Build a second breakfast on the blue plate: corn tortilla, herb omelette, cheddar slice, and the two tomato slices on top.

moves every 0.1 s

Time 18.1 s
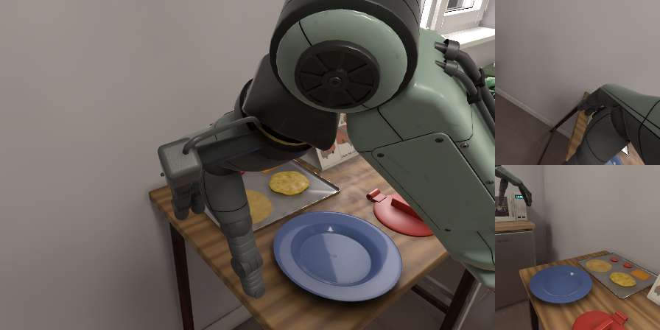C531 R493568323500600500444500583115t519487648i527625649m505626650r484626645e579565314

hold
Rm500498500
Ri497500500m500477498r500488501
Ri495500500m501448482r500451492
Ri493500499m502437455r502430465
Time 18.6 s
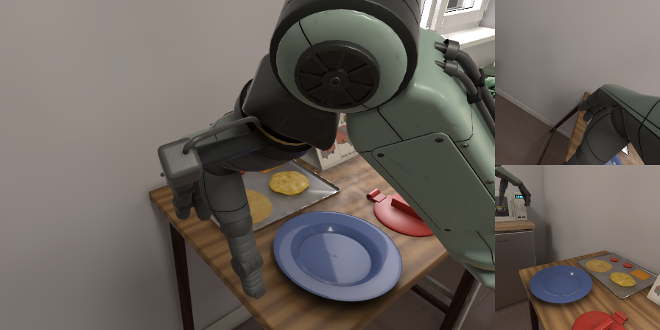C531 R493568323500600500444500583105t519487648i524625649m505597645r484605646e579565314

Rm502455450r503442438
Rm502481466r503474446
Rm501496487
Rm500499493r500500492
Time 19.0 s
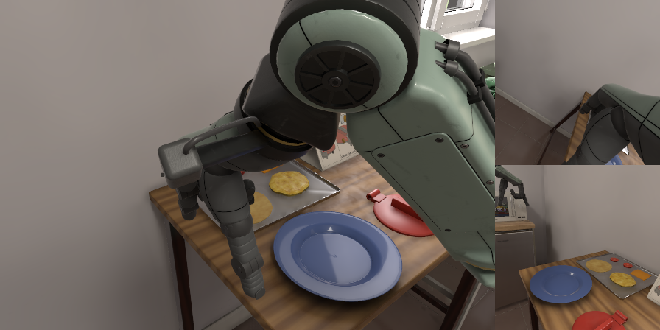C531 R493568323500600500444500583081t520487647i520621650m508553595r486548582e579565314

Ri500501500m500500494
R502502506t500503501i500497500
R505506516500499500500t500507501i500493500
R508511529500497500500t500510501i500491500
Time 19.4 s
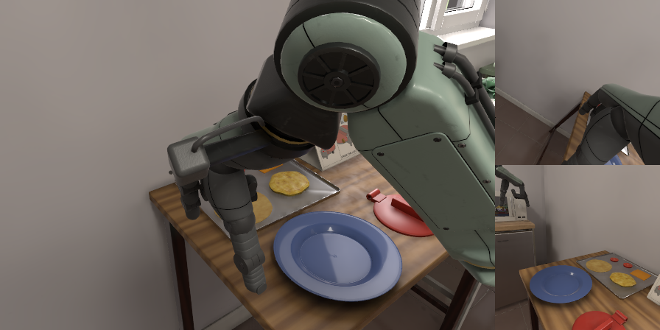C531 R494569326500600500443500582075t520490648i520617650m508553590r486548580e580567316

R511514540500496500500t500511500i500491500
R515515545500496500500t500510500i500490500
R517516547500497500500t500510500i500490498
R519515546500497500500t500510500i500490492
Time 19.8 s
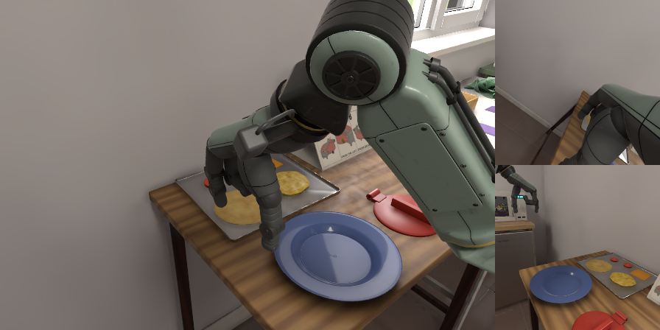C531 R501576344500600500439500579055t520504649i520603650m508553590r486548580e587576327

R521514546500497500500t500510495i501490486
R523514545500498500500t501511488i502491484
R524513545500499500500t501509484i502491489
R526512543500499500500t501507486i501496495
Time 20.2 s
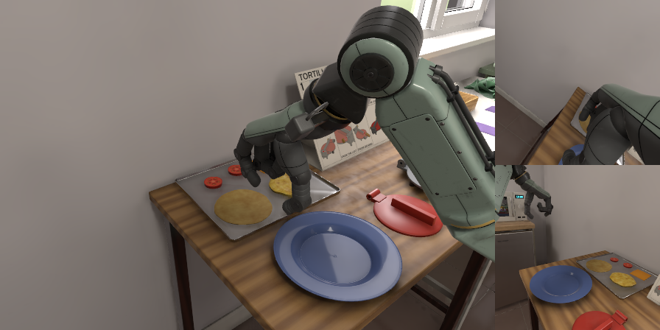C531 R511582364499600500436500577033t521519638i522589632m508553590r486548580e596585338

R528511542t501506491i500497498
R529510541t501505496i500496500
R531509541501500499500
R533508540i500498500
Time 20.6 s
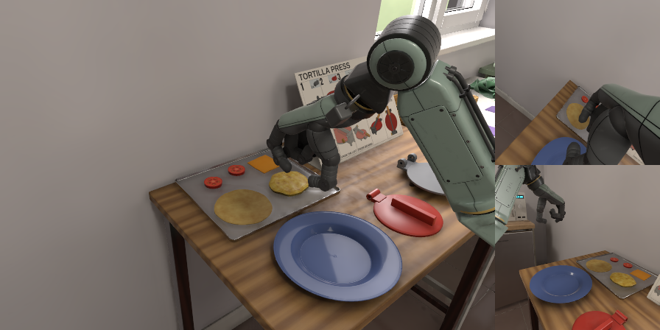C531 R525587382500600500435500576024t522525629i522584631m508553590r486548580e606591346

R534507539t500502500
R535506538500501500500t500503500
R536506537500502500500t500502499i500498499r500500499
R536506537t501503499i501496499m500500497r500500497
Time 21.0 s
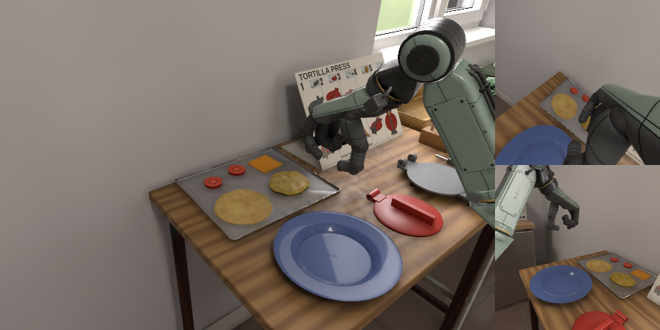C531 R541590399499600500436500577021t522528629i523584630m508553589r486548580e617596353

R536506537500501499500t500501500i500501500m500500501r500501500
R535506536500502499500i500502501m500500501r500500501
R534505534
R528504529501501500500
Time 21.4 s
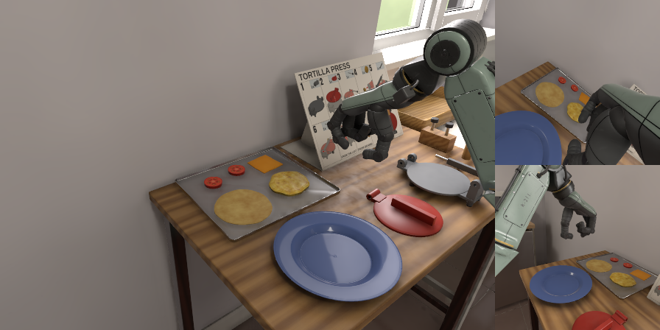C531 R558592414500600499437500578020t522529629i523584631m508553590r487548580e626598358

R521503521501501500500
R512502512
hold
hold
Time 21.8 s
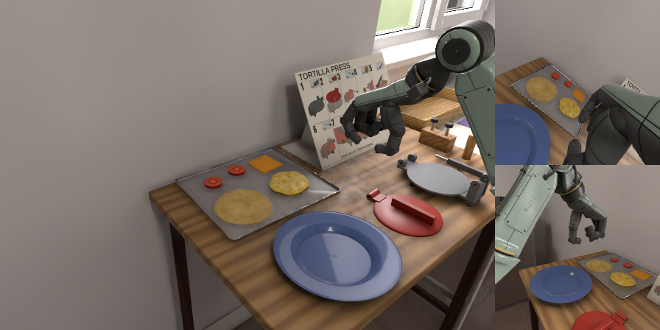C531 R564593420500600500438500578020t522529629i523584631m508553590r487548580e630599360

hold
hold
B504500500
B513500500
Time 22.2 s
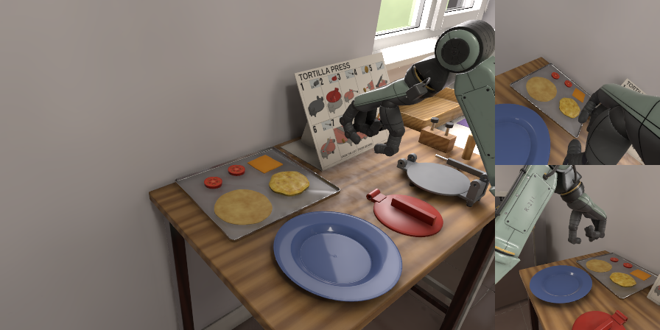C531 R564593420500600500438500578020t522529629i523584631m508553590r487548580e629599360

B525500500
B536500499
B545500499
B551500499
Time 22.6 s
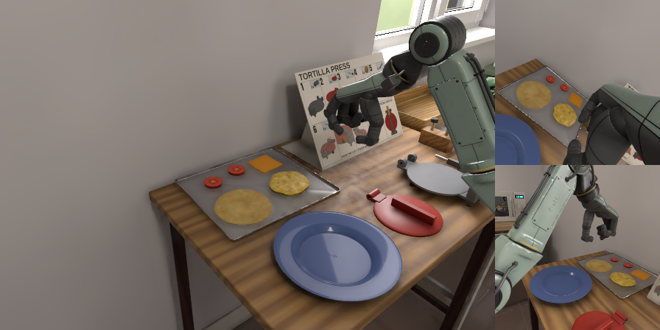C531 R555593433500600500438500579020t522529629i523584631m508553590r487548580e621599372

B554500499
B553500499
B550500500
B544500500
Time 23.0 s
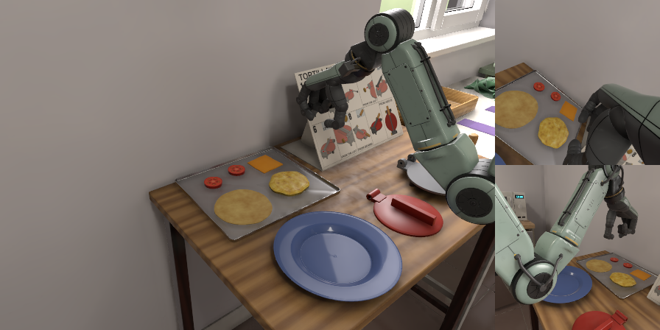C531 R542593452500600500438500579020t522529629i523584631m508553590r487548580e608599392

B536500500
B525500499
B513500500
hold
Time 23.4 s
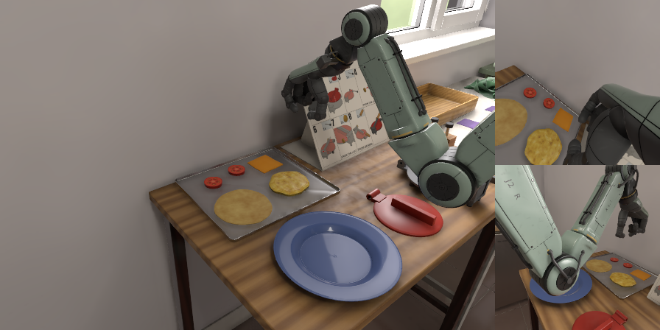C531 R535594463500600500438500579020t522529629i523584631m508553590r487548580e601599402

hold
hold
hold
hold
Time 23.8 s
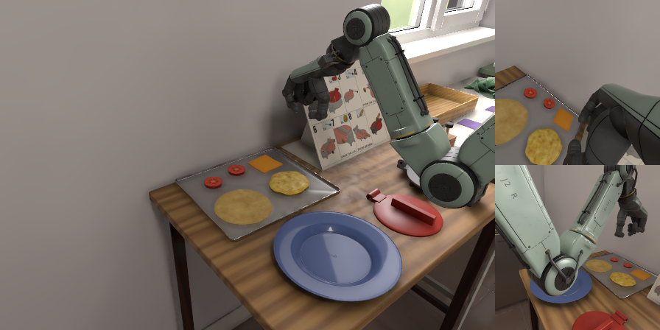C531 R536593462500600500438500579020t522529629i523584631m508553590r487548580e601599401

hold
hold
R500500499500499500500
R497505497500496500500
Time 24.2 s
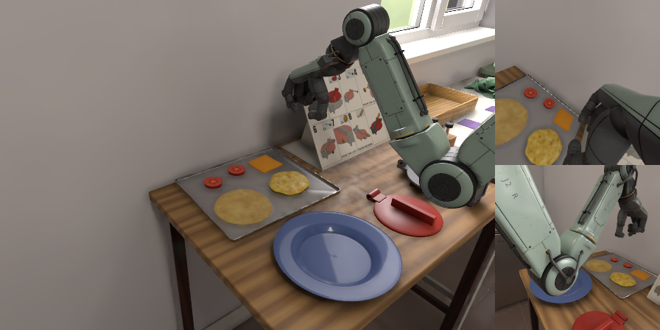C531 R536593462500600500438500578020t522529629i523584631m508553590r487548580e601599401

R494511495500492500500
R492516492500488501500
R490520489500484501500
R488522488500482501500
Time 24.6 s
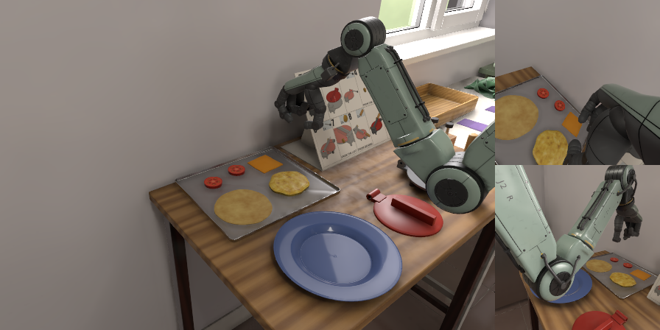C531 R532600458500600500425499566020t522529629i523584631m508553590r487548580e605601399

R488523488500482501500
R488523488500481501500
R488522487500481501500
R488523487500482501500
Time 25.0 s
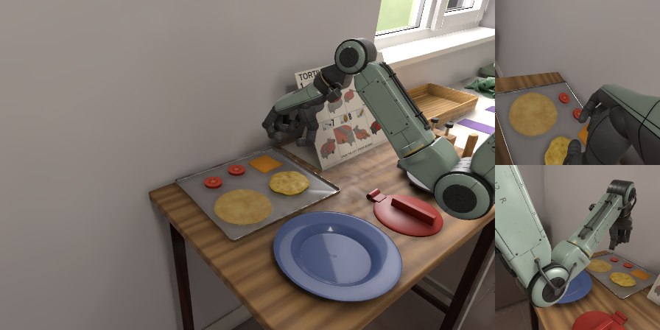C531 R526610453499600500409499542020t522529629i523584631m508553590r487548580e608602396

R487523488500482501500
R487523488500482501500
R487525487500482501500
R485531485500485501500
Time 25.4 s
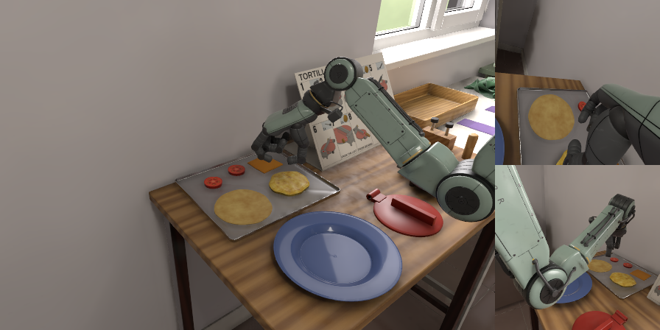C531 R520621448498600500401498515020t522529629i523584631m508553590r487548580e608602396

R483536484500488501500
R486531486500493501500
R491522490
R496511495500500501500
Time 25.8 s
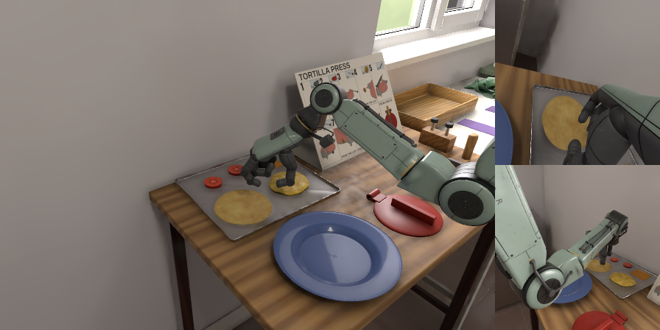C531 R514634442498600500400498503020t522529629i523584631m508553590r487548580e608603393

hold
hold
hold
hold
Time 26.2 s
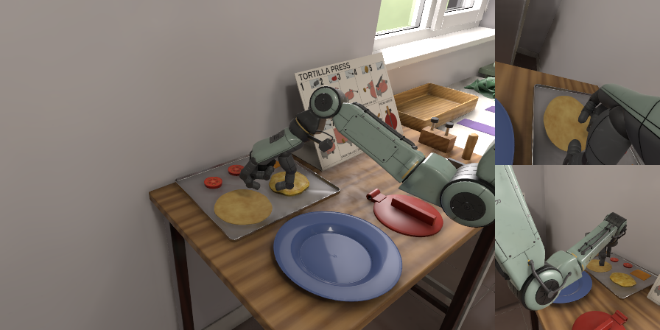C531 R514635442497600500400497503020t522529629i523584631m508553590r487548580e609603393

R500510501
R500521501
R500525501
R499523501
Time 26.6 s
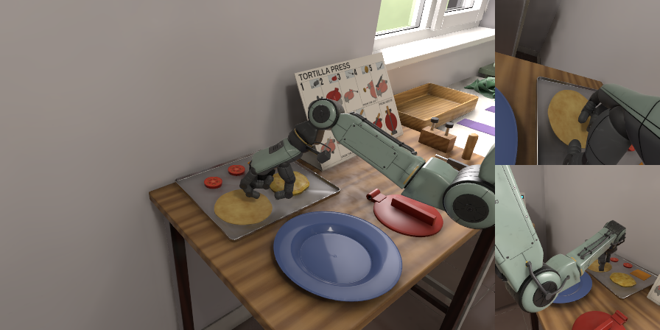C531 R514643442497600500400497503020t522529629i523584631m508553590r487548580e610603392

R500518500
R500514500
R500511500
R501509500
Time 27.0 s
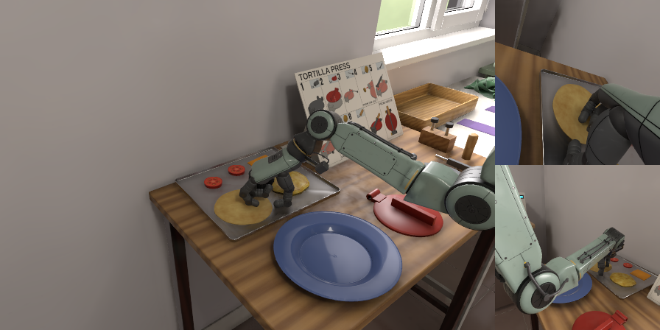C531 R513649442497600500400497503020t522529629i523584630m508553590r487548580e611604391

R501506500
hold
hold
R501503500t500503501i500497501
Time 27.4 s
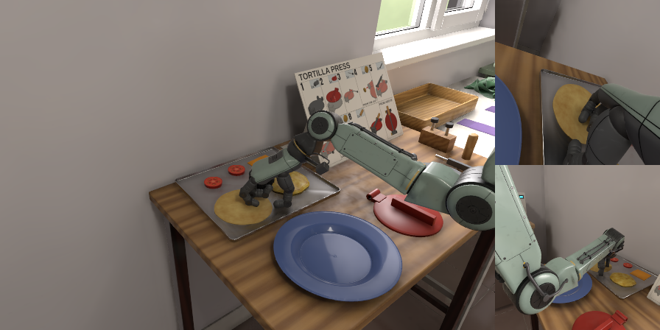C531 R513649442496600500400496503020t522529628i523584630m508553590r487548580e611604391

R501501500t500505501i500496501
Rt500504500
Rt500503500i500495500
Ri500495500
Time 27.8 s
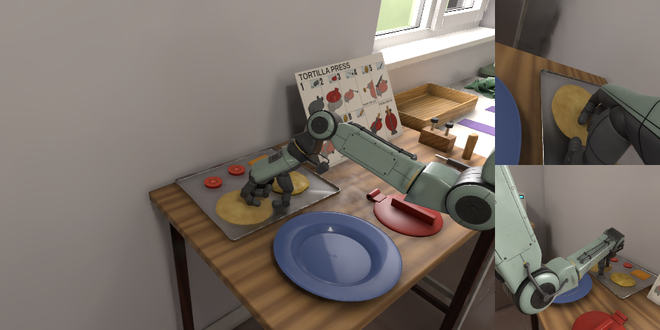C531 R513649442497600500400497503013t522534629i523579630m508553590r487548580e611604391

Rt500502500
Rt500502500i501495501
Rt500503500
Rt500503500i501495501
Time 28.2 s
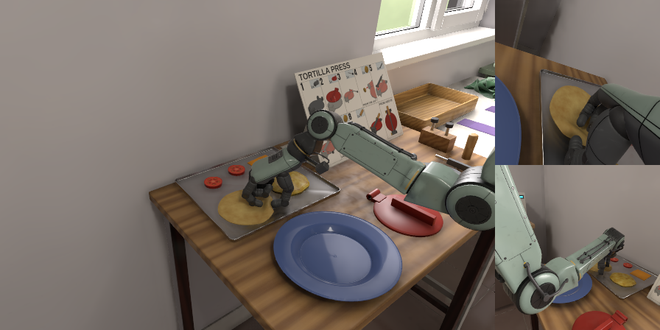C531 R513649442497600500400497503008t522536629i524574631m508553590r487548580e611604391

Rt500503500i500495500
Rt500503500i500495500
Rt500503499i500495500
Rt500503500i501496501
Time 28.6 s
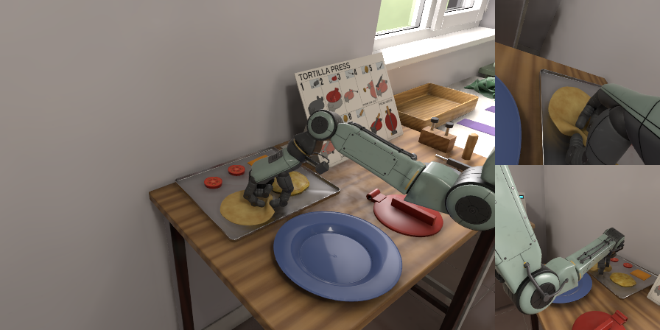C531 R513649442497600500400497503002t522540629i525568630m508553590r487548580e611604391

Rt500504500i501496501
Rt500504500i501496500
Rt500505500i500495500
Rt500505500i500496500
Rt500505499i500501500
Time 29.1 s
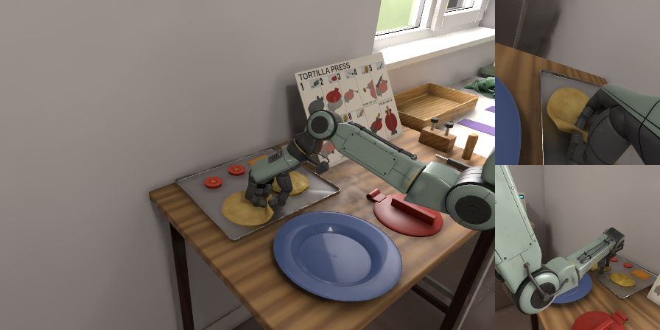C531 R513649442497600500400497503000t522544630i525564631m508553590r487548580e611604391

R501502500t500503498i500498499
Rt501506496i501494497m500500497r500501497
R500500500t501509495i501490496m500499496r500500496
R500494500m500500496
R499487500i502491496m500500496r500500497
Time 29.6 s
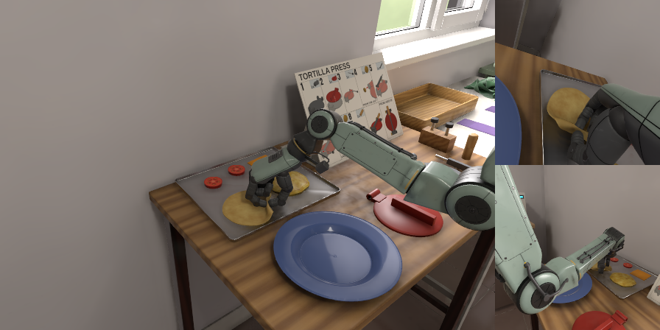C531 R514648442497600500400497503000t522545629i525563630m508552586r487548576e611604391

R498482499m500500496r500500497
R499479498m500500496r500500497
R498472498500500499500m500500496r500501497
R497465497m500500496r500501497
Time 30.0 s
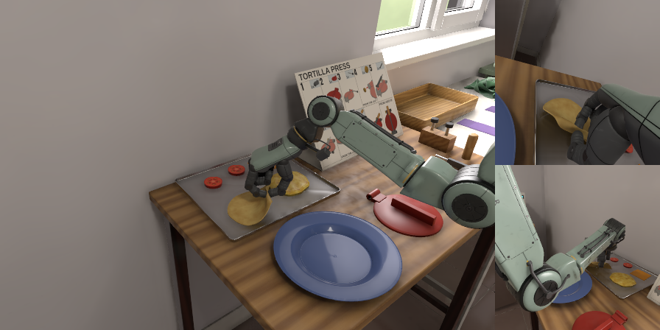C531 R513638442497600500400497503000t523545629i526563631m508553581r486549573e609603392

R497460496500500499500m500500496r500501497
R498460495500499498500m500501497r500501497
R498459493m500501498r500501497
R499462489499498499500m500501499r500501498
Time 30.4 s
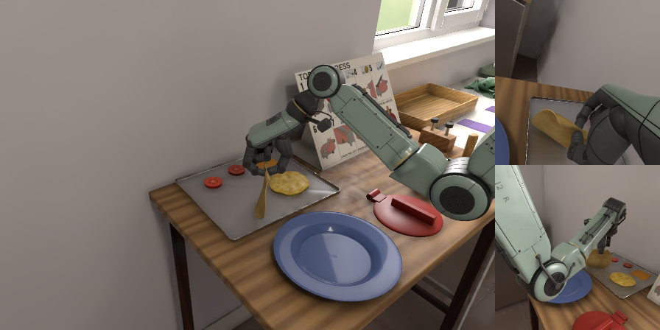C531 R512620439499600501400499503000t523545629i526563631m508553576r486550569e604601396

R503468478499494499500r500502499
R508477467500491499500
R512488459500489499500
R515497454499487499500
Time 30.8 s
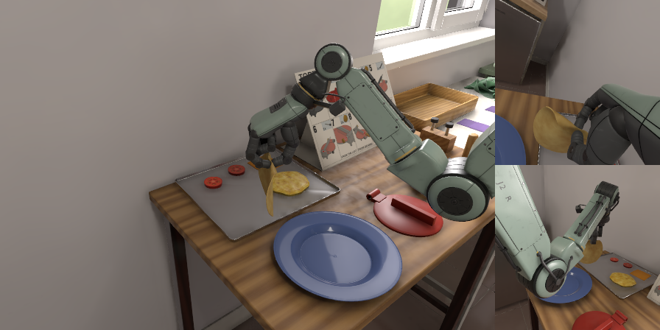C531 R514610426500600501400500491000t523545629i526563631m508554576r486552568e603601393

R515501452499486499500
R515502452499486499500
R515502453499486500500
R515501453499486500500
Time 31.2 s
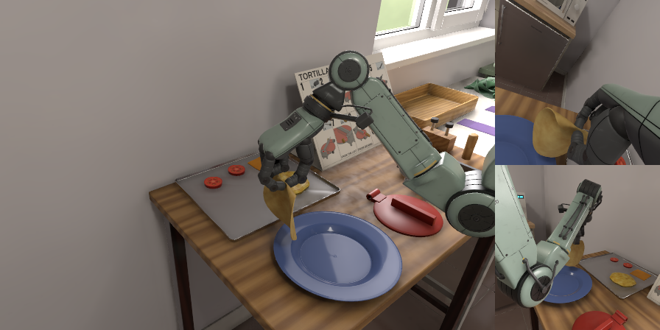C531 R520610405500600501405500470000t523545629i526563631m508554576r486552568e608604386

R515501455499486499500
R513502459499487500500
R510502469499491500500
R507501479499494499500
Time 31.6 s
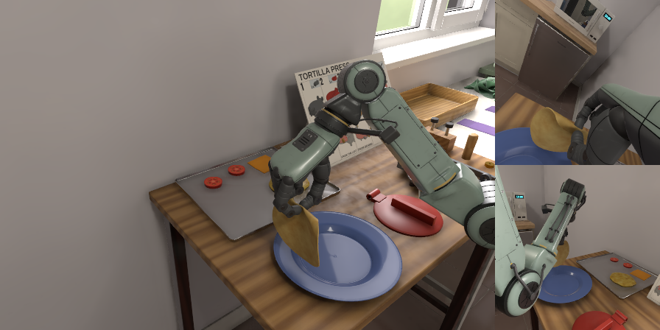C531 R525610387500600501411500454000t523545629i526563631m508554576r486552568e613606381

R503500490
R500500498499499500500
hold
R500500500
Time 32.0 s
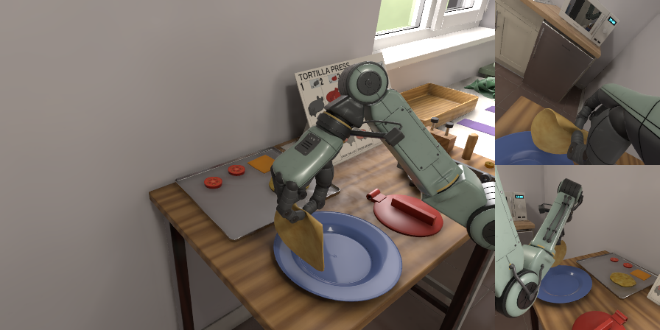C531 R526610385500600500413500451000t523545629i526563631m508554576r486552568e613606380

hold
hold
R505508503
R510516507
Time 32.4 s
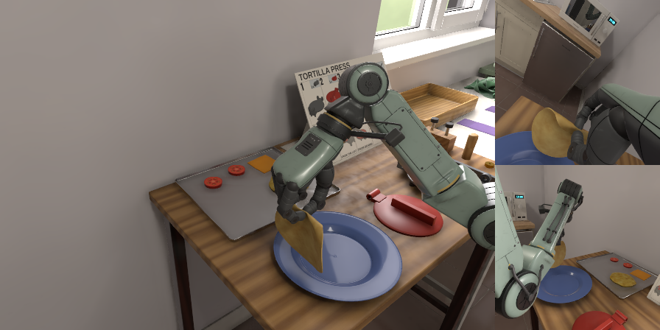C531 R527612385500600500413500451000t523545629i526563631m508554576r486552568e615606380

R515522510
R519523511501500499500
R521523512502500498500
R522522513502500497500
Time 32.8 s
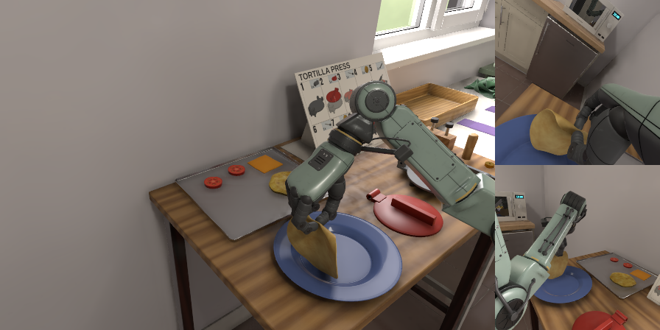C531 R535622389502600501413502451000t523545629i526563631m508554576r486552568e625607377

R522522514502500496500
R522521514503500496500
R520520512503500496500
R518519511502500497500
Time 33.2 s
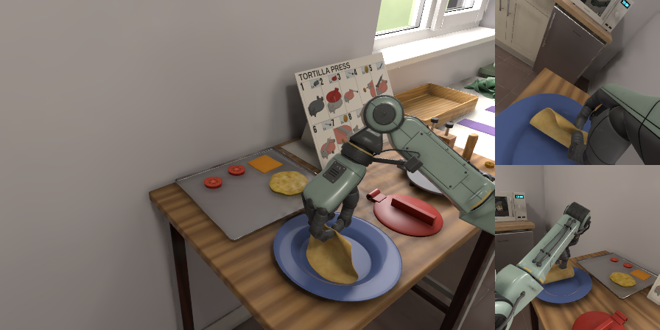C531 R545631395507600504413508451000t523545629i526563631m508554576r486552568e632608373

R517518511502500497500
R517517510502500497500
R516516510502500497500
R516516509502500496500
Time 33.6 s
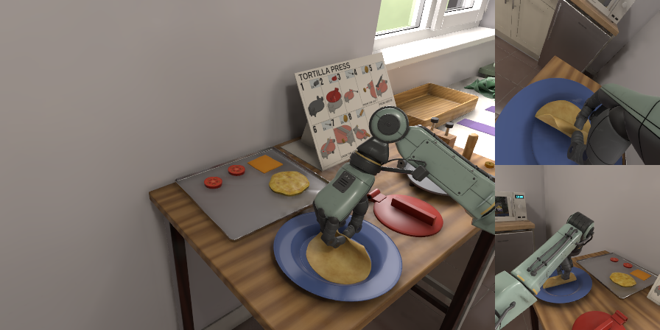C531 R553639400511599506414513451000t522545629i526563631m508554576r486552568e637608370

R515516508502500497500
R513514508502500498500
R510511507
R508509505
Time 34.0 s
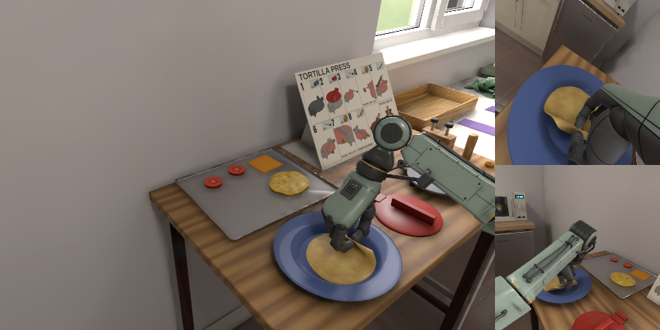C531 R559645403515599508414517452000t522545629i526563631m508554576r486552568e640607367

hold
R501501500
hold
R500500500
hold
Rt500502498i499500498m500499503r500498502
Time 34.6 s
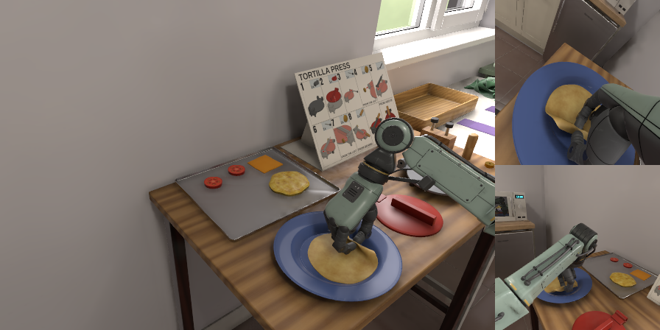C531 R560646404515599508414517452000t522545629i526563631m508554576r486552568e640607367

R501499501t500489501i497515500m500500507r500497508
R501498501t500481501i496523500m500499512r500498507
R501498501501500499500t500480501i497523501m500499509r500498508
R502497501i498513500m500500506r500499506
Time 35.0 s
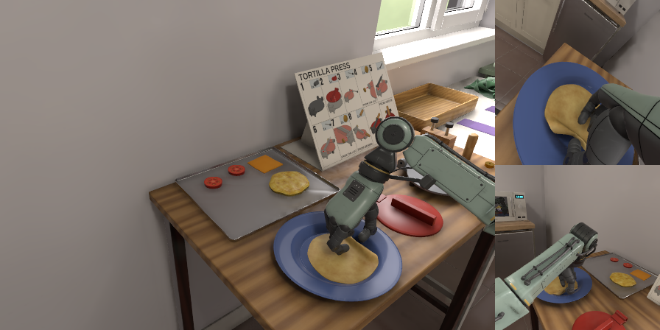C531 R560646404515598509414518452022t522528630i522585631m508552587r487549576e640607367

R503496502500500500500t499495499
R505495503t500498499m500500501
R506493504
R504489504499500501500
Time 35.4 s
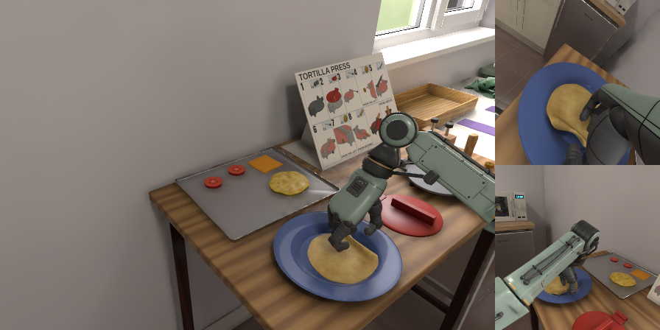C531 R562643405515598509414517452029t522523629i522590631m508552589r487548580e640607366

R502484505498500503500
R498473509496500507500
R493465514494501509500
R485471524495504507500
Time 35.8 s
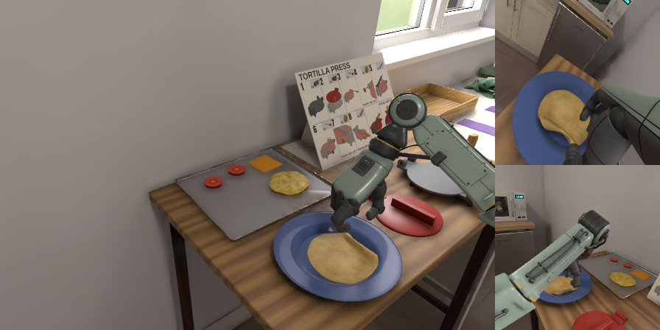C531 R561632409505600503413506452029t522522629i522590631m508552589r487548580e636608369

R476482535497508503500
R470492540499509500500
R468497542501510499500
R469499542502511498500
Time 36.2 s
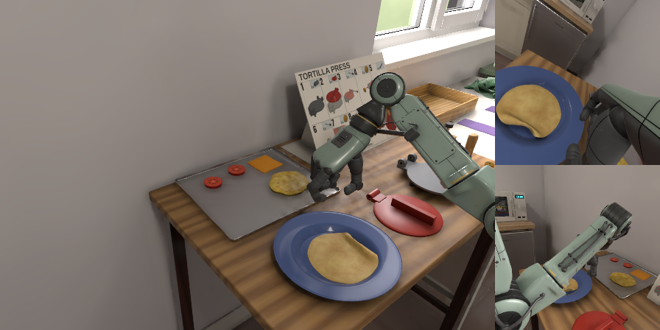C531 R550627426503600500407503463029t522522629i522590631m508552589r487548580e624607383

R469500542502511498500
R468500542501510498500
R469501542501510498500
R469504542502509499500
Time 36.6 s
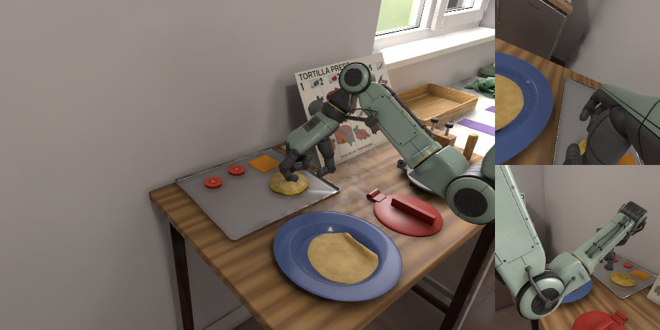C531 R537627445508600500403507478029t522522629i522590631m508552589r487548580e612603397

R469506541502507499500
R471509539502505499500
R473512536502504500500
R479512528
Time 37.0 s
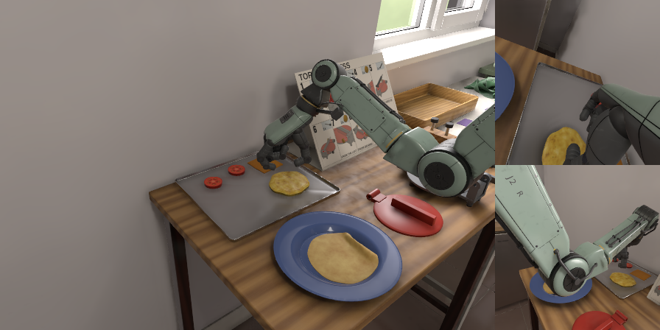C531 R525631463510600500401510487029t522522629i522590631m508552589r487548580e602596409

R487509518
R494505509
hold
hold
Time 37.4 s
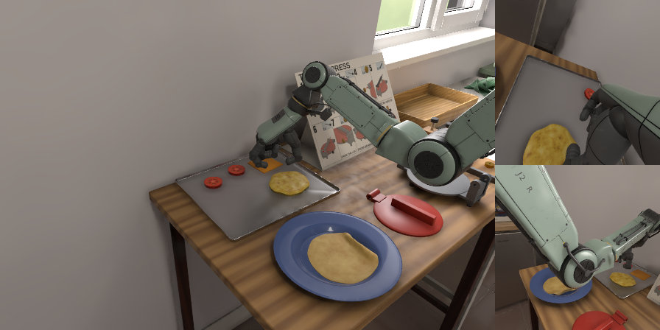C531 R521633468509600501401509487029t522522629i522590631m508552589r487548580e599594412

hold
R500512500
R501522501
R501526501
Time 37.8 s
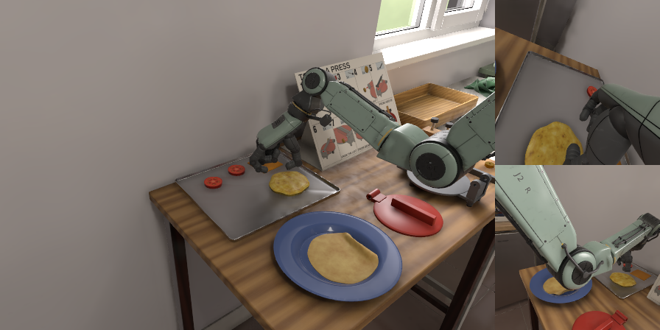C531 R521638468509600501401509487029t522522629i522590631m508552589r487548580e600595412

R501525501
R501521500
R500514500
R500511500
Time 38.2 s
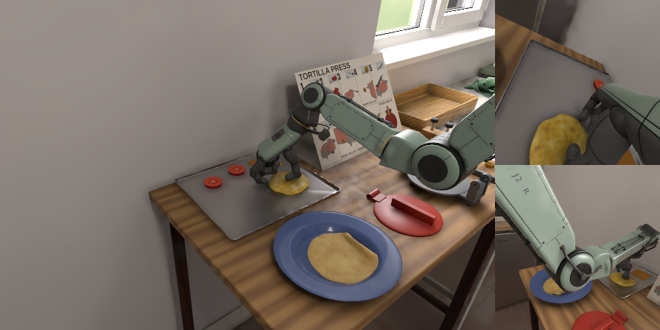C531 R522647468509600501401509487029t522522628i522590631m508552589r487548580e601595411

R500510500
R501508499
hold
Ri500501501
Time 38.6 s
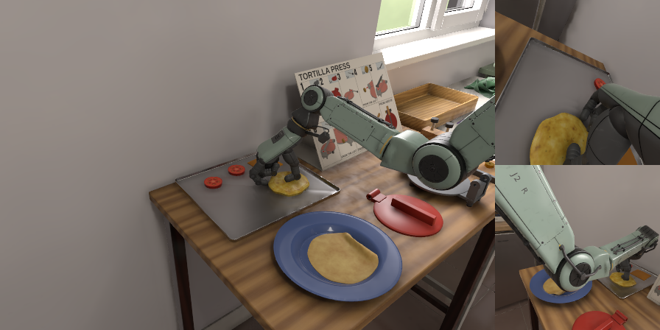C531 R521648469509600502401509488029t522523628i522589629m508552589r487548580e601595411

Rt499500502
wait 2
Ri500502502
Rt500502501i500498501
Rt500505501i500496501
hold
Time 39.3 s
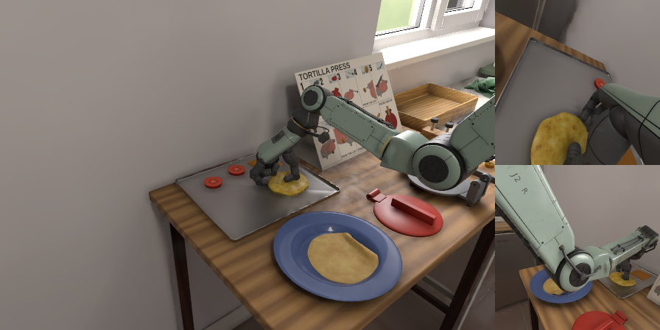C531 R521648468509600502401509488025t521526628i522586630m508552589r487548580e601595411

R501507500i501496501
Rt501498501i501496501
Ri500496501
Ri500496501
Ri500496501
Ri501496501
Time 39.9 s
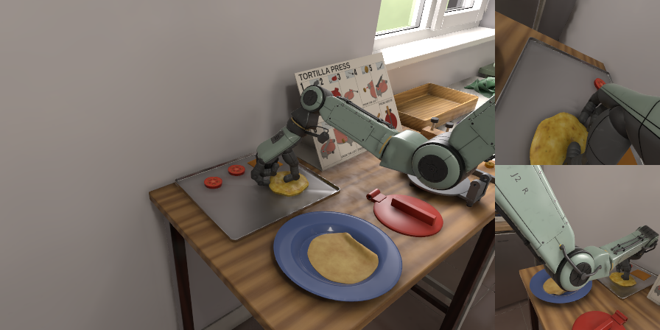C531 R521648469509600502401509487022t522525628i523580630m508552589r487548580e601595411

Ri501495500
Ri501495500
Ri500495500
Ri500495500
Ri500495500
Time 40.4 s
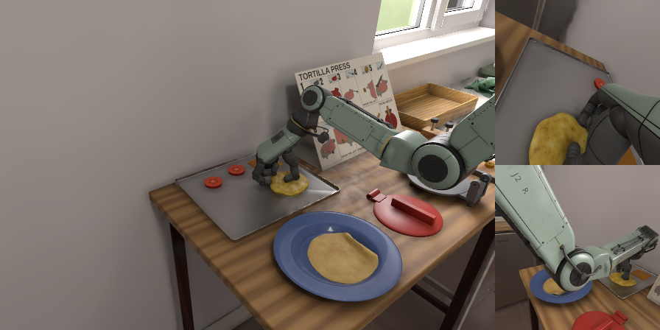C531 R521648469509600502401509488020t522525628i524576630m508552589r487548580e601595411

Ri501495500
Ri501495500
Ri500499500
Rt500505499i501496498m500500499r500500499
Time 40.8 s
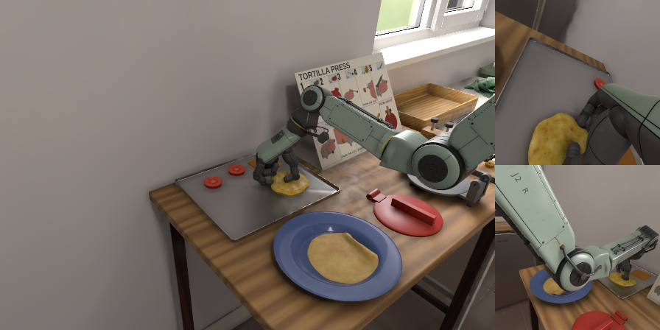C531 R521649469509600502401509488019t522525628i524573630m508552589r487548580e600595411

Rt500511498i501491496m500500496r500500496
Rt501515496i502486493
Rt501513497i502487494m500500496r500500496
Rt501512497i502488495m500500496r500500497
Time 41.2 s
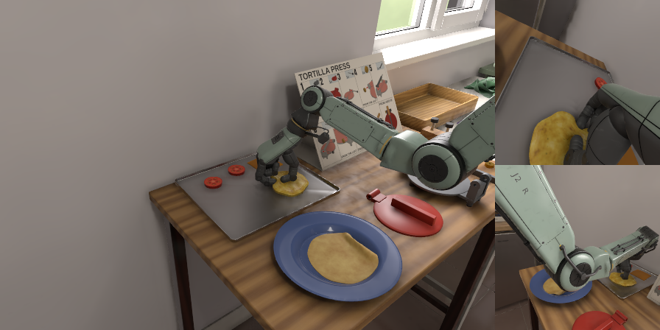C531 R522649469509600502401509488003t523536626i525565626m508552584r487548575e601595411

Rt501510498i502490497m500500496r500500497
Rt501510498i502490497m500500496r500501497
Rt501510498i502489497m500500496r500501497
Rt501510497i500489496m500500496r500501497
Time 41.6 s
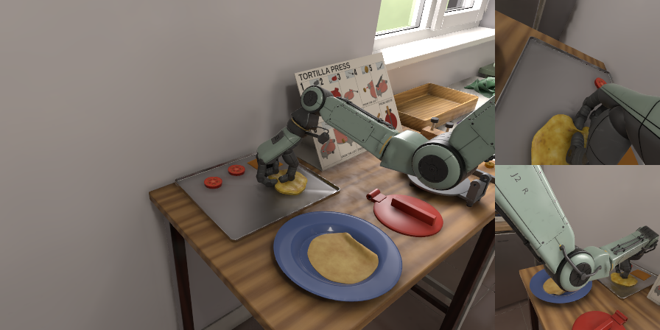C531 R521649469509600502401509488000t522540626i526561628m508552579r487549571e601595411

Rt501511497i500488495m500501497r500501497
Rt501512496i502488494m500501498r500501497
Rm500501498r500501498
Rt503514495i502488493m500501499r500502498
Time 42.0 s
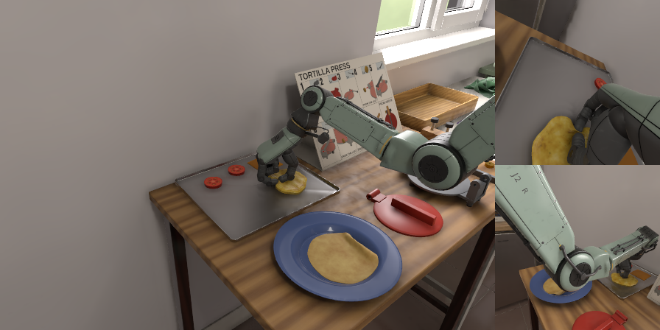C531 R521649469509600502401509487000t521541626i527559628m508554576r486551568e601595411

hold
R501503499t503513496i502489494
R502496500t503511497i502490495
R503490500i502491495
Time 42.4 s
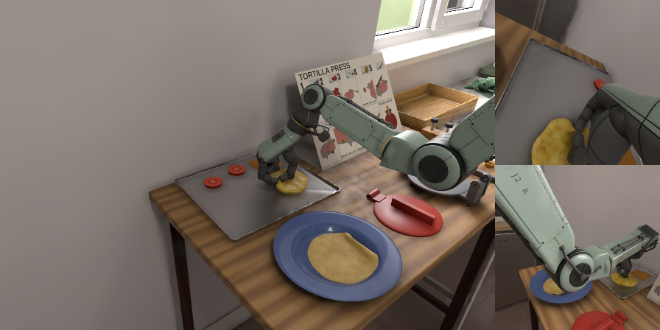C531 R522647469509600502401509487000t521541628i526559629m508554576r486552567e601595411

R503484500499500501500
R503476499499500502500
R505468498500500502500t503511496i502491495
R507462497499500503500
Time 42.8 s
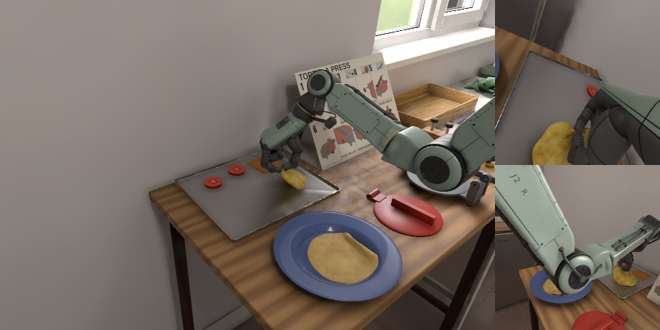C531 R524636468506600501401506488000t521541629i526559630m508554576r486552567e602596411

R507459496499500503500
R509459494499499503500
R513462488498499503500
R519469480498498502500
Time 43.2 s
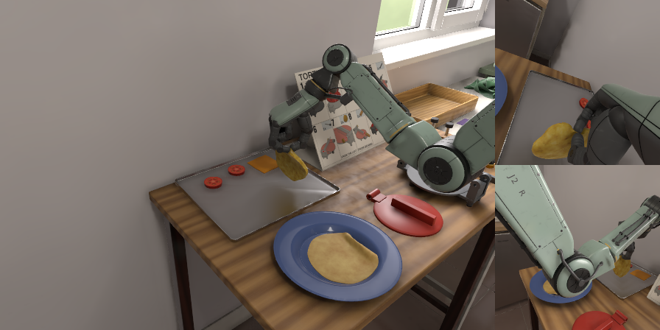C531 R528618463500600500401500486000t521541629i526559630m508554576r486552567e604596410

R525481470499497501500
R529491462499496500500
R530498459499495499500
R530500459499495499500
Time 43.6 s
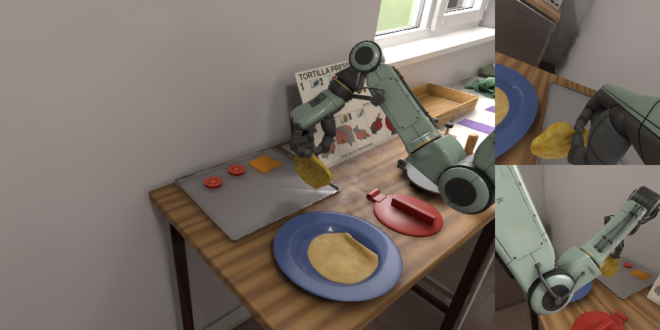C531 R540615446499600500402499480000t521541629i526559630m508554576r486552567e612602400

R530501458499495499500
R531501458499495499500
R531500458499496500500
R530500459499496500500
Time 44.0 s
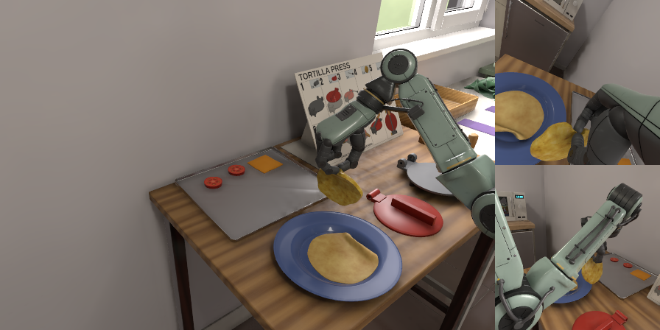C531 R553615428499600500403499474000t521541629i526559630m508554576r486552567e622606386

R530501459499495499500
R530503459499496499500
R529506461499497499500
R526507466
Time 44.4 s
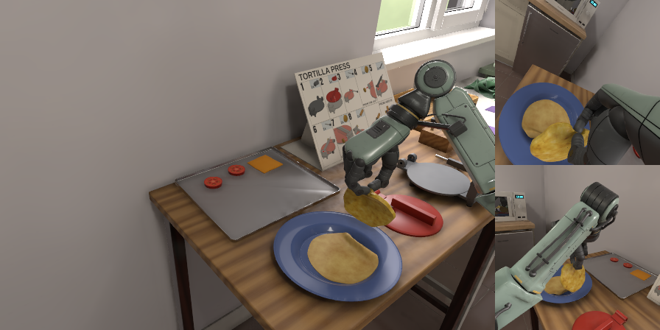C531 R565616410499600500405499469000t521541629i526559630m508554576r486552567e635608370

R519506475
R512505485
R505503494
hold
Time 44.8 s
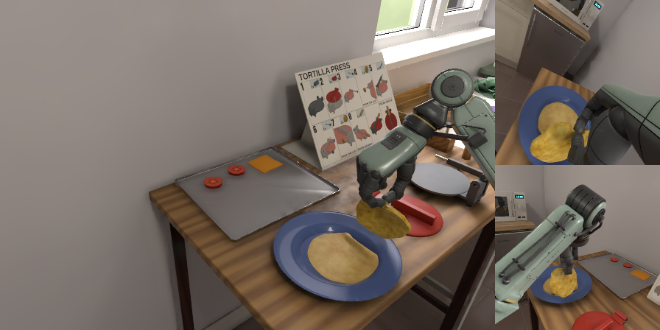C531 R569618404500600499405500469000t521541629i526559630m508554576r486552567e641607361

hold
R500500500500499500500
hold
hold
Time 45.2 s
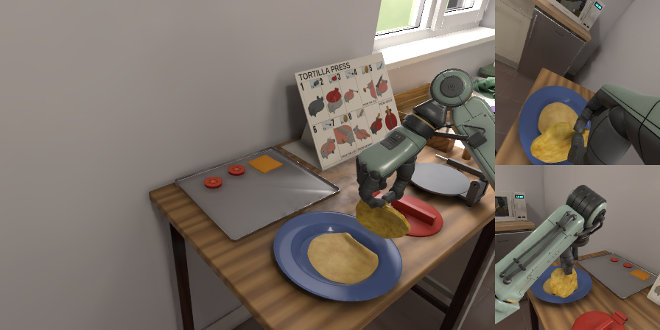C531 R569618404500600499405500468000t521541629i526559630m508554576r486552567e641607361

hold
hold
hold
R494498507
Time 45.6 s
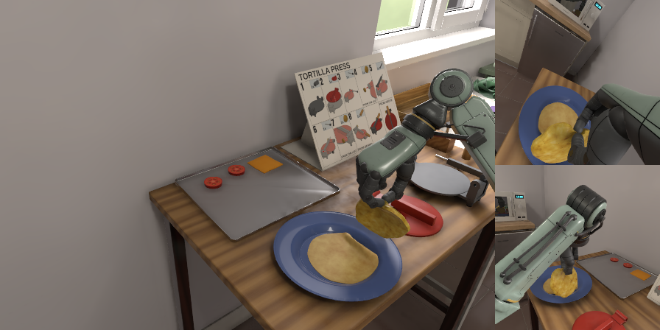C531 R569618404500600499405500468000t521541629i526559630m508554576r486552567e641607361

R488499513501501500500
R483507506
R479516495500500499500
R479520487
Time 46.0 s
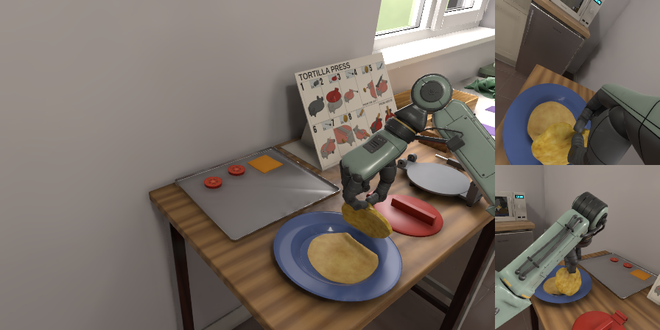C531 R561622406501600500405501469000t521541629i526559630m508554576r486552567e639607366

R480522484501500499500
R481523484
R481522485501500500500
R482521486501500499500
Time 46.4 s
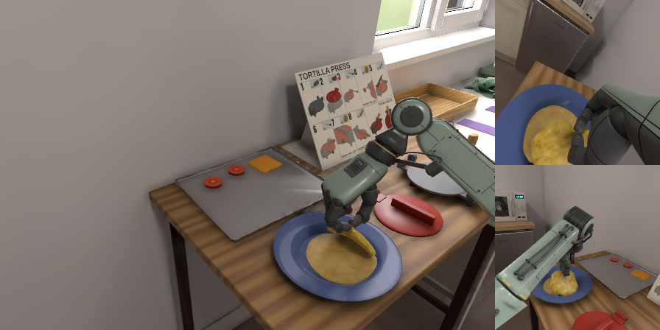C531 R552632399503600501405503469000t521541629i526559630m508554576r486552567e641607366

R484519487
R485518488500500500500
R486518488500500500500i502492494
R487516489
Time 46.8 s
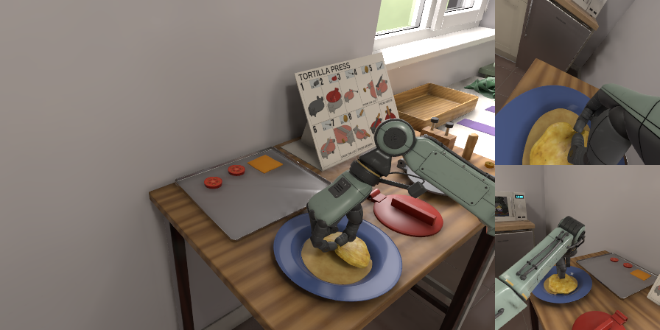C531 R545640394505600501405505469000t521541629i526559630m508554576r486552567e641607368

R488514491501500500500
R491511493i502492495
R493508494
R496505497
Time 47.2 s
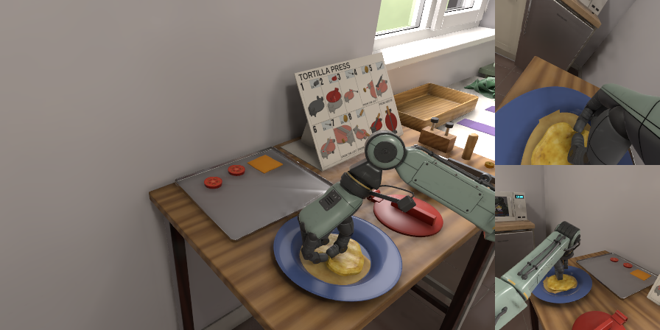C531 R541645392505600502405506469000t521541629i526559630m508554576r486552567e641607369

hold
hold
hold
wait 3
R500499499t502508496i501494495m500500501r500499501
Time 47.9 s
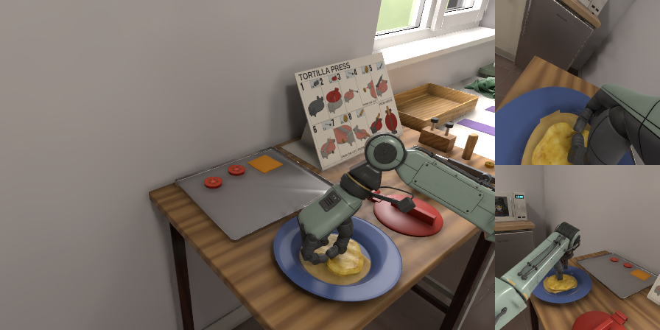C531 R541645391505600502405505469000t521541629i526559630m508554576r486552567e641607369

R499499499499500500500t502500498i499507499m500500502r500498505
R499499499t502491500i498518500m500500507r500498507
R499498499t501487502i497523501m500499508r500496509
R498497498t500488503i498518501r500498508
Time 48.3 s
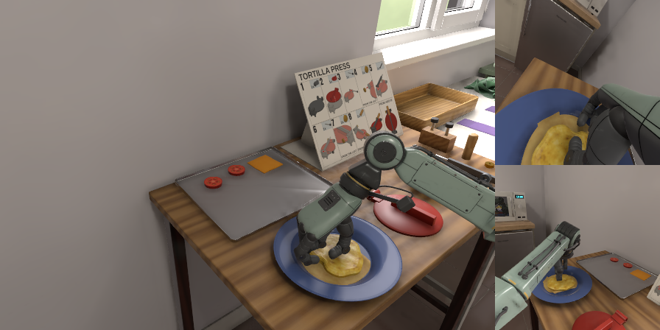C531 R541644391505600501405505469015t522532629i523579630m508553583r487548576e641607369

R497496497t500495500i499508500m500500506
R496494496m500499506
R495492497
R495488499499500501500
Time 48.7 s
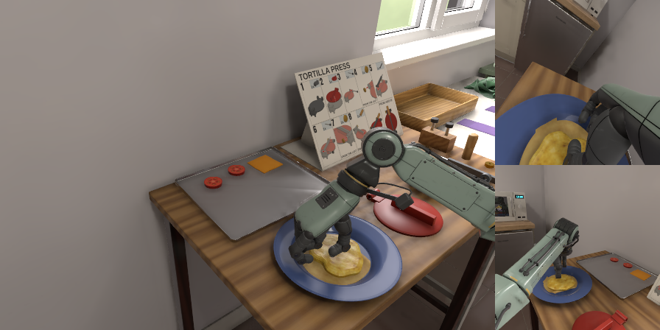C531 R539641390505600501405505469020t522529629i523584630m508552590r487548579e639607370

R496481503
R496471511499502502500
R496465520499505504500
R493475532499510503500
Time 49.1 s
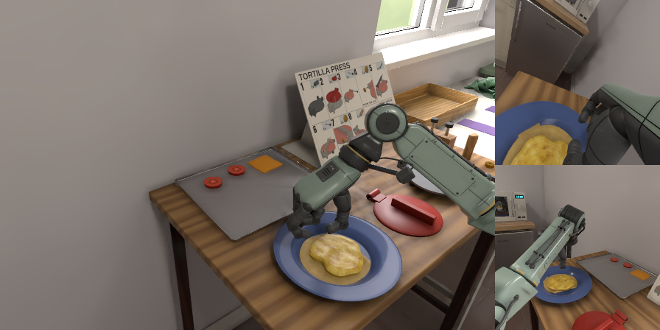C531 R537629396500600500403500474020t522529629i523584630m508552590r487548579e634608372

R491490541500515501500
R490497545500518500500
R490500546500519500500
R489501546501519500500
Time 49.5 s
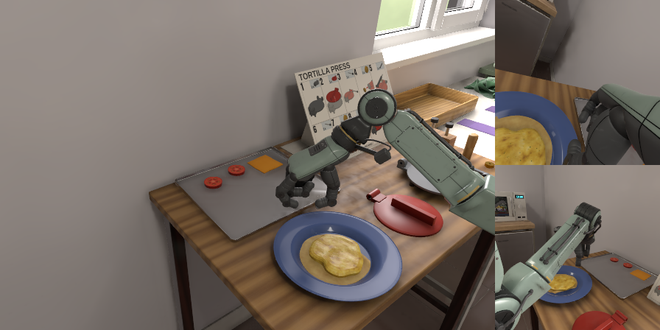C531 R533627416499600499400499501020t522529629i523584630m508552590r487548579e628608376

R490501545501518500500
R490500545501518501500
R490500546501519501500
R489501546501519500500
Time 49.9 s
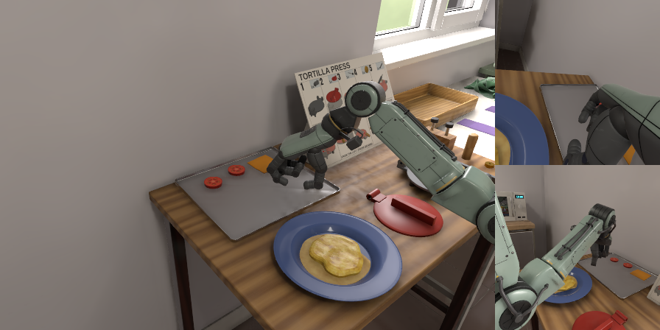C531 R530627436499600499404499529020t522529629i523584630m508552590r487548579e621607382

R490501545502518500500
R490501545502518500500
R490501545501519500500
R489501546501519501500
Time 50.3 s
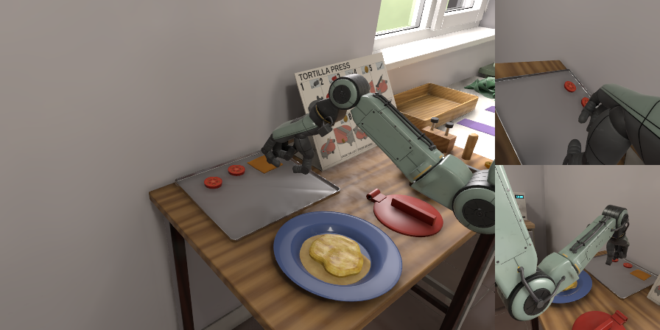C531 R526627457499600500416499554020t522529629i523584630m508552590r487548579e614605390

R489501547502518501500
R489503548501517500500
R488506549501515500500
R489511548502511500500
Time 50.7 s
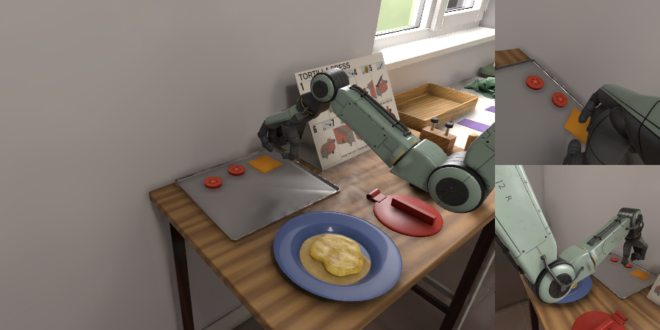C531 R522629478499600500431499572020t522529629i523584630m508552590r487548579e605600400

R490513545502507500500
R492512535501504501500
R495510523
R497506510
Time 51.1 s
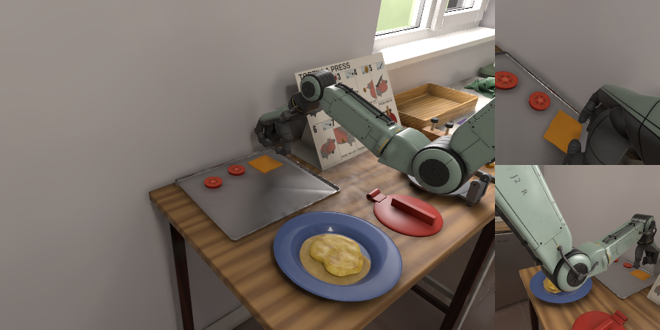C531 R520634492498600501435498576020t522529629i523584630m508552590r487548579e600596409

R499502503
R500500500
hold
R500502499
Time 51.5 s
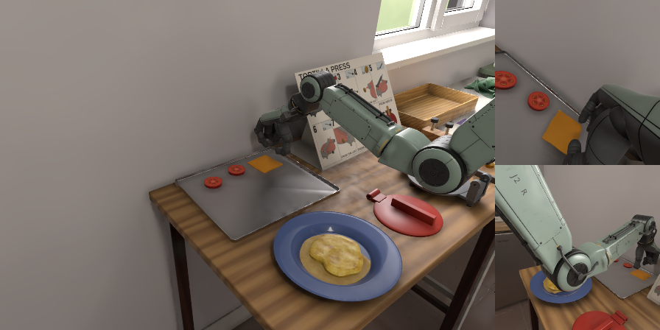C531 R520634492498600502435497576020t522529629i523584630m508552590r487548579e600596409

R499510498
R499520498501500500500
R500525498
R500525498
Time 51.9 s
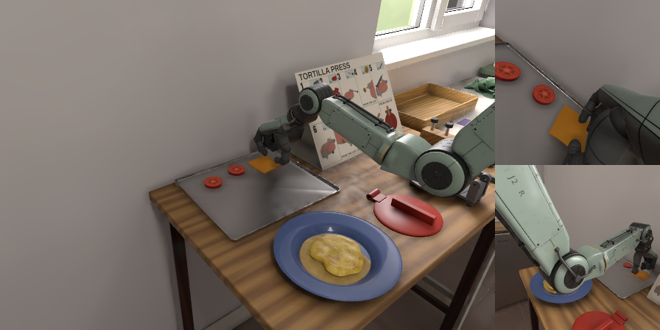C531 R519643491498600502435497576020t522529629i523584630m508552590r487548579e601597407

R500519499
R500514500
R500510500
R500509500
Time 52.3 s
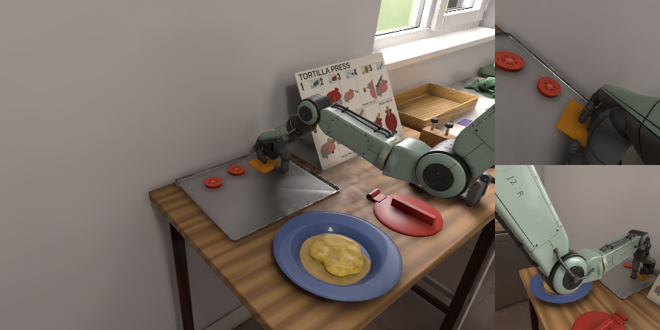C531 R519649491498600502435497576020t522529629i523583630m508552590r487548579e602597407

R500505500
Ri500501501
hold
Rt500499500
Rt500501500i500500501
Rt500505500i500496501
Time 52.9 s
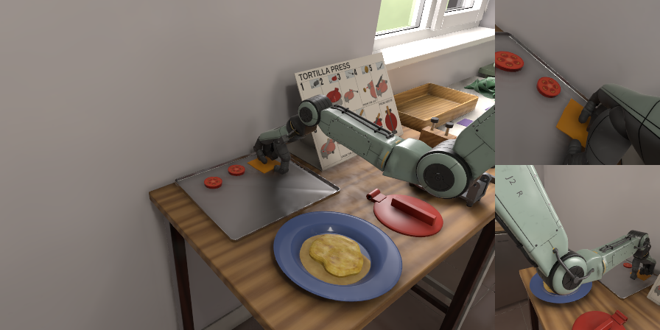C531 R519649491497600503435496576019t522529628i523583629m508552590r487548579e602597407

R500502499t500504501
Rt500504501i500499501
Rt500502500i500502500
hold
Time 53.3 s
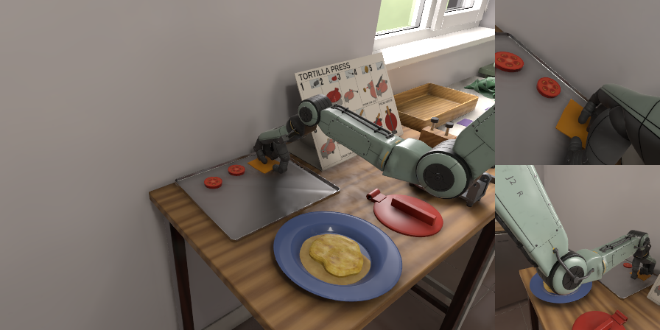C531 R519649491497600503435496576014t522534629i523582630m508552590r487548579e602597407

Rt500502500
Rt500502500
Rt500502500
Rt500502500
Rt500502500
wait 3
Rt500499500
Rt500500499i500498500m500500499r500500499
Rt501503498i501495499m500500496r500500497
Rt501506497i501492498r500500496
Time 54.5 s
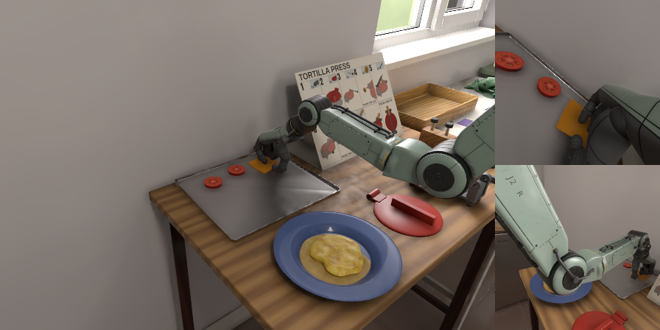C531 R519649491497600503435496576010t523537627i523581629m508552587r487548577e602597407

Rt501506498m500500496r500500496
Rt500505499i501495499m500500496r500500497
Rt500504499i500497500m500500496r500500497
Rt500504499i500497500m500500496r500501497
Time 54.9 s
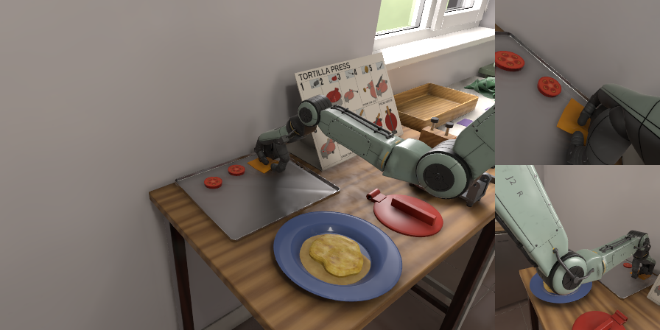C531 R519649491498600503435497576002t523543626i524575628m508552582r487548573e602597407

Rt500504499i500496500m500500496r500501497
Rt500504499i500496499m500500496r500501497
Rt500505499i500495499m500500497r500501497
Rt500505499i500496500m500501497
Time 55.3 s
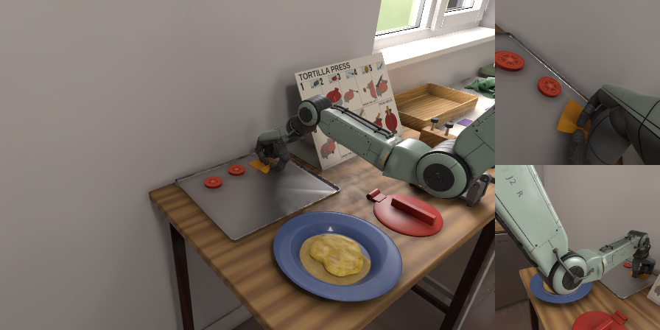C531 R519649491498600503435497576000t523546625i525570627m508552578r486550569e602597407

Ri500497500r500501498
Rt500504499i500497500m500502499r500502499
Rt500504499i500497500
Rt501504499i501496500
Rt501505499
R501502500i501495499
hold
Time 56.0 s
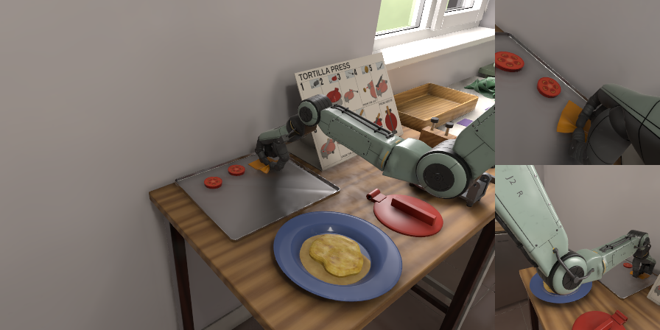C531 R519649491498600503435496576000t523549626i525569628m508554576r486552568e602597407

Rt500505498
Ri500495498
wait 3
R500495500
R500488500
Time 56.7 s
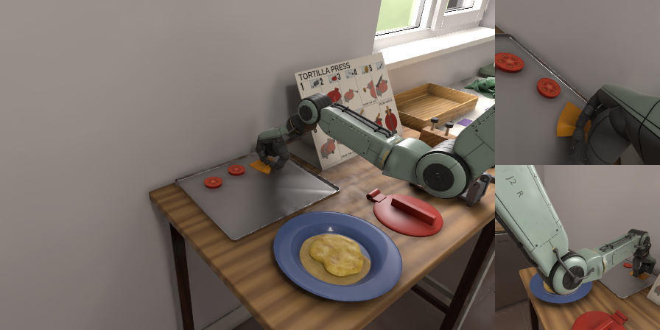C531 R519647491498600502435497576000t523549626i525569629m508554576r486552568e602597407

R499482500500500499500t501505498i501494498
R500477498
R500468495499500499500t501506498
R502464490498500498500i501494497
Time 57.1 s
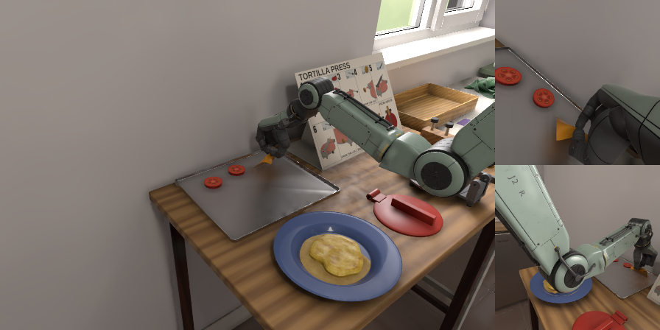C531 R519635490499600502435498576000t523549627i525568630m508554576r486552568e601597407

R507471477498501498500
R513483463498503499500t501507497i501493497
R517493454499505499500
R518498450500506499500
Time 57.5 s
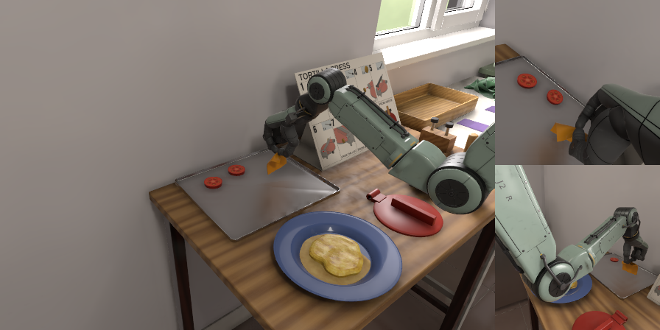C531 R524629473500600501439500579000t523550627i525568630m508555576r486552568e605600399

R519500449500506499500
R519501450499505500500
R518501450499505500500
R518501450499506499500
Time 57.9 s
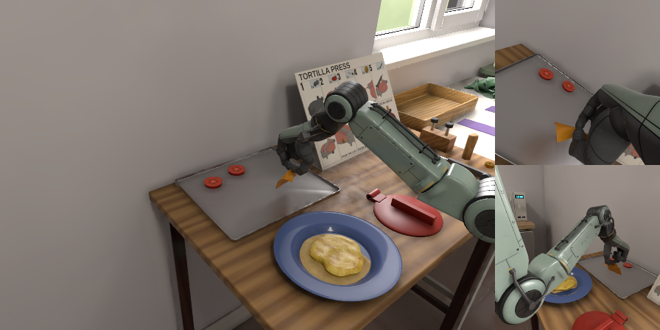C531 R532629451500600501446499584000t522550627i525568630m508555576r486552568e616606385

R519501449499506499500
R519501449499505499500
R518501450499505500500
R518501451499505500500
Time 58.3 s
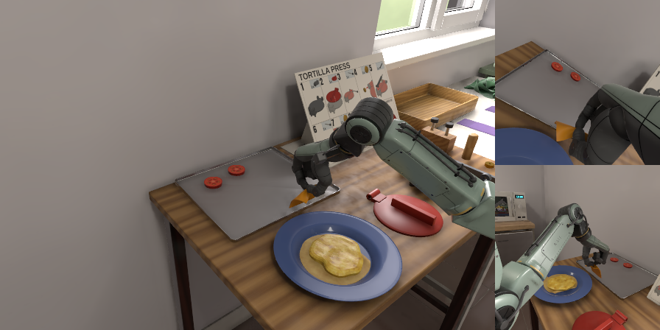C531 R539629428500600501454499589000t522550627i525568630m508555576r486552568e628608375

R518501452499505499500
R517500455499505499500
R513500464499504499500
R509501475499503499500
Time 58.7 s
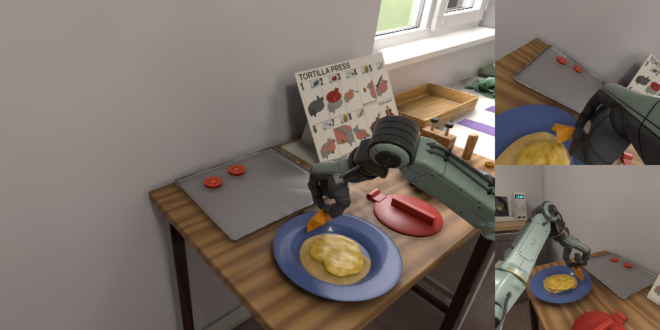C531 R545628411501600501460499591000t522550627i525568630m508555576r486552568e638608372

R504501488
hold
hold
R500500500499500500500
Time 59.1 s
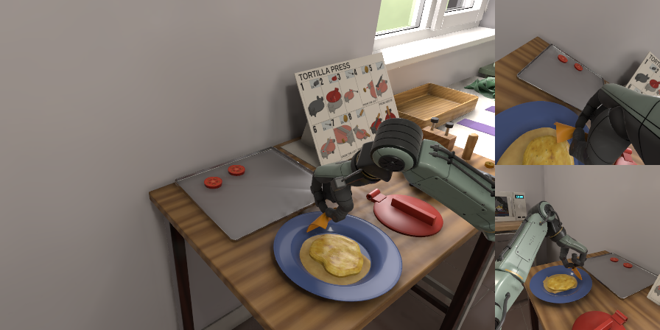C531 R546629409501600500460500592000t522550627i525568630m508555576r486552568e638608372

hold
hold
hold
hold
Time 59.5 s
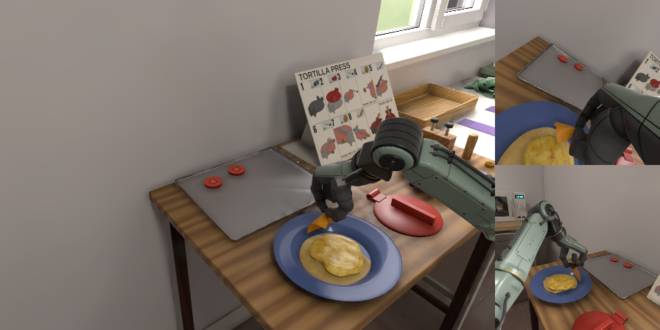C531 R546629409501600500461500592000t522550627i525568630m508555576r486552568e638608372

R503506493
R506512485499500501500
R509515480497500500500
R510516478494500498500
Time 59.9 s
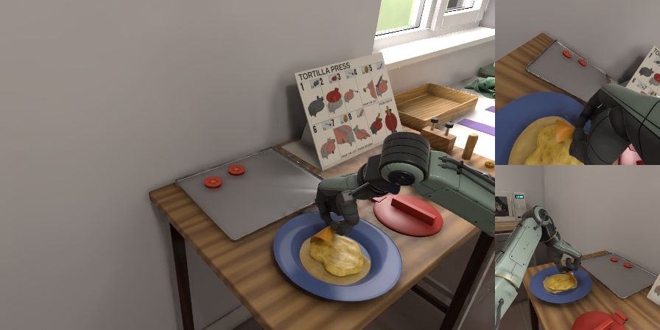C531 R548634402501600497461503592000t522550627i525568630m508555576r486552568e643607372

R509516480492500497500
R507514483492500496500
R506513487493500496500
R505511489494500497500
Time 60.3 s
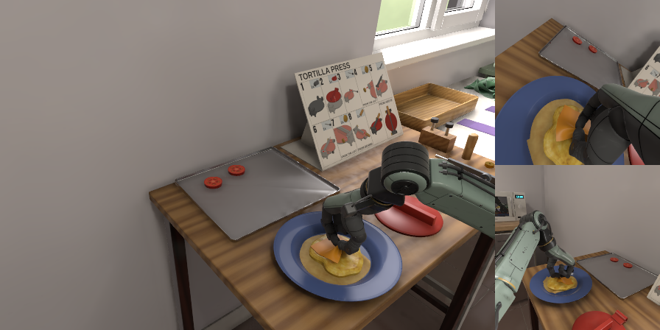C531 R551640394506599486461515591000t522550627i525568630m508555576r486552568e645607372

R505510491
R504508492
R502504495
R501501499
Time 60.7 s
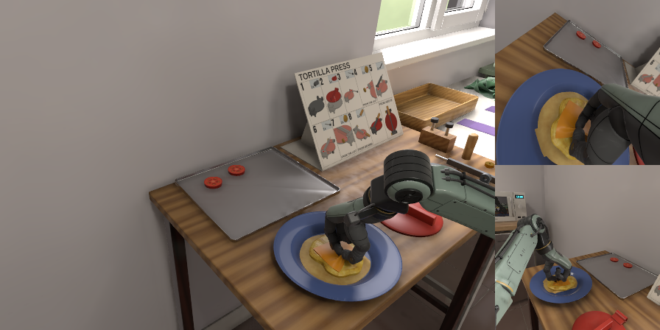C531 R553643391506599484461517591000t522550627i525568630m508555576r486552568e647607373

hold
hold
R500499500
R500498499t500499501i500501500m500499503r500499502
R500497497499500500500t499482506i498514504m500498509r500499506
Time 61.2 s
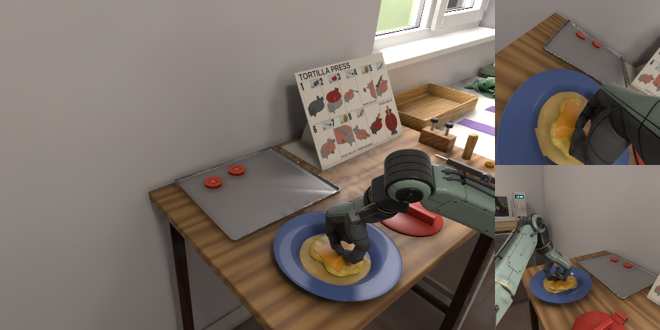C531 R553642391507599484461517591000t522549628i524569630m508554578r487551569e647607373

R501495496t498474507i496524506m500500509r500496509
R502494495t497474505i497522505m500499509r500497508
R503493494501500500500i498512502m500500506r500499506
R502490496502500500500t500493500
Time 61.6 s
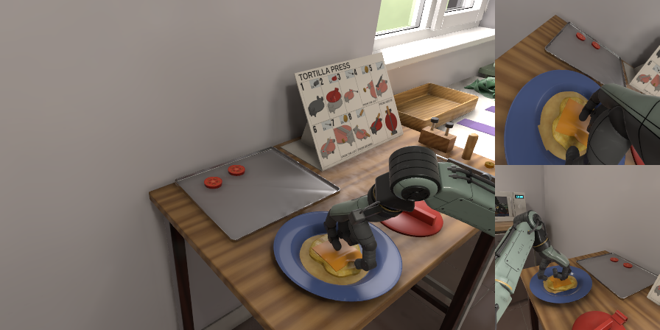C531 R554640388506599485461517591033t519521635i521593636m508553589r487548579e647607373

R499484499504500502500
R494475504508499504500t500499500
R487471510511497505500t501500500
R477478521508493504500
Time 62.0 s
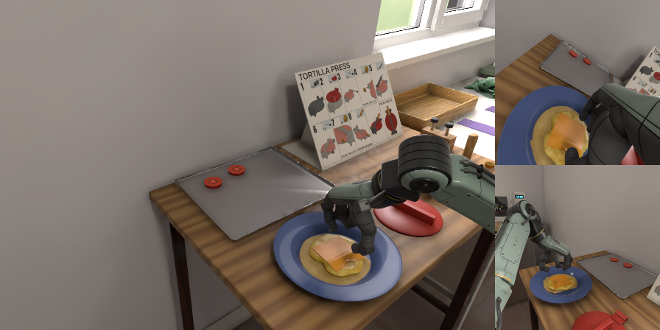C531 R549629392501600497457503590035t520519634i521593636m508553590r487549580e644607374

R468489531504489502500
R463496536502487501500
R461500537500486500500
R462500537500486500500
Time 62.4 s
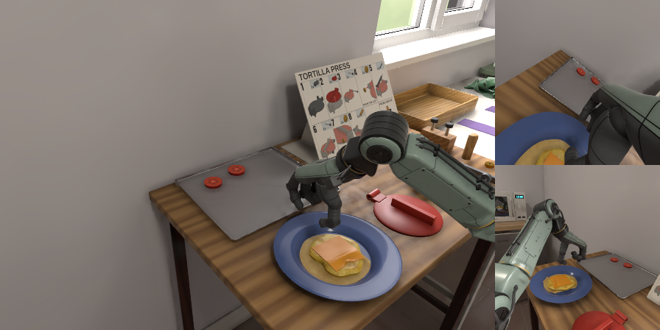C531 R534627409501600498440502580035t521519634i521593636m508553590r487549580e632608373

R462500537500486501500
R462500537500486501500
R462500537501486501500
R462501537501486501500
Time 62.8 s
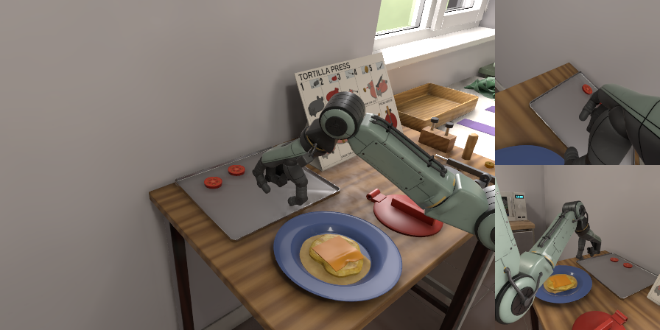C531 R518627425502600499424502565035t521519634i521593636m508553590r487549580e616606379

R462501537500486501500
R462500537500486501500
R462500537500486501500
R462501536500486501500
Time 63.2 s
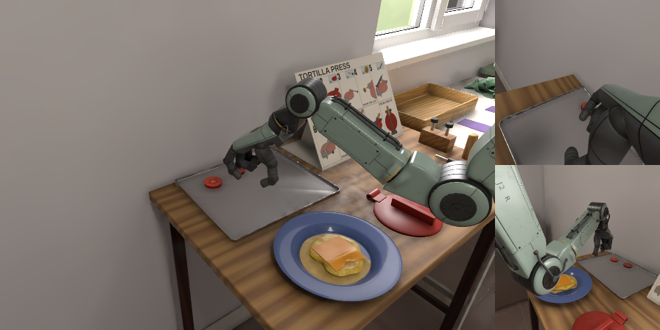C531 R501627442502600499412503547035t521519634i521593636m508553590r487549580e600601391

R463501536500487501500
R464503535500489501500
R466505534500491501500
R468508531500493501500
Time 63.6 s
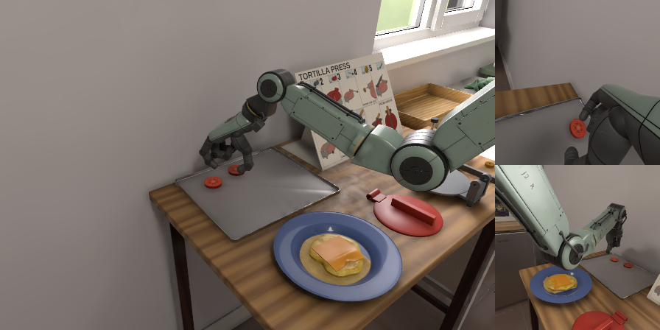C531 R486629458503600499405503532035t521519634i521593636m508553590r487549580e586591404

R471511528500495501500
R475511524
R481510519
R488507512
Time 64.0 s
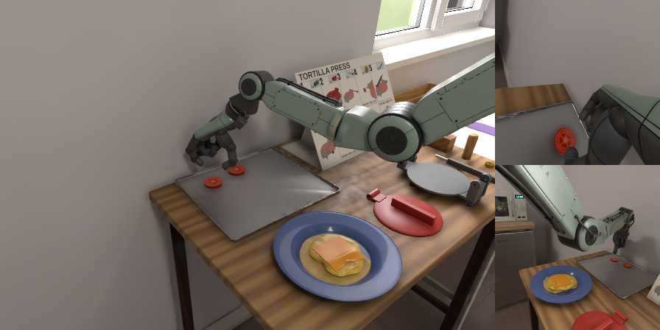C531 R477633468503600498404503529035t521519634i521593636m508553590r487549580e576580414

R495504505
hold
hold
hold
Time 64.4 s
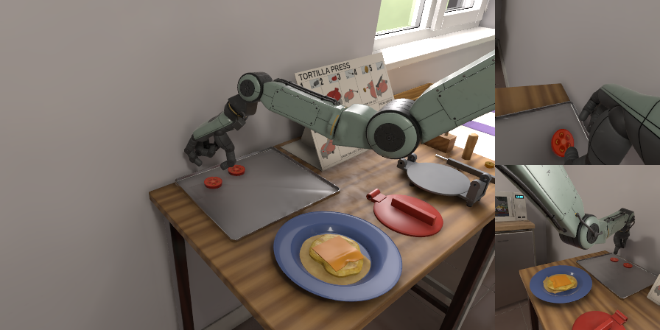C531 R476634469502600499404502529035t521519634i521593636m508553590r487549580e575579415

R500510500500499500500
R501520500
R502525500
R501524499501500501500
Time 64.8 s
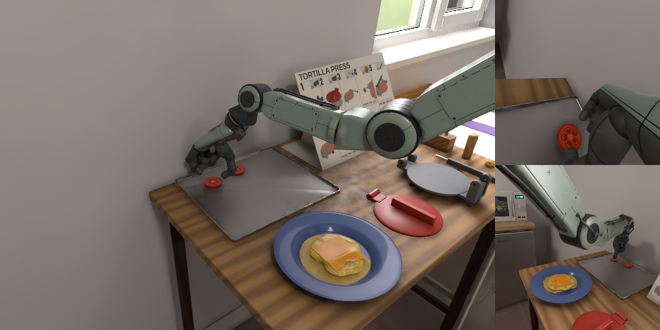C531 R477643469502600499404503528035t521519634i521593636m508553590r487549580e575579415

R500519499
R500512500
R500506500
hold
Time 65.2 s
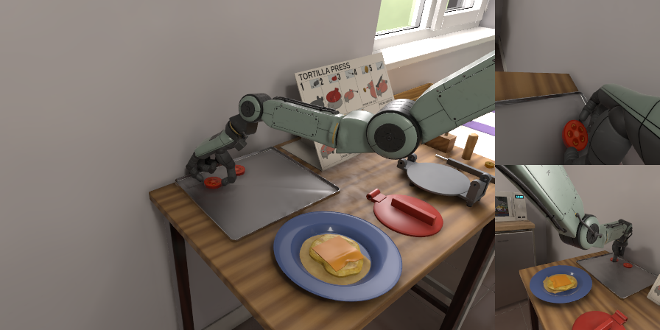C531 R476647468501600500404501528034t521519634i521593636m508553590r487549580e575579415

R501501500
hold
Rt500502497i500498497
R500504500t501505494i501495494
R500506500t501508495i502492495
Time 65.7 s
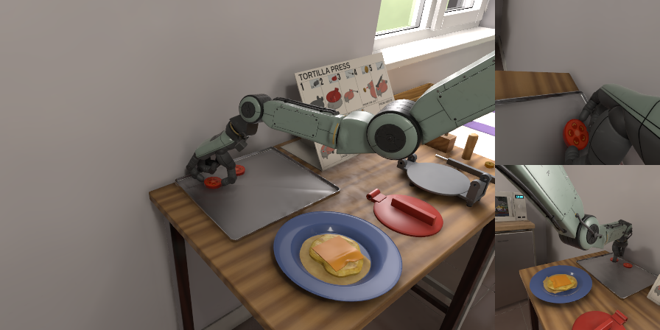C531 R477648468502600500404502528031t521522631i521591633m508553590r487549580e575579415

R500504500t501510498i502491498
Rt500499500i500499499
Rt500501499i500497499m500500498r500500498
Rt501505498i501495498m500499496r500500496
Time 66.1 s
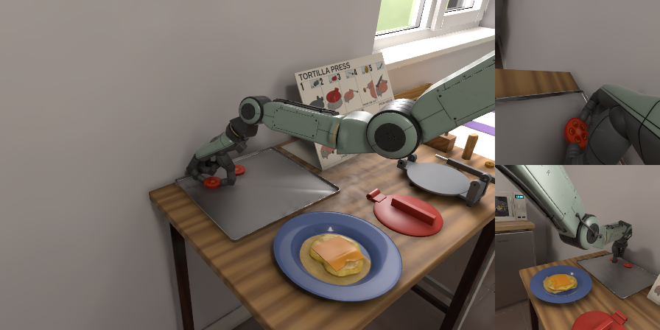C531 R477649468501600500404501528027t522524629i522587630m508553589r487549579e575579415

Rt501508498i501493498
Ri501493498m500500496r500500497
Rm500500496r500500497
Rt501506499i501494499m500500496r500500497
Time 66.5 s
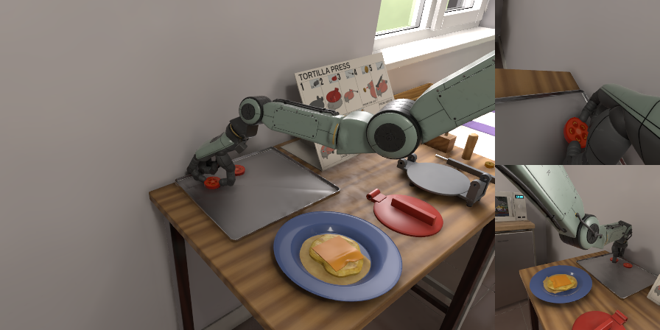C531 R477649468502600500404502528022t522527629i523585629m508552584r487549575e575579415

Rm500500496r500501497
R500500500t500504499i500496500m500500496r500501497
R500499500m500500496r500501497
R500498500m500501497r500501497
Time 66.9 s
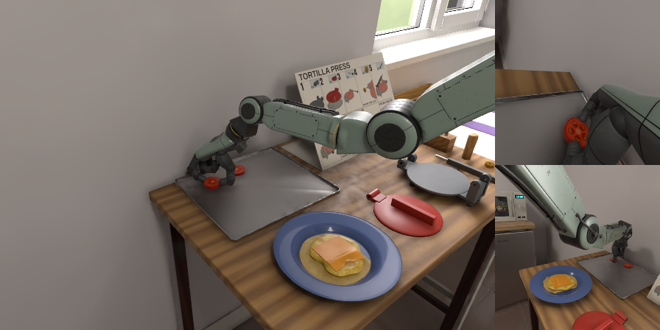C531 R477648468502600500404502528022t522527629i522585630m508552579r487550571e575579415

Rt500503499m500501499
R500498500i500496499m500501501r500501500
R500498500m500500502r500500502
R500496500i500497499m500500503
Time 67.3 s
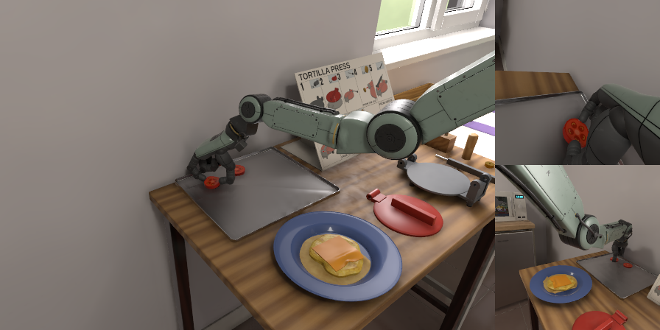C531 R477647468502600500404502528022t522528629i522584630m508553578r486551570e575580415

R500493500r500499502
R500490500m500500502r500499502
R500489500
R500493500m500499501
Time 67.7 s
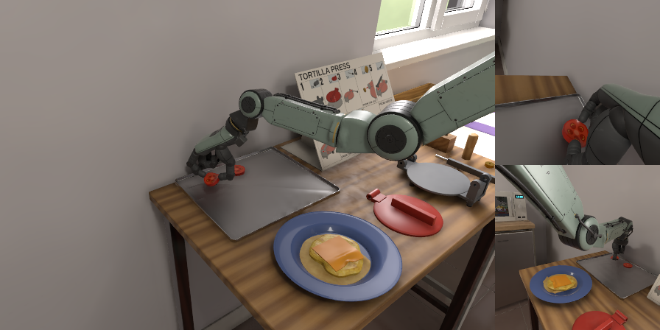C531 R477644468501600500404502529021t522528628i522584630m508553581r487550572e576580414

R500497500r500500501
Rm500500501
hold
R500498500
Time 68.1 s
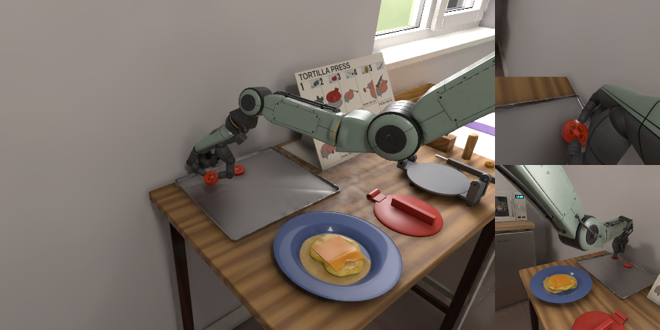C531 R477643468502600500404502528021t522528628i522584630m508553582r487550573e576580414

R502489498
R505478495500499500500
R511471489500497500500
R517470482500495500500
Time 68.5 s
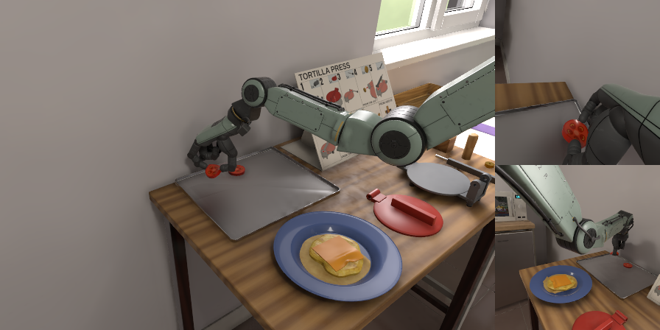C531 R479634466501600500404501527021t522528628i523584630m508553582r487550573e578583412

R526478473499491500500
R533487466499486499500
R537495462499484499500
R538499461499483500500
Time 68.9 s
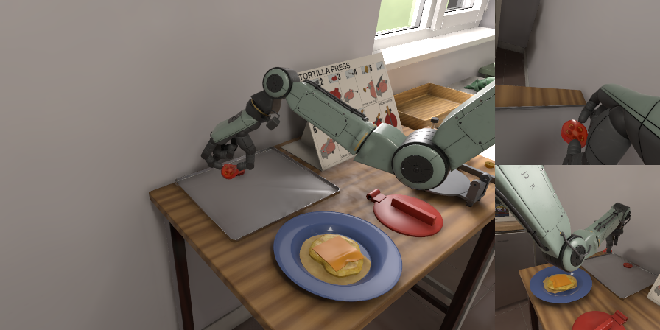C531 R492628452501600501400501509021t522528628i523584630m508553582r487550573e589593405

R539500461499483500500
R538500461499483499500
R538500461499482499500
R538500461499482499500
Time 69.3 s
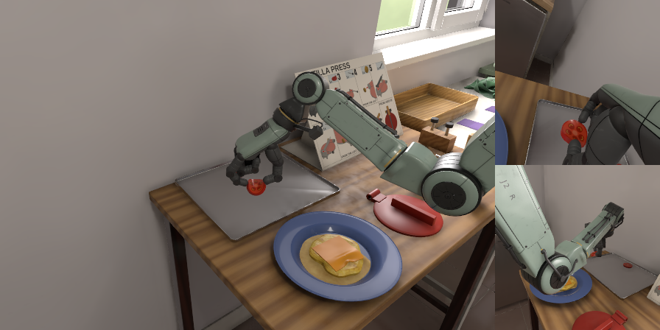C531 R508627434500600501402500483021t522528628i523584630m508553582r487550573e602600396

R538500461498483499500
R538500461498483499500
R538500461499483499500
R538500461499483499500
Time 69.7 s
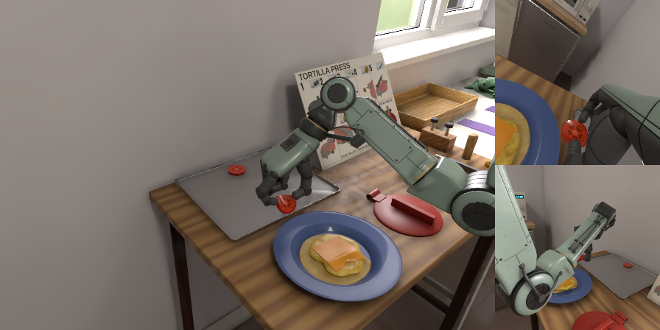C531 R524627416500600501409500459021t522529628i523584630m508553582r487550573e613605387

R538501461499483499500
R538501461499485499500
R537501462499489499500
R534502465499492499500
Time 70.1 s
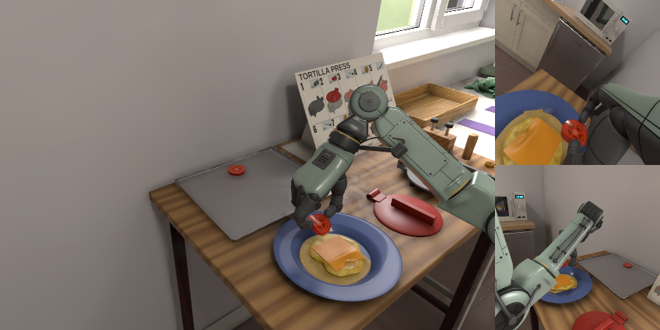C531 R540627399500600501420500440021t522529628i523584630m508553582r487550573e625607378

R527502472499495499500
R518502481
R509502491
hold
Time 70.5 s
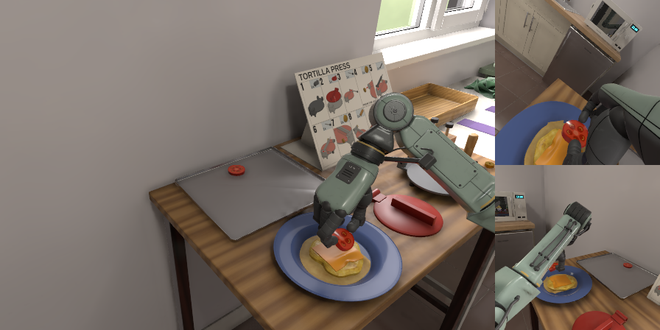C531 R548628390500600501422501437021t522529628i523584630m508553582r487550573e634608372

R500500500499500500500
hold
hold
R500508500
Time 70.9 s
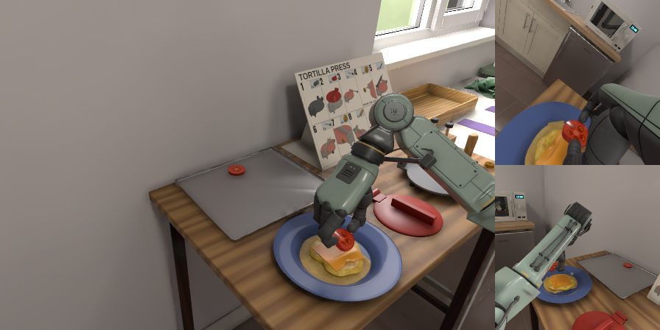C531 R548628389500600500422500437021t522529628i523584630m508553582r487550573e634608372

R500516501
R500521502
R500522502
R500518501
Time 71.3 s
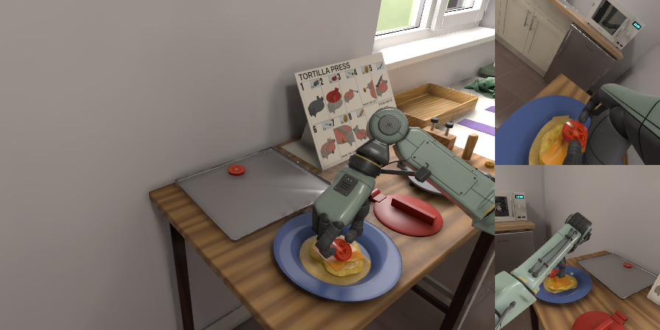C531 R548636390500600500423500437021t522529628i523584630m508553582r487550573e637608370

R500513501
R500510501
R500509500
hold
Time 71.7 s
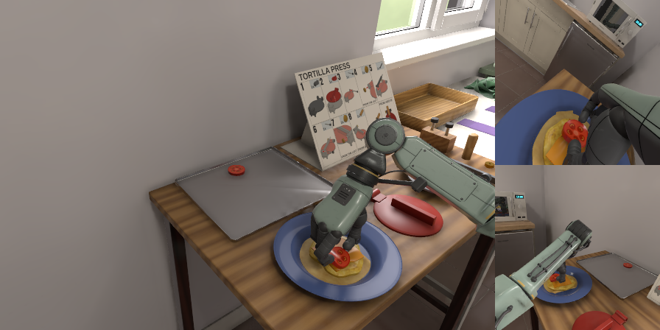C531 R548642390500600500422500437021t522529628i523584630m508553582r487550573e638607369

hold
R500500500
hold
Rm500500501r500500501
R500498500t500499501i500500501m500500502r500499502
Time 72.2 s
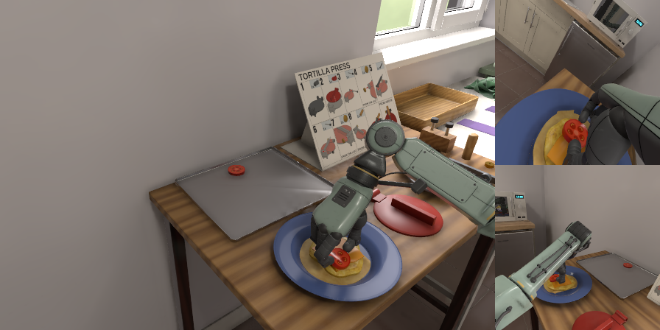C531 R548642390500600500422500437021t522529628i523584630m508553583r487550573e638607369

R499496500t499494505i499505504m500499505r500499504
R499495501t497491505i498509505m500500506r500499505
R500494501t496492505i498508504r500500504
R499489503
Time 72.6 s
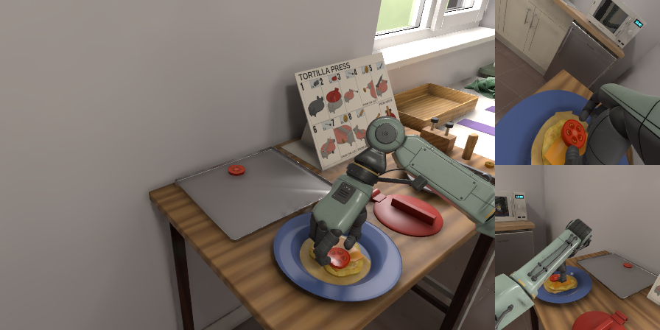C531 R548640391500600500422500437033t520520634i521592636m508553589r487548579e637608370

R497482505t499499501r500500501
R492474512
R487471520500502500500t501500500
R480480531501504501500t502500500
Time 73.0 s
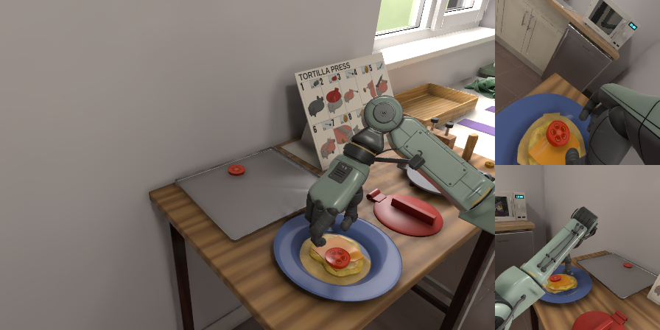C531 R545629396500600500422500438035t519519635i520594636m508553589r487549580e630608375

R475492539502505501500
R473498542502506500500
R473500542502507500500
R473500542502507501500
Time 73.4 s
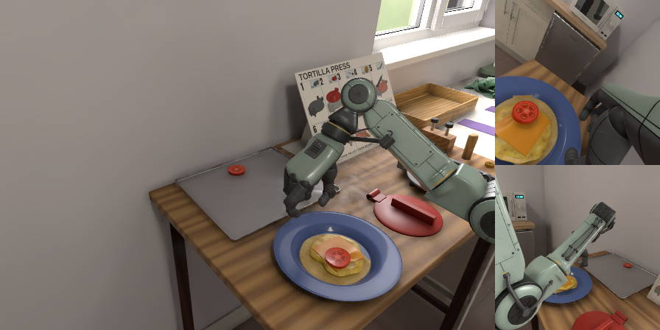C531 R534627414499600502416501445035t521519635i520594636m508553589r487548580e617606385

R473499542503506501500
R473500542503506501500
R473500542503507502500
R473500542503506502500
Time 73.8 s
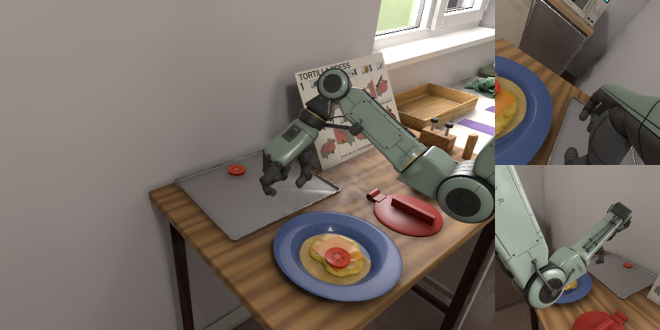C531 R523627434499600505411501454035t521519635i520594636m508553589r487548580e607602396

R473500542503506501500
R472500542503507501500
R472500542503507501500
R473500542503506501500
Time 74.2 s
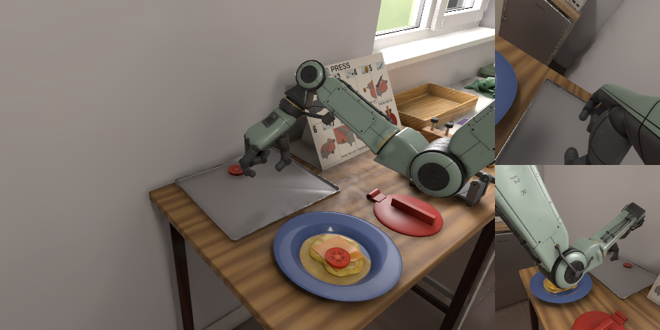C531 R511627453499600508407502462035t521519635i520594636m508553589r487548580e597595408

R473501542503506502500
R473504542502506502500
R473506541502505501500
R476509536502503501500
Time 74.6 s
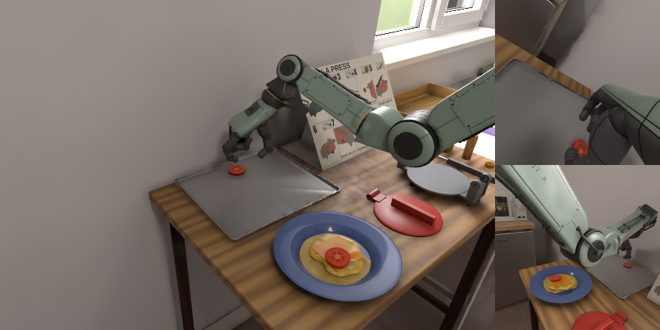C531 R500629472499599510405502470035t521519635i520594636m508553589r487548580e587584420

R479511532
R483510526502501501500
R487508520
R492506511
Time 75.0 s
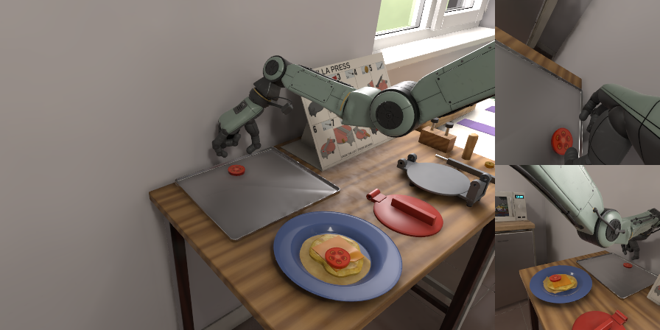C531 R493633485499599511404503472035t521519635i520594636m508553589r487548580e580573429

R497503504
hold
R500500499500500501500
hold
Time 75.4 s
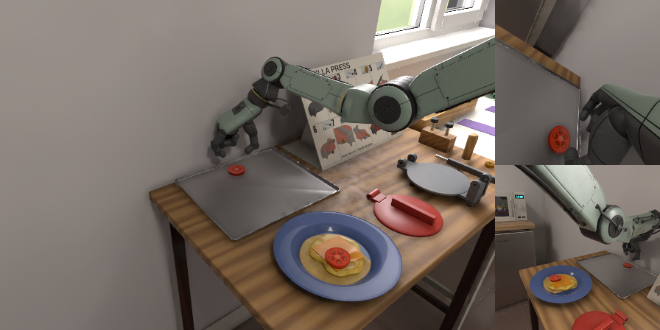C531 R492634486498599512404502472035t521519635i520594636m508553589r487548580e579572430

hold
R500507500
R500517500
R500523499
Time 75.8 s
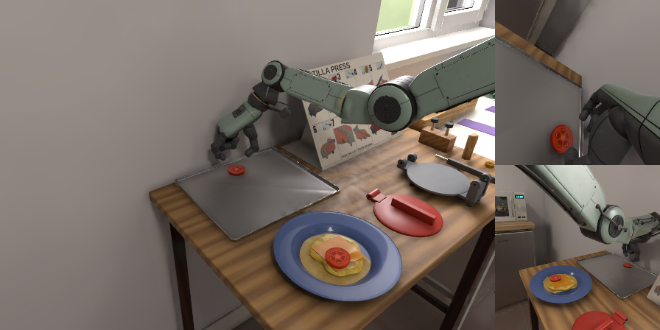C531 R492637486498599512404502472035t521519635i520594636m508553589r487548580e579572430

R500524499501501500500
R500521500
R500516500
R500508500
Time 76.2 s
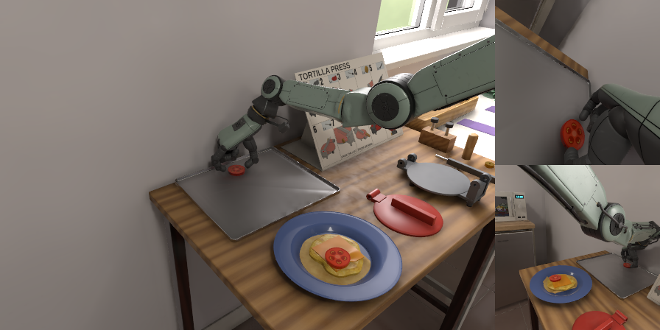C531 R492646486499599513404502472035t521519635i520594636m508553589r487548580e578571431

hold
R501502500
hold
Rt500500499i500499499
R500504500t501504494i501496495
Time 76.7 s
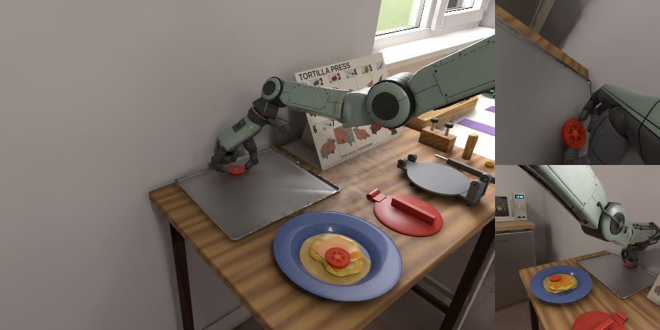C531 R492647486498599513404502472035t521519635i521593636m508553589r487548580e578571431

R500507500t502507494i502493495
R501506499t501509496i501491497
Rt500506500i500497500
Rt500501499i501498499m500500499r500500499
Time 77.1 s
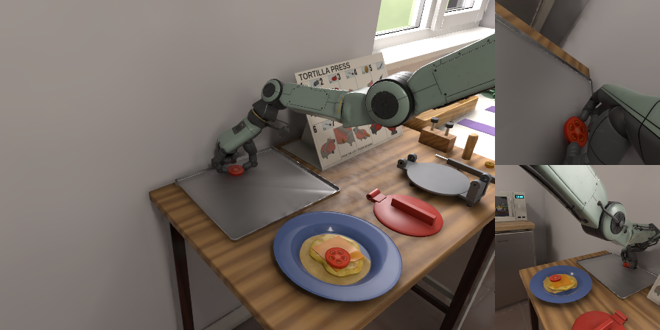C531 R492648486498599513404502473025t522526630i522587631m508553589r487548580e578570431

R500503500t501503498i501496498m500500496r500500496
Rt501505498i501494498
Rt501507498i501493499m500500496r500500496
Ri501493499m500500496r500500497
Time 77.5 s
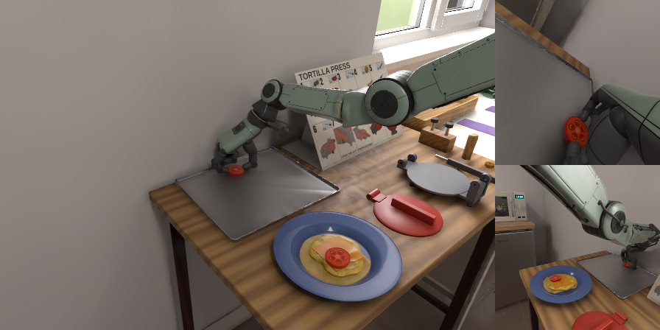C531 R492649486498599513404502473024t522526628i523585629m508553585r487549575e578570431

Rm500500496r500500497
Ri501494499m500500496r500501497
R501500500i500495499m500500496r500501497
Rt500504500i500496500r500501497
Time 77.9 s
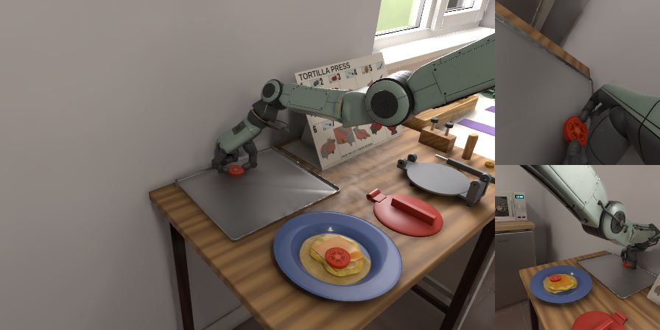C531 R492649486498599513404502473022t522528628i523584629m508553580r487549571e578570431

R500499500t500503500m500501497r500501497
R500498500r500501498
R500498500i500496499m500500501r500501500
R500498500t500502499i500497499m500499503r500500502
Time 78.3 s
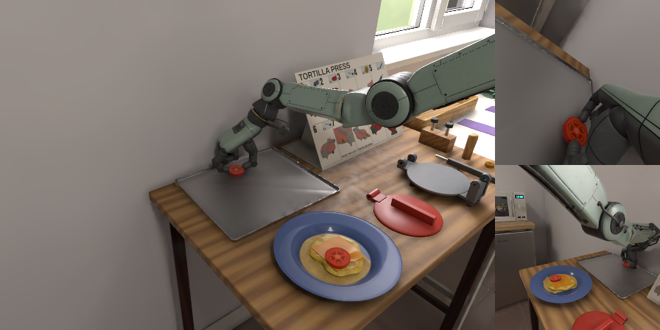C531 R492648486498599513404502472023t522527629i522585630m508554577r487551569e578570431

R500496500m500499503r500499503
R500494500m500500503r500499503
R500492500m500500502
R500489500
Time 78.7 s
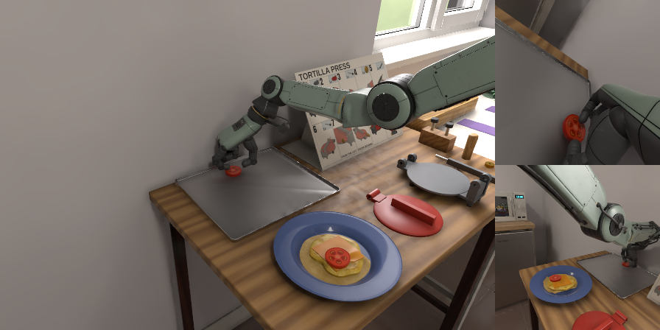C531 R492645486498599513404502473020t522529628i523582629m508553581r487550572e579571430

R500491500t500501500i500499500r500500501
Ri500500501m500499508r500499507
Ri500501501
Rt500501500i500499500m500500504r500499503
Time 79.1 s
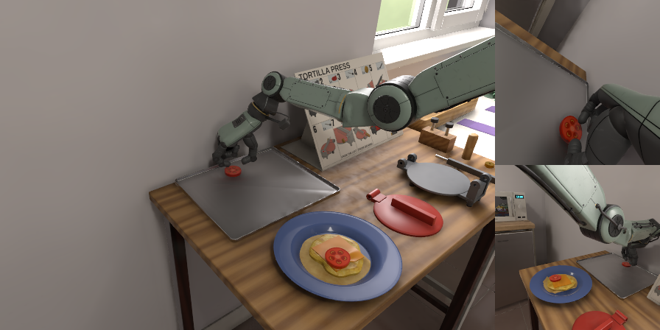C531 R492643486499599513404502472018t522530628i523582630m508552588r487549578e579572430

Rt500499500i500502500m500501502r500500502
R498497499t500495500i499505500
R496494497500499500500t499492502i499509502
R495493497500498500500t498491506i498509506
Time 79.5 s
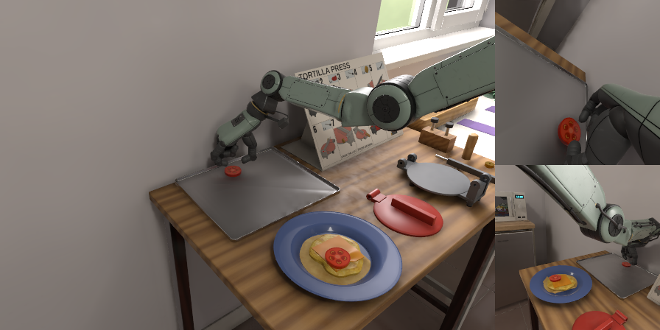C531 R491642485498599513404502472025t522526629i522587631m508553590r487549580e578572430

R496494497t497494505
R497496498t499497503
R499499499t500498502
hold
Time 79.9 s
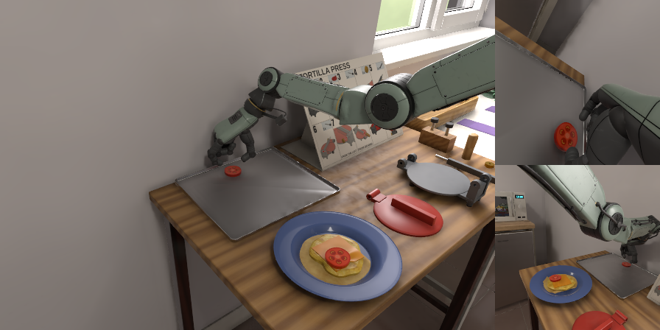C531 R490640484498599513404502471035t520519634i521593636m508553590r487549580e578571430

Rt500500501
hold
R501507500499499500500
R501516500
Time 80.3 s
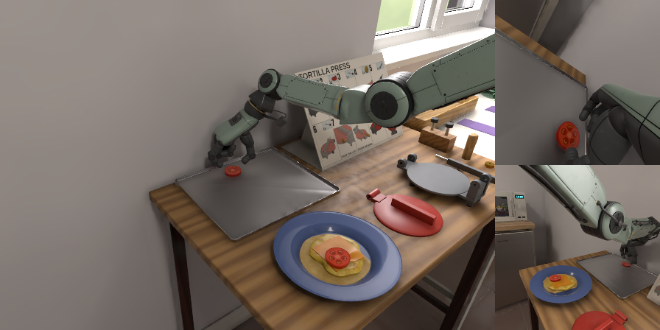C531 R490642484498599512405502470035t520519635i521593636m508553590r487549580e577570430

R500517500
R500513500
R500507500
hold
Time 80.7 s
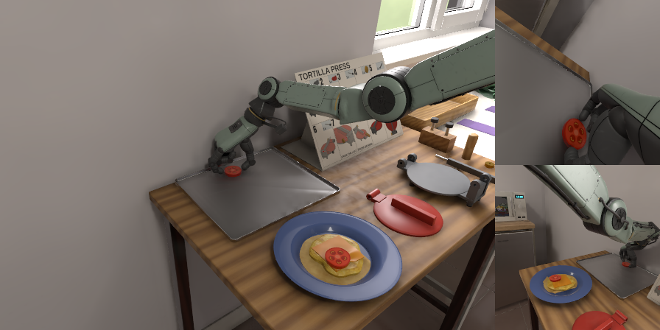C531 R490647484498599512405502470034t520519635i521593636m508553590r487549580e576568432

hold
R500505500500500499500t501503495i501498496
R500508500t502506494i502494495
R501507500t502509495i502491496
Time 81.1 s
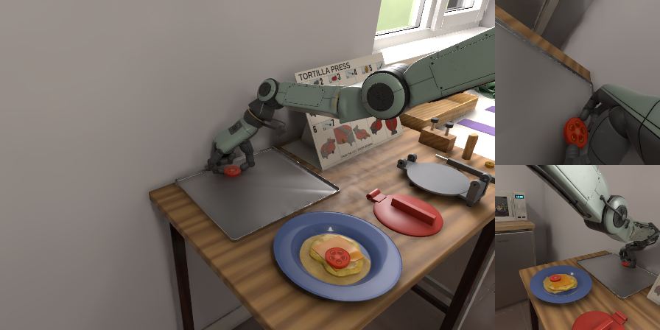C531 R489648484498599512405502470028t522524630i522589631m508553590r487549580e575566432

Rt501510498i502490499
Rt499500500i500499499m500500499r500500499
Rt500502498i500497498m500500496r500500497
Rt501505497i501494498r500500496
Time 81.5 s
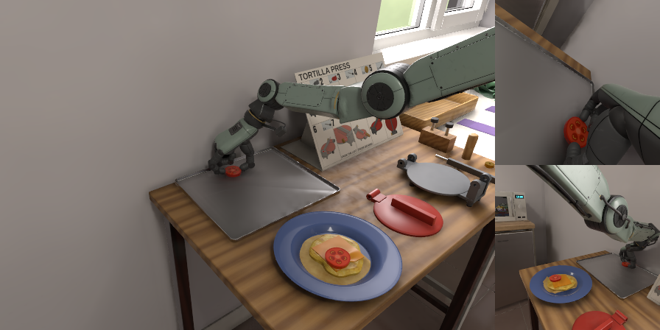C531 R490649484498599512405502470025t522525629i522587629m508553587r487549578e575566432

Rt501507498i501492499m500500496
Rm500500496r500500497
Rt501506499m500500496r500500497
Rm500500496r500500497
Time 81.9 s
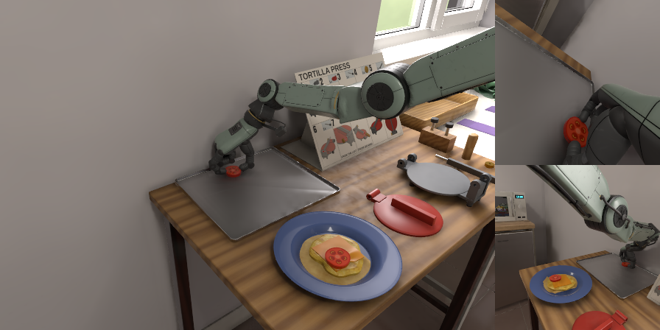C531 R490649484498599512405502470022t522527629i523584630m508553582r487549574e575566432

R501501500t501505499m500500496r500501497
R500500500t500504499i500496499m500500496r500501497
R500499500t500503499r500501497
R500498500r500501498
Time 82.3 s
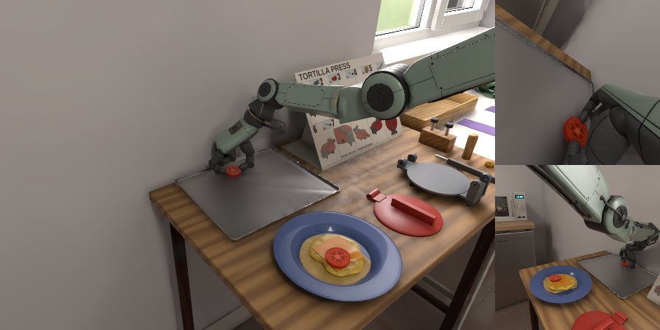C531 R490648484499599512405502470022t522528629i523584630m508553578r487550570e575567432

R500498500i500497500m500500501
R500497500t500502500m500500502r500500501
R500495500m500500503r500499502
R500493500r500499503
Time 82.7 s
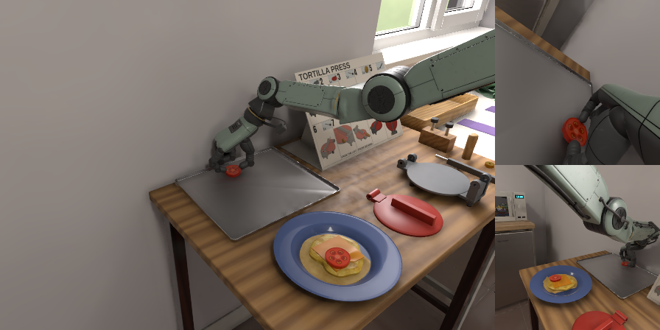C531 R490646484499599512405502470022t522527629i522584631m508553580r487550571e576568432

R500490500m500500502
R501489500t500503499
R500493500m500500501
hold
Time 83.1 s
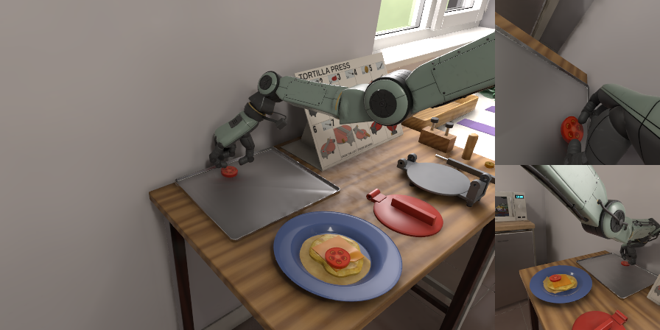C531 R490643484499599512405502470018t523530628i523582630m508553582r487549573e577569431

Ri500499500m500500501r500500501
Rm500500508r500499507
Ri500500501
Rt500501500i500498500m500500504r500500503
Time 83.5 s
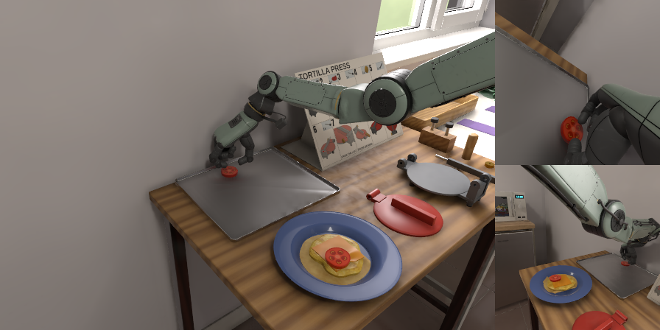C531 R490643484499599512405502470017t522531628i523581631m508553589r487548579e577569431

Rt500499500i500502500m500500501r500500502
R500500500500503500500t500496501i500505500r500500501
R500499500499506501500t499492500i499509500
R500499499499511501500t497490506i498510505
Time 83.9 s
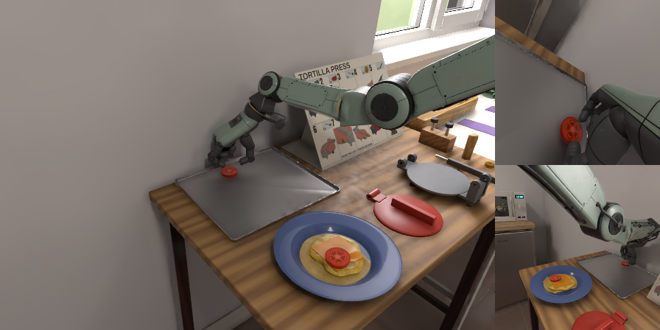C531 R490643484499599511403501476026t522525629i522588631m508553589r487549580e578571430

R500499500499515501500t497493505i498507506
R499500499498516502500i499504504
R499499499498517502500t500498502
R499500500499518501500
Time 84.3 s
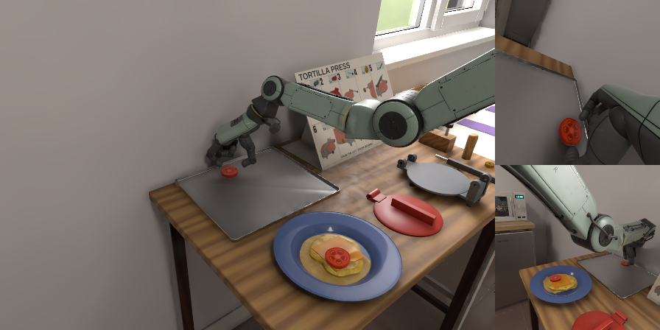C531 R489642484499600509400499502035t520519634i521593636m508553589r487549580e581578424

R499499500499518502500
R500499500498518502500
R500500500498517502500
R499499499499517502500
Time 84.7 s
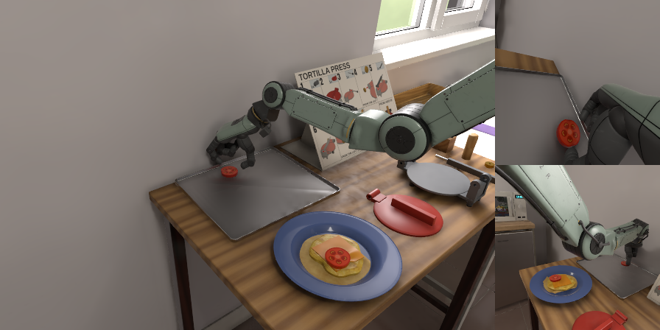C531 R489642484498600506404496529035t520519635i521593636m508553589r487549580e584583419

R499500499499518501500
R499499500499518501500
R499499500499517502500
R499499500498517502500
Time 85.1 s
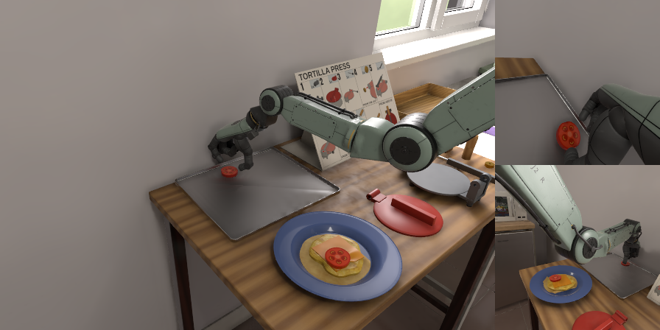C531 R489642483497600505416495554035t520519635i521592636m508553589r487549580e584586414

R500499501498518501500
R499499502498518501500
R499499503498519501500i498502500
R499499503498519501500i497504500
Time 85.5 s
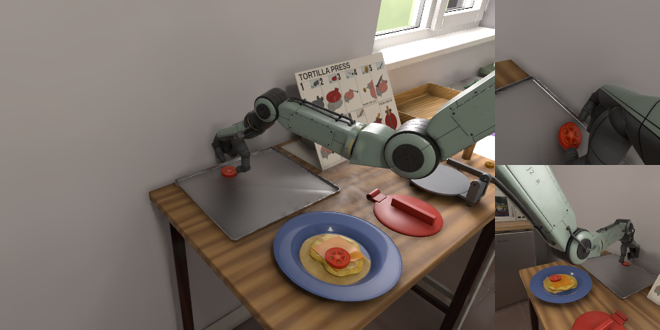C531 R489642482495600504433494574033t520519635i522590636m508553589r487549580e584588410

R499498504498519501500
R499498505497519501500i498506500
R498498505497519501500
R498498505497519501500i498507499
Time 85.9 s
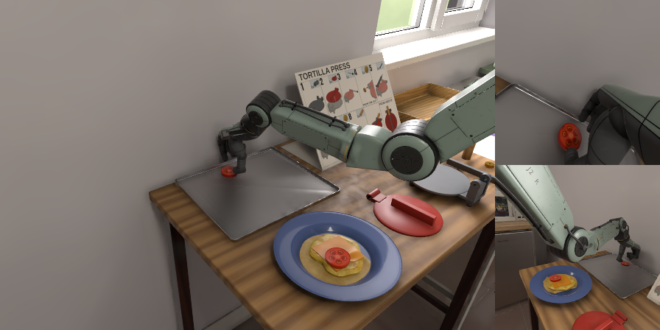C531 R488641482493600503456494590034t520519635i521591637m508553589r487549580e581587408

R498498504497519501500i498507499
R498498504496519501500i498507499
R499499504496518501500i498507499
R499499504497518501500
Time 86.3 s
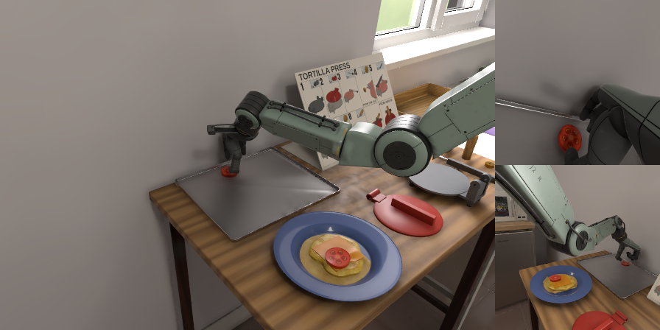C531 R488641483490600502483496598036t520519635i520595636m508553589r487549580e577585407

R499499503497518500500
R499498501497518500500
R499499500497518501500i499500500
R500499500497517501500i500497501
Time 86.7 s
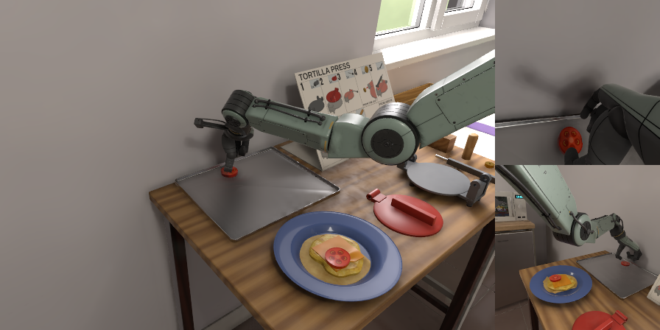C531 R488641483489599502510500599037t520519635i520598636m508553589r487549580e571579409

R500499499498516501500i500495501
R500499499498513501500
R500499500499510500500i500498500
R500500500499506500500
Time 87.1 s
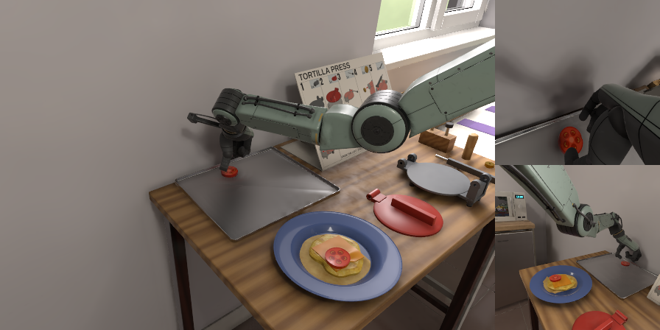C531 R487640483487599502528502596035t520519635i520594636m508553589r487549580e565573410

hold
hold
hold
R500508499
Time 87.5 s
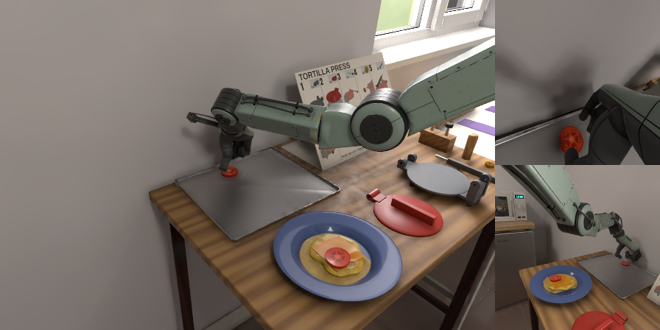C531 R487641483487599501529502596035t520519635i520594636m508553589r487549580e565573410

R500516498500499499500
R500517498
R500512500
R500506500
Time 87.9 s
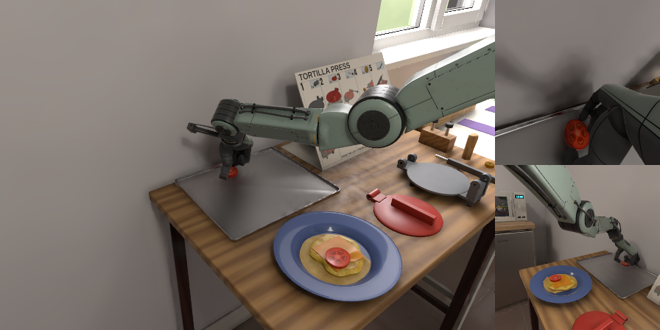C531 R487647483488599501528502596035t520519635i521593636m508553589r487549580e563571411

hold
hold
R500504500t501503494i501497494
R500507500t502507493i502493494
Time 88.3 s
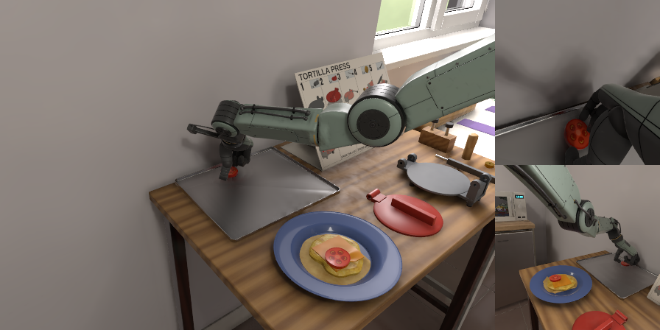C531 R487648482488599501528502596032t521521632i521591633m508553589r487549580e563570411

Rt502510495i502491496
Rt501510498i501490499
Rt500501500i500498499r500500499
Rt500503499i500496498m500500497r500500497
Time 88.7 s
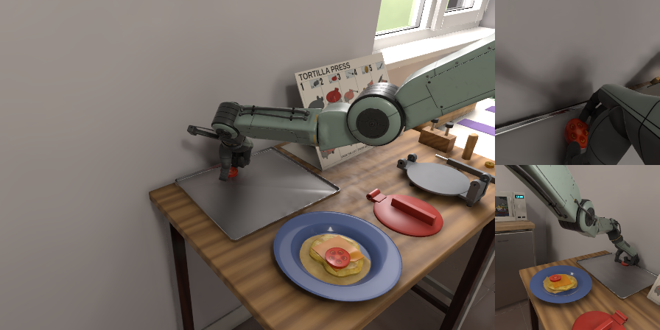C531 R487649482488599501528502596025t522525629i522587631m508553589r487549579e563570411

Rt501505498i501494497m500500496r500500496
Rt501508498i501492498
Rm500500496r500500497
Rm500500496r500500497
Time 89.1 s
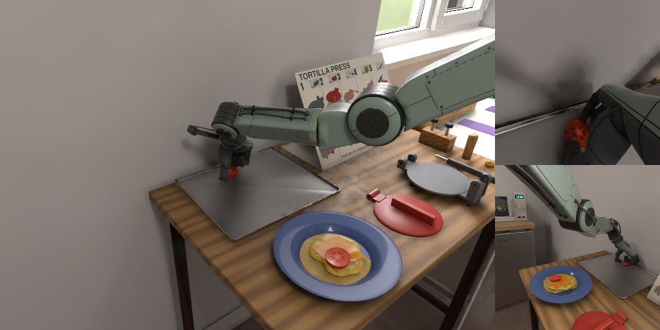C531 R487648482488599501528502596022t522527628i523584629m508553584r487549575e563570411

Ri501494499m500500496r500500497
Rm500500496r500501497
R500500500t500504499i500495499m500500496r500501497
Ri500496499m500500497r500501497
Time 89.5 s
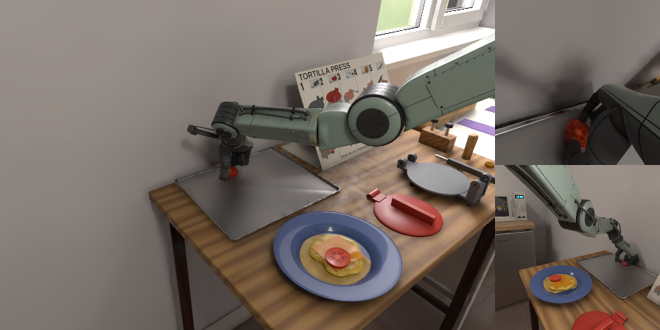C531 R487648483488599501528502596021t522528629i523584630m508553579r487550571e563570411

R501499500m500501498
R501499500t500503499i500497499r500501499
R500499500m500500501r500501500
R500498500i500497500m500500502r500500501
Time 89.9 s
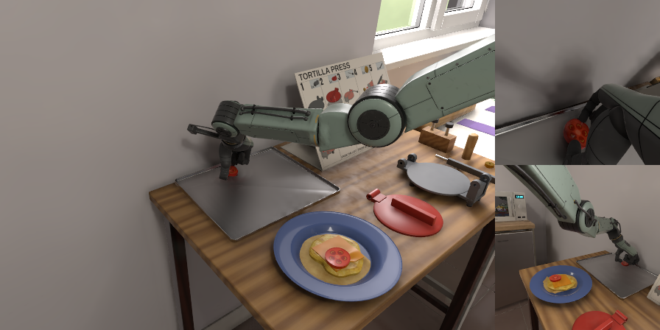C531 R488648482488599501528502596022t522528629i523584630m508553578r487551569e563571411

R500495500t500502500m500499503r500500502
R500493500r500499502
R500490501m500500502r500499502
R500488500
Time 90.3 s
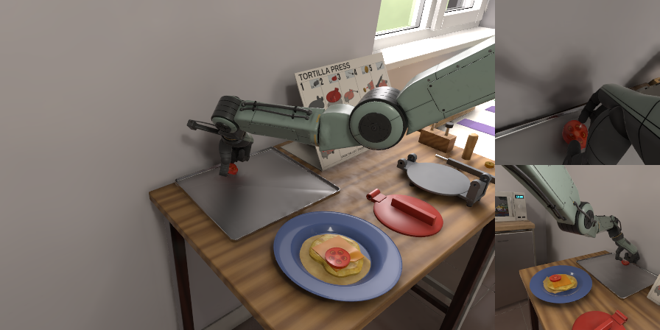C531 R488644483488599501528502596021t522528629i523584631m508553581r487549572e564572410

R500492500t500503499m500500502r500500501
Rr500500501
hold
hold
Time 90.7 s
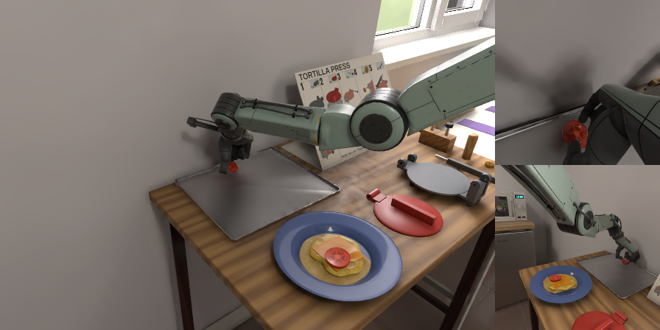C531 R488643482488599501528502596021t522528629i523583631m508553582r487549573e564572410

hold
R502489498
R504478495
R507473491500497500500
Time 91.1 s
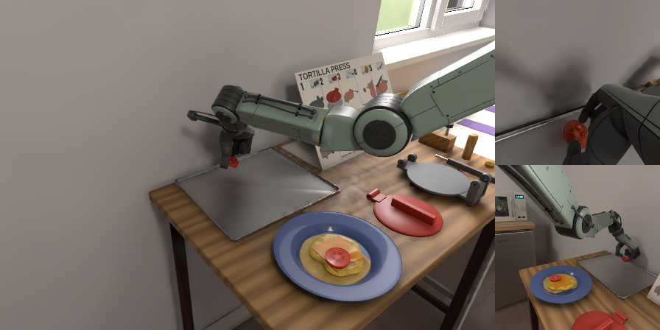C531 R489637481488599501528502596021t522528629i523583631m508553582r487549573e566575409

R510471489500495500500r500500501
R513477486501491499500
R516487482501486499500
R517496480501483499500
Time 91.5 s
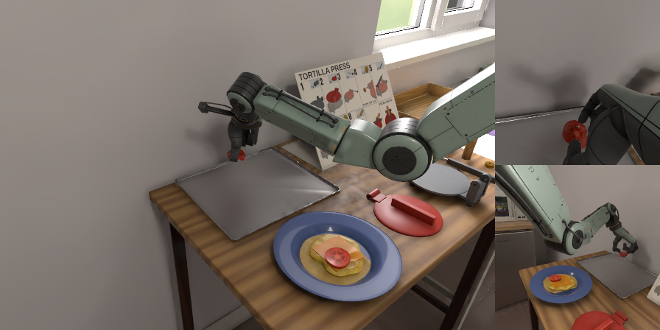C531 R494628474488599501511500599021t522528629i523583631m508553582r487549574e575585403

R517499481501481499500
R517500481500481499500
R517500481500482499500
R517500481501482499500
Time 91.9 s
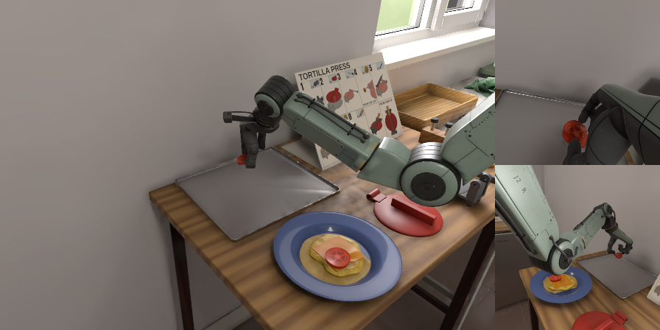C531 R502628465490599499482499598021t522528629i523583631m508553582r487549574e588594397

R517500481501482499500
R516500481501483499500
R516500481501483499500
R516501481500482499500
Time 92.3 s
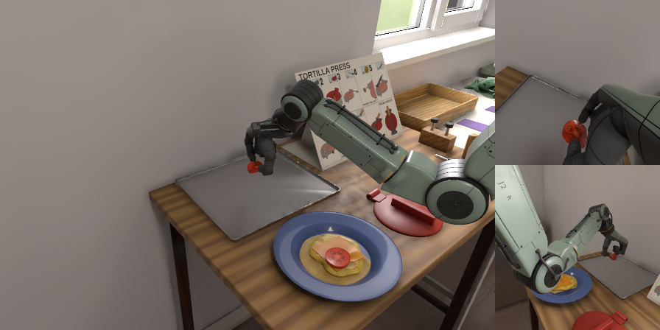C531 R509628456492600499456497590021t522528629i523583631m508553582r487549574e599601392

R516500481500482500500
R516500481500482500500
R516500481501482499500
R516500481501482499500
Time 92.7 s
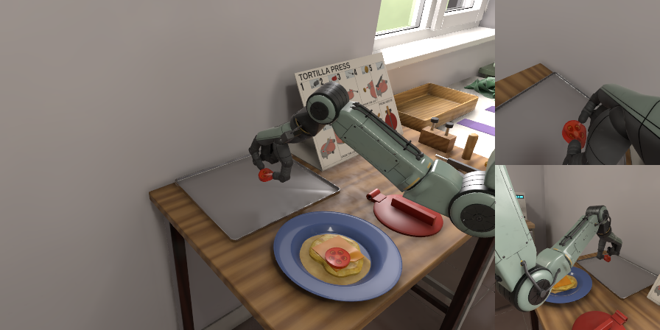C531 R515628447493600499433497574021t522528629i523583631m508553582r487549574e609604387

R517500481500482499500
R517500481500483499500
R516500481500483499500
R516500481501482499500
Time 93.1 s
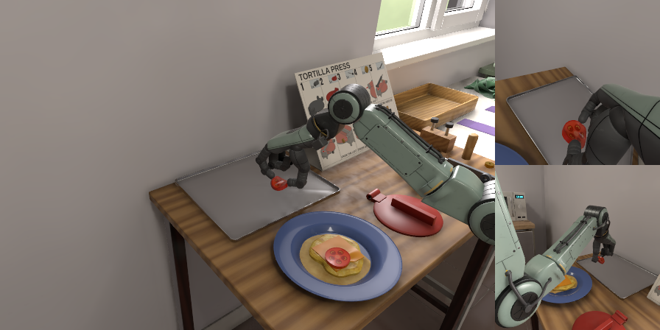C531 R523627438495600498416497553021t522528629i523583631m508553582r487549574e617606383

R516500481501482499500
R516500481500482499500
R516500481500482499500
R516500481500482499500
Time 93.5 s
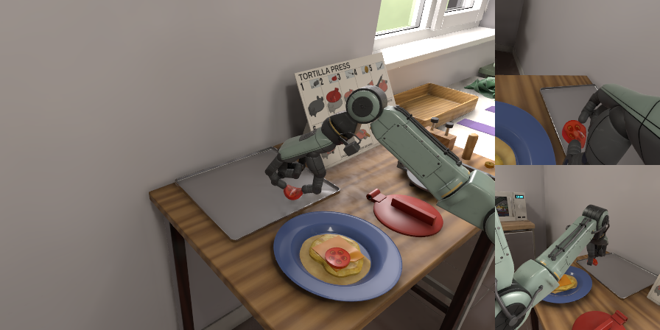C531 R530627429497600499404497528020t522528629i523583631m508553582r487549574e623607380

R516500481500482499500
R517500481500482499500
R517500481501483499500i500498500
R517500480501483499500t500501500i500499500
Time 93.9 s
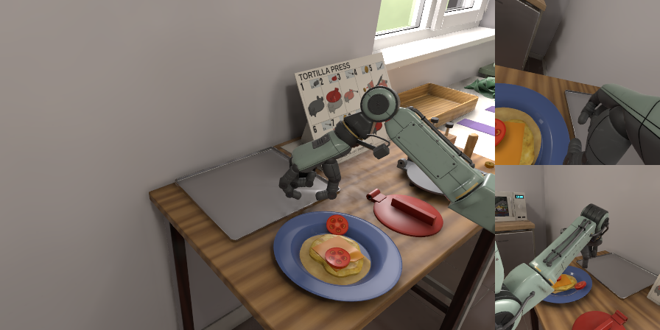C531 R537627420498600500400498501017t522531628i523581630m508553582r487549574e628608377

R513501484500486498500t500502500m500500507r500499506
Rt500501500i500498500m500500506r500499505
Ri500500501m500500505r500499504
R500500500500500500500t500499500i500502500
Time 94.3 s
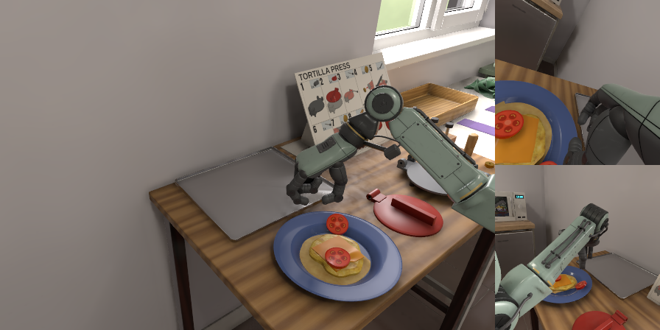C531 R539628417499600500400499492015t522532628i523580631m508552589r487548579e629608376

R508504500500500499500t500496500i500504500r500500501
R518509500500500498500
R528514501500501497500
R536518502501501496500
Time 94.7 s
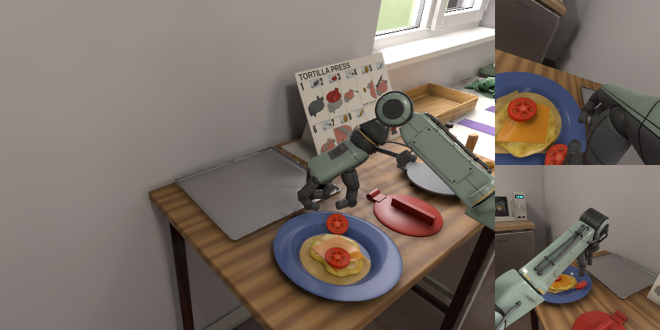C531 R549632417502600500400502492020t522528628i523583630m508552589r487548580e634608372

R534519502501501496500
R526516502500500496500
R516512503500500497500
R508510505
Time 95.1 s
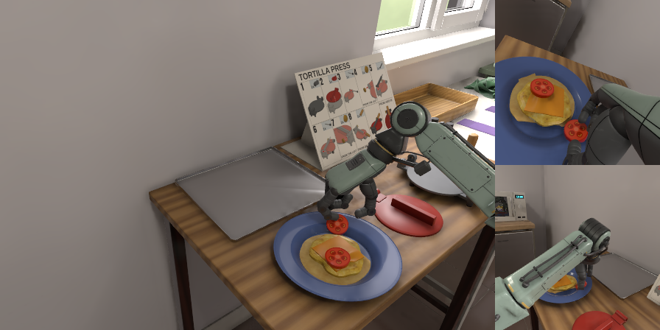C531 R559639418506600500400506493021t522528628i523583630m508552589r487548580e639607365

R503509506
R502509506
R501508506
R501507506
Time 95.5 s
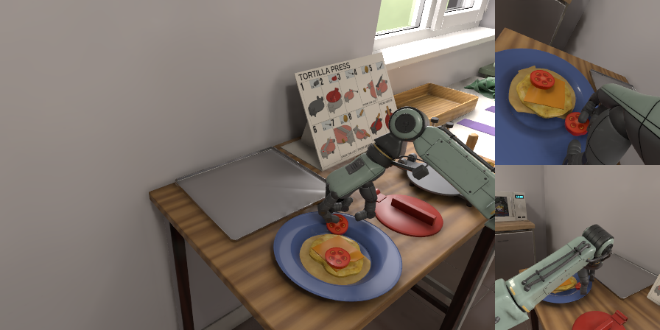C531 R560643421507600500401507493021t522528628i523583630m508552589r487548580e639607365

R501504507
R501502508
R502501509i499501501
R502500509i499502501
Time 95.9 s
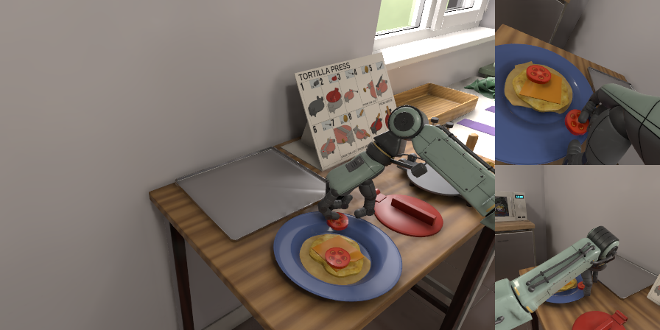C531 R561643424506600500400506493020t522528628i523583630m508552589r487548580e638607366

R501495506
R500489503i499502501
R497486500502504500500
R494487496505508501500
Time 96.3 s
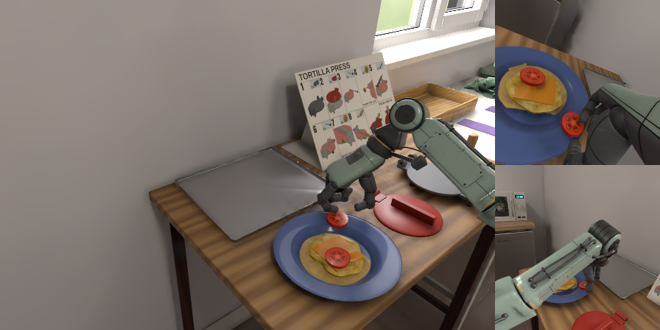C531 R560638425506600502400506497021t522528628i522585631m508552589r487548580e637607367

R491490492507510502500i500499500
R488492491507512502500
R490494492506511502500
R493496495505507502500
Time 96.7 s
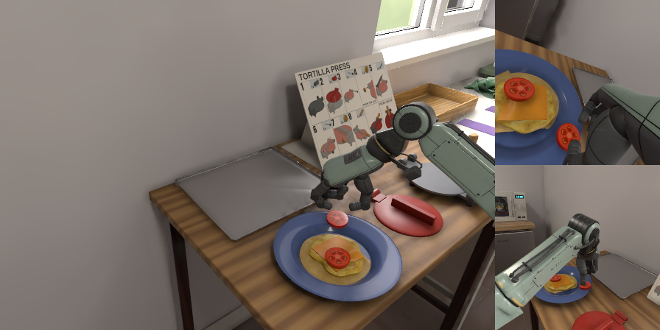C531 R555635422505599511401504514021t522528628i523584631m508552589r487548580e642607364

R496498497503504501500
hold
hold
R500502501t500499501i500501500
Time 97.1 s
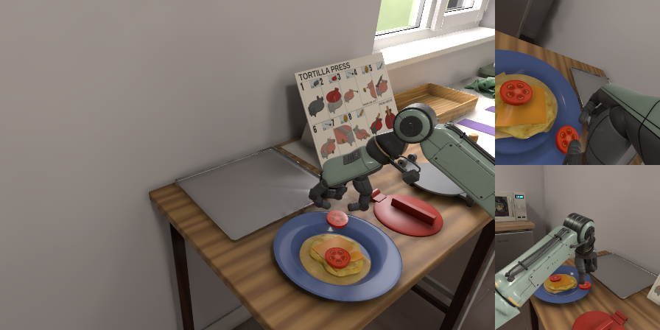C531 R555635422505599513401503516021t522528628i523584631m508552589r487548580e644607363

R500505501501500500500t499496501i499505500
R501506501t499492504i499508503
R501506501501500500500t498492506i498508506
R500506501
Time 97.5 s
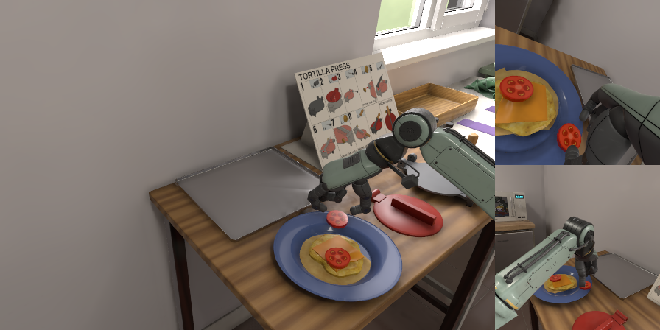C531 R555637423505599514401503516033t521520634i521593635m508552589r487548580e645606362

R500506500501500500500
R500505500
R500505501501501500500
R500506502
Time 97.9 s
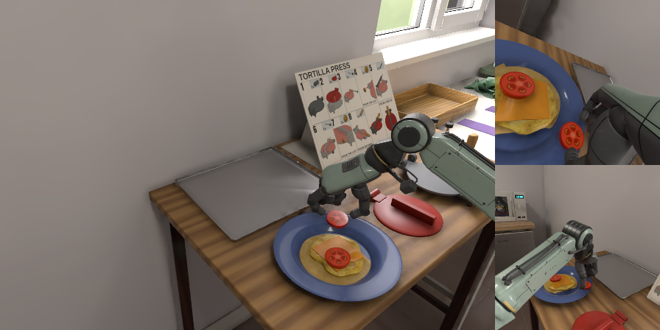C531 R555640423506599515402503517035t520519635i520594637m508552589r487548580e646606362

R500508501
R501508501
R501507501
R500504501
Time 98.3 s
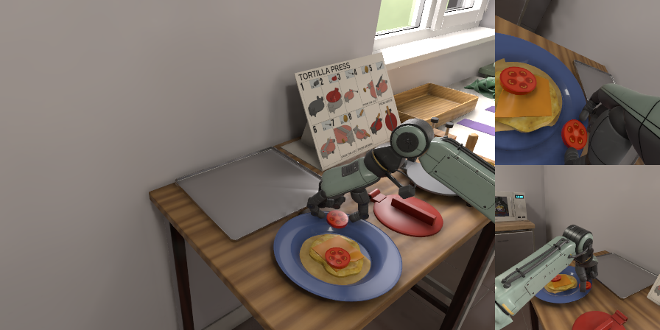C531 R555642424505599516402502517035t520519635i521593636m508552589r487548580e646606361

hold
hold
R501506501t501504494i501497495
R501508501t502507494i502494495
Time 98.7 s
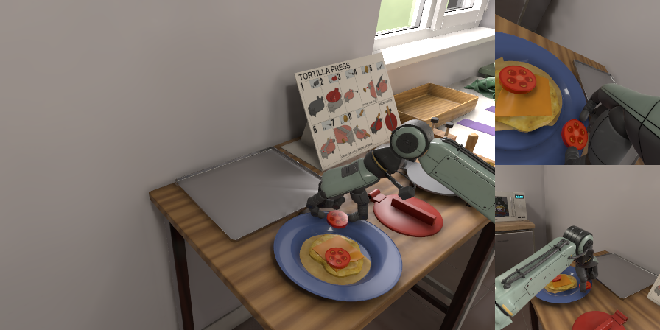C531 R555643424505599516402502517031t521522632i521591632m508552589r487548580e646606361

R501507500500500499500t502509495i502491496
Rt501508499i501494500
Rt500500499i500499499r500500499
Rt500502498i500496498m500500496r500500497
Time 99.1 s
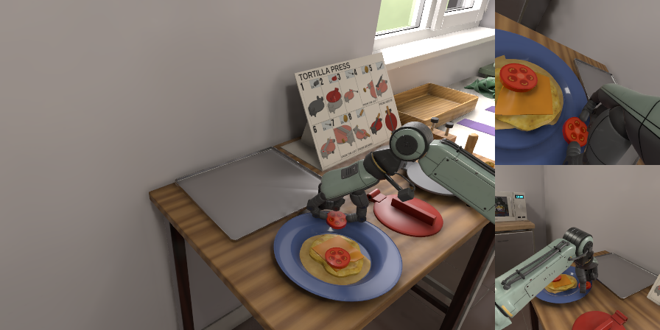C531 R555644424505599516402502517025t522525629i522587630m508552589r487548579e647606361

Rt500504498i501494498r500500496
Rt501507498i501493499m500500496r500500496
Rm500500496r500500497
Rt501506499i501494499m500500496r500500497
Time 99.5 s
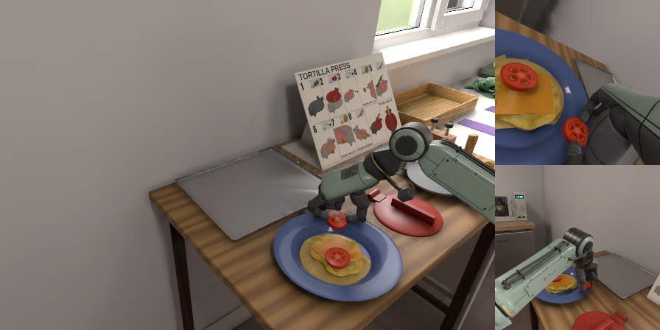C531 R555644424505599516402503517022t522527628i523584629m508553583r487548574e647606361

Rm500500496r500500497
R500500500t500504499i500496499m500500496r500501497
R500499500t500504499i500496500m500500496r500501497
R500498499t500503499i500497500m500501497r500501497
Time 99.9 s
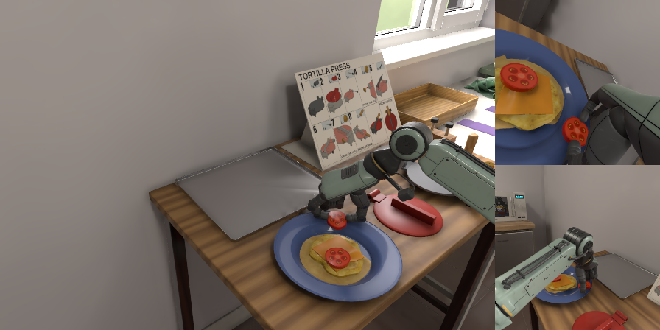C531 R555644424506599516402503517022t523528628i523584630m508553578r487549570e647606361

R500498499m500501499r500501498
R500498500m500500501r500501500
R500498500t500502500m500500502r500501502
R500496500m500500503r500500502
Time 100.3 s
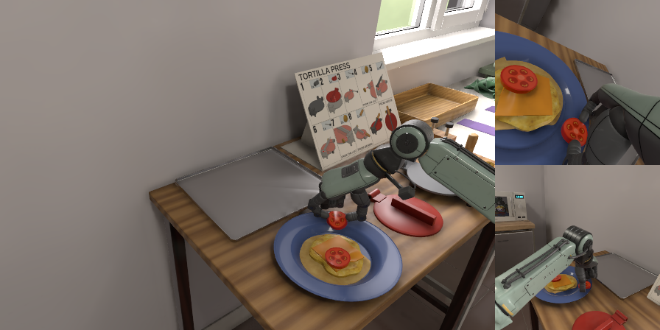C531 R555643424506599516402503517022t523528629i522584630m508553579r487551570e647606361

R499493499r500500502
R499491498m500500502
R500491498r500499501
R500494500m500499502r500499501
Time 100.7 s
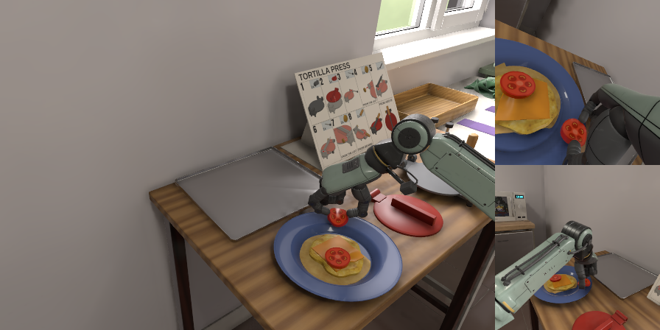C531 R555639423506599516402503517022t522528629i523584630m508553581r487550572e646606362

hold
Rr500500501
R500500500
R500499499
R500495498498498501500
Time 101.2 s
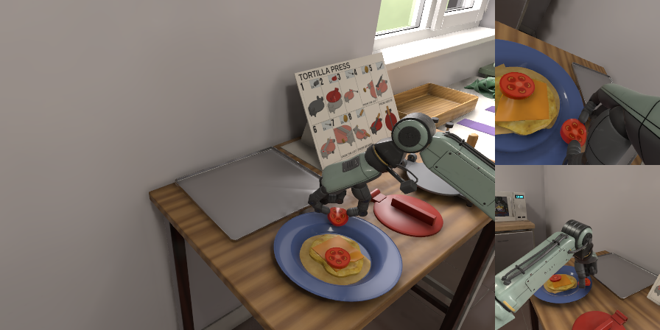C531 R555639423505599515401503517021t522528629i523584630m508552582r487550573e646606362

R500492496496495502500
R499491493496493502500
R498493490496491501500
R498497484495489500500
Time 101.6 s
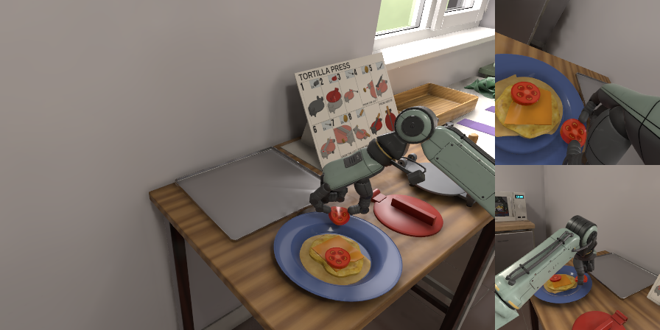C531 R554635419501600510400501505021t522528629i523584630m508552582r487550573e644606362

R497500480495487499500
R497501478496485500500
R497501477496485500500
R497502479496487500500
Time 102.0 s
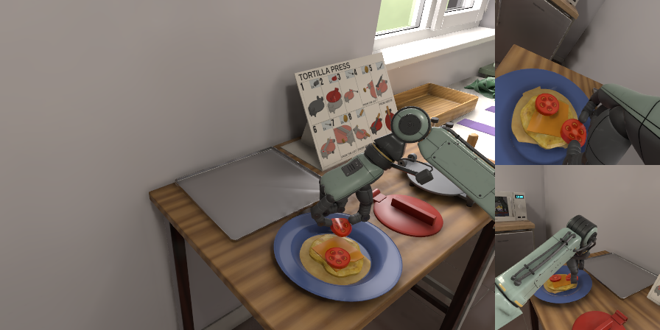C531 R552636409500600504402501482021t522528629i523584630m508552582r487550573e643607364

R497503482496488500500
R498507487497492500500
R499510492498496500500
R500511496
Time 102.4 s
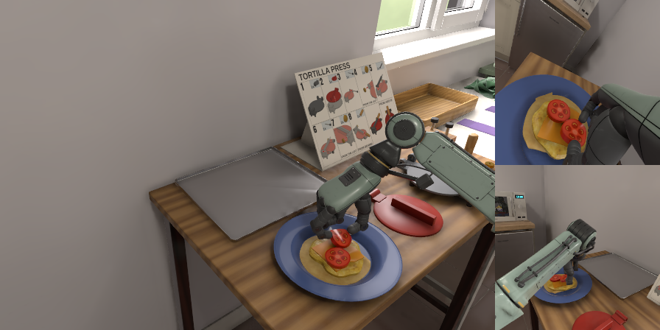C531 R551639403500600501404500472021t522528629i523584630m508552582r487550573e643607365

R500511499
R500507500
hold
hold
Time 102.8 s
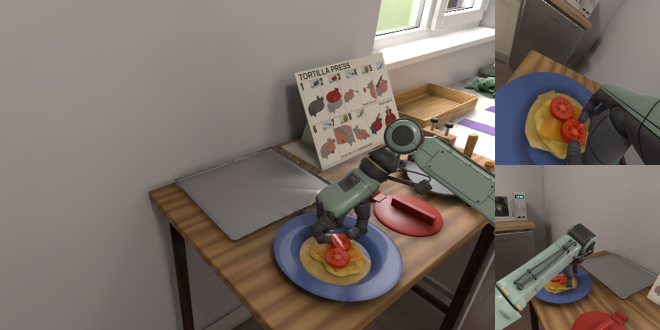C531 R551642403500600500404500472021t522528629i523584630m508552582r487550573e643607364

hold
R500498500t500502500i500498500m500500501
R500496500t500498507i499503507m500500502r500499502
R499495500t501488516i498513516m500500505r500499505
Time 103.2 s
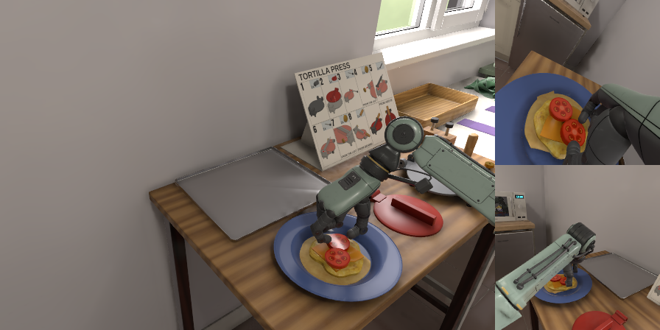C531 R551641403500600500404500472024t522526634i522586636m508552584r487549575e643607364

R499493500499499499500t498482517i498516517m500500506r500499506
R500487500t498485511i498516511
R500481500500500500500i499508504
R500475500
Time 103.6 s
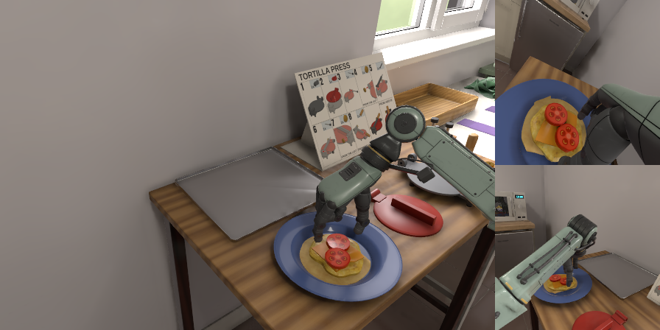C531 R551634403500600500404500472050t521509649i519605650m508552589r487548580e641607366

R500469500t500498500
R500463500t499498500
R500461500
R500467501
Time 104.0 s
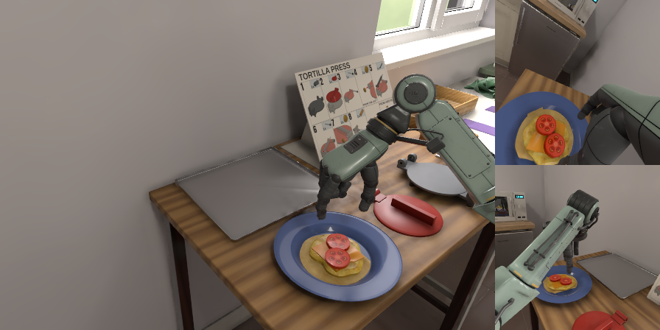C531 R551618403500600500404500472052t520507649i519605650m508552589r487548580e635608370

R500476500
R500487500
hold
hold
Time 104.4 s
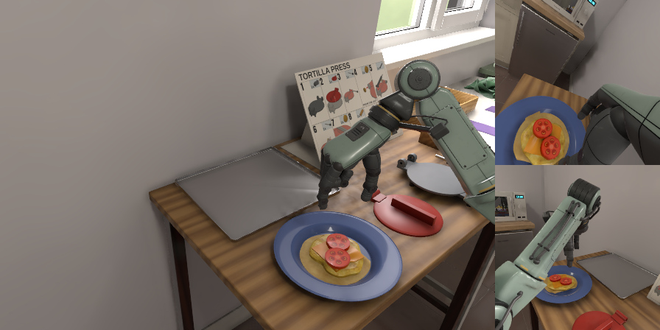C531 R551613403500600500404500472052t520507649i519605650m508552589r487548580e632608374

hold
hold
hold
hold
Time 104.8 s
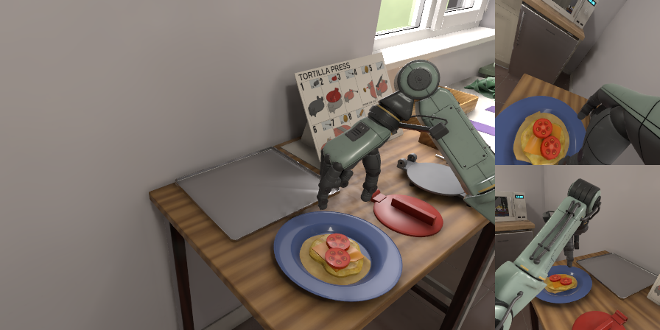C531 R551613403500600500404500472052t520507649i519605650m508552589r487548580e632608374

hold
hold
hold
hold
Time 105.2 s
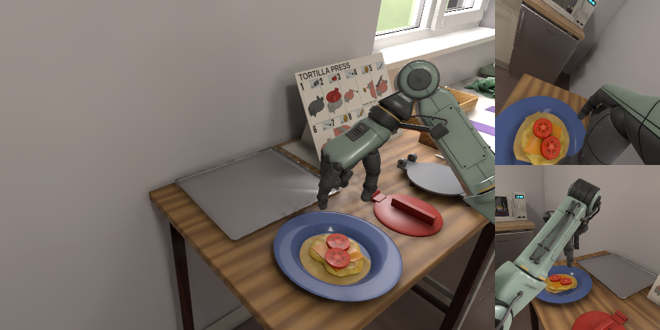C531 R551613403500600500404500472052t520507649i519605650m508552589r487548580e632608374

done
